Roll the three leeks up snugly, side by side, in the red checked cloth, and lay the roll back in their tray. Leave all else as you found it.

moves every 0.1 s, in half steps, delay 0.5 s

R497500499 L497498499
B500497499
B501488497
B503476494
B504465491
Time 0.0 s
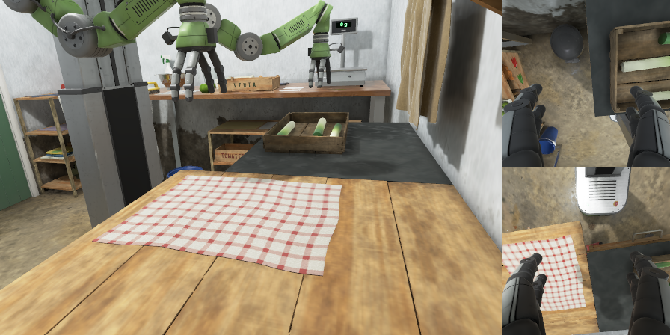C519 R468516442500600500542500591126t518426647i518574647m482574647r482426647e399482460 L566527579500600500458500409126t518574647i518426647m482426647r482574647e495490563

B505455489
B506447487
B507441486
B507438485
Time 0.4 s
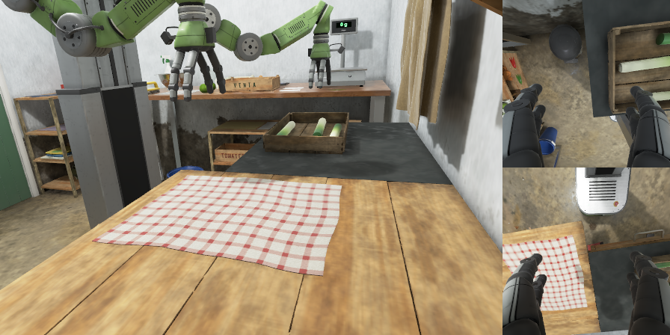C519 R467516440500600499542501591126t518426647i518574647m482574647r482426647e398482458 L565527576500600499458499409126t518574647i518426647m482426647r482574647e494490560

B507437484
B506437484
B506440485
B506446486
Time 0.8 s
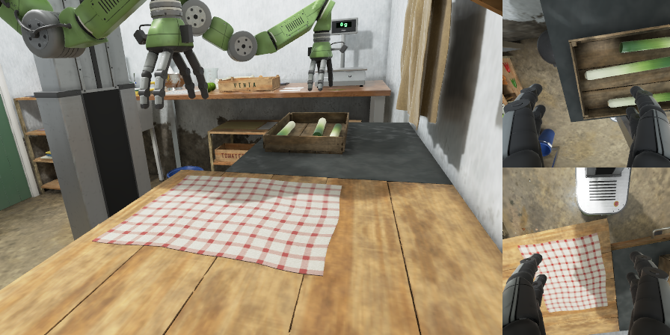C519 R457517417500600500546500589126t518426647i518574647m482574647r482426647e390482441 L560527549500600500454500411126t518574647i518426647m482426647r482574647e490490539

B505454488
B504463491
B503473493
B502484496
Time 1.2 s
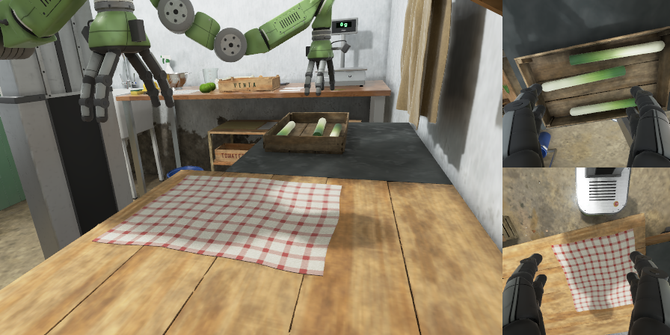C519 R444517388500600500550500587126t518426647i518574647m482574647r482426647e377482415 L553527516500600500450500413126t518574647i518426647m482426647r482574647e482490509

hold
hold
hold
hold
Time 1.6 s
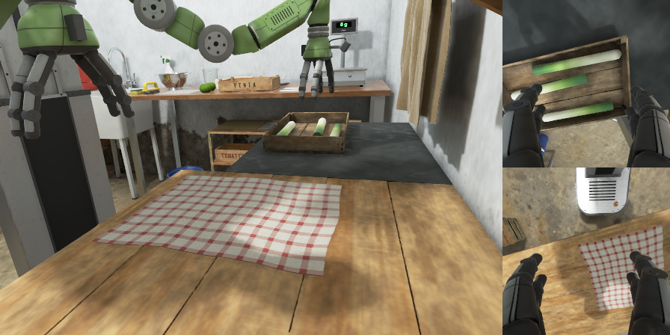C519 R433517368500600500553500585126t518426647i518574647m482574647r482426647e367482397 L546526492500600500447500415126t518574647i518426647m482426647r482574647e475490487

hold
hold
E506500
E527500
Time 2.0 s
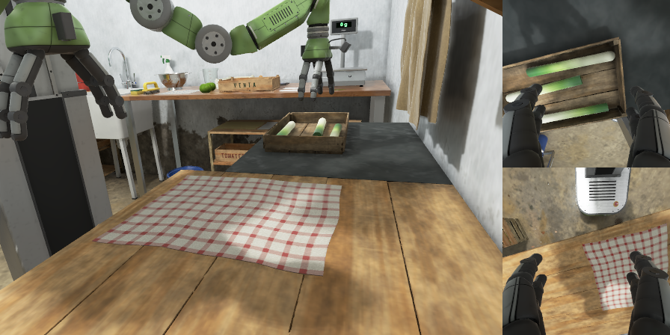C519 R432516366500600500553500585126t518426647i518574647m482574647r482426647e365482393 L546527490500600500447500415126t518574647i518426647m482426647r482574647e473490482

E557500
E584500
E594501
E581501
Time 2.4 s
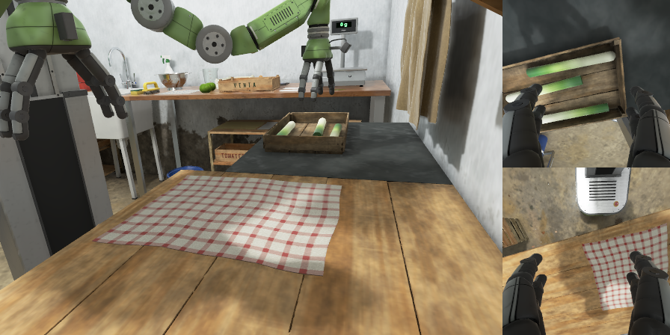C519 R432517366500600500553500585126t518426647i518574647m482574647r482426647e365482393 L546527489500600500447500415126t518574647i518426647m482426647r482574647e473490482

E552500
hold
hold
hold
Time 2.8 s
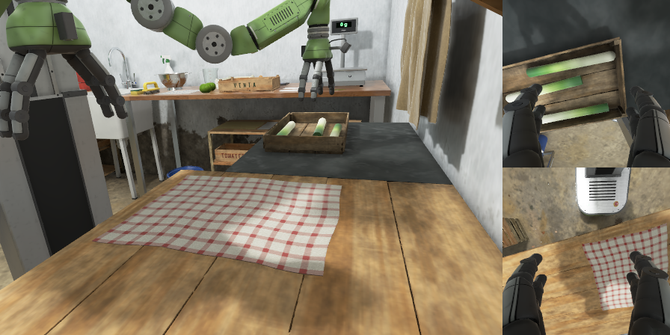C519 R432516366500600500553500585126t518426647i518574647m482574647r482426647e365482393 L546527490500600500447500415126t518574647i518426647m482426647r482574647e473490482

hold
hold
hold
R504498491t500503500i500497500m500497500r500503500 L497496505500504500500t500497500i500504500m500504500r500496500
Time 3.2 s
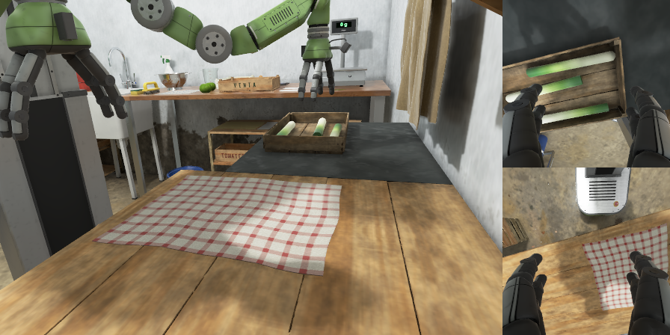C519 R432517366500600500553500585126t518426647i518574647m482574647r482426647e365482393 L546527490500600500447500415126t518574647i518426647m482426647r482574647e473490482

R515496483500498498500t500509500i500491500m500491500r500509500 L498494509500512500500t500491500i500509500m500509500r500491500
R530494469499496496500t500512500i500488500m500488500r500512500 L501492516500522500500t500488500i500512500m500512500r500488500
R542494458499494496500t500510500i500489500m500489500r500511500 L503490524500528500500t500490500i500511500m500511500r500489500
R549492451497494497500t500507500i500489500m500489500r500511500 L504488530500532500500t500493500i500511500m500511500r500489500
R550492448497494497500t500505500i500489500m500489500r500511500 L504488530500536500500t500494500i500511500m500511500r500489500
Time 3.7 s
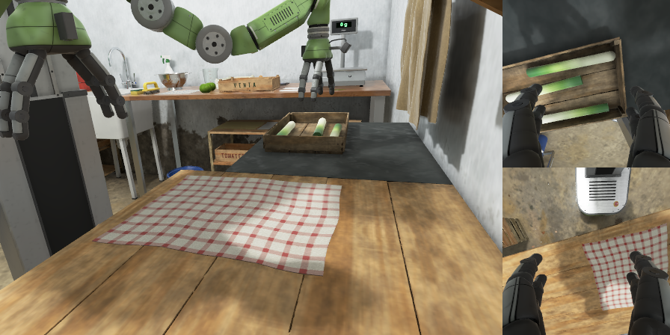C519 R432517366500600500553500585126t518426647i518574647m482574647r482426647e365482393 L546527490500600500447500416126t518574647i518426647m482426647r482574647e473490482

R547490451497494497500t500505500i500489500m500489500r500511500 L502488530500536498500t500495500i500511500m500511500r500489500
R538490455497494495500t500506500i500489500m500489500r500511500 L502488530500536498500t500494500i500511500m500511500r500489500
R522490461497494495500t500507500i500489500m500489500r500511500 L502486530500536500500t500493500i500511500m500511500r500489500
R507492468499494494500t500508500i500489500m500489500r500511500 L502486530500534500500t500492500i500511500m500511500r500489500
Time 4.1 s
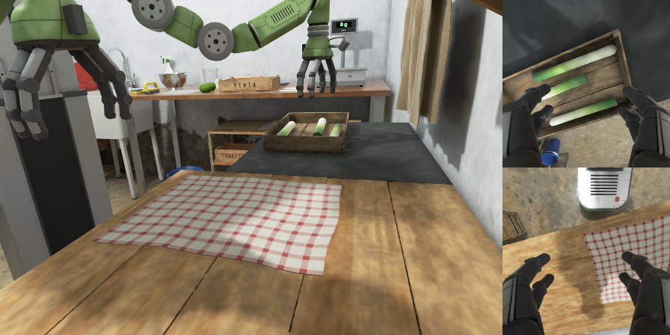C519 R440516359502600500550500587105t518439647i518560647m482560647r482440647e372482390 L547525494500600500433500426105t518561647i518440647m482440647r482560647e474488484

R500492471499494494500t500509500i500489500m500489500r500511500 L500486531500534500500t500491500i500505500m500505500r500495500
R496492472497494495500t500509500i500489500m500489500r500511500 L502486530502536500500t500491500i500505500m500505500r500495500
R495490475497494497500t500509500i500495500m500495500r500505500 L502488530502536500500t500491500i500504500m500504500r500496500
R493492477497494497500t500509500i500495500m500495500r500505500 L502488530500536500500t500496500
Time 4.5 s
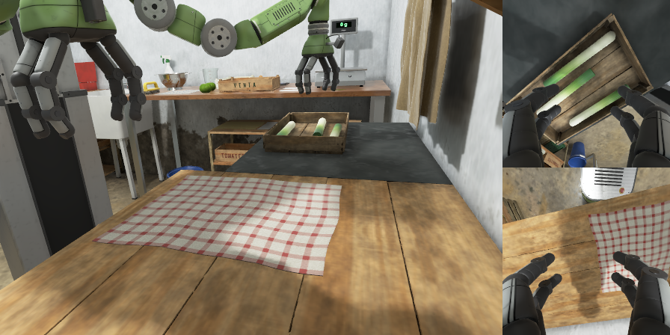C519 R450514349504600498546500589084t518446647i518547647m482547647r482453647e383481384 L548523501500600499415500447084t518554647i518453647m482453647r482547647e476486487

R490492480497494497500t500507499i500499499m500499499r500501499 L504488528500534500500t500493499i500513498m500513498r500487498
R484492483499494496500t500507499i500486497m500486497r500515497 L504486530500534498500t500498500i500501500m500501500r500499500
R481492486499494496500t500502500i500499500m500499500r500501500 L502486530500536498500t500493499i500508499m500508499r500492499
R479492488497494497500t500504500i500496500m500496500r500504500 L500488529500536500500t500499500i500495500m500495500r500505500
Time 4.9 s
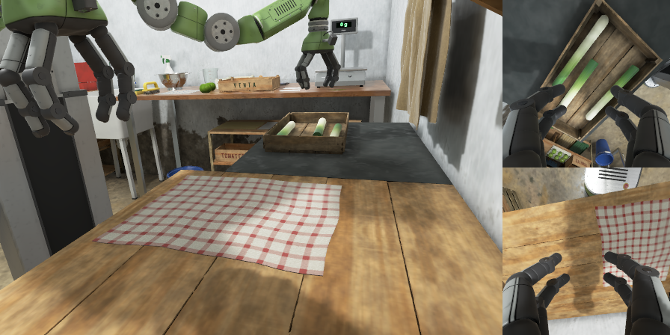C519 R451512342507600497542500591060t518457647i518534647m482534647r482466647e385481381 L549521508500600500404500472065t518542647i518461647m482461647r482539647e477482490

R479492490497494497500i500505501m500505501r500494501 L502488528502534500500i500496500m500496500r500504500
R481492490499494496500t500502500 L503488526500530500500
R486494491 L500492520500524500500
R491496494500498498500 L499494513500516500500
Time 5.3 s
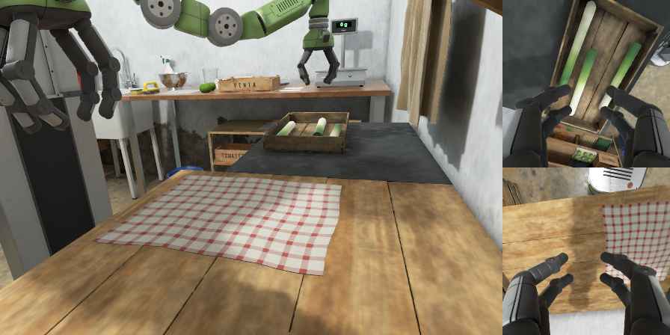C519 R449511338510599496538500593043t518467646i518526646m482526646r482474646e385480380 L551519514500600500400500499052t518536647i518468646m482468646r482532646e479478494

L499496504
L498496500
hold
hold
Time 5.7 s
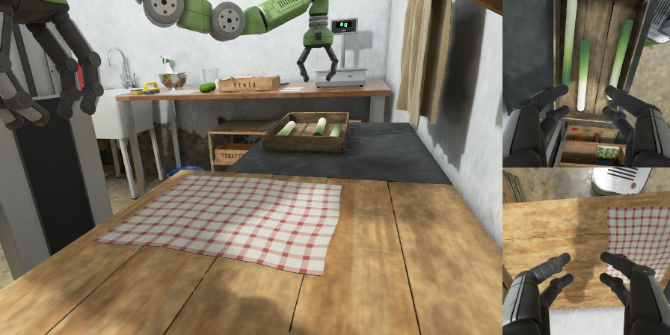C519 R445509336513599496533500594044t518469646i518529646m482529646r482470647e382481381 L552517520500600500403500523054t518535646i518465646m482465646r482535646e481475497

hold
hold
R494498501 L494496499
hold
R496500499
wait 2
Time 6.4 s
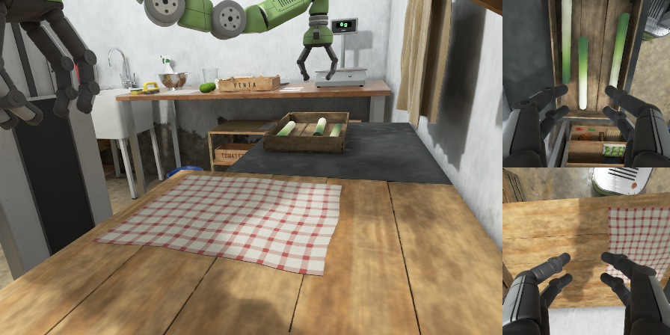C519 R445509336513599496533500594045t518469646i518530647m482530647r482469647e381481381 L552516522499600500404500528054t518535646i518465646m482465646r482535646e481474498

hold
R496508501e500504500 L498504498e500506498
R496520501e500518500 L498518498e500520498
R498536498e502534500 L496534499e500534498
R498548498e502544500 L496546501e498542498
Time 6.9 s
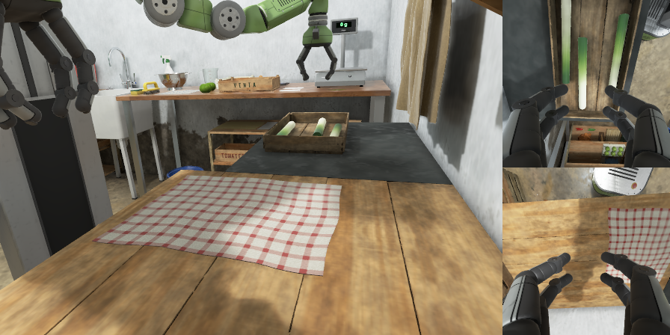C519 R444509336513599496533500594045t518469646i518530647m482530647r482469647e381481381 L552516522499600500404500528054t518535646i518465646m482465646r482535646e481474498

R498546498e500546500 L498546500e500544498
R498542500e502544500 L498542498e500544500
R498542500e502544500 L498540498e500544498
R496542501e502544500 L496540501e500544500
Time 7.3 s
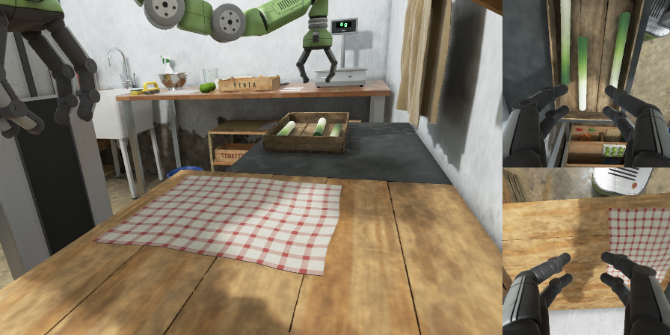C519 R444512336513599496533500594045t518469646i518530647m482530647r482469647e381482381 L552519522500600500404500528054t518535646i518465646m482465646r482535646e481476498

R496544499e502544500 L496542501e500544500
R498544498e502542500 L498540498e500544500
R498542498e502542500 L498540498e500544498
R498534500e504538499 L498532498e502538500
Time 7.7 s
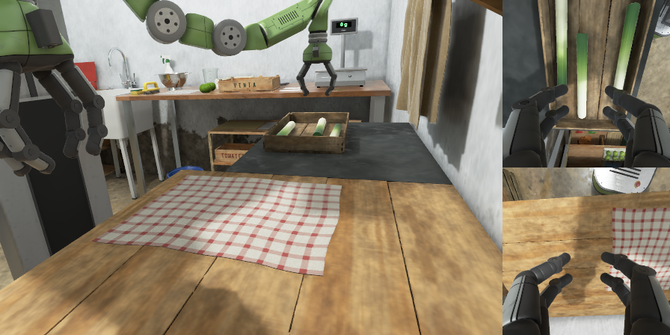C519 R444522336513599495533500594045t518469646i518530647m482530647r482469647e381492381 L552530521499600500404500528054t518535646i518465646m482465646r482535646e481485498

R498522500e503528497 L498520500e502528500
L498506500
R496500499
hold
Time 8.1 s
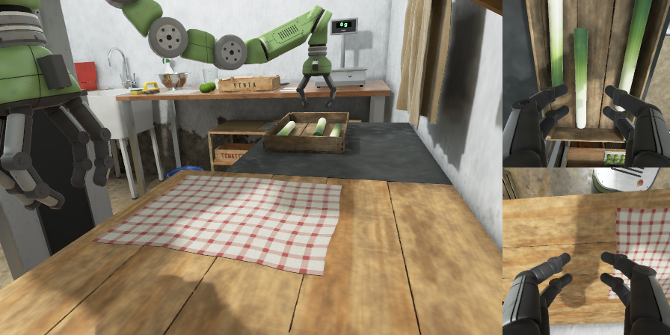C519 R444532336513599496533500594045t518469646i518530647m482530647r482469647e381502381 L551539522500600500404500528054t518535646i518465646m482465646r482535646e481495498

hold
hold
L496502501t500504500i500496500m500496500r500504500
L497506505t500505500i500495500m500495500r500505500
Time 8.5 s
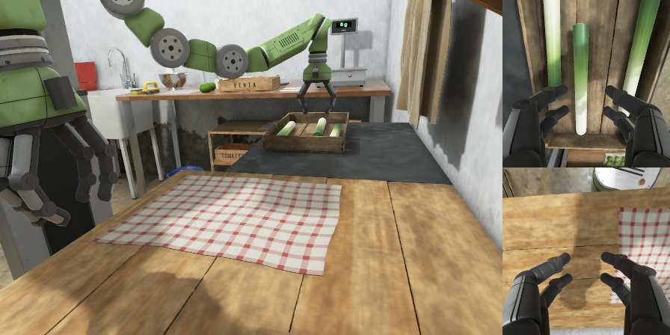C519 R445536336514599496533500594045t518469646i518530647m482530647r482469647e381508381 L552543522499600500404500527054t518535646i518465646m482465646r482535646e481501498

L496512511
L497518513
L498530509t500501500
L497540505
L497544503502500498500
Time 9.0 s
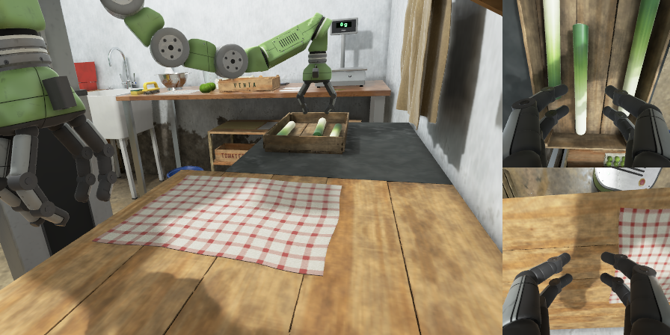C519 R444536336513599496533500594045t518469646i518530647m482530647r482469647e381508381 L551544522499600500404500528056t518536646i518464646m482464646r482536646e481501498

L496542501
L498532498
L498520498
L498510498
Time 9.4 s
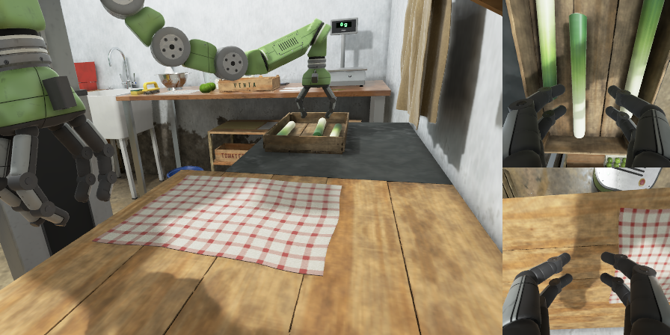C519 R444536336513599496533500594045t518469646i518530647m482530647r482469647e381508381 L551549524499600499404499528063t518540646i518460646m482460646r482540646e481503499

hold
hold
hold
Lt500494500i500506500m500506500r500494500
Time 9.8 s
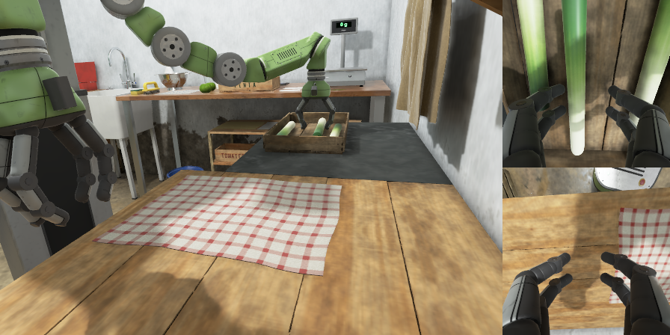C519 R444536336513599496533500594045t518469646i518530647m482530647r482469647e381508381 L551558524500600500404500527064t518540646i518460646m482460646r482540646e479507499

Lt500489500i500511500m500511500r500489500
Lt500488500i500512500m500512500r500488500
Lt500488500i500508500m500512500r500488500
Lt500488500i500496500m500512500r500488500
Lt500488500m500512500r500488500
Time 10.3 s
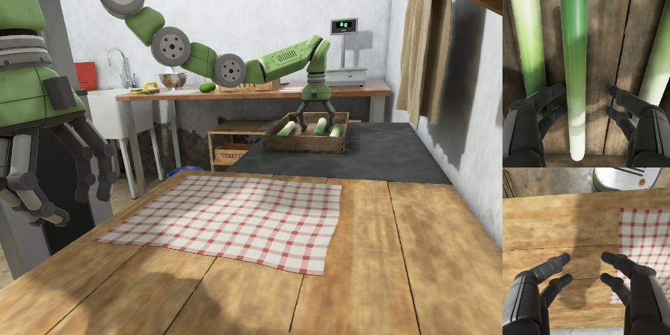C519 R444536336513599496533500594045t518469646i518530647m482530647r482469647e381508381 L551559524500600500404500528064t518540646i518460646m482460646r482540646e479507498

Lt500495500i500502500m500501500r500495500
Lt500498499i500512499m500504499r500496499
Lt500495497i500519497m500512495r500491496
Lt500492496i500520495m500518493r500487494
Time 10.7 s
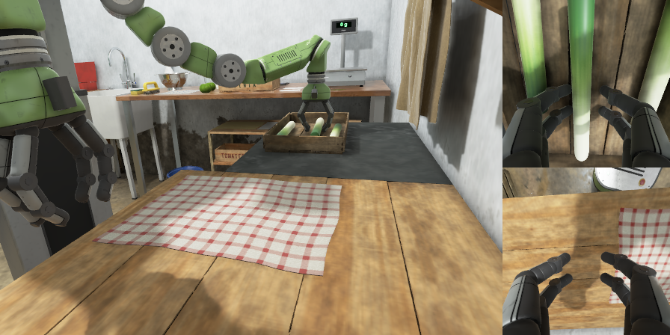C519 R444536336513599496533500594045t518469646i518530647m482530647r482469647e381508381 L552559524500600500404500528038t518525647i518471646m482473647r482526646e479507498

Li500514496
Lt500492497i500512496m500515495
Li500511497
hold
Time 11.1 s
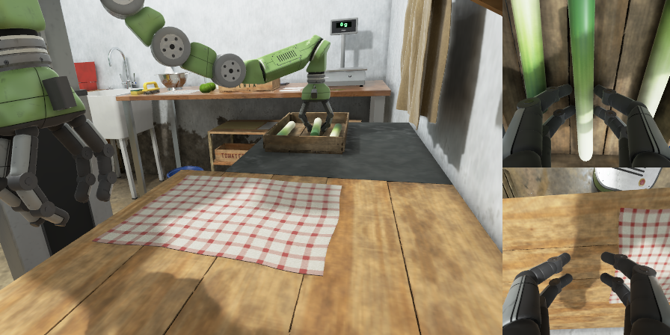C519 R444536336513599496533500594045t518469646i518530647m482530647r482469647e381508381 L551559524500600500404500528028t518518646i518474646m482477647r482519646e479507498

hold
L496484501
L496470501
L498448498
L496432491
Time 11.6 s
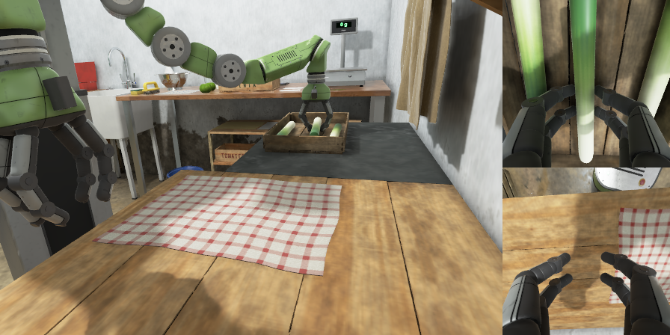C519 R444536336513599496533500594045t518469646i518530647m482530647r482469647e381508381 L551559524500600500404500528024t518518645i518478646m482479646r482519645e479507498

L486434472
L475450450
L466468425
L460480408498502502500
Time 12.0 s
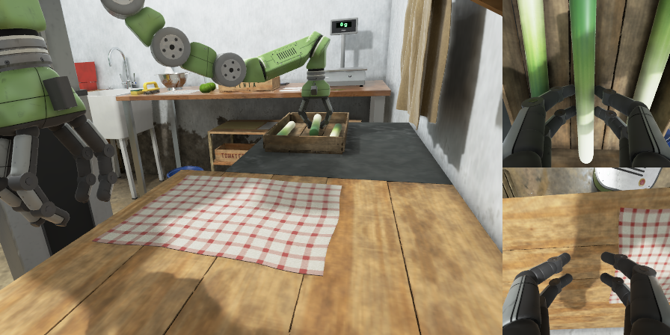C519 R444536336513599495533500594045t518469646i518530647m482530647r482469647e381508381 L551555524500600500404500528024t518518645i518478646m482479646r482519645e479507499

L454488401
L454490399500502502500
L456494399
L458496399
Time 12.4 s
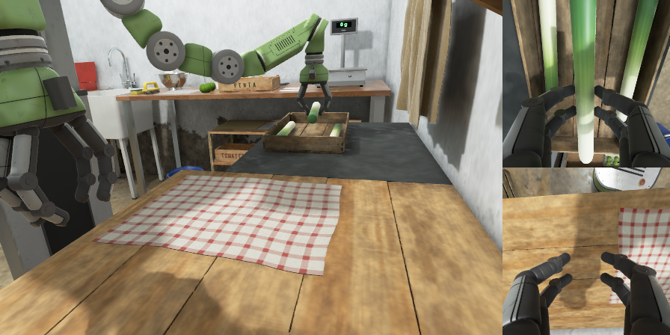C519 R444536336513599495533500594045t518469646i518530647m482530647r482469647e381508381 L548543517501600500404501528024t518518645i518478646m482479646r482519645e478504496

L460498396498502500500
L460500396
L460500396498502502500
L458502399
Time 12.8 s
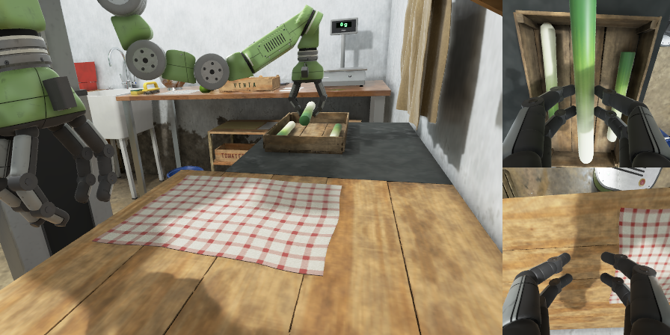C519 R444536336513599495533500594045t518469646i518530647m482530647r482469647e381508381 L539541496501600501404500529024t518518645i518478646m482479646r482519645e469507486

L456504399
L454504399498502500500i500512496r500488496
L454504401
L455504403
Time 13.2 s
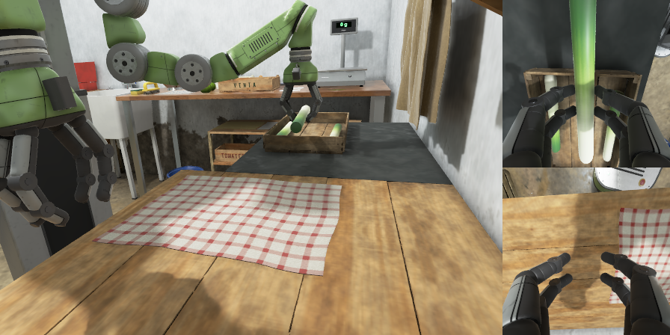C519 R444536336513599495533500594045t518469646i518530647m482530647r482469647e381508381 L531541474501600500404501530024t518518645i518478646m482479646r482519645e460507476

L453506404500502500500
L453504404500504500500
L451506404
L451506404498502500500
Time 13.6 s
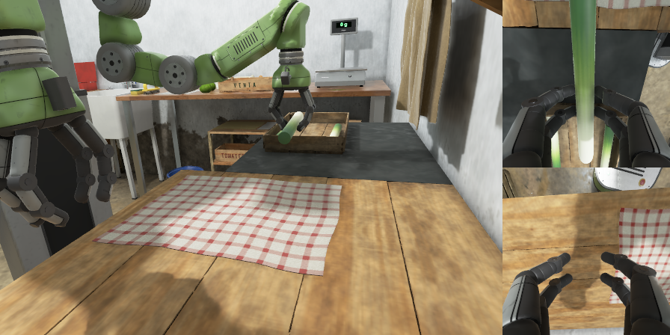C519 R444536336513599496533500594045t518469646i518530647m482530647r482469647e381508381 L522542452500600500405500531024t518518645i518478646m482479646r482519645e452507469

L451506406498504500500
L451508406
L453510406498502500500
L457510405498502500500
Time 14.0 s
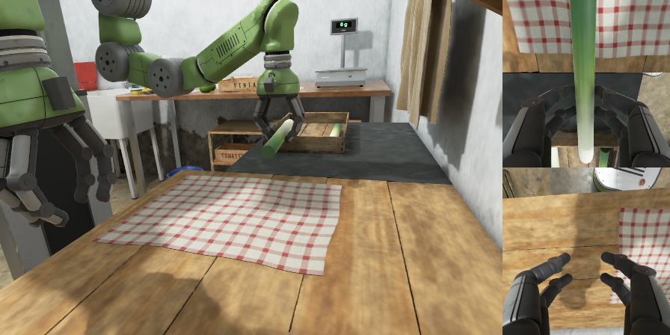C519 R444536336513599496533500594045t518469646i518530647m482530647r482469647e381508381 L512543430501600501405500532024t518518645i518478646m482479646r482519645e448509463

L460514408498504500500
L461522414
L466532427
L473536442
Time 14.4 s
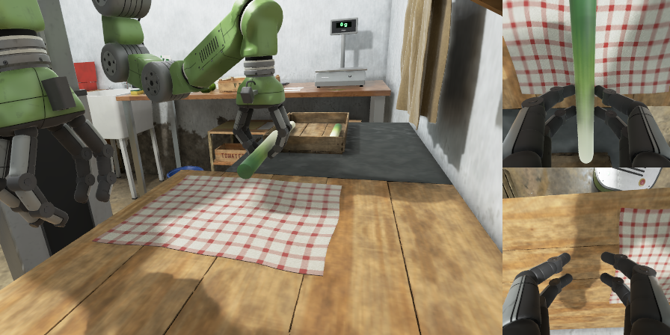C519 R444536336513599496533500594045t518469646i518530647m482530647r482469647e381508381 L501546409500600501406500534024t518518645i518478646m482479646r482519645e445510455

L484538464
L492536483
L497528497
L498516502
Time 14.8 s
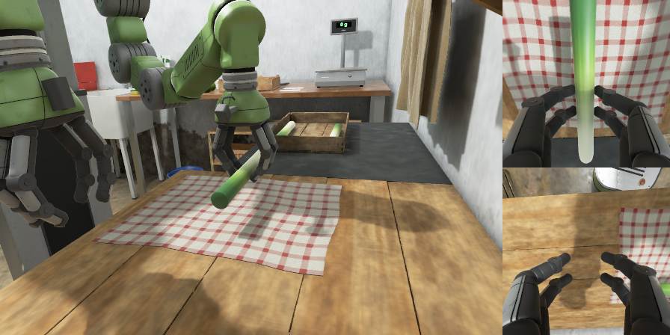C519 R444536335513599496533500594045t518469646i518530647m482530647r482469647e381508381 L493550389500600501407500536024t518518645i518478646m482479646r482519645e446514445

L499506504
hold
hold
hold
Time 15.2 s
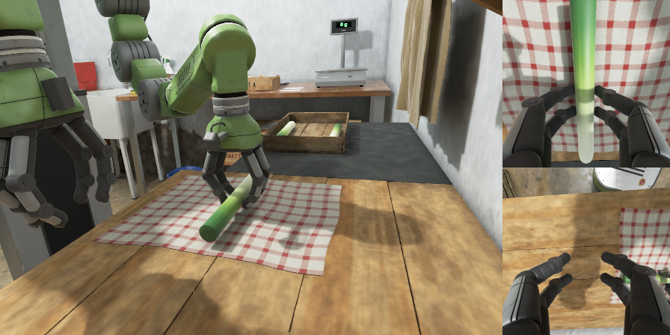C519 R444536335514599496533500594045t518469646i518530647m482530647r482469647e381508381 L490559382500600501407500536024t518518645i518478646m482479646r482519645e445519440

hold
L500498502
L501498504
L501498504
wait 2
Lt500496499i500506498m500507498r500494499
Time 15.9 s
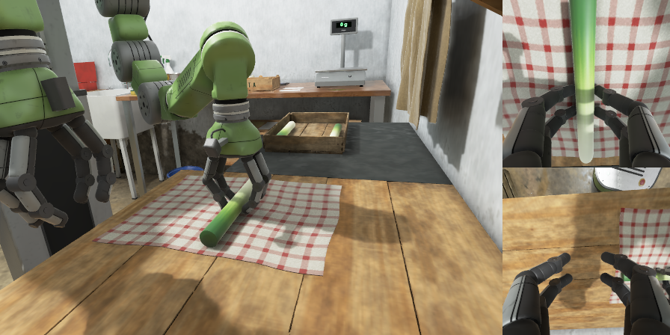C519 R444536335513599496533500594045t518469646i518530647m482530647r482469647e381508381 L490560382500600500407500536024t518518645i518478646m482480646r482519645e445521441

Lt500501500i500501500m500501500r500499500
Li500499500m500499500r500501500
Lt500501500i500498500m500498500r500501500
Lt500501500i500498500m500498500r500502500
Lt500502500i500497500m500498500
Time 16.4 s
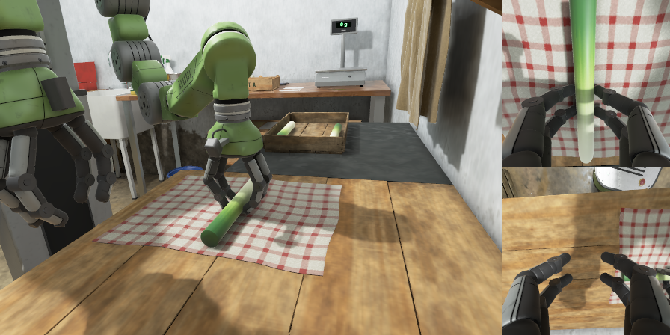C519 R444536335514599496533500594045t518469646i518530647m482530647r482469647e381508381 L490560383500600500407500536024t518518645i518478646m482480646r482519645e445521441

Lt500508500i500495500m500494500r500506500
Lr500506500
Lt500506500i500498500
Lr500503500
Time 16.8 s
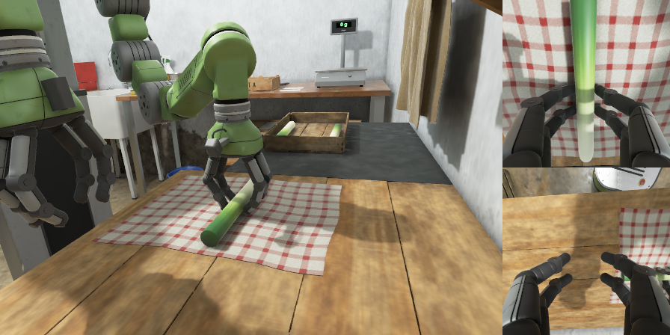C519 R444536335514599496533500594045t518469646i518530647m482530647r482469647e381508381 L490560383500600500407500536028t518520646i518476646m482477646r482521646e445521441

L498490502i500500501
L498474502t500501501
L500462502
L500460502
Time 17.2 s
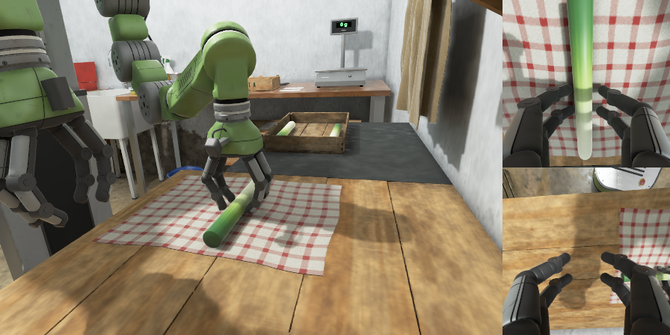C519 R444536335514599496533500594045t518469646i518530647m482530647r482469647e381508381 L490560383500600500407500536039t518526646i518471646m482472646r482526646e445521441

L498468502
Re502502500 L498484500e500482500
hold
hold
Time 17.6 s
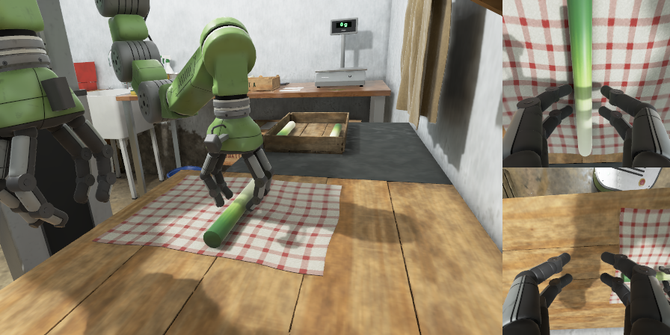C519 R444536335513599496533500594045t518469646i518530647m482530647r482469647e381508381 L490558383500600500407500536042t518529646i518471647m482471646r482528646e445520441

hold
L503490516t500505500i500495500m500495501r500506501
L509482531t500511500i500489500m500489501r500512501
L518476555t500515499i500484499m500484500r500516500
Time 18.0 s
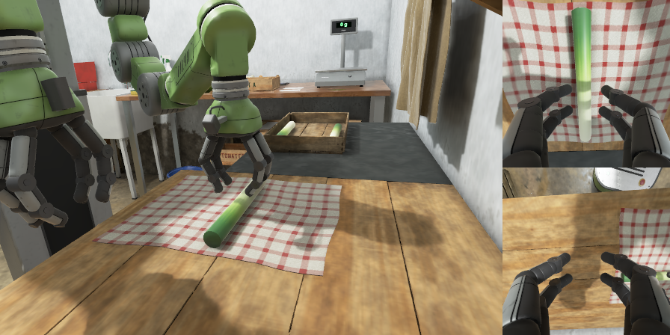C519 R444536336513599496533500594045t518469646i518530647m482530647r482469647e381508381 L490552383500600500407500536042t518529647i518471647m482471646r482528646e446516440

L526472576500498500500t500517500i500482500m500482500r500518500
L532476591t500518500i500481500m500482500r500518500
L535482597500498500500t500518500i500481500m500482500r500519500
L537488598t500517499i500482499m500482499r500518499
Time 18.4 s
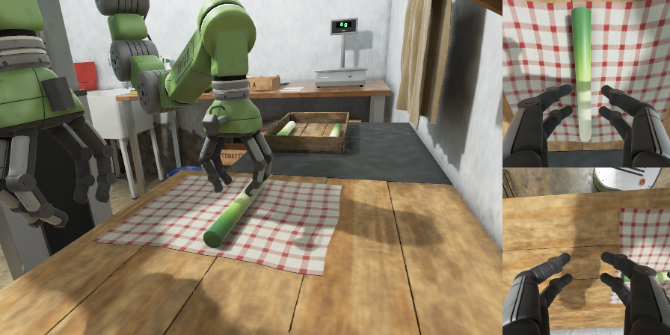C519 R444536335513599496533500594045t518469646i518530647m482530647r482469647e381508381 L490551384500600500407500536044t518530647i518470647m482470646r482529646e446515441

L539490598502498500500t500512500i500485499m500485499r500515499
L543492597t500508500
L547494596502498500500t500505500i500496500
L551494594502496500500t500502500
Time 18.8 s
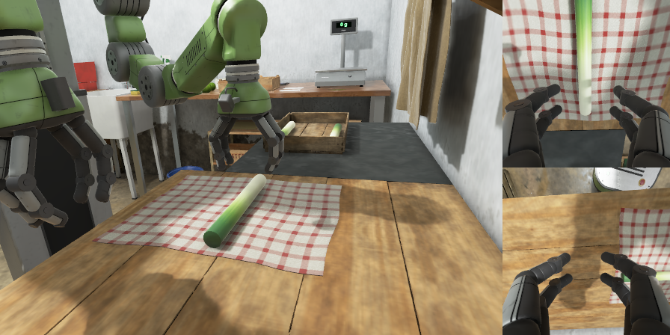C519 R444536336514599496533500594045t518469646i518530647m482530647r482469647e381508381 L496546398500600499406500535085t518551647i518450647m482450647r482550647e445512450

L551494594
L551494594502498500500
L548496592
L548496592
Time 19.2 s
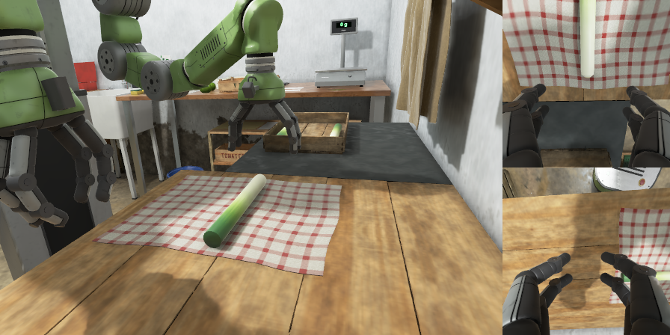C519 R444536336514599496533500594045t518469646i518530647m482530647r482469647e381508381 L505544419500600499406501534122t518569647i518430646m482431646r482569646e444510459

L547498594502498500500
L539498596
L529498598
L520498602
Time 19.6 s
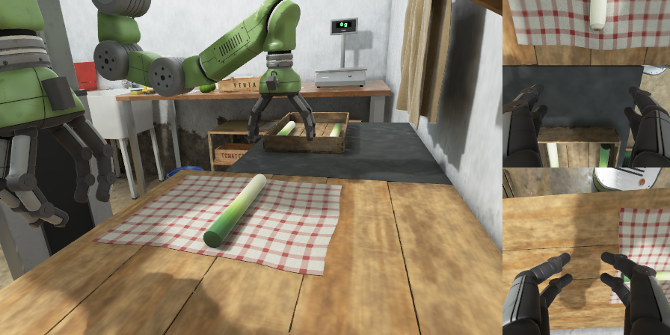C519 R444536336514599496533500594045t518469646i518530647m482530647r482469647e381508381 L516543440500600499405500532125t518571647i518429646m482430646r482571646e448508465

L513498601
L511498602500498498500
L513500601
L516502597
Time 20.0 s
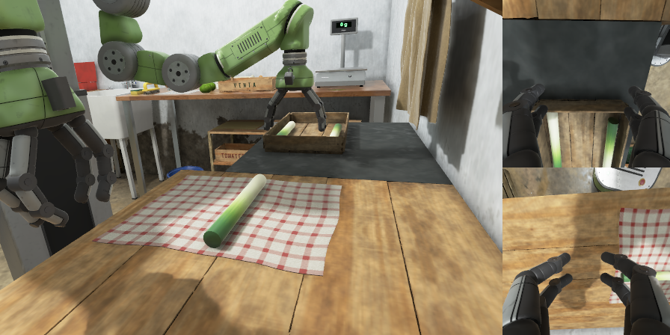C519 R444536336514599496533500594045t518469646i518530647m482530647r482469647e381508381 L526542460499600500405500531125t518571647i518429646m482430646r482571646e455506471

L520502594
L521502590
L519502582502498500500
L513502563
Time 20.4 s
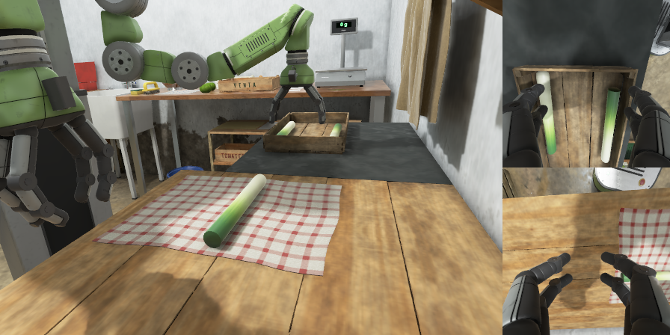C519 R444536336514599496533500594045t518469646i518530647m482530647r482469647e381508381 L530543483500600499405500531125t518571647i518429646m482430646r482571646e457505479

L506500540
L501498516
hold
hold
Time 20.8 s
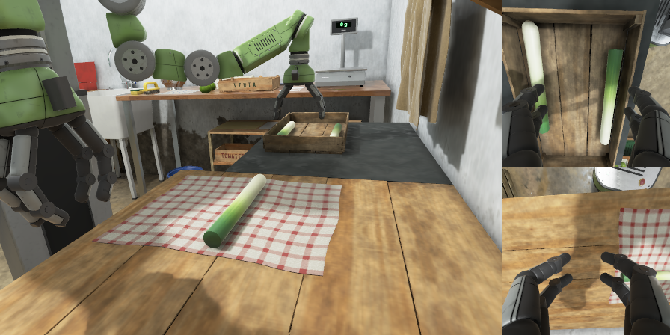C519 R444536336513599496533500594045t518469646i518530647m482530647r482469647e381508381 L535543504500600499405500531125t518571647i518429646m482430646r482571646e463504487

hold
hold
hold
hold
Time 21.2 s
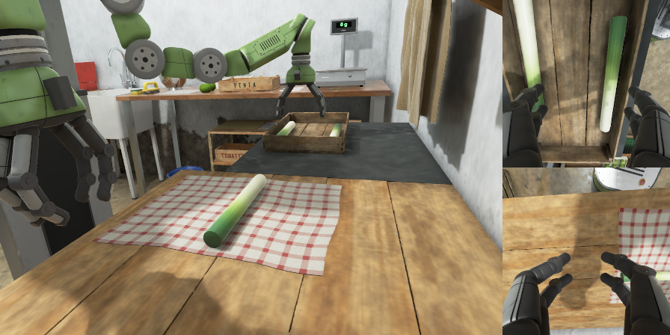C519 R444536336513599495533500594045t518469646i518530647m482530647r482469647e381508381 L537544513500600499405500530125t518571647i518429646m482430646r482571646e467503492

L495498497
hold
hold
hold
L499506496
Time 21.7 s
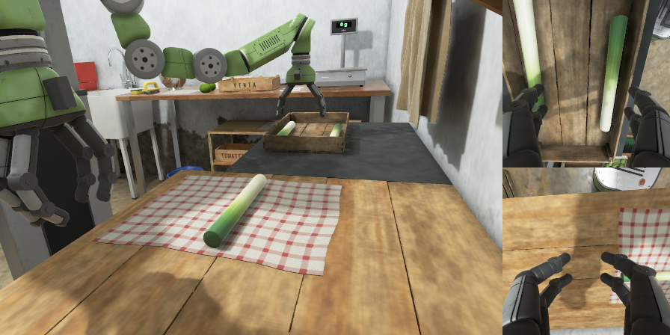C519 R444536336513599495533500594045t518469646i518530647m482530647r482469647e381508381 L537544513500600500405500530125t518571647i518429646m482430646r482571646e466503491

L498518492500502500500
L498530492
L497538497
L496538499
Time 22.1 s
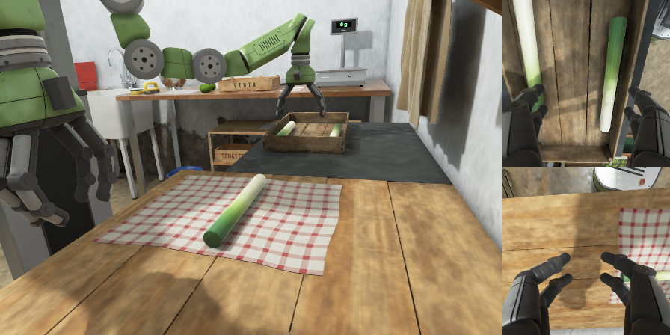C519 R444536336513599496533500594045t518469646i518530647m482530647r482469647e381508381 L537544513500600500405500530125t518571647i518429646m482430646r482571646e466503491

L496532501
L500520500
L502510498
L505502495
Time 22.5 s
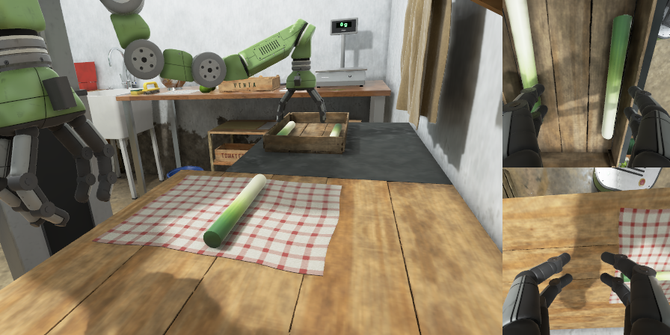C519 R444536336513599496533500594045t518469646i518530647m482530647r482469647e381508381 L537549512500600500405500531125t518571647i518429646m482430646r482571646e466506491

L509500494t500499500
L511500496
L508498498r500498501
L498498500t500498500
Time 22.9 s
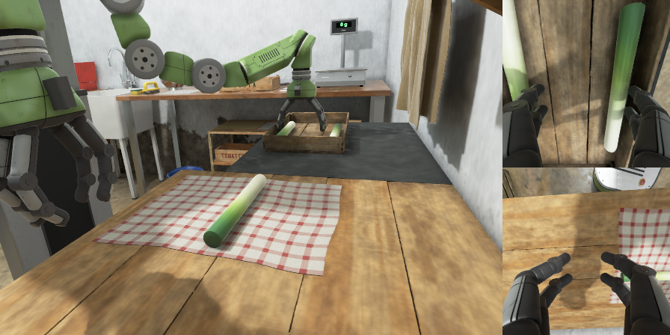C519 R444536336513599496533500594045t518469646i518530647m482530647r482469647e381508381 L537555512500600500405500530125t518571647i518429646m482430646r482571646e465510491

L486502503
L483506506r500497501
L486510503t500499501
L492512502r500497501
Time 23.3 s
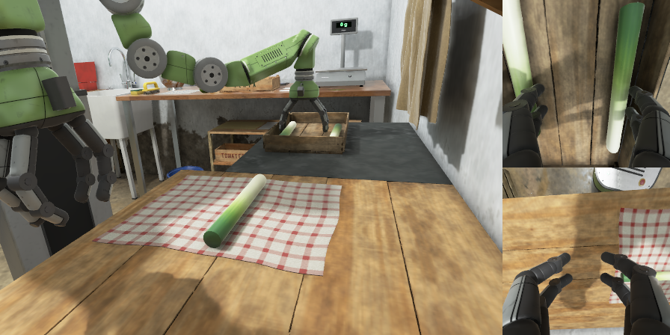C519 R444536336513599496533500594045t518469646i518530647m482530647r482469647e381508381 L539556511499600500405499531126t518572646i518429646m482430646r482572646e467509490

L496512501
Lt500501500
L498500498r500499501
Lr500501500
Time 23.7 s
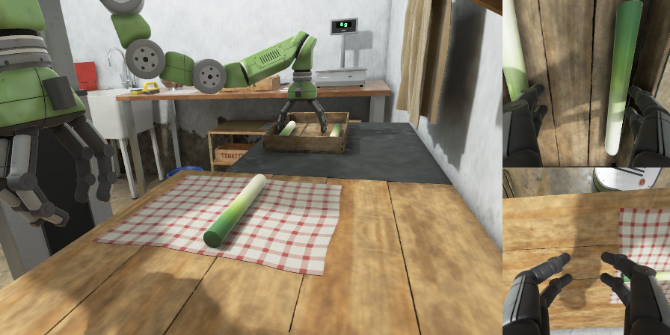C519 R444536336513599496533500594045t518469646i518530647m482530647r482469647e381508381 L537557512500600500405500530125t518570646i518429646m482430646r482571646e466510490

hold
Lt500497499i500503500m500503500r500499499
Lt500492499i500509500m500509500r500493499
Lt500488500i500512500m500512500r500489500
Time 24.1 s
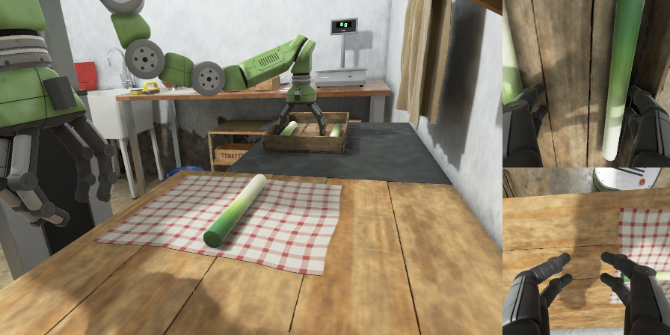C519 R444536336513599496533500594045t518469646i518530647m482530647r482469647e381508381 L537559512500600500405500530125t518570647i518429646m482430646r482569647e465512490

Lt500489500i500512500m500512500r500501500
Li500512500m500512500
Lt500495500i500512500m500512500
Lt500495500i500512500m500512500
Lt500494500i500512500m500512500
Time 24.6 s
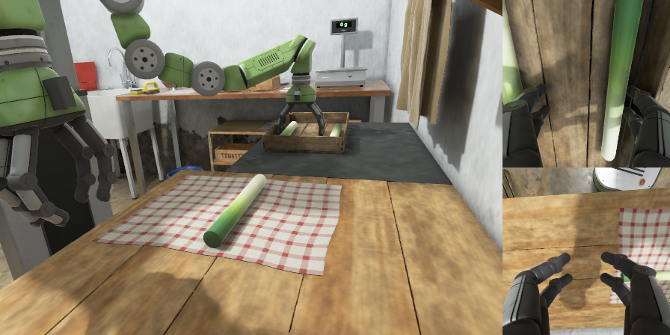C519 R444536336513599496533500594045t518469646i518530647m482530647r482469647e381508381 L537559512500600500405500530113t518565646i518436647m482436647r482565646e465512490

Lt500506500i500512500m500512500
Li500512500m500512500
Lt500507500i500512500m500512500
Li500512500m500512500
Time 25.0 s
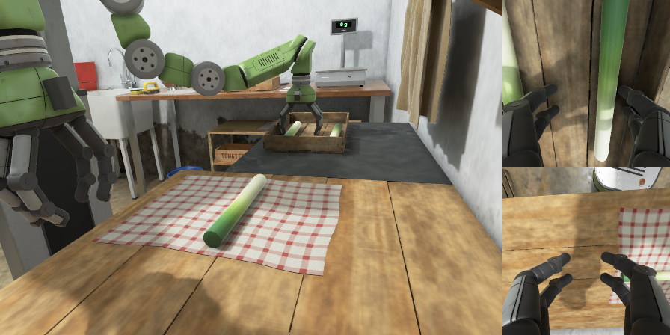C519 R444536336513599496533500594045t518469646i518530647m482530647r482469647e381508381 L537559512500600500405500531088t518555646i518451647m482451646r482568647e465512490

Li500512500m500512500
Li500512500m500512500
Li500512500m500512500
Lt500488501i500503499m500503499r500493502
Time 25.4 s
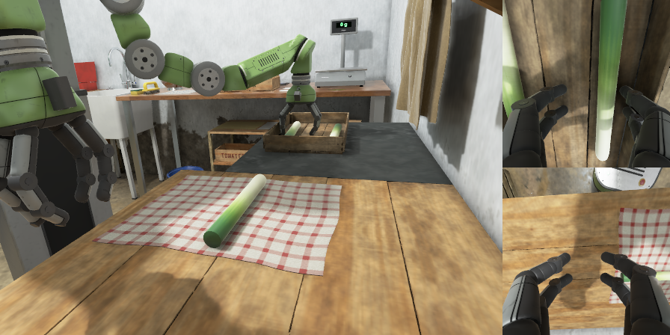C519 R444536336513599496533500594045t518469646i518530647m482530647r482469647e381508381 L537559512500600500405500531078t518559647i518465647m482465647r482568647e465512490

Lt500481500i500508497m500507497r500484503
Lt500490500i500503500m500503500r500496500
Lt500499499i500503501r500495498
Lr500494498
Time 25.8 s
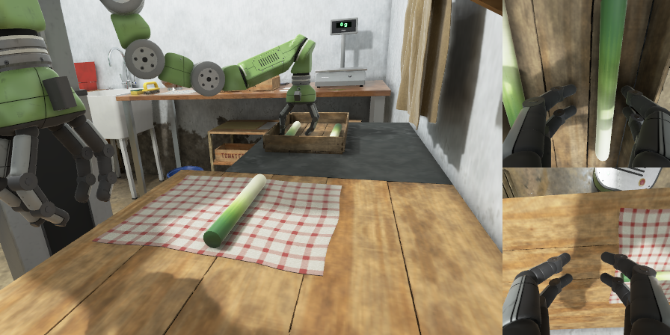C519 R444536336513599496533500594045t518469646i518530647m482530647r482469647e381508381 L537559512500600500405500531065t518560647i518479647m482479647r482568647e465512490

Lr500491499
Lt500501500r500489500
Lr500488500
Lr500488500
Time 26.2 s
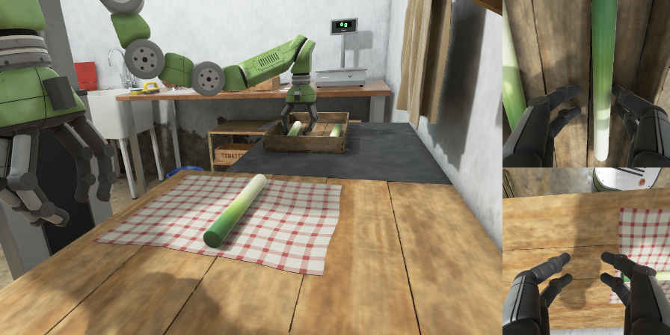C519 R444536336513599496533500594045t518469646i518530647m482530647r482469647e381508381 L537559512500600500405500531044t518546647i518486646m482485646r482559648e465512490

Lt500496500i500503499m500503499r500498500
Lt500490500i500510496m500510497r500494500
Lt500486500i500515494m500515494r500488499
Lt500486499i500517493m500516493r500484498
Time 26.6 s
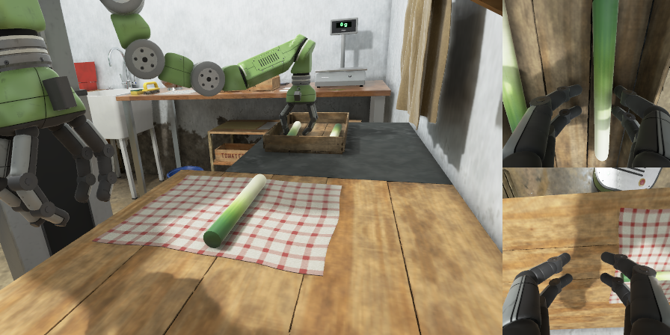C519 R444536336513599496533500594045t518469646i518530647m482530647r482469647e381508381 L537559512500600500405500531047t518549646i518486647m482486646r482549647e465512490

Lt500488499i500511496m500510496r500484498
Lt500489498i500513496m500513496r500485497
hold
Lt500491498i500515494
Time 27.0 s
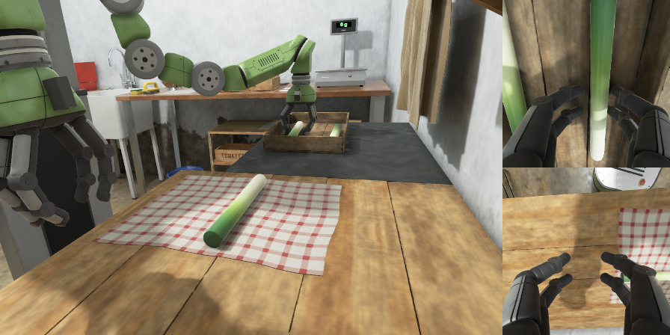C519 R444536336513599496533500594045t518469646i518530647m482530647r482469647e381508381 L537559512500600500405500530034t518542646i518492645m482491645r482541647e465512490

Lm500514494
Lm500514493
hold
L498498500
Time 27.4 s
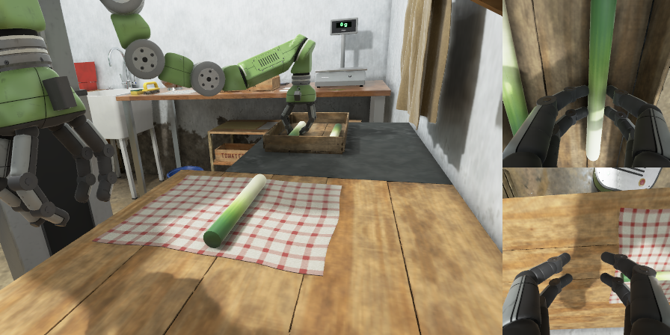C519 R444536336513599496533500594045t518469646i518530647m482530647r482469647e381508381 L537559512500600500405500531023t518536646i518497644m482497644r482536646e465512490

L498488500
L498472498
L497448497
L494432493
L490436473
L485450448
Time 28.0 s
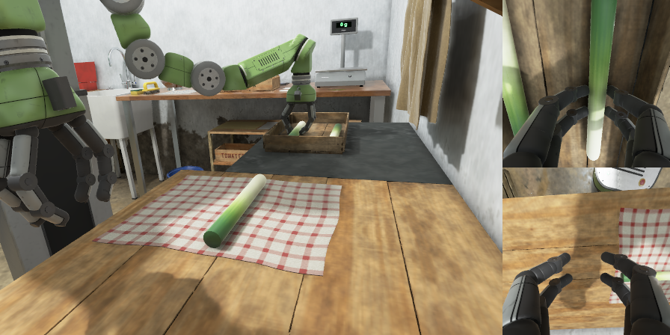C519 R444536336513599496533500594045t518469646i518530647m482530647r482469647e381508381 L537559512500600500405500531023t518536646i518497645m482497645r482536646e465512490

L478468423500500500500i500515492m500514492r500486498
L472480406
L473488400
L476492397500500498500
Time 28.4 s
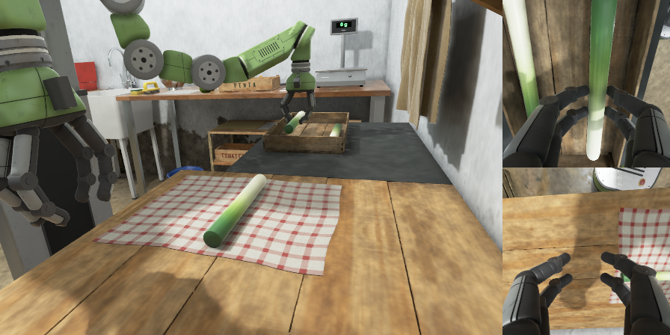C519 R444536336513599495533500594045t518469646i518530647m482530647r482469647e381508381 L537548511500600500405500530023t518536646i518497645m482498645r482536646e465507490

L480496396
L482496395
L482498395
L476500397498502500500
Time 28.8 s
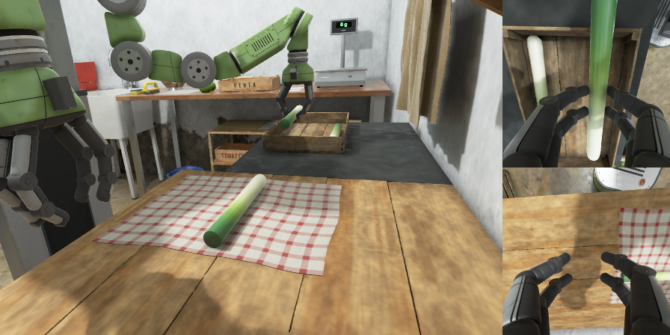C519 R444536336513599495533500594045t518469646i518530647m482530647r482469647e381508381 L532542493501600500405501531022t518536646i518498645m482498644r482536646e461505484

L465500403498502498500i500515491m500514492
L452502408
L446502411
L442504412
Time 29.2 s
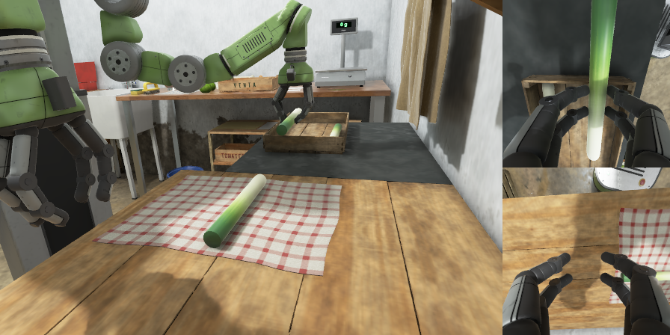C519 R444536336513599495533500594045t518469646i518530647m482530647r482469647e381508381 L528541470502600500405502530022t518536646i518498645m482498644r482536646e456507475

L439504415498500498500
L435504418
L428506423
L421506429
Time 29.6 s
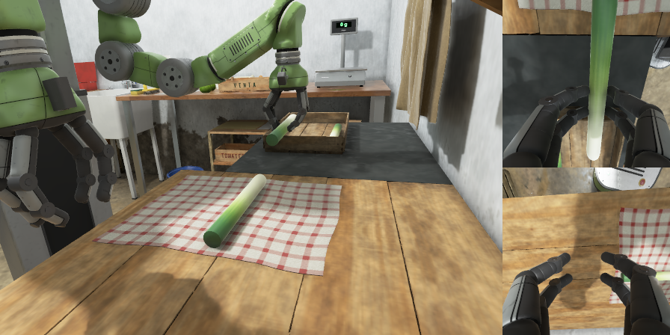C519 R444536336513599496533500594045t518469646i518530647m482530647r482469647e381508381 L520542449503600500405502531022t518537646i518498644m482498644r482537646e451509469

L420506431498502498500
L424508430
L433510424498500498500
L441512416
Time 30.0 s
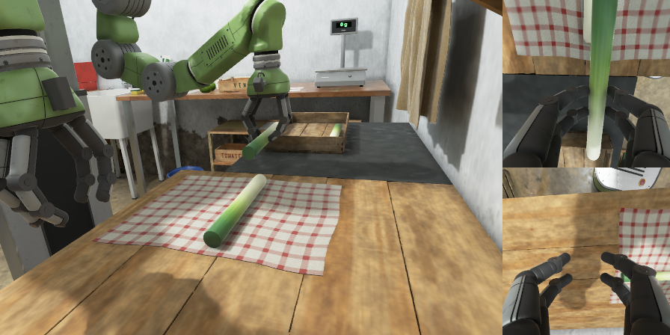C519 R444536336513599496533500594045t518469646i518530647m482530647r482469647e381508381 L507543431504600499405504531022t518537646i518498644m482498644r482537646e443511464

L449516413500502498500t500490499i500516491m500515492
L455522415
L464528426
L469536439
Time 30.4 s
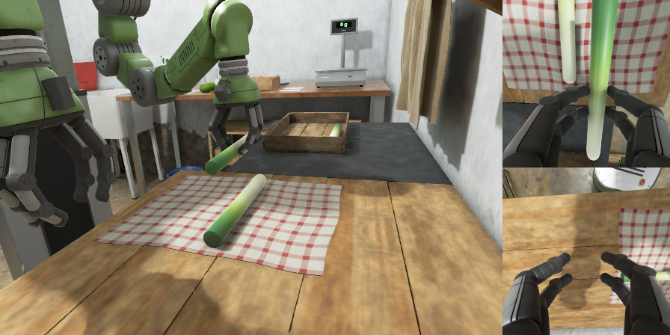C519 R444536336513599496533500594045t518469646i518530647m482530647r482469647e381508381 L490545415505600499405505532022t518537646i518498644m482498644r482537646e435513463

L477540460
L489538478
L496526493
L500516500
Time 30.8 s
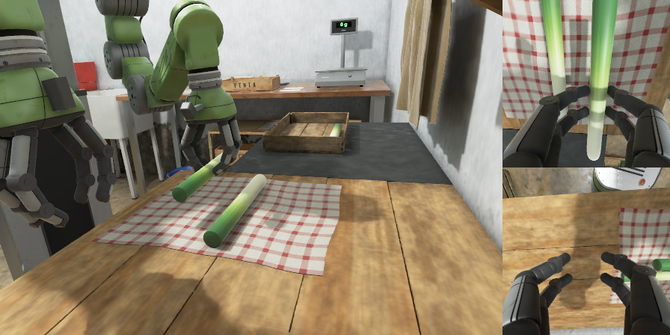C519 R444536335513599496533500594045t518469646i518530647m482530647r482469647e381508381 L479549396507600499406507532022t518537647i518499644m482499644r482537647e434517455

Le491466516
L498502502498500500500
L498498502
hold
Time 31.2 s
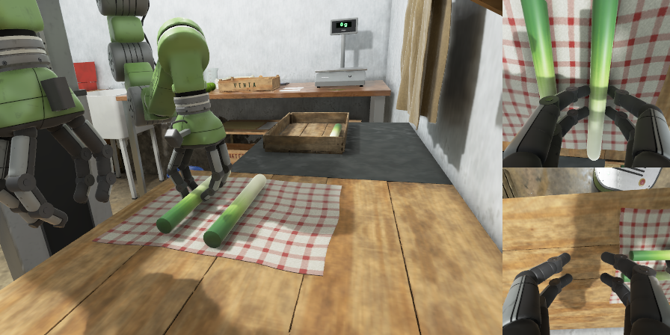C519 R444536335514599496533500594045t518469646i518530647m482530647r482469647e381508381 L475558388507600499406507532022t518537647i518499644m482499644r482537647e434524450

L500498502t500492499i500512493m500511494r500488499
Lt500497500i500504498m500504498r500496500
Lt500501500i500499500m500499500r500501500
Lt500501500
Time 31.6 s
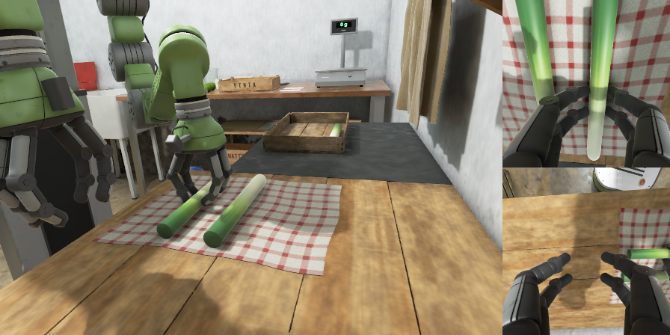C519 R444536335514599496533500594045t518469646i518530647m482530647r482469647e381508381 L475560388506600498406507532022t518537647i518499644m482499644r482537647e434525451

Lt500502500i500498500m500498500r500501500
Lt500502500i500498500m500498500r500502500
Lt500505500i500492501m500492501r500505500
Lt500506500i500484502m500483502r500507500
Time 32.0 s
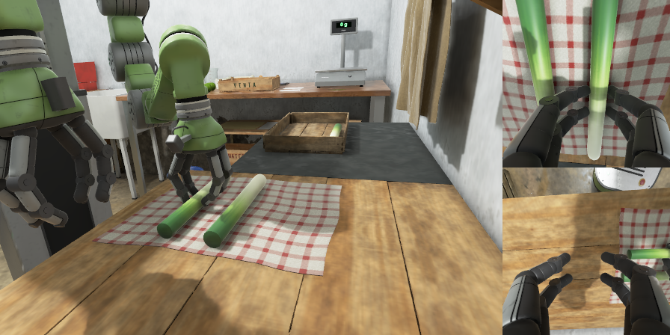C519 R444536335514599496533500594045t518469646i518530647m482530647r482469647e381508381 L476560388506600498406507532024t518538647i518498644m482498644r482538647e434526451

Lt500503500i500479502m500478502
Lt500499500i500477501m500477501r500502500
L498498502499500496500t500496499i500482500m500482500r500498499
L497494503495500485500t500496500i500488500m500489500r500497500
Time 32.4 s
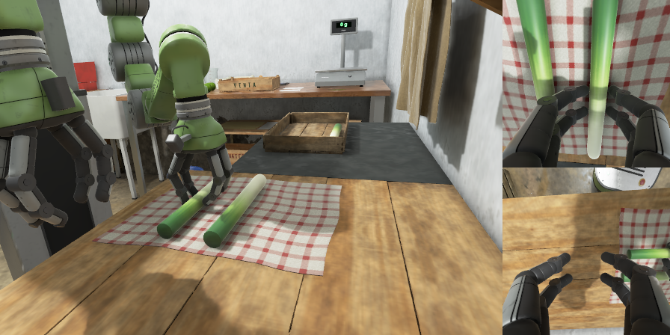C519 R444536336514599496533500594045t518469646i518530647m482530647r482469647e381508381 L476559388506600498406507532029t518541647i518496645m482496644r482540647e434525451

L495490503490500473500t500496500r500496500
L498488502489500466500t500497500r500496500
L502488502489500466500t500497500r500495500
L510490498489500470500m500499500r500495500
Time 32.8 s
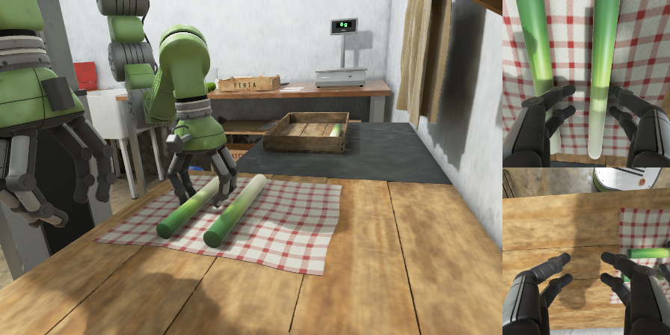C519 R444536335513599496533500594045t518469646i518530647m482530647r482469647e381508381 L476559388507600498406507532055t518544647i518473647m482472647r482546647e434525451

L515492495490500473500t500498500r500498500
L521496493494500483500t500498500i500503500m500503500r500497500
L525498495t500493499i500511498m500511498r500491499
L527498494t500491499i500512498m500512498r500488498
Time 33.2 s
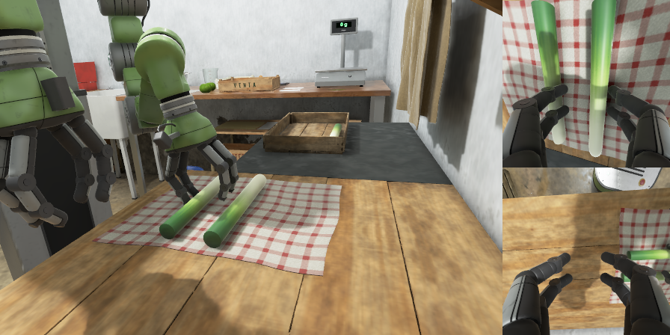C519 R444536336514599496533500594045t518469646i518530647m482530647r482469647e381508381 L476557388527596491409528531059t518540647i518464647m482465647r482541647e429530455

L525500493t500501500i500496500m500496500r500499500
L523500493t500504501r500504501
L520498496
L514498497
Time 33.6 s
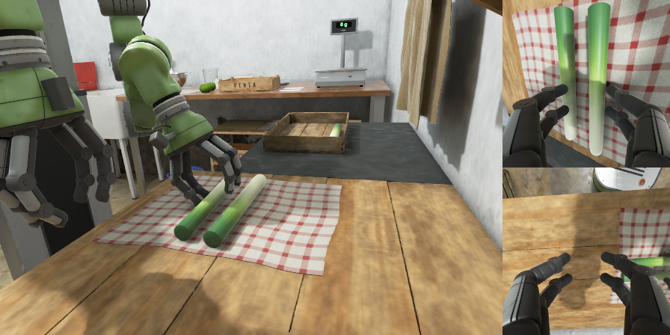C519 R444536336513599496533500594045t518469646i518530647m482530647r482469647e381508381 L480556386542590486415544529055t518537647i518466647m482466646r482538647e426533459

L508496498i500499500
L504486501501500504500
L502474502502500508500
L500462500505500513500
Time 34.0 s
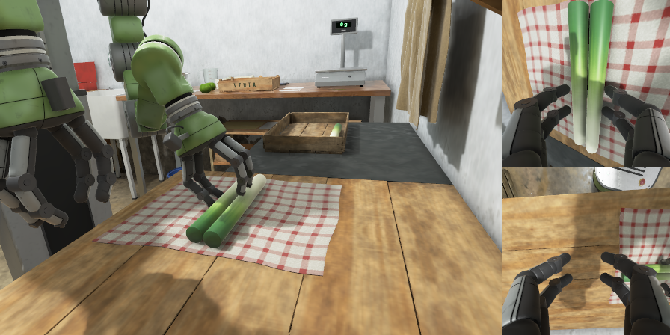C519 R444536335513599496533500594045t518469646i518530647m482530647r482469647e381508381 L486556385542590486415544529053t518535647i518466646m482466646r482535647e428532456

L496456501506500517500
L497468503505500513500
L498488502
hold
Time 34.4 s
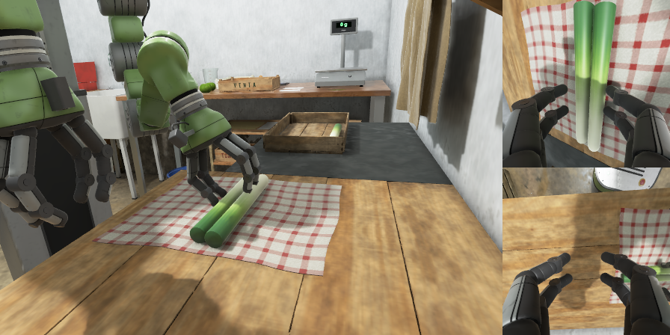C519 R444536336514599496533500594045t518469646i518530647m482530647r482469647e381508381 L488554384540591486414542529056t518536647i518464646m482464646r482536647e430531455

hold
hold
hold
hold
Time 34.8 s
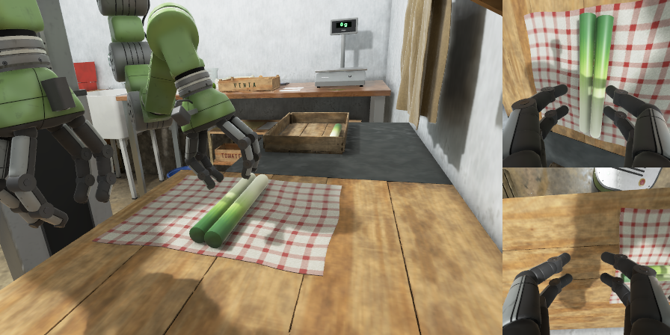C519 R444536335513599496533500594045t518469646i518530647m482530647r482469647e381508381 L487547384531595490411533531056t518536647i518464646m482464646r482536647e434526449

L501498504
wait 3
L505496513t500505500i500494501m500494501r500505500
L514492530501500504500t500511500i500489501m500489501r500511500
L528486555501500506500t500515500i500484500m500484500r500516500
L539486576502500508500t500517500i500483500m500483500r500518500
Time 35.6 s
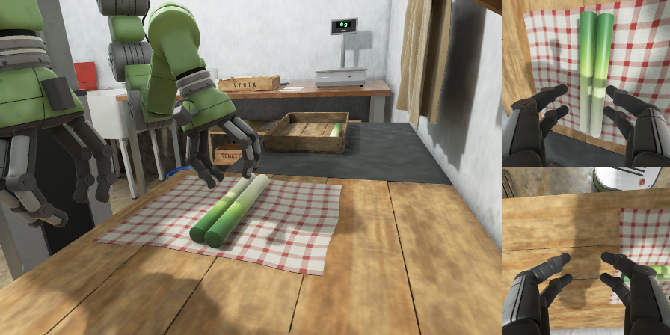C519 R444536335514599496533500594045t518469646i518530647m482530647r482469647e381508381 L487547385531595490411532531056t518536647i518464646m482464646r482536647e434526449

L545488588504500509500t500518499i500482499m500482499r500518499
L549492594504500511500t500518499i500482499m500482499r500518499
L549494594504500511500t500514500i500484499m500484499r500516499
L550494592504500509500
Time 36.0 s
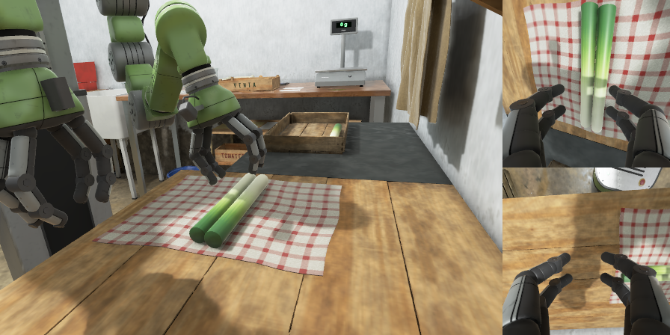C519 R444536335514599496533500594045t518469646i518530647m482530647r482469647e381508381 L490546389529595490410531531071t518544647i518457647m482457647r482543647e435526450

L550494592506500509500t500504500i500495500m500495500r500505500
L549494594506500509500
L549494594504500509500
L550494592504500509500
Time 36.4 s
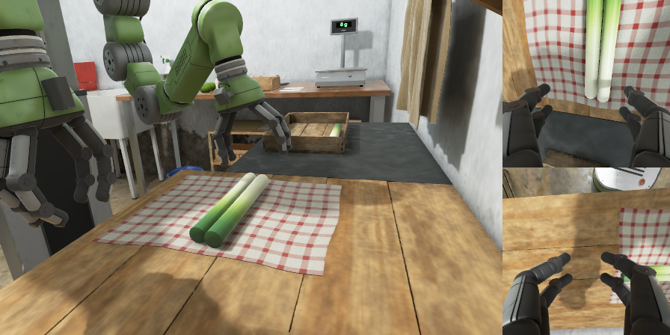C519 R444536336514599496533500594045t518469646i518530647m482530647r482469647e381508381 L500544408522597492408523532116t518567646i518435647m482435647r482565647e438524457

L552496591504500507500
L552496591504500507500
L550496592505500505500
L548496592505500505500
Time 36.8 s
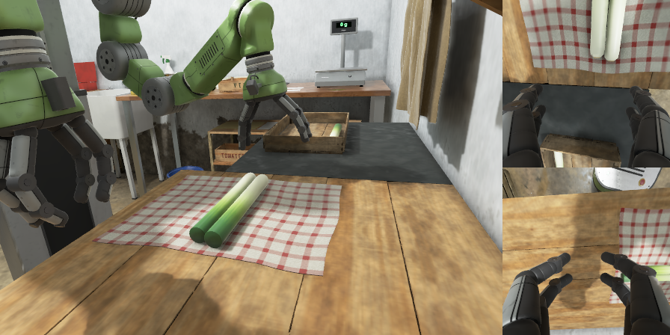C519 R444536336514599496533500594045t518469646i518530647m482530647r482469647e381508381 L511543428514599494407515533126t518573647i518427646m482427646r482573646e442520463

L546498592
L544498593503500503500
L542498593
L542498591502500502500
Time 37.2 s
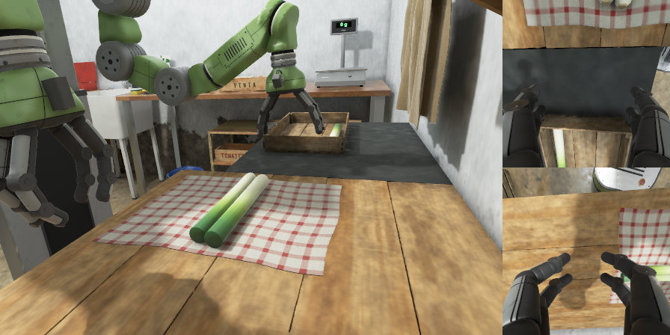C519 R444536336514599496533500594045t518469646i518530647m482530647r482469647e381508381 L522543448507600496406508533126t518573646i518427647m482427646r482573646e449514467

L543500589502498502500
L543502587502498502500
L542504583502500502500
L538502574502500502500
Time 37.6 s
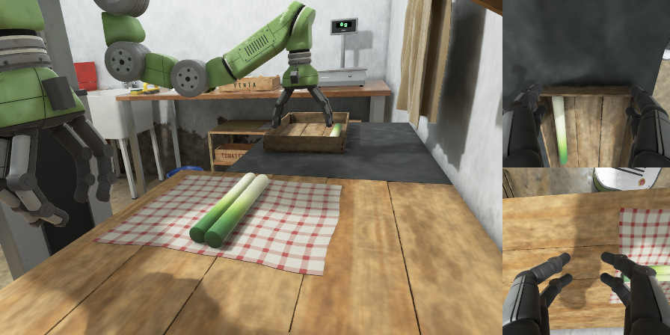C519 R444536336514599496533500594045t518469646i518530647m482530647r482469647e381508381 L532542469503600498406504534126t518573646i518427647m482427646r482573646e458510473

L528500555
L515500534
L505498515
Le494454499
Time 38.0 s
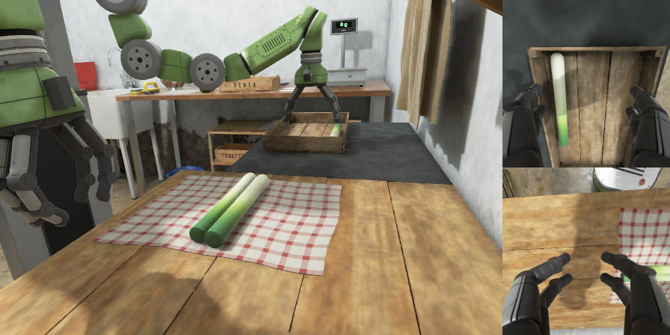C519 R444536336514599496533500594045t518469646i518530647m482530647r482469647e381508381 L542543488501600499406501533126t518573646i518427647m482427646r482573646e468507481

Le491454498
Le491454498
hold
hold
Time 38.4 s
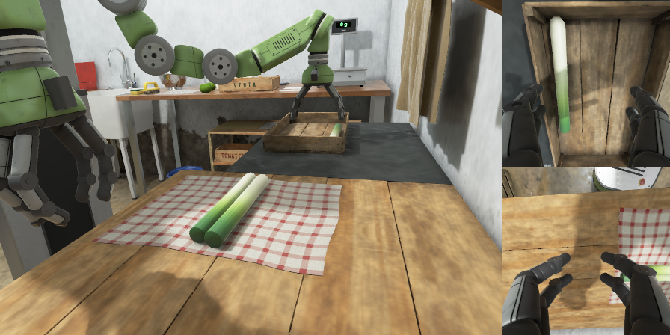C519 R444536336513599495533500594045t518469646i518530647m482530647r482469647e381508381 L548544499500600500406500533126t518573646i518427647m482427646r482573646e475504486

hold
L495498497
Le491452498
Le491452498
Le493452497
Le493452497
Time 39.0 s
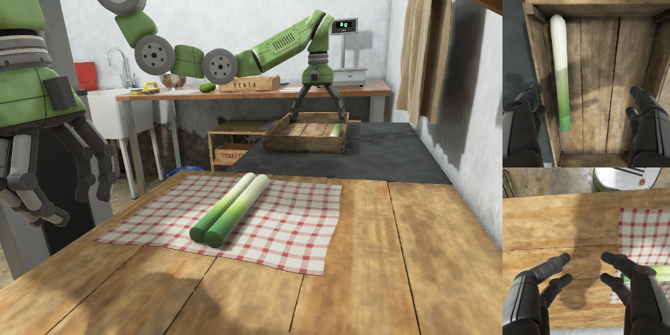C519 R444536336513599496533500594045t518469646i518530647m482530647r482469647e381508381 L548544499500600500406500533126t518573646i518427647m482427646r482573646e475504487

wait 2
L500508498t500498501i500502501m500503501r500497501
L499522496t500493502i500509503m500509503r500491503
L499536494500502500500t500498501i500502501m500502501r500498501
L500544492t500495501i500507502m500507502r500493502
L501536496t500492502i500513503m500513503r500487503
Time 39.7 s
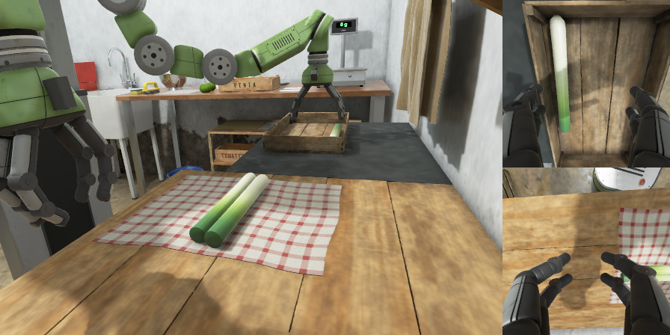C519 R444536336513599496533500594045t518469646i518530647m482530647r482469647e381508381 L548544499500600500406500533126t518573646i518427647m482427646r482573646e475504486

L498526498t500489502i500517503m500517503r500483503
L496520499t500505498i500493497m500493497r500507497
L494522499i500487496m500487496
L494524501i500486495m500485495
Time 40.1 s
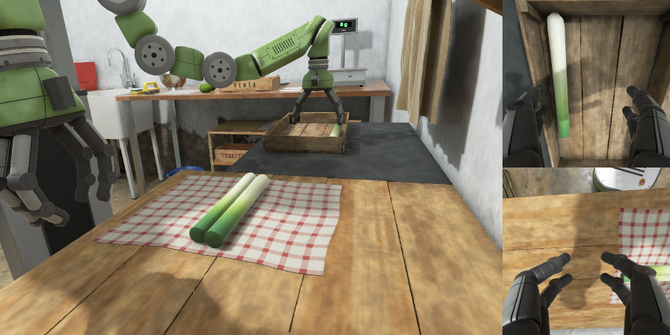C519 R444536336513599496533500594045t518469646i518530647m482530647r482469647e381508381 L548549498500600500406500533121t518569648i518432648m482432648r482568648e475507486

L498518500i500493497m500492497
Lt500501500i500499500m500499500
Lt500501500i500501501
Li500502501
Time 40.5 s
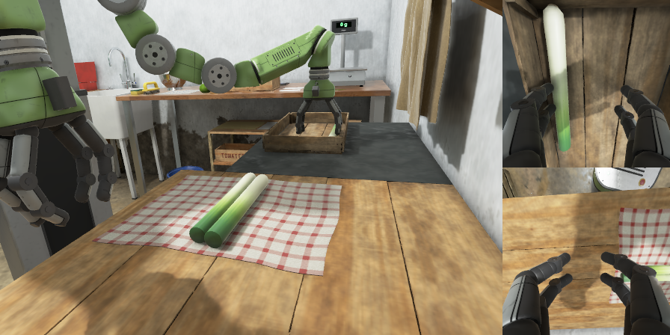C519 R444536336513599496533500594045t518469646i518530647m482530647r482469647e381508381 L549555497501600500406501534105t518562649i518440650m482440650r482557650e474510486

hold
Lt500497500i500503500m500503500r500497500
Lt500491500i500508500m500509500r500491500
Lt500489500i500512500m500512500r500488500
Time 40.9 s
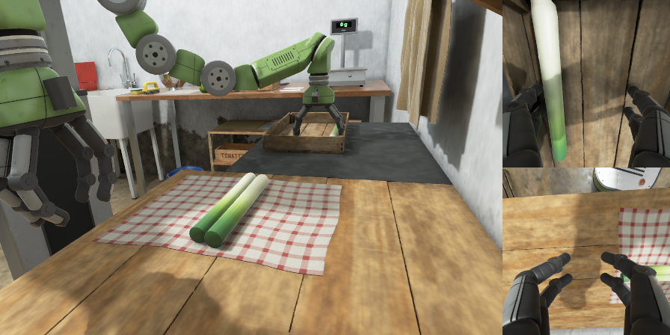C519 R444536336513599495533500594045t518469646i518530647m482530647r482469647e381508381 L548559498500600500406501534126t518571647i518427646m482428646r482570647e473512486

Lt500491500i500512500m500512500r500488500
Lt500493500i500512500m500497500r500488500
Lt500495500i500512500r500488500
Lt500495500i500512500r500488500
Lt500494500i500512500r500488500
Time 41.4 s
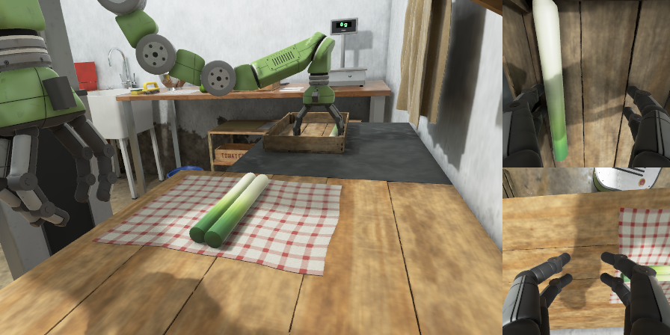C519 R444536336513599496533500594045t518469646i518530647m482530647r482469647e381508381 L549559498500600500406500534119t518567647i518432647m482432647r482567647e474511486

Lt500493500i500498500r500488500
Lt500492500r500488500
Lt500493500r500488500
Lt500494500r500488500
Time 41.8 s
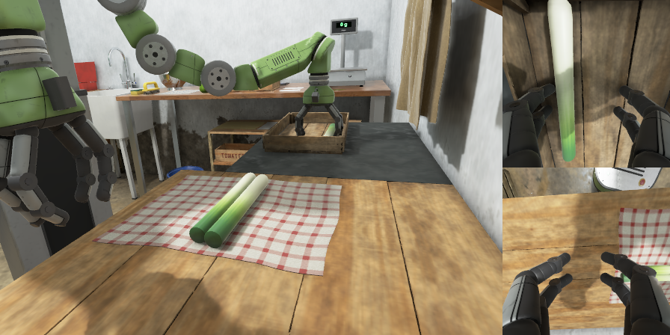C519 R444536336513599496533500594045t518469646i518530647m482530647r482469647e381508381 L549559498500600500406500534093t518556647i518447647m482435647r482551647e474511486

Lt500494500r500488500
Lt500494500r500488500
Lt500495500r500488500
Lt500493500r500495500
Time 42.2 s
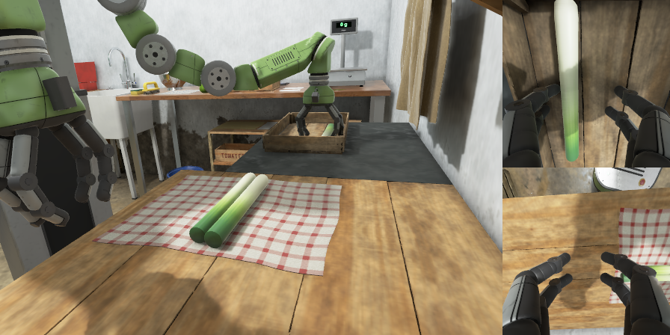C519 R444536336513599496533500594045t518469646i518530647m482530647r482469647e381508381 L549559498500600500406500534081t518548647i518451647m482433647r482537647e474511486

Lt500489500r500495500
Lt500488500
Lt500487500
Lt500487500
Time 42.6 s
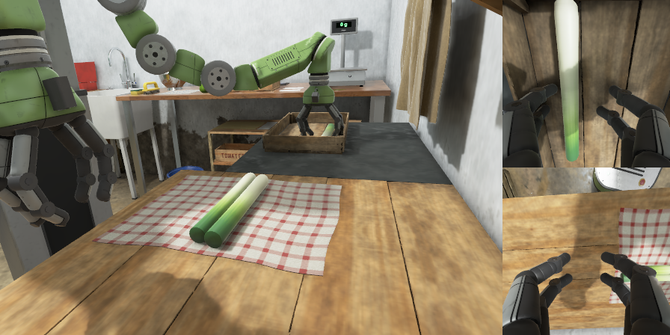C519 R444536336513599496533500594045t518469646i518530647m482530647r482469647e381508381 L549559498500600500406500534075t518540647i518449647m482433647r482523647e474511486

Lt500498499i500504500m500504501r500497499
Lt500496498i500512500m500513502r500491497
Lt500495500i500504500m500505500r500499500
Lt500496500i500506500m500506499r500502501
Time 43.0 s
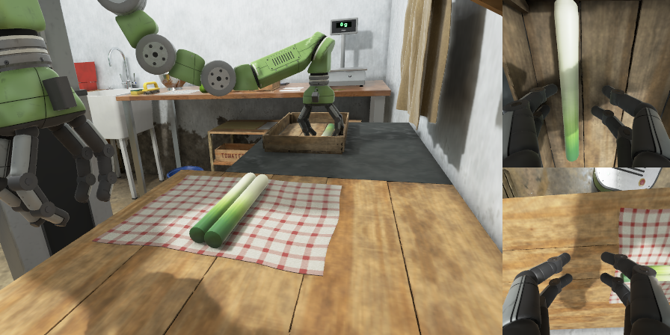C519 R444536336513599496533500594045t518469646i518530647m482530647r482469647e381508381 L549559498500600500406500534064t518529647i518449647m482433647r482516647e474511486

Lt500497501i500498500m500508499
Lm500510499
Lm500511500
Lm500512500r500501500
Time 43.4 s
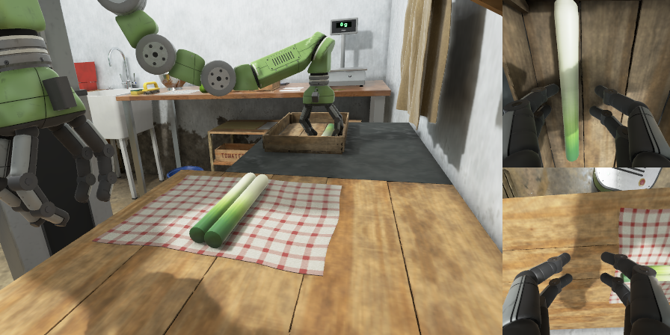C519 R444536336513599496533500594045t518469646i518530647m482530647r482469647e381508381 L549559498500600500406500534051t518520646i518453647m482438648r482512646e474511486

Lm500512500
Lm500512500
Lt500497499i500504500m500502500r500496499
Lt500492497i500511499m500506499r500489496
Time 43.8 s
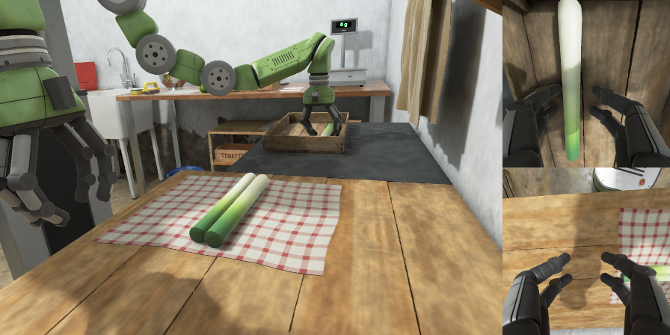C519 R444536336513599496533500594045t518469646i518530647m482530647r482469647e381508381 L549559498500600500406500534044t518515647i518455647m482448647r482513647e474511486

Lt500489495i500519498m500512498r500485493
Lt500491496i500518498m500515498r500487494
Lt500491497i500513498m500513497r500487495
hold
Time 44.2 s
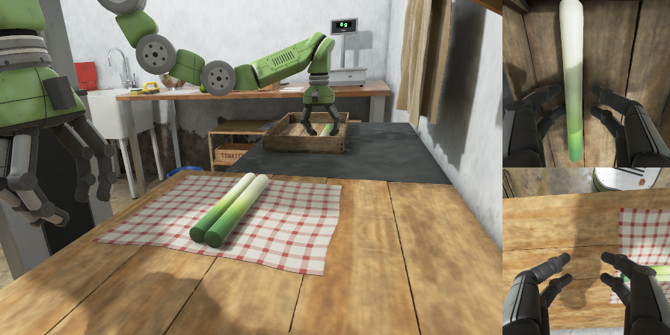C519 R444536336513599496533500594045t518469646i518530647m482530647r482469647e381508381 L549559498500600500406500534044t518514647i518454647m482461647r482514647e474511486

Lm500511498
Lm500512498
hold
hold
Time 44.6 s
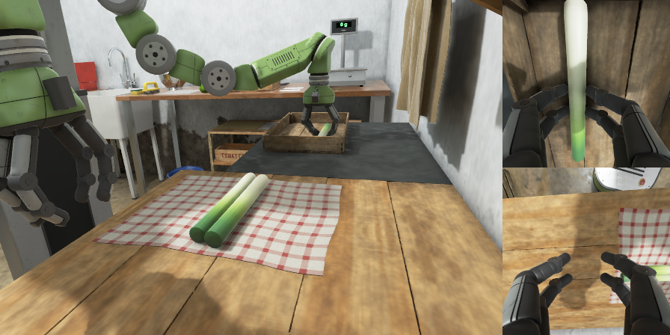C519 R444536336513599496533500594045t518469646i518530647m482530647r482469647e381508381 L548559498500600500406500534023t518506643i518466646m482467646r482505643e474511486

L499488504
L500474508
L503450516
L501434516
L493436497
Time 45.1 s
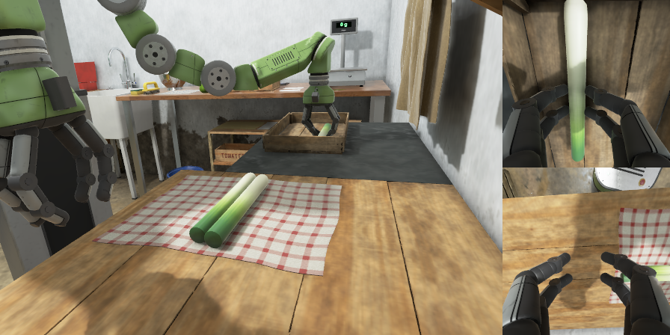C519 R444536336513599496533500594045t518469646i518530647m482530647r482469647e381508381 L549559498500600500406500534022t518504644i518466646m482466646r482504644e474511486

L480448474
L465468440
L455480415
L449488405
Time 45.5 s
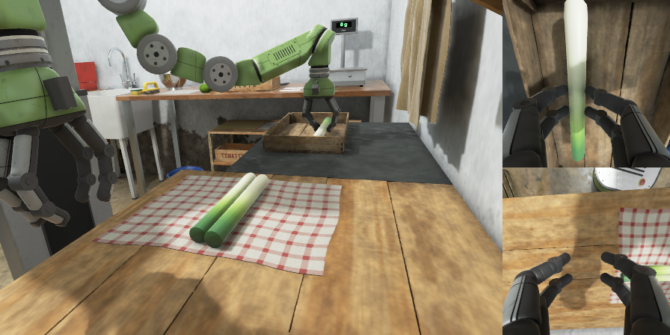C519 R444536336513599496533500594045t518469646i518530647m482530647r482469647e381508381 L549552500500600500406500534022t518504644i518466646m482466646r482504644e475509487

L449490403500500502500
L448494401
L450496400
L451498402
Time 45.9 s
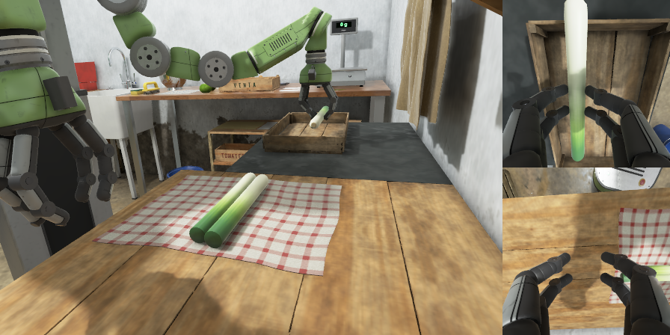C519 R444536336513599495533500594045t518469646i518530647m482530647r482469647e381508381 L544543492501600500406501534022t518504644i518466646m482466646r482504644e473505484

L449498403
L447500403
L445504405r500487493
L442506408
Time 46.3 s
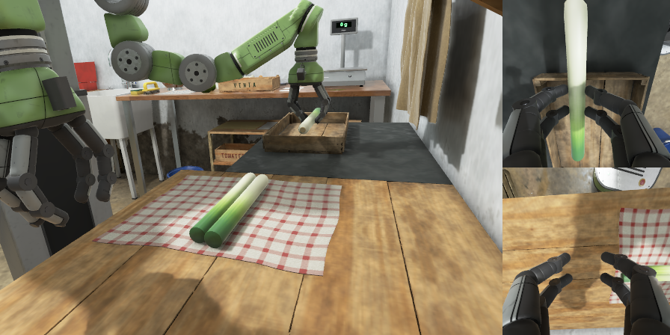C519 R444536336513599496533500594045t518469646i518530647m482530647r482469647e381508381 L534541471501600500406500534022t518504644i518466646m482466646r482504644e463507475

L442506408
L442504408498498500500
L444504408
L444502408
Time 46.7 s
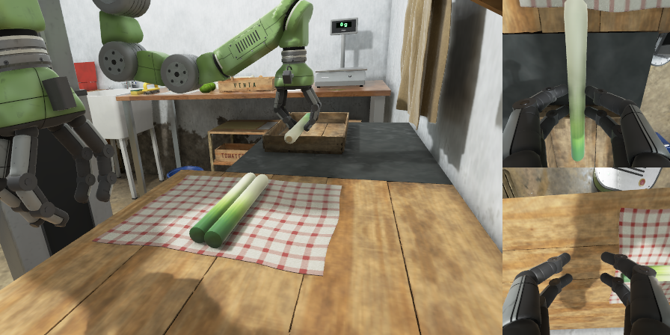C519 R444536336513599496533500594045t518469646i518530647m482530647r482469647e381508381 L523541450500600501406500534022t518504644i518466646m482466646r482504644e454507468

L446500407
L447502407
L447504407
L446506409
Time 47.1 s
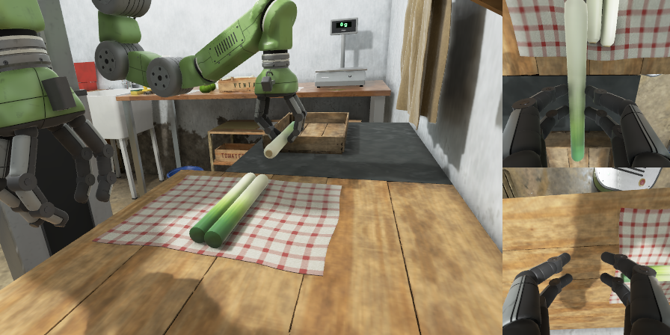C519 R444536336513599496533500594045t518469646i518530647m482530647r482469647e381508381 L510543429500600500406500533022t518504644i518466646m482466646r482504644e447508463

L449510413
L455518422
L462526435
L472530455
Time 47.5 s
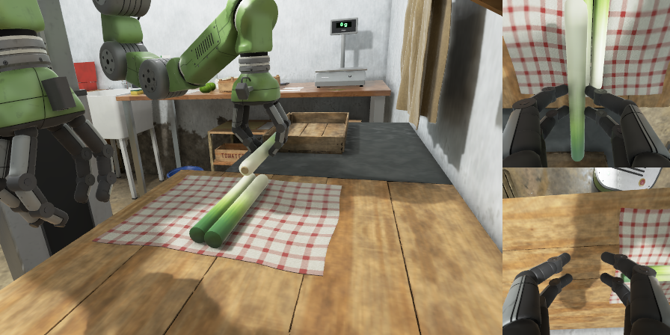C519 R444536336513599496533500594045t518469646i518530647m482530647r482469647e381508381 L499544409500600501406500533022t518504644i518466646m482466646r482504644e444509456

L485530477
L494522493
L498514500
hold
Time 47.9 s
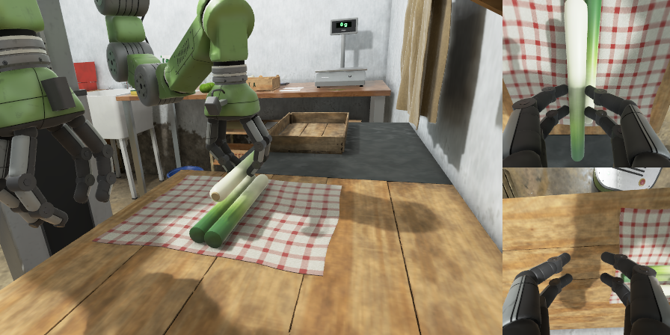C519 R444536335513599496533500594045t518469646i518530647m482530647r482469647e381508381 L488547390500600501406500533022t518504644i518466646m482466646r482504644e443511447

hold
hold
hold
hold
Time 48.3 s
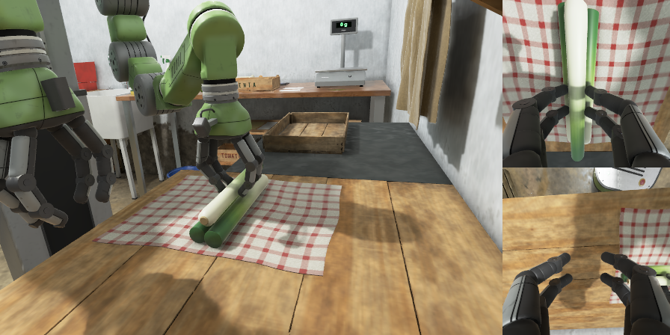C519 R444536335514599496533500594045t518469646i518530647m482530647r482469647e381508381 L485553385500600500406500533022t518504644i518466646m482466646r482504644e443517443

L501498504
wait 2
L498498502
hold
Lt500495498i500508499m500510499r500490495
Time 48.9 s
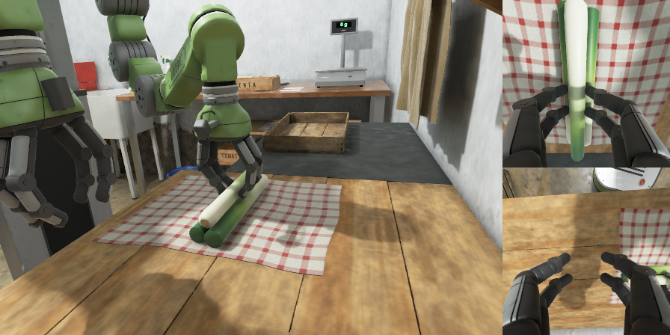C519 R444536335514599496533500594045t518469646i518530647m482530647r482469647e381508381 L486554385500600500406500533022t518504644i518466646m482466646r482504644e442517443

Lt500498500i500503500m500503500r500496499
Lt500501500i500499500m500499500r500501500
Lt500501500i500499500r500501500
Lt500502500i500498500m500498500r500502500
Lt500502500i500498500m500498500r500502500
Lt500508500i500495500m500495500r500508500
Lt500520501i500489500m500489500r500520501
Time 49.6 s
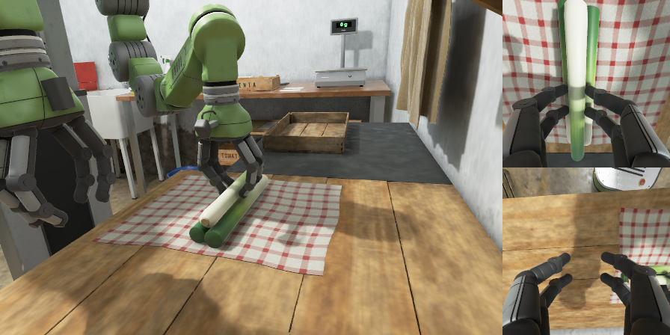C519 R444536335514599496533500594045t518469646i518530647m482530647r482469647e381508381 L486554385500600500406500533023t518505645i518466646m482466646r482504644e443517444

Lt500526501i500485500m500485500r500526501
L498500502t500520501i500490500m500490500r500521501
Li500496500m500496500r500513501
Li500501500m500501500
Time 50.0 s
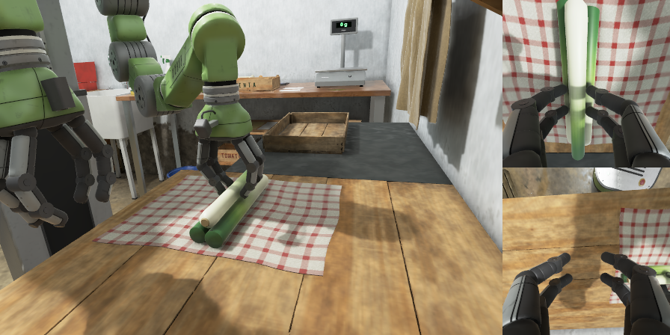C519 R444536335514599496533500594045t518469646i518530647m482530647r482469647e381508381 L486554385500600500406500533027t518507645i518464646m482464646r482507645e443517444

Li500503500m500503500
Lt500501500i500504500m500505500
Li500505500m500505500
Li500505500m500505500
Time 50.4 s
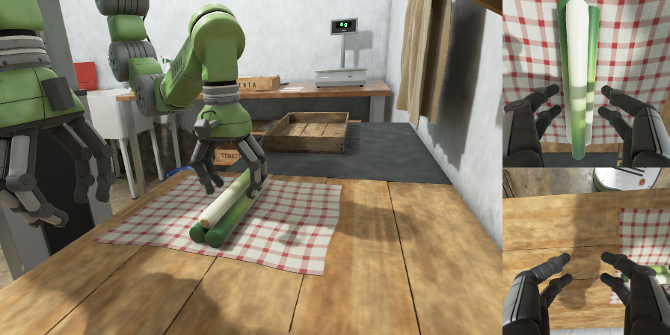C519 R444536335514599496533500594045t518469646i518530647m482530647r482469647e381508381 L486554385500600500406500533065t518532646i518450646m482451647r482530646e443517444

Li500505500m500505500
Li500505500m500505500
Li500505500m500505500
Li500505500m500505500
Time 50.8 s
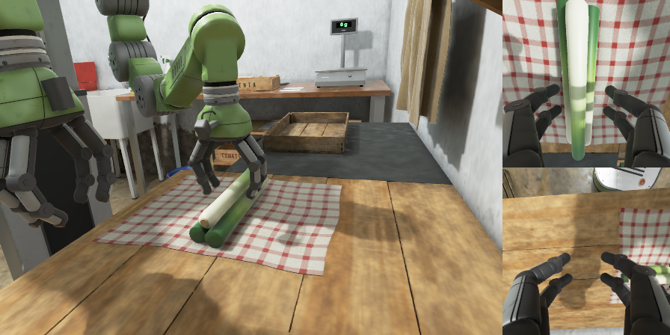C519 R444536335514599496533500594045t518469646i518530647m482530647r482469647e381508381 L486554385500600500406500533066t518535646i518453646m482454647r482536647e442518444

Li500505500m500504500
Li500503500
hold
hold
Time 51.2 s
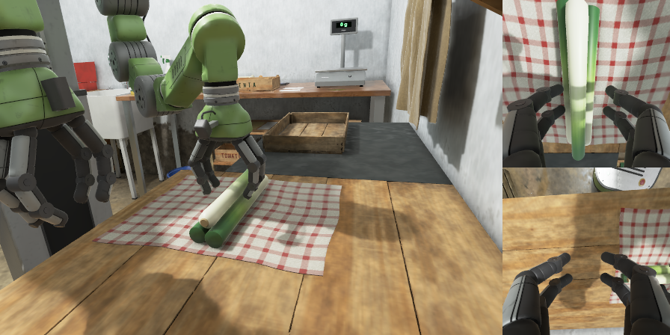C519 R444536335514599496533500594045t518469646i518530647m482530647r482469647e381508381 L486554385500600500406500533061t518536646i518459646m482459647r482536647e442518444

R502500502 L500488502i500501500m500501500
R509500502 L500476502
R517500503 L505466503500502498500
R526502499 L509460504500508498500
R538504494497500497500 L522468506501520496500
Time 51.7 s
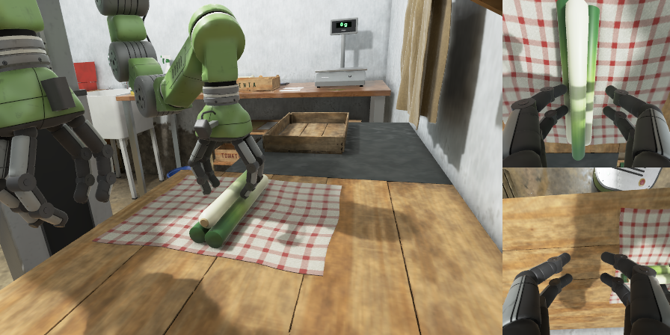C519 R444536335514599496533500594045t518469646i518530647m482530647r482469647e381508381 L486554385500600500406500533056t518536646i518464646m482463647r482536647e442518444

R545504488e528500486 L532482507501528494500
R548502488499500494500e529496484 L539490508500534492500
R550502487498500492500 L541494510498536490500
R550502485496500493500 L541496510498536490500
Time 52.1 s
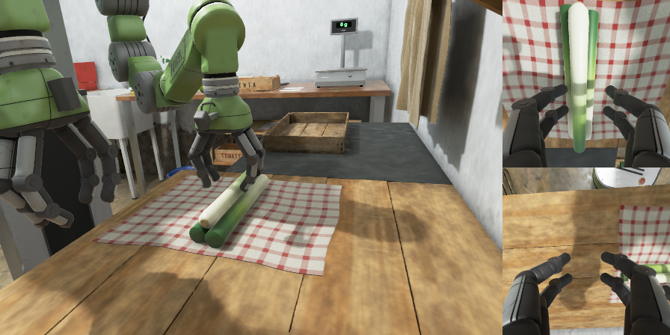C519 R446537336513599496533500594045t518469646i518530647m482530647r482469647e382508380 L486549385501600500406501533056t518536646i518464646m482464647r482536647e443515443

R550502485497500495500 L541494510500536490500
R551504491499500494500 L541496510500536490500
R554504495498500492500 L541498510500536492500
R555506501496500493500 L541498510502534489500
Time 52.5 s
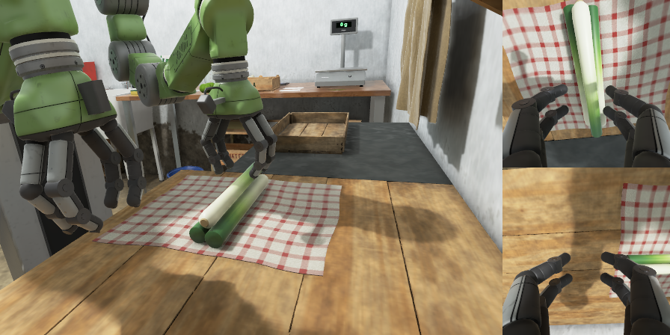C519 R456538333515599495533500595045t518469646i518530647m482530647r482469647e388508377 L493545387505600499414504551056t518536646i518464646m482464647r482536647e445511443

R556508504496500493500 L541498510504534489500
R557510508496500493500 L541498510504536489500
R557508508496500493500 L541498510504536489500
R557508508499500494500 L541498512504534489500
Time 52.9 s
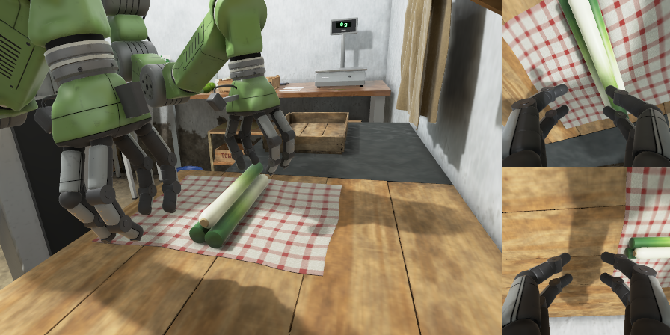C519 R467539330519598494533500595045t518469646i518530647m482530647r482469647e396509373 L502544388511599497432510572056t518536646i518464646m482464647r482536647e448512443

R557510510499500494500 L541500510504534489500
R560510514496500493500 L540502508504536489500
R561512518496498493500 L541504510504536489500
R563514526498498492500 L541508510506534489500
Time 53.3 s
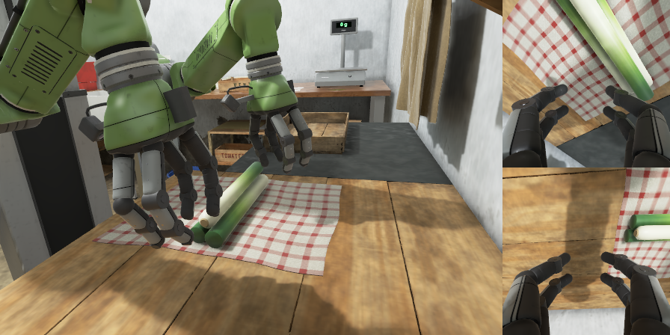C519 R480541330524597492533500595045t518469646i518530647m482530647r482469647e403509371 L512544390517598495455512588056t518536646i518464646m482464647r482536647e451512444

R564514529498500492500 L541510510507534486500
R564514531 L539514510507534486500
R564516531499500494500 L539512510508534488500
R564516529498500492500 L539512508508532488500
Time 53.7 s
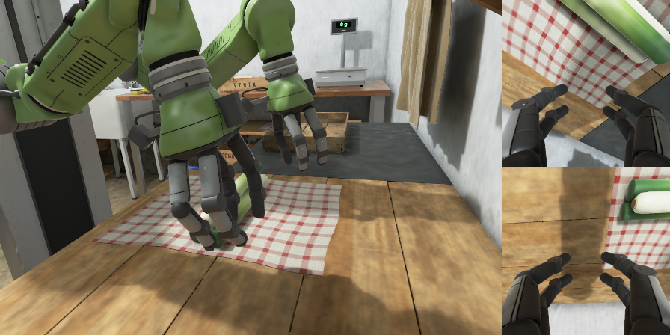C519 R494543332527596490533500595045t518469646i518530647m482530647r482469647e411508370 L522544391523597493481512597056t518536646i518464646m482464647r482536647e453512445

R559514526496500493500 L536510507506530489500
R541508522 L526508507504522491500
R524506515499500496500 L515502505503514493500
R510502508 L505500503501508496500
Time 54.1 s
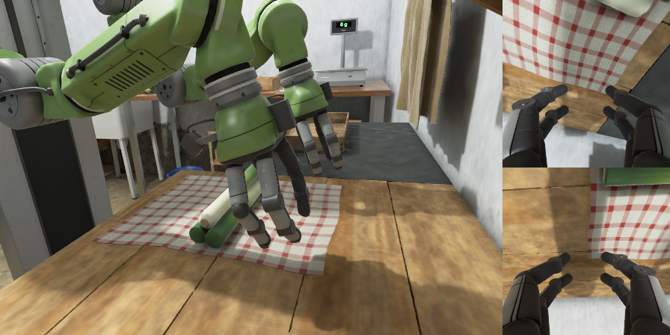C519 R508547338531595489532500595045t518469646i518530647m482530647r482469647e419506372 L531547393530595491508507599056t518536646i518464646m482464647r482536647e456512446

hold
L498498500
hold
hold
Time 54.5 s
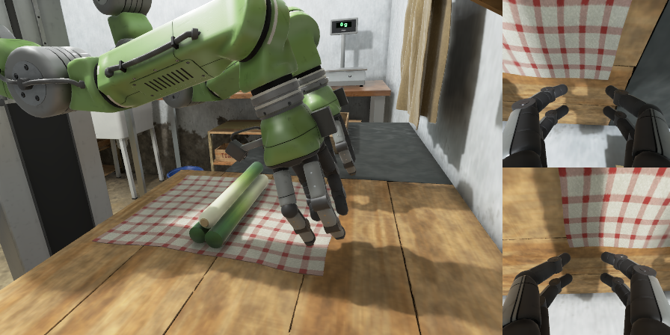C519 R521550343534593488532501595045t518469646i518530647m482530647r482469647e426503374 L539550395534593488529501596056t518536646i518464646m482464647r482536647e458513447

hold
hold
L496498499
hold
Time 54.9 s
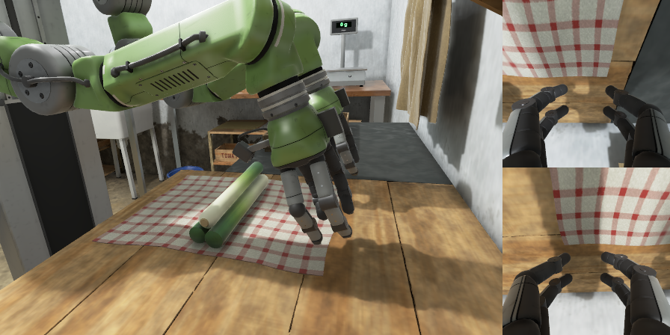C519 R523550344535593488532500595045t518469646i518530647m482530647r482469647e427503374 L540550395535593488533500594056t518536646i518464646m482464647r482536647e458513447

hold
Le498464500
Le498464500
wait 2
R498506500 L498506500t500495500i500505500m500505500r500495500
R498516500 L498516500
R498528500 L498528498
R498534500 L500534498t500497500i500506499m500506499r500494499
R498530500 L498532500t500499500i500501500m500501500r500499500
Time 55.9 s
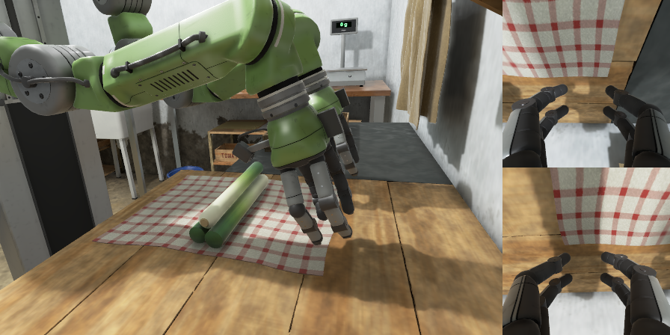C519 R523550344535593488532500595045t518469646i518530647m482530647r482469647e427503374 L540550395535593488533500594056t518536646i518464646m482464647r482536647e458513447

R498524500 L498524500
R498516500 L498518500
R496512501 L498510500
hold
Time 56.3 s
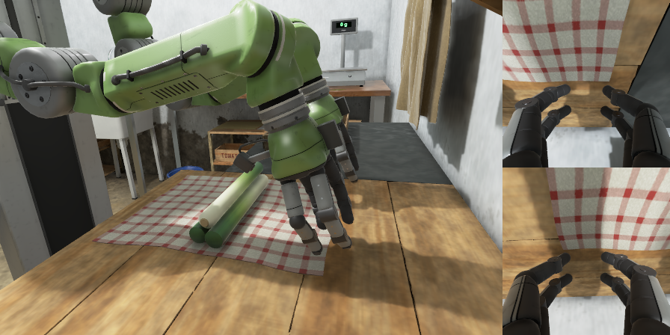C519 R523555344535593488532500595045t518469646i518530647m482530647r482469647e427504374 L540555394535593488533500595046t518531646i518469647m482469647r482531647e458514447

hold
R498506500t500505500i500496500m500495500r500505500 L498504500t500496500i500504500m500505500r500495500
R498508502502500500500 L498506498
Rm500495500r500505500 Lt500496500i500504500m500505500r500495500
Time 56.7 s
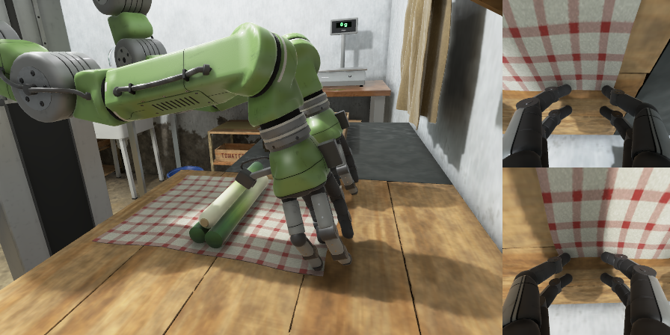C519 R523560344535593488532500595044t518469646i518530646m482530647r482469647e427505374 L540560394535593488533500595044t518530646i518470646m482470647r482530647e457516448

R497508503t500505500i500496500m500495500r500505500 L498506498t500496500i500504500m500505500r500495500
R499508504i500496500m500495500r500505500 L498506498t500496500i500504500m500505500r500495500
R499508506t500505500i500496500m500495500r500505500 L496506499t500496500i500504500m500505500r500495500
R499508506t500505500i500496500m500495500r500505500 L496506499t500496500i500504500m500505500r500495500
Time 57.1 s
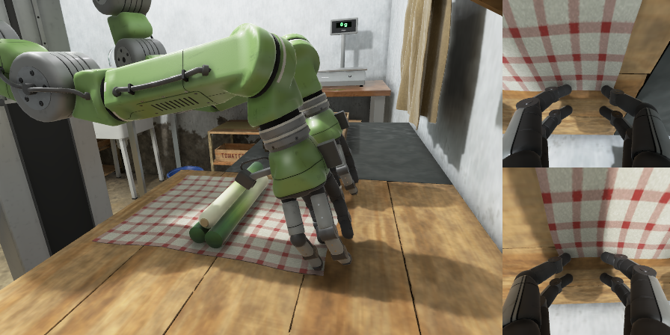C519 R523560344536593488532500595042t518471647i518529646m482528647r482471647e427505374 L540560394536593487533501595042t518528646i518471646m482472647r482528647e457516448

R497508507t500505500i500496500m500495500r500505500 L498506498t500495500i500504500m500505500r500495500
R497508507t501505500i500496500m500495500r500505500 L497506497i500504500m500505500r500495500
R500508508t501505500i500496500m500495500r500505500 L495506497t500495500i500504500m500505500r500494500
R500508508t501506500i500496500m500495500r500505500 L495506497t500495500i500504501m500505500r500494500
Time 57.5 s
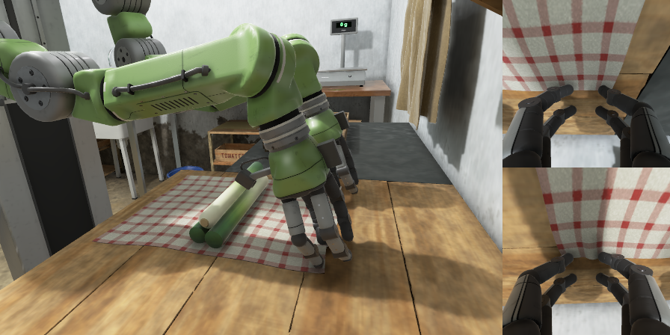C519 R523560344536593488532500595035t518474647i518525646m482522646r482477647e427505374 L540560394536593487533500595035t518525646i518473646m482478647r482522647e457516447

Rt500506500i500496500m500495500r500505500 L495506497t500495500i500504501m500505500r500494500
R498508509t500506500i500496500m500495500r500505500 L497506497t500495500i500504500m500505500r500494500
Rt500506499i500496500m500495500r500505500 L497506497t500495500i500505500m500505500r500494500
R500508508t500506499i500496500m500495500r500505500 L497506497t500495500i500505500m500505500r500494500
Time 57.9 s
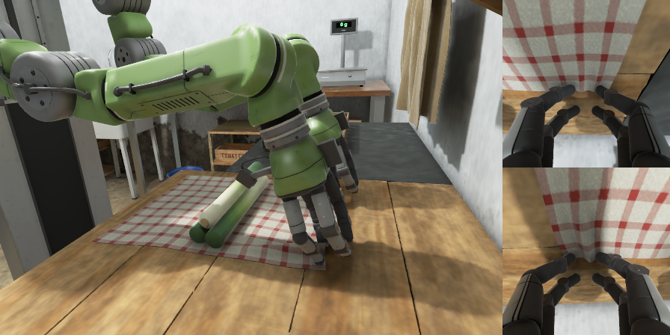C519 R523560345536593488532500595027t518477647i518521646m482516647r482483647e427505374 L540560393536593487533500595028t518521647i518476646m482483647r482517647e457516447

R500508508t500506500i500496500m500495500r500505500 L497506497t500495500m500506500r500494500
Ri500496500m500495500r500505500 L498506498t500495500i500505500m500506500r500494500
R499508506t501504500i500496500m500495500r500505500 L496506499t501495500m500506499r500494499
R499508506t501506499i500495500m500494499r500506499 L498506498t501495500i500505500m500508499
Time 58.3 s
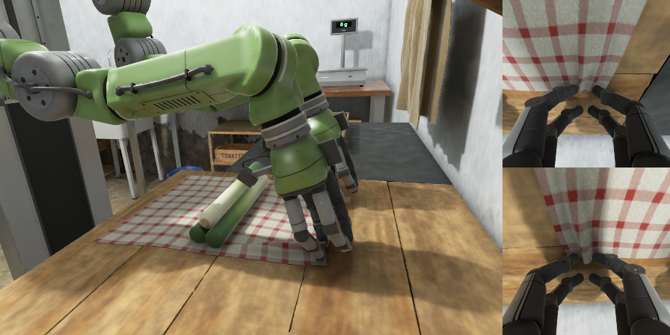C519 R524560346536593488532500595018t518483647i518516646m482511647r482489647e427505375 L540560392536593487533500594018t518515647i518481646m482489647r482510647e457516446

Rt501505500i500496500m500494499r500507499 L498506498t501495500i500505500
R497508507t500505500i500496500 Lt500494500i500505500m500507498
Rt500505500i500495500 Lt500494500i500505500
Rt500506500i500494500 L498508498i500506500
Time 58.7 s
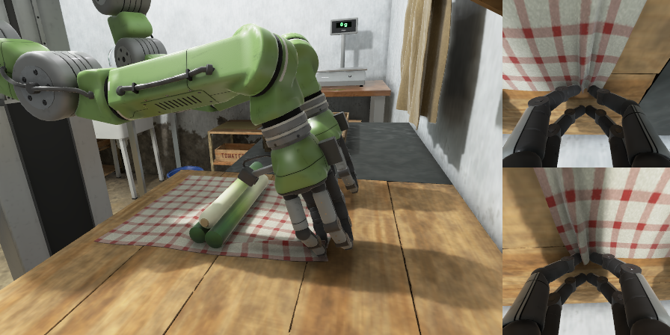C519 R524560347536593488532499595008t518488647i518512646m482507647r482493647e427505375 L539560391536593487533500594009t518510647i518484647m482493648r482506648e457516446

Rt500502500 Lt500495499i500507499
Rt500513493i500482491m500478489r500522489 Lt500491495i500511495m500515493r500486493
Rt500525485i500467478m500463476r500536476 L498510498t500479488i500527485m500531482r500469482
Rt500534477i500457466m500454462r500546462 Lt500469479i500540471m500543467r500457467
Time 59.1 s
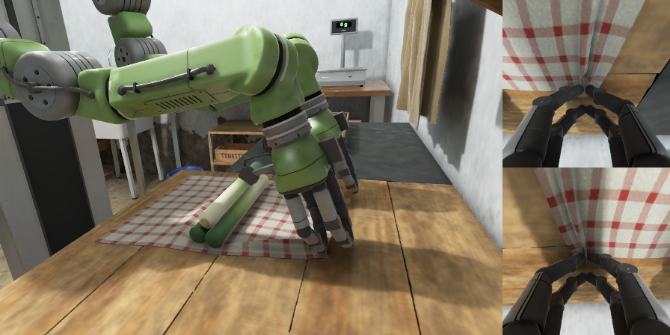C519 R524560347536593488532499595001t518492647i518509647m482506649r482494649e427505375 L539560391536593488533500594001t518505647i518488647m482494649r482506649e457516446

R493504504t500533478m500454463r500545463 L492502502t500467477i500543468m500545463r500454463
R487498505i500457467 L487496505
R477486509498500500500 L479484507
R471472510 L471470510t500470480i500541472m500542467r500458467
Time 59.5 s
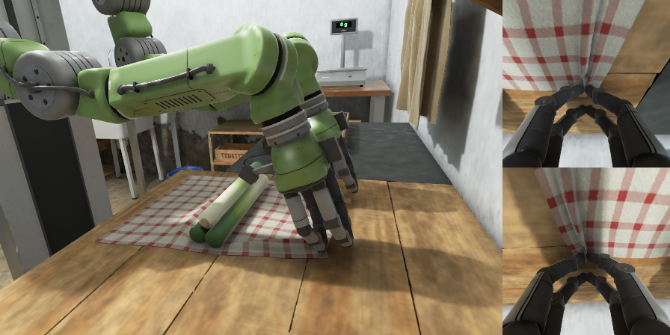C519 R524559348536593489532499595000t518492648i518508648m482505649r482495649e427505375 L539560391536593488533500594000t518505648i518489648m482495649r482506648e457516446

R468458511498500498500t500530481i500460471m500458468r500542468 L468456511500500498500t500476485i500533480m500535476r500465476
R468452511499500496500t500532478i500457467m500455463r500545463 L468450511499500496500t500481490i500525487m500528484r500472484
R468446513499500494500 L468446511499500494500t500478488i500530484m500532480r500468480
R468442511496500493500 L466442511498500492500t500475485i500533480m500536476r500464476
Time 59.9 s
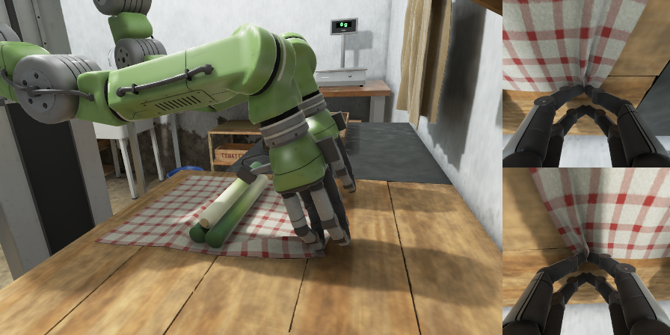C519 R523559348535593489532499595000t518493647i518508647m482504648r482495648e426506376 L538559391535593488533500594000t518504647i518489647m482496648r482505648e456516446

R458442513496500493500t500532479m500455464 L458442513498500490500t500473483i500537477m500539472r500461472
R448444517496500491500 L448444517496500491500t500470480i500540472m500542467r500458467
R438454524496500489500 L439454521496500489500t500468477i500543468m500545463r500455463
R430468525496500489500 L430470525498500488500
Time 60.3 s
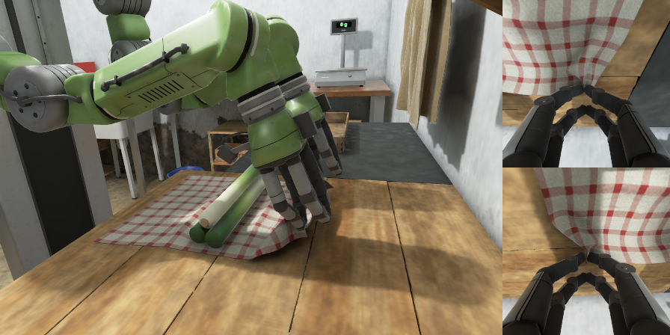C519 R516550350538592487532500595000t518493647i518508647m482504648r482495648e420510378 L531550393537592487533500594000t518504647i518489647m482495648r482505648e452517448

R424488526496500489500 L424490526498500488500t500468478i500543469
R422506527497500486500 L421504525495500487500
R426520526497500486500 L425518524495498487500
R429528523495500487500 L430528525495500487500
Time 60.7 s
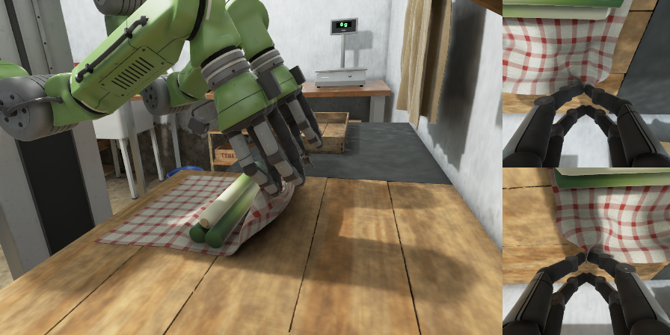C519 R507538353544588484532500595000t518493647i518508647m482504648r482495648e412513381 L522538397544588484533501594000t518504647i518489647m482496648r482505648e445518452

R437534522495500487500 L438534524497500484500
R443534520495500487500 L443534520497500486500t500471481i500540473m500542468r500458468
R455532518496500489500t500527484i500463475m500461472r500539472 L454532516496500489500t500476485i500534480m500536476r500464476
R466530513496500493500t500521489i500471483m500469480r500532480 L466530511496500493500t500482490i500525487m500527484r500472484
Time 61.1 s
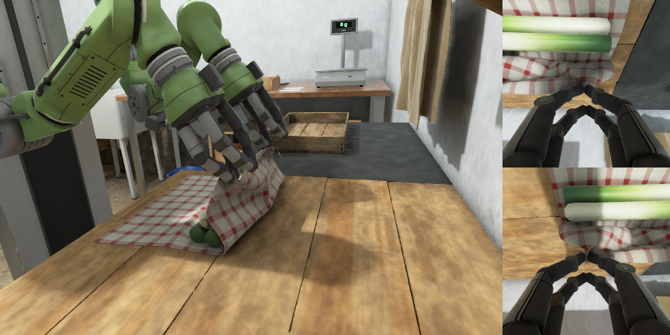C519 R491536359553583482532500595000t518493647i518508647m482504648r482495648e395521386 L506536402553583481533500594000t518503647i518489647m482496648r482505648e431523462

R477528507499500496500t500517492i500476488m500474486r500526486 L477528507t500483491i500523488m500526485r500474485
R486526503r500526485 L487526505
R492522502 L493520504
R495516503m500474485 L494514501
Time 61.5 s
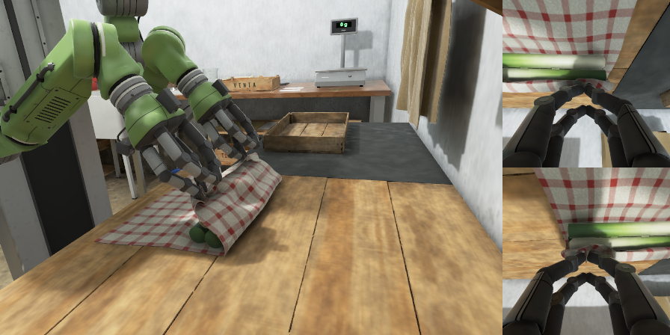C519 R478543364561576479532500595000t518493647i518508647m482504648r482495648e374529391 L493543407561576479533500595000t518503647i518489647m482495648r482505648e418529476

L496506501
hold
hold
hold
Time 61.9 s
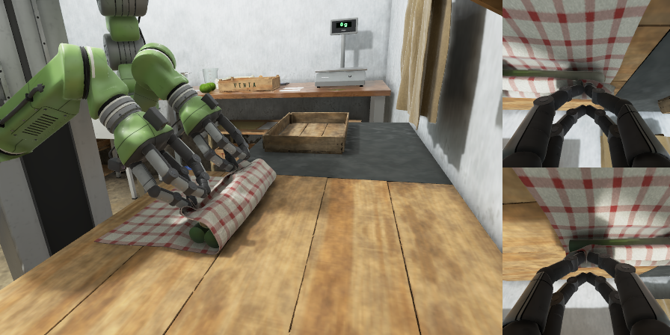C519 R474549365563574478532500595000t518493647i518508648m482505649r482495649e364531393 L489549408563575478532500595000t518504647i518489647m482495648r482505648e414530484

hold
hold
hold
hold
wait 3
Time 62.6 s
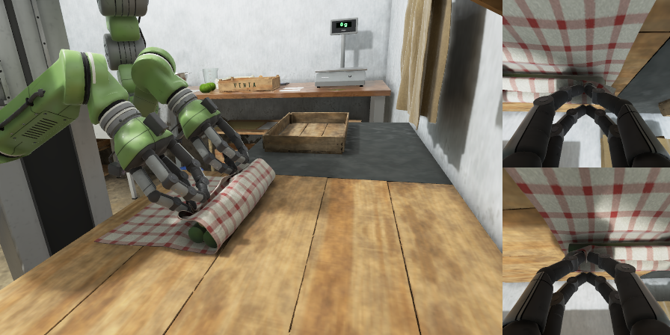C519 R473550365563574479532500595000t518493647i518508648m482505649r482495649e363531393 L488550408563575478533500595000t518504647i518489647m482495648r482505648e414531485

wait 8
R498500500t500515492i500479489m500477487r500523487 L498500502t500486492i500521490m500523487r500477487
R498502498t500501497i500494495m500494494r500506494 L499502504t500500497i500507495m500506494r500494494
R493506497t500484499i500514499m500516498r500484498 L497506507t500519499i500489499m500484498r500516498
R489506496t500478500i500522500m500525499r500475499 L494506509t500525500i500480500m500475499r500525499
R485504499t500479500i500524500r500477500 L488504511t500524500i500478501
R480502504t500490500i500514500 L482502510t500512500i500487501
R471498508i500505500 L472498512t500503500i500496500
R462494512500500502500 L462494514
R450490517502500508500 L451492519504500507500
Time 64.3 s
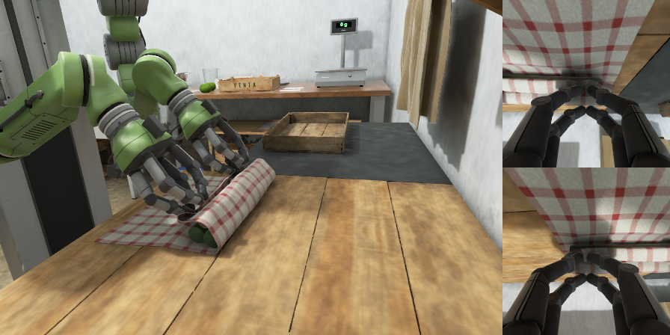C519 R472551365563575479532500595012t518484646i518513646m482511646r482489646e363532393 L488551409563575478533500595012t518514646i518486645m482489646r482511646e413531485

R440490517505500515500 L442490525505500515500
R434492516507500523500 L436492528507500523500
R430496515508500527500e494492501 L435498530510500529500e499474513
R430498517510500529500 L437500530511500530500
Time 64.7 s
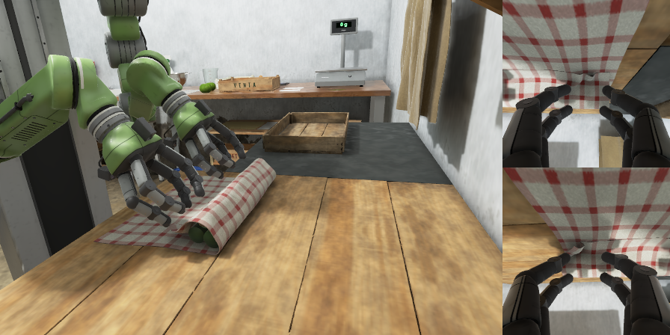C519 R467552365563575479532500595045t518469647i518531646m482530647r482470646e358531394 L483551412563575478533500595045t518531647i518469647m482470647r482530647e412530489

R436498516510500529500 L441500529510500529500
R451500510507500523500 L454498522509500523500
R469500507505500515500 L470498513505500515500
R486500503e497474503 L485500505
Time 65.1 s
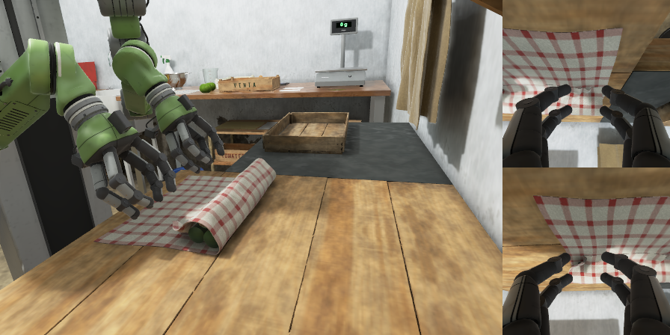C519 R454550369553583482532500595045t518469647i518531647m482530647r482470646e352529396 L470550417553583481533500595045t518530647i518469646m482470647r482530647e411528495

R496500501501500504500
hold
hold
hold
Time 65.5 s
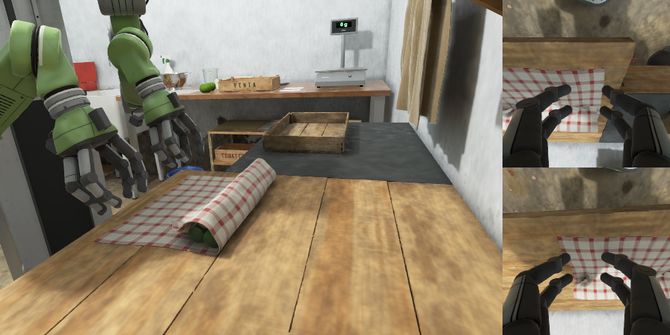C519 R441550372538592487532500595045t518469647i518531647m482530647r482470646e350527396 L459550423538592487533500595045t518530647i518469646m482470647r482530647e411523497

hold
L500500500
L502502500
hold
hold
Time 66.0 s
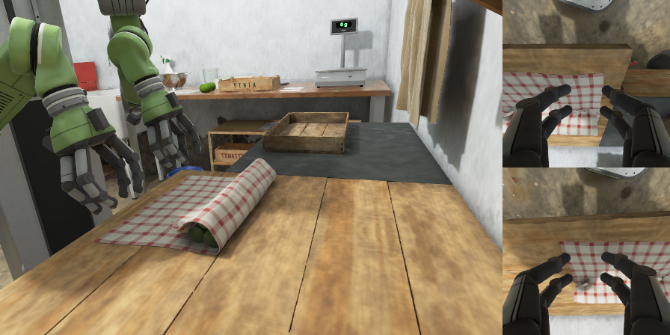C519 R440550372536593488532500595045t518469647i518531647m482530647r482470646e350525396 L457550423536593488533500595045t518530647i518469646m482470647r482530647e411522497

hold
R503508495 L503508497
R506518491 L507518492
R510528488e503502503 L512528487
R514536487e503502503 L513534485
R510534490 L510532490
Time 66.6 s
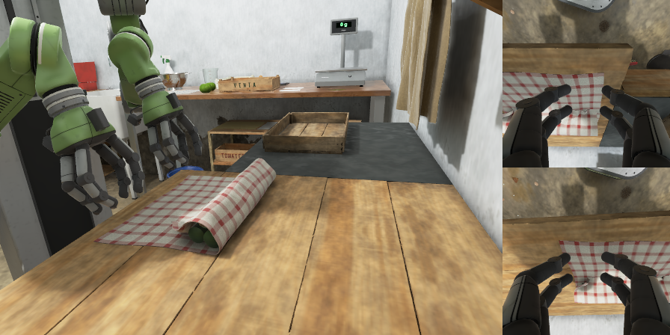C519 R440550372536593488532500595045t518469647i518531647m482530647r482470646e350525396 L458550423536593488533500595045t518530647i518469646m482470647r482530647e411522497

R503526495 L503526495
R500518500 L500518498
R500512500 L498512500
R498506500
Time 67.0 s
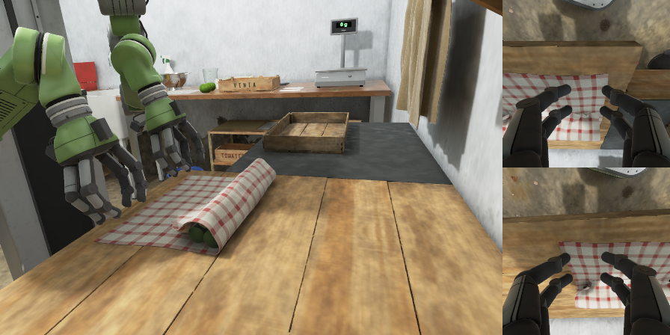C519 R442555370535593488532500595045t518469647i518531647m482530647r482470646e351525397 L460555421536593488533500595045t518530647i518469646m482470647r482530647e411524496

hold
hold
R500508500502500500500t500505500i500496500m500494499r500505500 L500506500t500495500i500504501m500506500r500494500
hold
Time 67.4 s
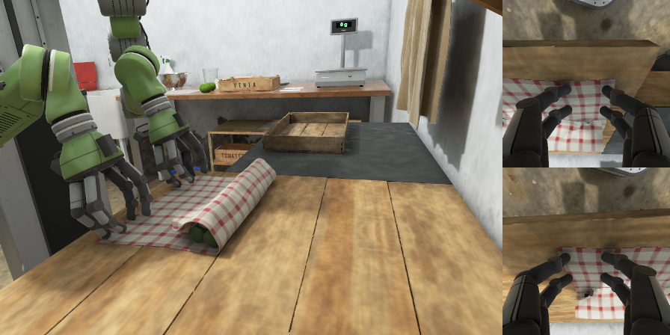C519 R443560369536593488532500595045t518469647i518530646m482530647r482470646e351526397 L461560420536593487533500595044t518530647i518470646m482470647r482530647e411527495

R500508502 L500506500m500506500r500494500
R501508504t500505500i500496500m500495500r500505500 L500506500t500495500i500505500m500506500r500494500
R501508506t500505500i500496500 L500506498t500495500i500505500m500506500r500494500
R501508506t501505500i500496500m500496500r500504500 Lt500495500i500505500m500506500r500494500
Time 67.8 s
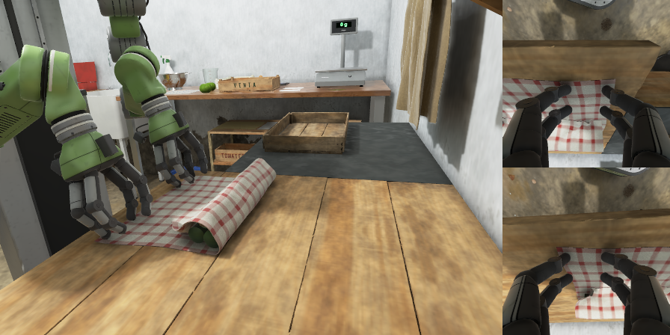C519 R443560369536593488532500595045t518469647i518530646m482530647r482470646e351526397 L461560420536593487533500595044t518530647i518470646m482470647r482530647e411527495

R501508506t501506499i500496500m500496500r500504500 L500506498t500495500i500505500m500506500r500494500
R501508506i500496500m500496500r500504500 L500506498t500495500i500505500m500506500r500494500
R501508506i500496500m500496500r500504500 L500506498t500495500i500505500m500506500r500494500
R501508504t500504500i500496500m500496500r500504500 L500506498t500495500i500505500m500506500r500494500
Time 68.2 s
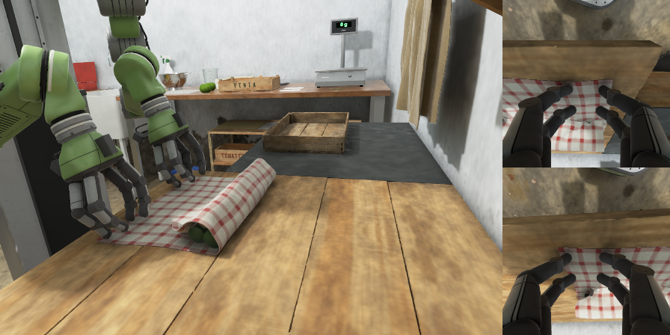C519 R443560369536592488532500595039t518472647i518527646m482523646r482476646e351526397 L460560419536593487532501595036t518524647i518472647m482478647r482523647e411527495

R501508504m500496500r500504500 L500506498t500495500i500505500m500506500r500494500
R501508506t500504500i500496500m500496500r500504500 L500506498t500495500i500505500m500506500r500494500
R501508506t500504500m500496500r500504500 L499506496t501494500i500505500m500506500r500494500
R501508506t500505500i500496500m500496500r500504500 Lt501494500i500505500m500506500r500494500
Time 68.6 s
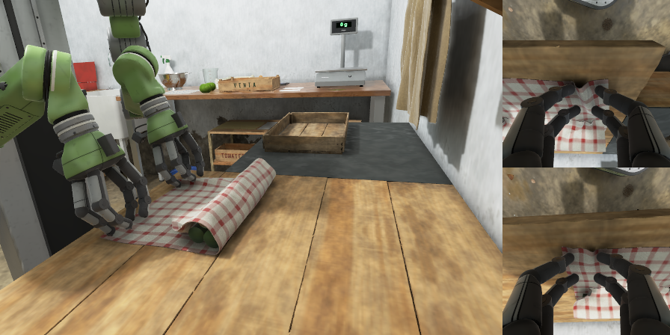C519 R443560370536592488532500595031t518476646i518523646m482519646r482481646e351527397 L460560418536593487533501595028t518519647i518475647m482485647r482516647e411527494

R501508506m500496500r500504500 L500506498t501494500i500505500m500506499r500494499
R501508506t501505500i500496500m500496500r500505500 L499508496t500494500i500505500m500507499r500493499
Rt501505500m500495500r500505500 L499508496t500494500i500506500
R501508504t501505500i500496501m500495500r500505500 L499508496t500494500
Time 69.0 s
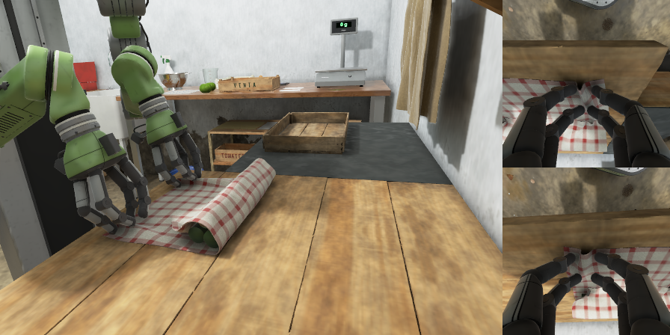C519 R444560371536592488532500595026t518478646i518520646m482514646r482485646e351527397 L460560418536593487533501595019t518514647i518479647m482491647r482509647e412527494

R501508506t501505500i500496500m500495500r500505500 Lt501494500i500506500
Rt500506500i500496500m500495500r500505500 L500508498t501495500i500506500
R501510504t500506500i500495500m500494500r500506500 Li500506500
Rm500493499r500507499 L500508500i500507499
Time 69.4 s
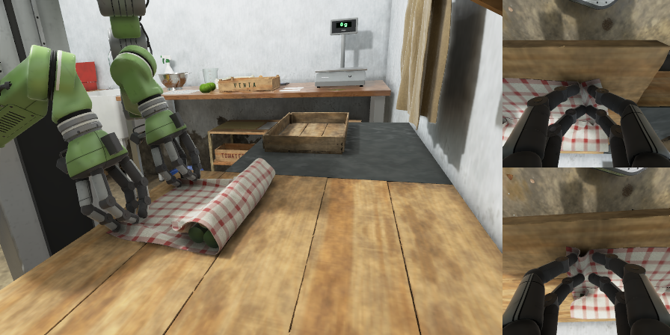C519 R444560372536592488532500595019t518481647i518516646m482510646r482490647e351527396 L460560417536593487533500595009t518508647i518483647m482494648r482506648e412527493

Rt501506500i500495500 Li500508499
Rt501506500i500495500m500494498 Lt501496498i500504498
Rt501506500i500495500 Lt501485492i500520491m500522488r500478488
Rt501506500i500495500 Lt501474484i500535479m500537475r500463475
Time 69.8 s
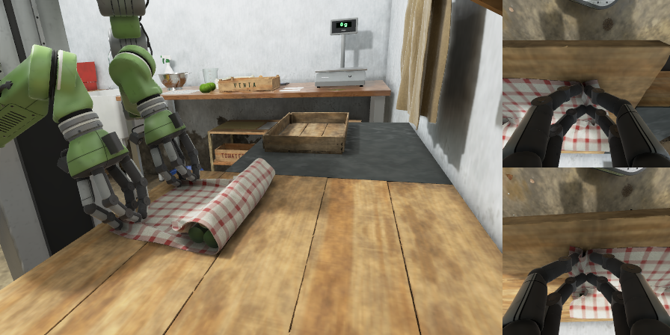C519 R444560372536592488532500595011t518485647i518512646m482506648r482493648e351527396 L459560416536593487533500595001t518504648i518486648m482494649r482506649e412527492

Rt501507499i500494499 L500508500t500467477i500545468m500545463r500455463
Rt501508499i500496499
Rt501514493i500481491m500479489r500521489
Rt501525485i500466479m500464476r500537476 Lr500456464
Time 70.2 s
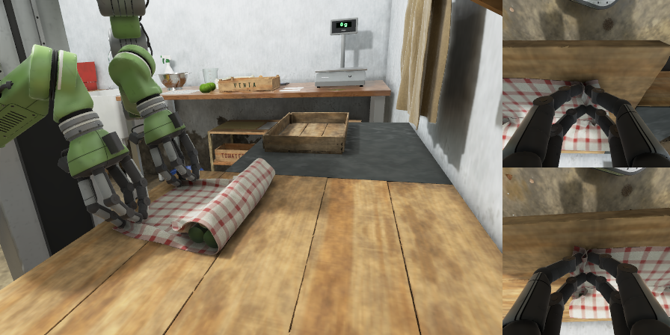C519 R444560373536592488532500595002t518490647i518509647m482506649r482494649e351527396 L459560416536593487533500595001t518504648i518487648m482494649r482506649e413527492

Rt501533477i500455466m500454463r500546463
hold
Ri500456467
hold
R500510502
R504504501 L506502501
R510498500 L512496499
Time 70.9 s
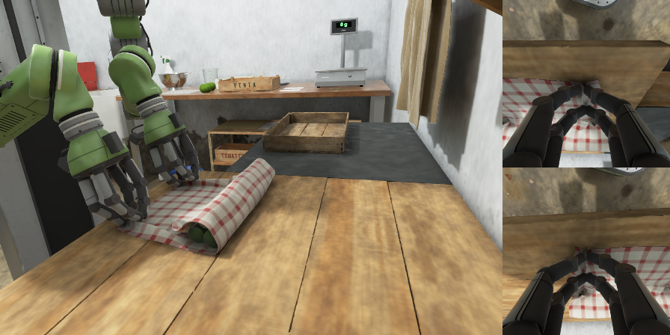C519 R444560373536592488532499595000t518493647i518508647m482505648r482496648e351527396 L459560416536592487533501595000t518502647i518487647m482496648r482505648e413527492

R522486495 L522484495
R527470494498500500500t501530481i500458471m500458468r500542468 L527470494t501473482i500538476m500538472r500462472
R529458494499500504500t501524486i500466479m500465477r500535477 L530458496503500503500t501479488i500530484m500531481r500469481
R531450493501500506500t501518490i500474486m500473484r500527484 L531450493503500505500t501483491i500524489m500525486r500475486
R535442493502500508500t501517491i500475487m500474485r500526485 L535444493504500507500
R539438492504500509500 L539440492504500509500
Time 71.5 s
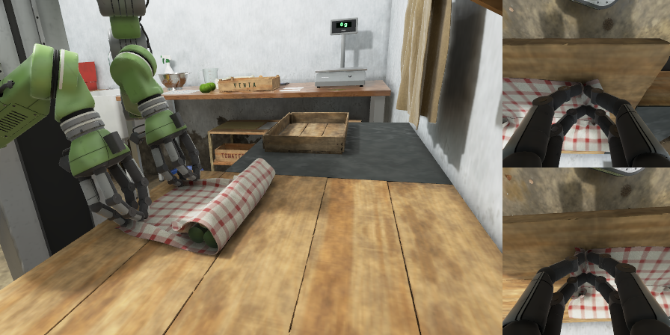C519 R445560373536593489532499595000t518493647i518508647m482505648r482496648e352527396 L460559416535593487533500595000t518502647i518487647m482496648r482505648e413527491

R548440488504500511500 L548442488504500511500
R560448483505500513500 L558448484505500513500
R571464479505500513500 L569464479505500513500
R577482476505500513500 L577482476505500513500
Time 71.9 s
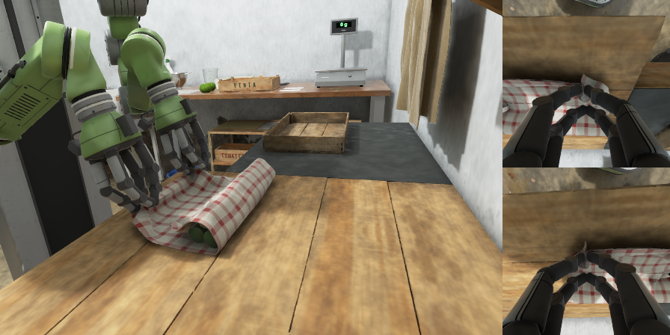C519 R452551371533594489532500595000t518493647i518508647m482505648r482495648e362525393 L467551415533594489533500595000t518503647i518487647m482495648r482505648e414525484

R579502475503500516500t500519490i500473486m500472484r500528484 L579500475505500513500t500481490i500527487m500528484r500472484
R577514476505500515500t500522488i500469482m500468480r500532480 L576514474503500514500t500478487i500531483m500532480r500468480
R571526477505500513500t501525486i500466479m500464476r500536476 L569526477503500516500t500476485i500535480m500535476r500465476
R561538479505500513500t501528483i500462475m500461472r500539472 L561536481505500515500t501473482i500538476m500539472r500461472
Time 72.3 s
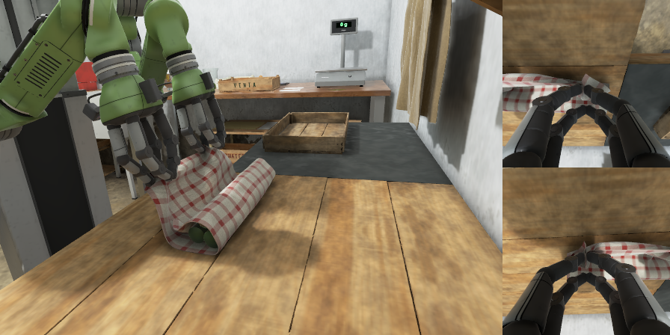C519 R462539369525596492532500595000t518492647i518508647m482505648r482495648e381516389 L477539412525596492533500594000t518503648i518487647m482495648r482505648e422516471

R548546484505500513500t501530481i500459471m500458468r500542468e538496488 L548544484504500511500t501470480i500541473m500542468r500458468e547482472
R534548487502500510500t501533478i500456466m500455463r500545463e546492486 L534548487504500509500t501468477i500545469m500545464r500455464
R525548491502500508500i500456467 L523548491502500508500
R519548494503500505500 L517546494501500504500r500456464
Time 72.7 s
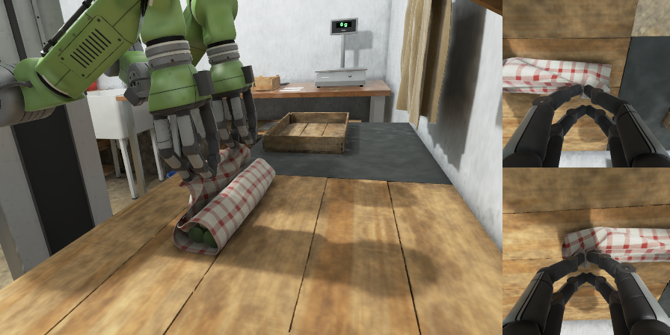C519 R479538363513599496532500595000t518493647i518508647m482505648r482495648e402507383 L494538406514599495533500594000t518503648i518487647m482495648r482505648e436510458

R513540495r500545464 L513538495500500502500m500544464
R507534496 L509532496
R503522497t501530480i500459470m500457467r500542467 L504522499t500473482i500538476m500538472r500462472
R500514500t500525486i500466479m500464476r500535476 L500514500t500479488i500530484m500531481r500469481
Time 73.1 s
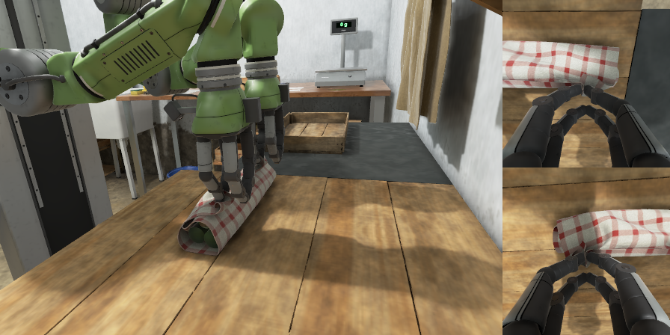C519 R490547359503600499532500595000t518493647i518508647m482505648r482496648e416503379 L505547403503600500533499594000t518502647i518487647m482496648r482505648e447506451

R498508500t500523487i500468481m500466478r500533478 L498510500t500480488i500529485m500529482r500471482
Rt501526485i500464477m500463474r500537474 Lt501477486i500533482m500533478r500467478
Rt501529482i500461473m500459470r500540470 Lt501474483i500536478m500537474r500463474
Rt501531480i500457469m500456466r500543466 Lt500472481i500540474m500540470r500460470
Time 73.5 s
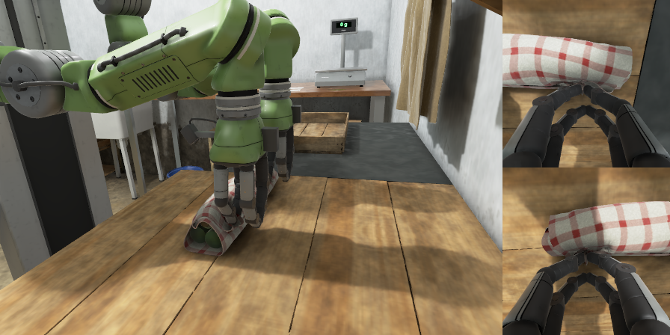C519 R494556358500600500532500595000t518493647i518508647m482505648r482496648e420504378 L509556401500600501533500594000t518502647i518487647m482496648r482505648e451509449

Rt500532479i500456467m500455464r500545464 Lt500469479i500543471m500543466r500457466
Lt500468477i500545469m500544464r500456464
hold
hold
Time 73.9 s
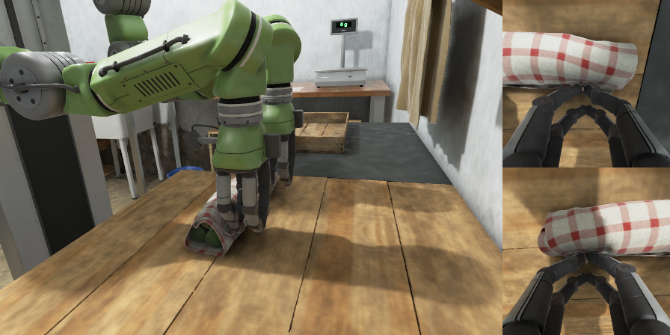C519 R495557358500600500532500595000t518493647i518508647m482505648r482496648e421505378 L510557401500600500533500595000t518502647i518487647m482495648r482505648e451510449

R496504499i500457468r500544465 L497504503t501469478i500544470m500543465r500457465
R497506497t501522486i500468479m500467477r500532477 L499506504t501486490i500528484m500527482r500473482
R499508494t501501496i500493494m500495493r500505493 L501508506t500520501i500492499m500487499r500513499
R500508492t500486499i500512499m500516498r500484498 L506506507t500542501i500464500m500459500r500541500
R504504491t500484500i500516500m500518499r500482499 L509502504t500549500i500457500
R509496494498500498500t500484501i500519501 L510496500500500498500t500533498i500460498m500464499r500536499
R505476497496500493500t500494501i500509501 L506478499496500493500t500513498i500484498
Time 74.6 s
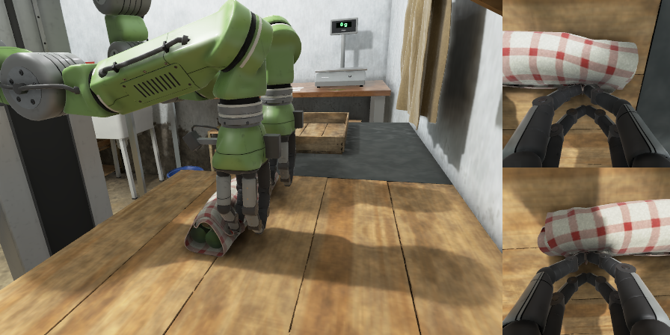C519 R495557358500600500532500595000t518493647i518508647m482505648r482496648e421505378 L510557401500600500533500595000t518502647i518487647m482496648r482505648e451510449

R498460498496500489500i500502500 L500460498496498489500i500497499
R484452493495500487500t500501500m500498500r500502500 L489454498496492489500i500503500
R472454483498500488500t500507498i500491498m500490498r500510498 L483456496496484491500i500503501
R463464469498500492500t500501499i500499500m500501500r500499500 L482468492497474497500m500499500
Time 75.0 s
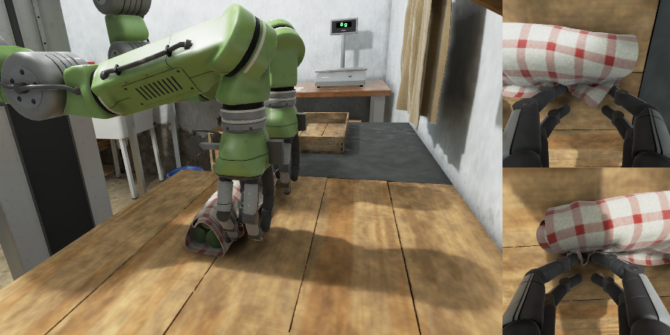C519 R496559356500600500532500595023t518479646i518519646m482518646r482482646e421505377 L512559402500600500533500595075t518546648i518455648m482461649r482539649e452511449

R458474458497500495500t500499501 L481478486498466500500
R456480454t500497501 L480486484498464502500
R453478453500500498500 L481486486499462504500
R454478457499500496500 L479484486499462504500
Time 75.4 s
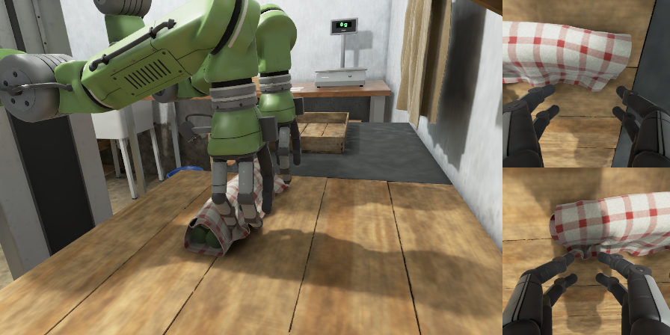C519 R495550354508600497532500595031t518476647i518524646m482522646r482479646e418506378 L511551401507600497528501596090t518552647i518446646m482449647r482551647e450510450

R457480460499500496500 L479486486497462503500
R462482465497500497500 L479490486497462503500
R469484470e491502496 L479494486498462502500e496490493
R474488475498500498500e498504492 L479498486498462502500e494486493
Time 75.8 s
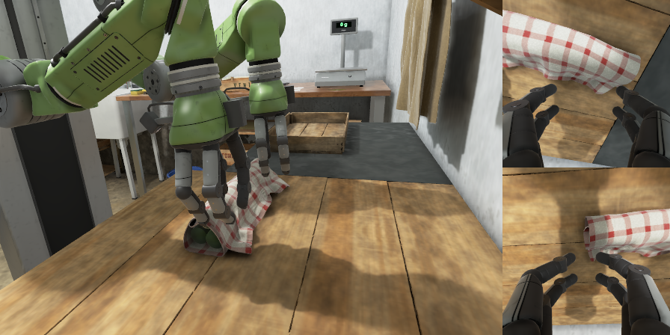C519 R486545345512599496532500595029t518477647i518522646m482523646r482477646e411507376 L508546398508600498504502600088t518552647i518448647m482448647r482552647e448509449

R477490476499500496500 L479500486499462504500
R475490479499500496500 L479498486499462504500
R475488479499500496500 L479498486498462502500
R478490482499500496500 L479500488498462502500
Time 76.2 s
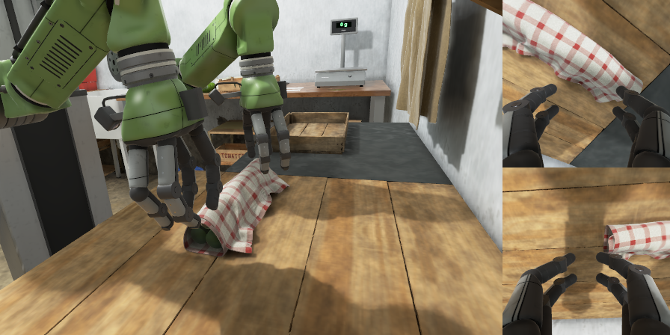C519 R477541337516599495532500595030t518477647i518523646m482523646r482477646e404508373 L503544395506600498474504597088t518552647i518448647m482448647r482552647e448509447

R483490485497500497500 L479500486498462502500
R485492489 L481498486498462502500
R488494490499500496500 L481500486500462502500
R490496492499500496500 L481500486500462502500
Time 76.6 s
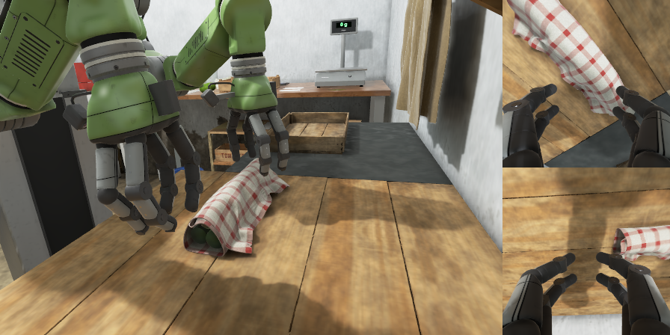C519 R472538331518598494532500595030t518477647i518523646m482523646r482477646e401509372 L499544392504600499448503585088t518552647i518448647m482448647r482552647e447507446

R491496494499500496500 L479500486501462504500
R493494495497500497500 L479498488498464502500
R493494495 L481500490498466502500
R493496495500502498500 L486500493500474502500
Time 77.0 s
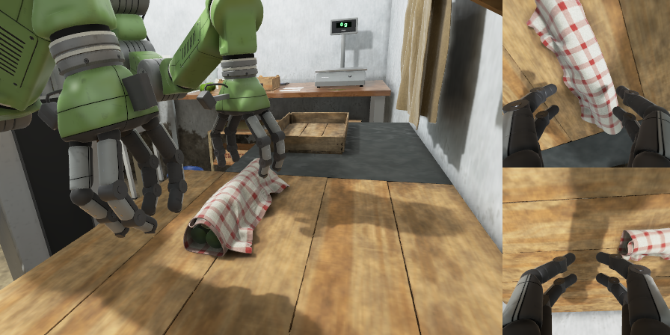C519 R469537328521598493532500595030t518477647i518523646m482523646r482477646e399509371 L495544388503600499425503566088t518552647i518448647m482448647r482552647e446509444

L491500496500484502500
R498498500500500498500 L494500499500492500500
R498498502 L498498500
hold
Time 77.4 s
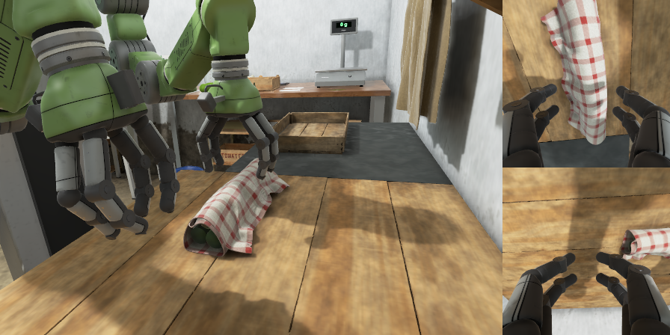C519 R468536326523597492532500595030t518477647i518523646m482523646r482477646e397510371 L490544385501600500410501543088t518552647i518448647m482448647r482552647e445510442

hold
hold
hold
L498498502
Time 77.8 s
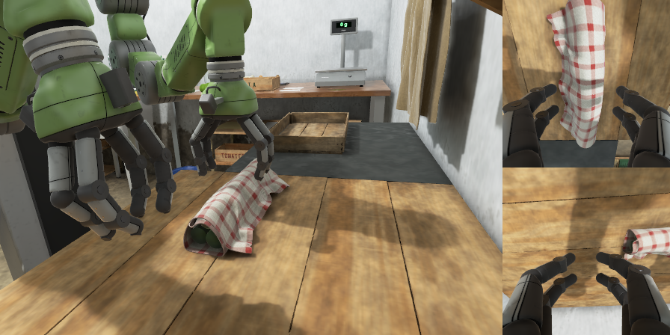C519 R467536325525597492533500595030t518477647i518523646m482523646r482477646e396511371 L489545384500600500405500532088t518552647i518448647m482448647r482552647e445510441

L497498505
hold
L498498502
hold
R498498502
L498504502t500504500i500496500m500495500r500505500
L498516502e500506502
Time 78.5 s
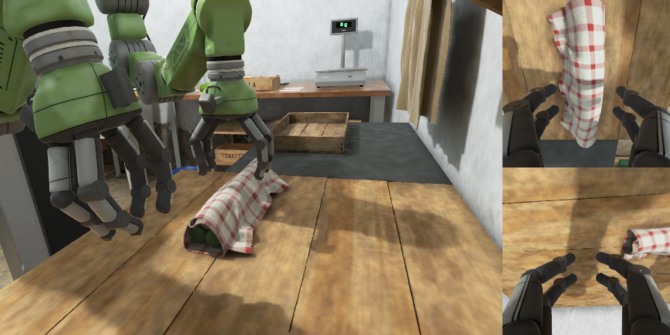C519 R467536325525597492532500595030t518477647i518523646m482523646r482477646e396511371 L489544384500600500405500532088t518552647i518448647m482448647r482552647e445510441

L500534502e497514505
L500550502
L500554502
L500548502
L498538502
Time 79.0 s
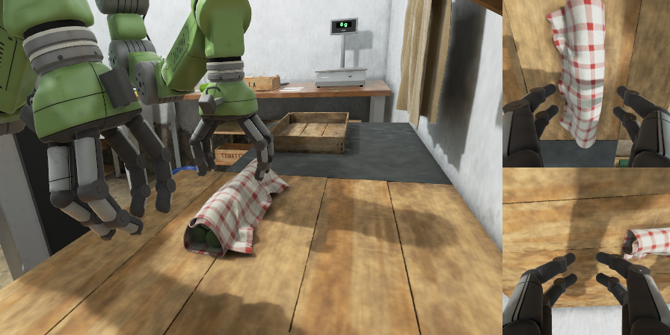C519 R467536325525597492532500595030t518477647i518523646m482523646r482477646e396511371 L489545384500600500405500532092t518554647i518446647m482446647r482554647e445510441

L497526503498498500500
L498514502
L500506502
hold
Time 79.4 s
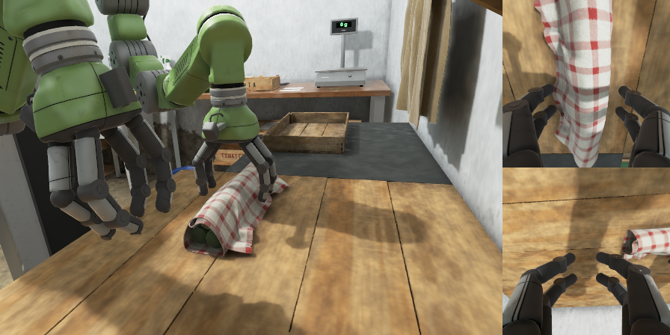C519 R467536325525597492532500595030t518477647i518523646m482523646r482477646e396511371 L489556384500600501405500532096t518556647i518444647m482444647r482556647e444515442

L498498500
hold
hold
Lt500494500i500502500m500502500r500497500
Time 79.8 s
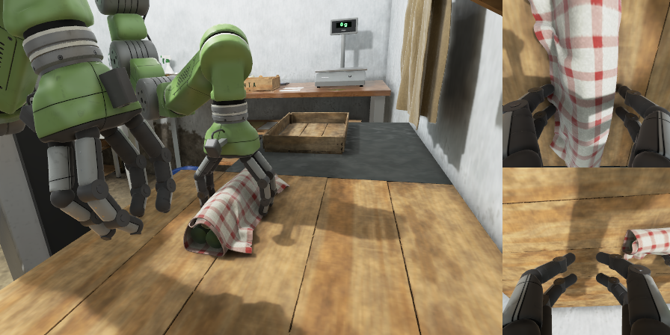C519 R467536325525597492532500595030t518477647i518523646m482523646r482477646e396511371 L489561384500600500405500532096t518556647i518444647m482444647r482556647e443519443

Lt500489500i500507500m500508500r500492500
Lt500487500i500511500m500512500r500488500
Lt500492500i500511500m500512500r500488500
Li500511500m500512500r500488500
Lt500498500i500511500m500512500r500488500
Lt500497500i500511500m500510500r500495500
Lt500494500i500505500m500505500r500495500
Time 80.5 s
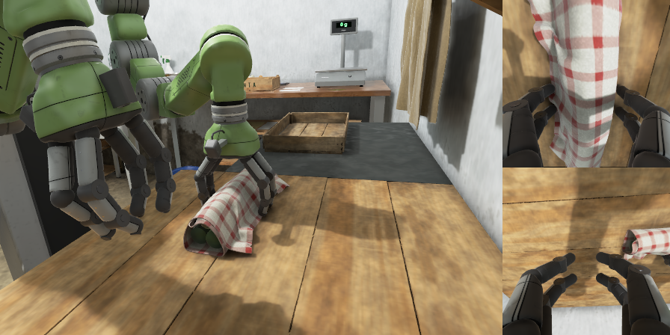C519 R467536325525597492532500595030t518477647i518523646m482523646r482477646e396511371 L489561384500600500405500532088t518550647i518446647m482446647r482553647e443519443

Li500505500m500505500r500496500
Lt500495500
Lt500499500i500502500m500502500r500498500
Lt500495499i500509498m500509498r500492499
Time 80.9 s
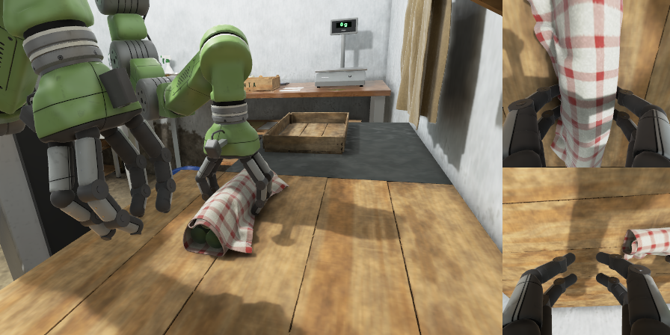C519 R467536325525597492532500595030t518477647i518523646m482523646r482477646e396511371 L489561384500600500405500532067t518542647i518460647m482460647r482539647e443519443

Lt500490498i500515497m500515497r500486497
Lt500488497i500518496m500518496r500483496
Lt500488498r500483497
Lr500483497
hold
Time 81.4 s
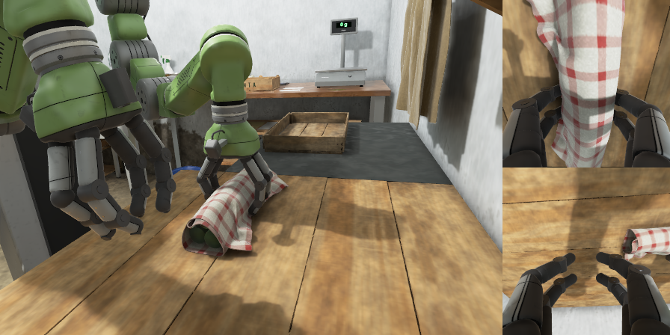C519 R467536325525597492532500595030t518477647i518523646m482523646r482477646e396511371 L489561384500600500405500532058t518537647i518463647m482463647r482537647e443519443

Lm500518497
Lt500489498i500517497m500516497r500484497
Li500516497m500515497r500485497
Lt500490498i500515497
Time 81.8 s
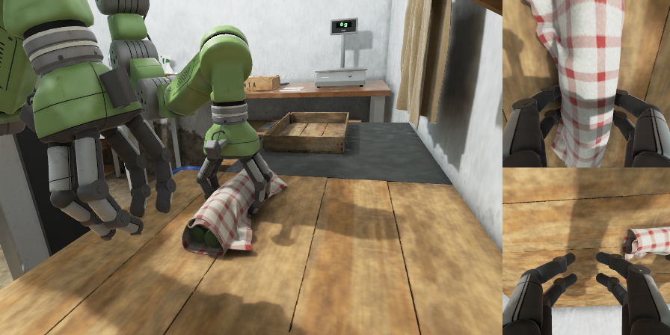C519 R467536325525597492532500595030t518477647i518523646m482523646r482477646e396511371 L489561384500600500405500532056t518536646i518464647m482464647r482536646e443519443

L500494502i500514498m500514498r500486498
L500492502t500491499i500513498m500513498r500487498
Lm500512498r500488498
Lt500492499i500512498
Li500511498m500511498r500489498
Lt500494499i500510499m500509499r500491499
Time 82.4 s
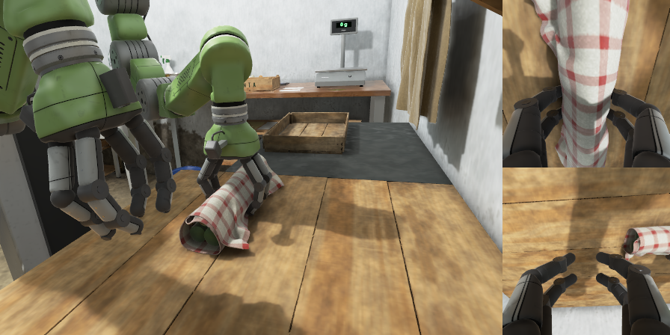C519 R467536325525597492532500595030t518477647i518523646m482523646r482477646e396511371 L489562384500600500405500532050t518534646i518467646m482467646r482533646e443519443

Li500508499m500508499r500492499
Lt500495499m500507499r500493499
Lt500497499i500506499m500505499r500495499
hold
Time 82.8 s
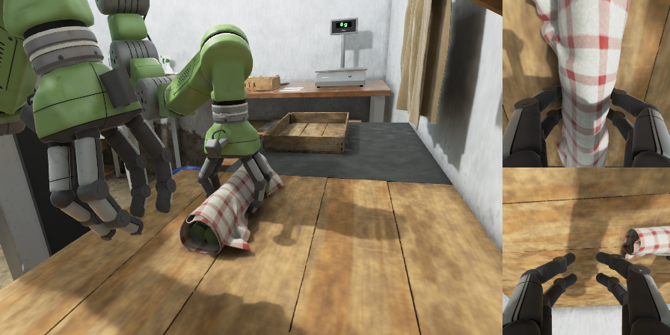C519 R467536325525597492532500595030t518477647i518523646m482523646r482477646e396511371 L489561384500600500405500532050t518534647i518467647m482467646r482533646e444519443

Lt500493499i500510498m500510498r500490498
Lt500489498i500516496m500516497r500485497
L498492500t500488498i500517496m500517497r500483497
L498486500
L498474502i500517496r500483496
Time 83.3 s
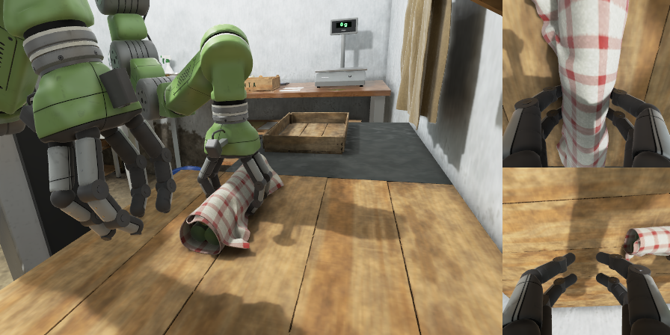C519 R467536325525597492532500595030t518477647i518523646m482523646r482477646e396511371 L489561384500600500405500532051t518534647i518467647m482467647r482533647e444519443

L499458504m500517496
L503448514
L508446527
L513446544
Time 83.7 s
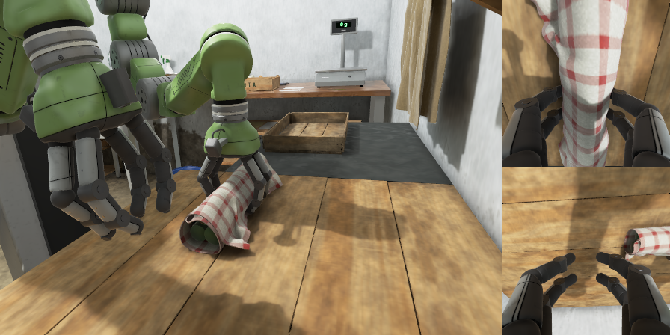C519 R467536325525597492532500595030t518477647i518523646m482523646r482477646e396511371 L489560384500600500405500532050t518533646i518468647m482468646r482533646e444519443

L519450559
L526456576
L531464589
L535472597
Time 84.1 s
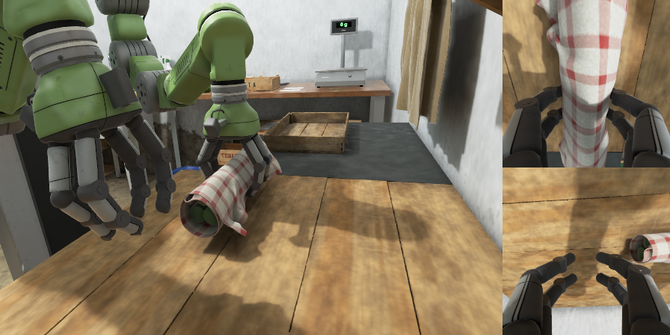C519 R467536325525597492532500595030t518477647i518523646m482523646r482477646e396511371 L489552386500600500405500532050t518533647i518467647m482468646r482532646e444515443

L540476600
Re502502500 L547478596e502464538
L554484593502498500500
L560488590
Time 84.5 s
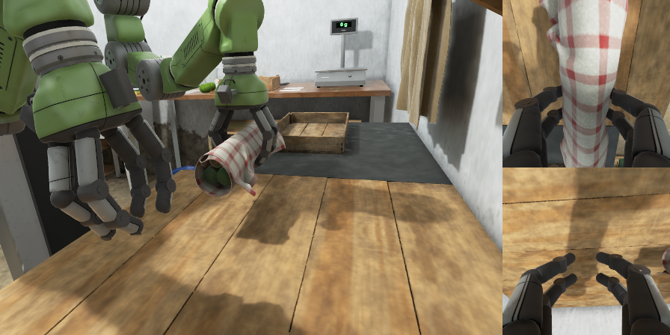C519 R467536325525597492532500595030t518477647i518523646m482523646r482477646e396511371 L494542400500600499405500532050t518533647i518468647m482468646r482532646e444509450

L562492589
L560490591
L553492595
L544494599
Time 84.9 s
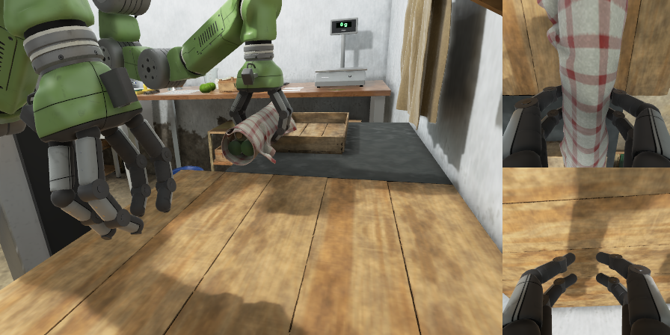C519 R467535326525597492532500595030t518477647i518523646m482523646r482477646e396511371 L504538420500600499405500532050t518533647i518468647m482468646r482532646e443503459

L534494601
L530494604
L530496604502498500500
L528498604
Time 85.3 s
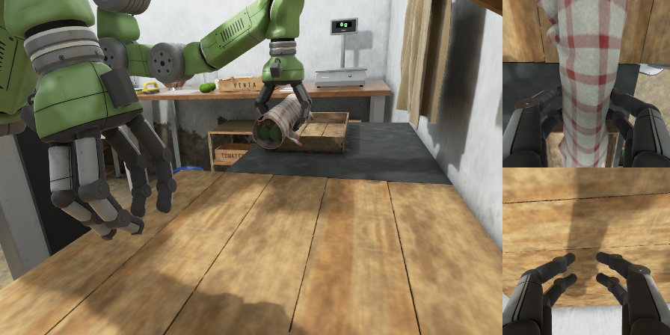C519 R467536325525597492532500595030t518477647i518523646m482523646r482477646e396511371 L518537440500600499405500531050t518533647i518467647m482468646r482532646e448500465

L524498605
L519498606
L513500608
L512502606
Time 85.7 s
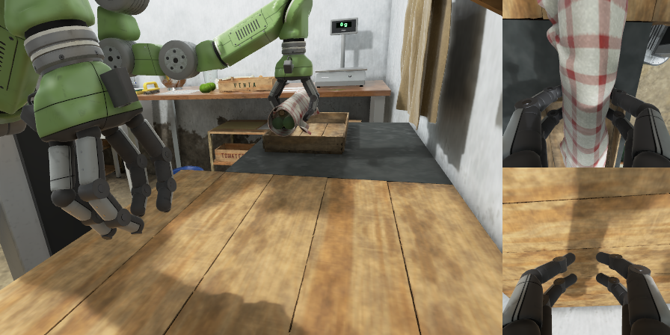C519 R467536326525597492532500595030t518477647i518523646m482523646r482477646e396511371 L526536463500600499405500531050t518533647i518468647m482468646r482532646e453498471

L512506604502498498500
L514512593
L517522582
L518530564
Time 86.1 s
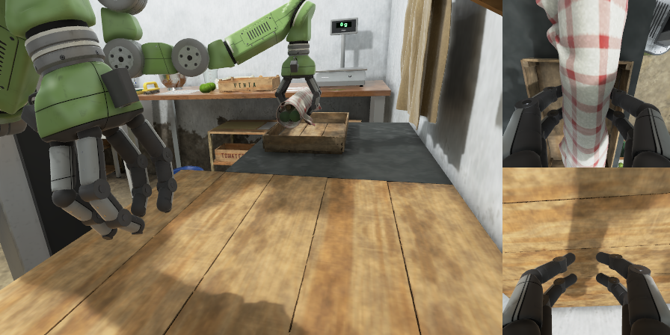C519 R467536326525597492532500595030t518477647i518523646m482523646r482477646e396511371 L531537486499600499405500530050t518533647i518467647m482468646r482532646e458497479

L515538544
L515538523
L515536505
L519532492
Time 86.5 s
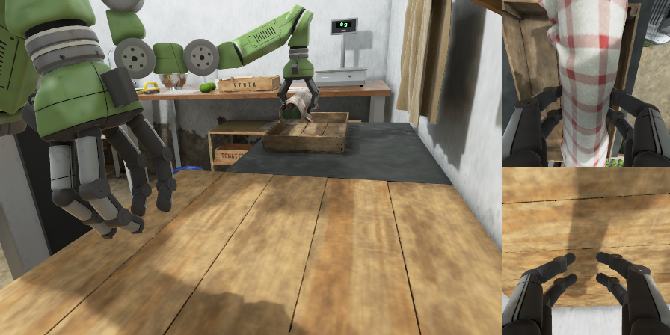C519 R467536326525597492532500595030t518477647i518523646m482523646r482477646e396511371 L535540508500600499404500529050t518533647i518468647m482468646r482532646e462497488

L524524489
L529518490
L529518490
L526516488
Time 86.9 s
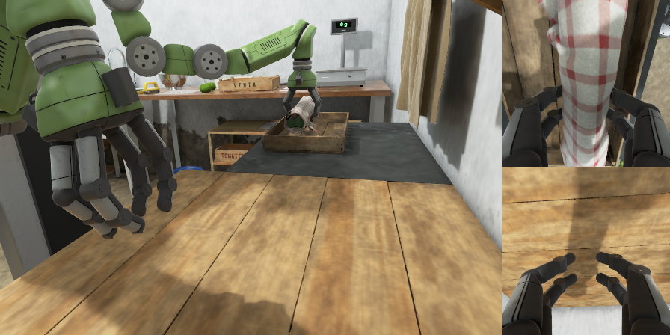C519 R467536326525597492532500595030t518477647i518523646m482523646r482477646e396511371 L539549517500600500404500529050t518533647i518468647m482468646r482532646e467500493

L523512491
L515506493
L507502496
L502498498
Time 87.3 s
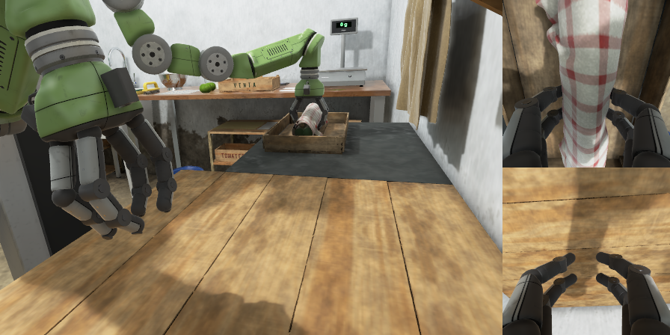C519 R467536326525597492532500595030t518477647i518523646m482523646r482477646e396511371 L545556515500600500404500529050t518533647i518468647m482468646r482532646e471502493

hold
hold
hold
hold
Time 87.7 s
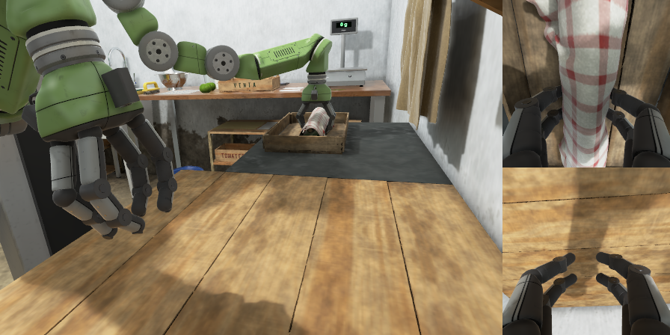C519 R467536326525597492532500595030t518477647i518523646m482523646r482477646e396511371 L550559513500600500404500529050t518533647i518468647m482468646r482532646e475502492

L496496499
hold
L496496499
hold
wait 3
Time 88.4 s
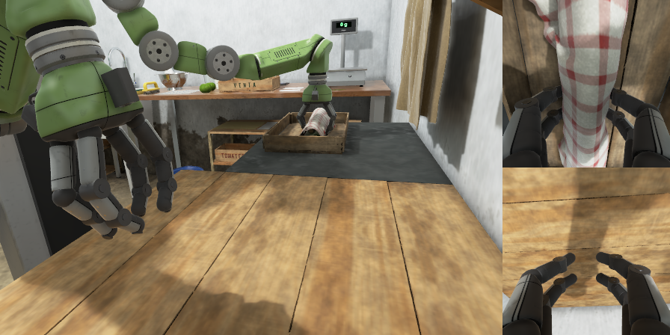C519 R467536326525597492532500595030t518477647i518523646m482523646r482477646e396511371 L550559513500600500404500529050t518533647i518468647m482468646r482532646e475502492

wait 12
L498498498
Lt500493499i500512498m500511498r500489498
Lt500506501i500496501m500495501r500505501
Lt500519501i500481501m500481501r500519501
Lt500521500i500477500m500477500r500522500
L496496499i500480499m500480499r500519499
Li500491499m500491499r500509499
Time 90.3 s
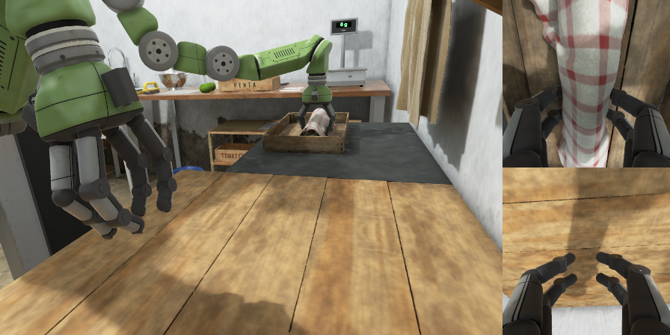C519 R467536326525597492532500595030t518477647i518523646m482523646r482477646e396511371 L550560513500600500404500529050t518533647i518468647m482468646r482532646e475502492

Lr500503499
hold
hold
hold
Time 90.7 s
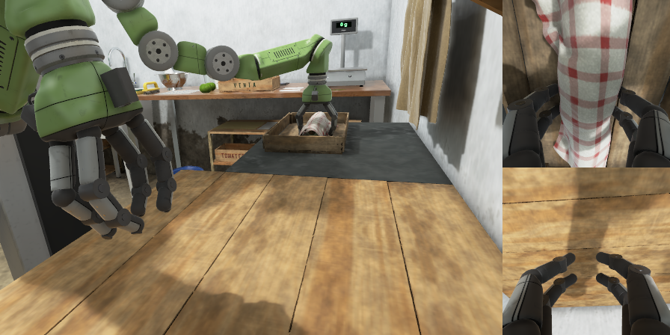C519 R467536326525597492532500595030t518477647i518523646m482523646r482477646e396511371 L550559513500600500404500529086t518552647i518450648m482449647r482550648e475502492

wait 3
L498496500
L498494500
L498490498
L496478499
L496462499
L498448500
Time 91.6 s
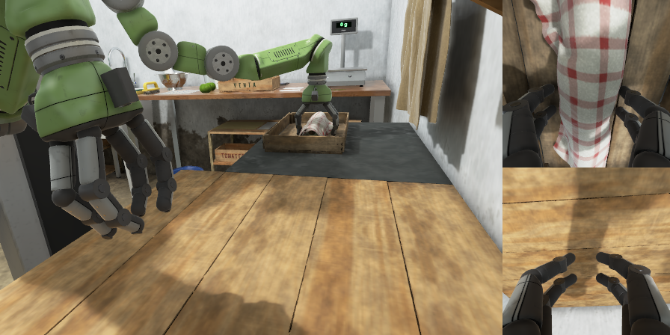C519 R467536326525597492532500595030t518477647i518523646m482523646r482477646e396511371 L550559513500600500404500529095t518555647i518444647m482444647r482556646e475502492

L498438500
L492432502
L484428503
L475426507
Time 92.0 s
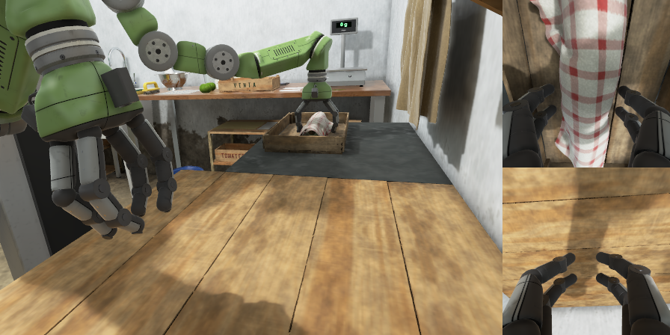C519 R467536326525597492532500595030t518477647i518523646m482523646r482477646e396511371 L550556513500600500404500529095t518555647i518444647m482444647r482556646e475501492

L467424509
L471436508
L479456507
L486478503
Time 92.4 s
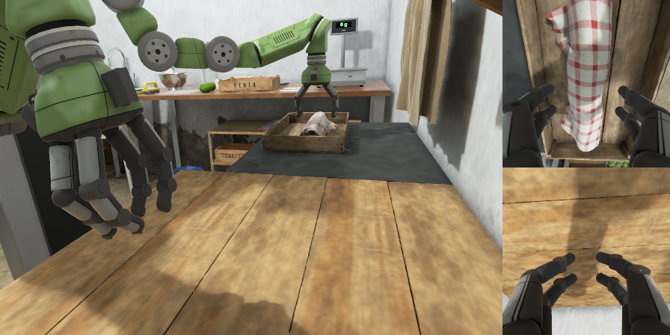C519 R467536326525597492532500595030t518477647i518523646m482523646r482477646e396511371 L549543513501600500404501529095t518555647i518444647m482444647r482556646e476496493

L494492501
hold
hold
hold
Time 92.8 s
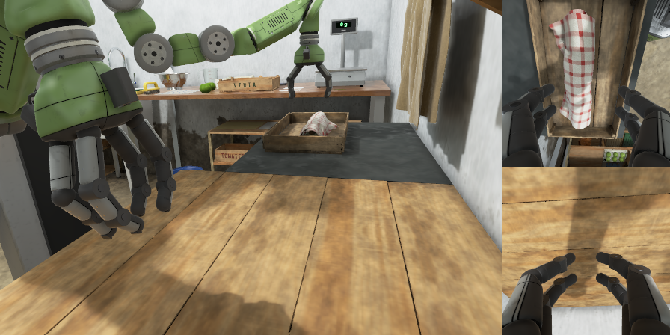C519 R467536326525597492532500595030t518477647i518523646m482523646r482477646e396511371 L544529515501600500404501529095t518555647i518444647m482444647r482556646e473489493

hold
hold
hold
hold
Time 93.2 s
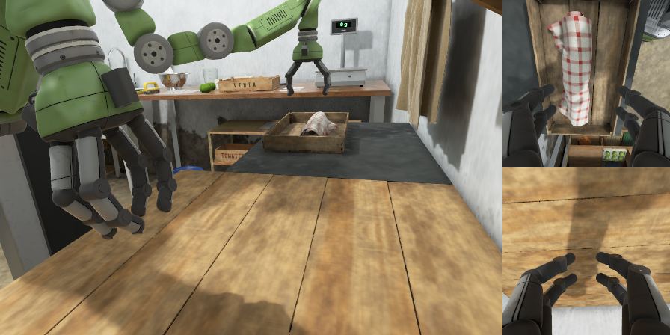C519 R467536326525597492532500595030t518477647i518523646m482523646r482477646e396511371 L543527515500600500404500529095t518555647i518444647m482444647r482556646e472487493

hold
hold
hold
hold
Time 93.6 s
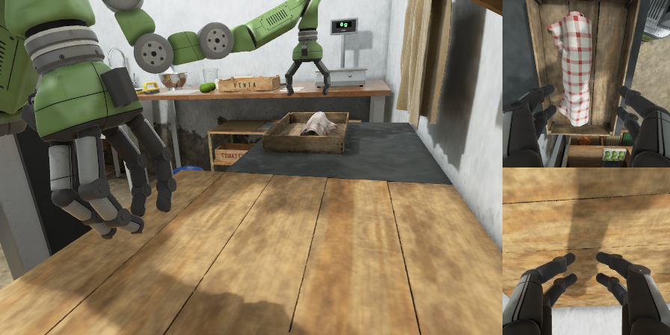C519 R467536326525597492532500595030t518477647i518523646m482523646r482477646e396511371 L543527515500600500404500529095t518555647i518444647m482444647r482556646e472487493

hold
hold
hold
hold
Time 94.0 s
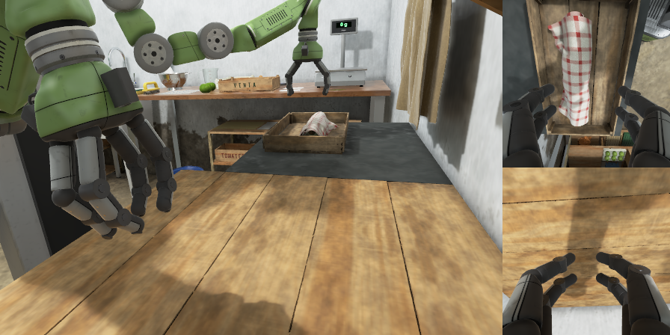C519 R467536326525597492532500595030t518477647i518523646m482523646r482477646e396511371 L543527515500600500404500529095t518555647i518444647m482444647r482556646e472487493

done
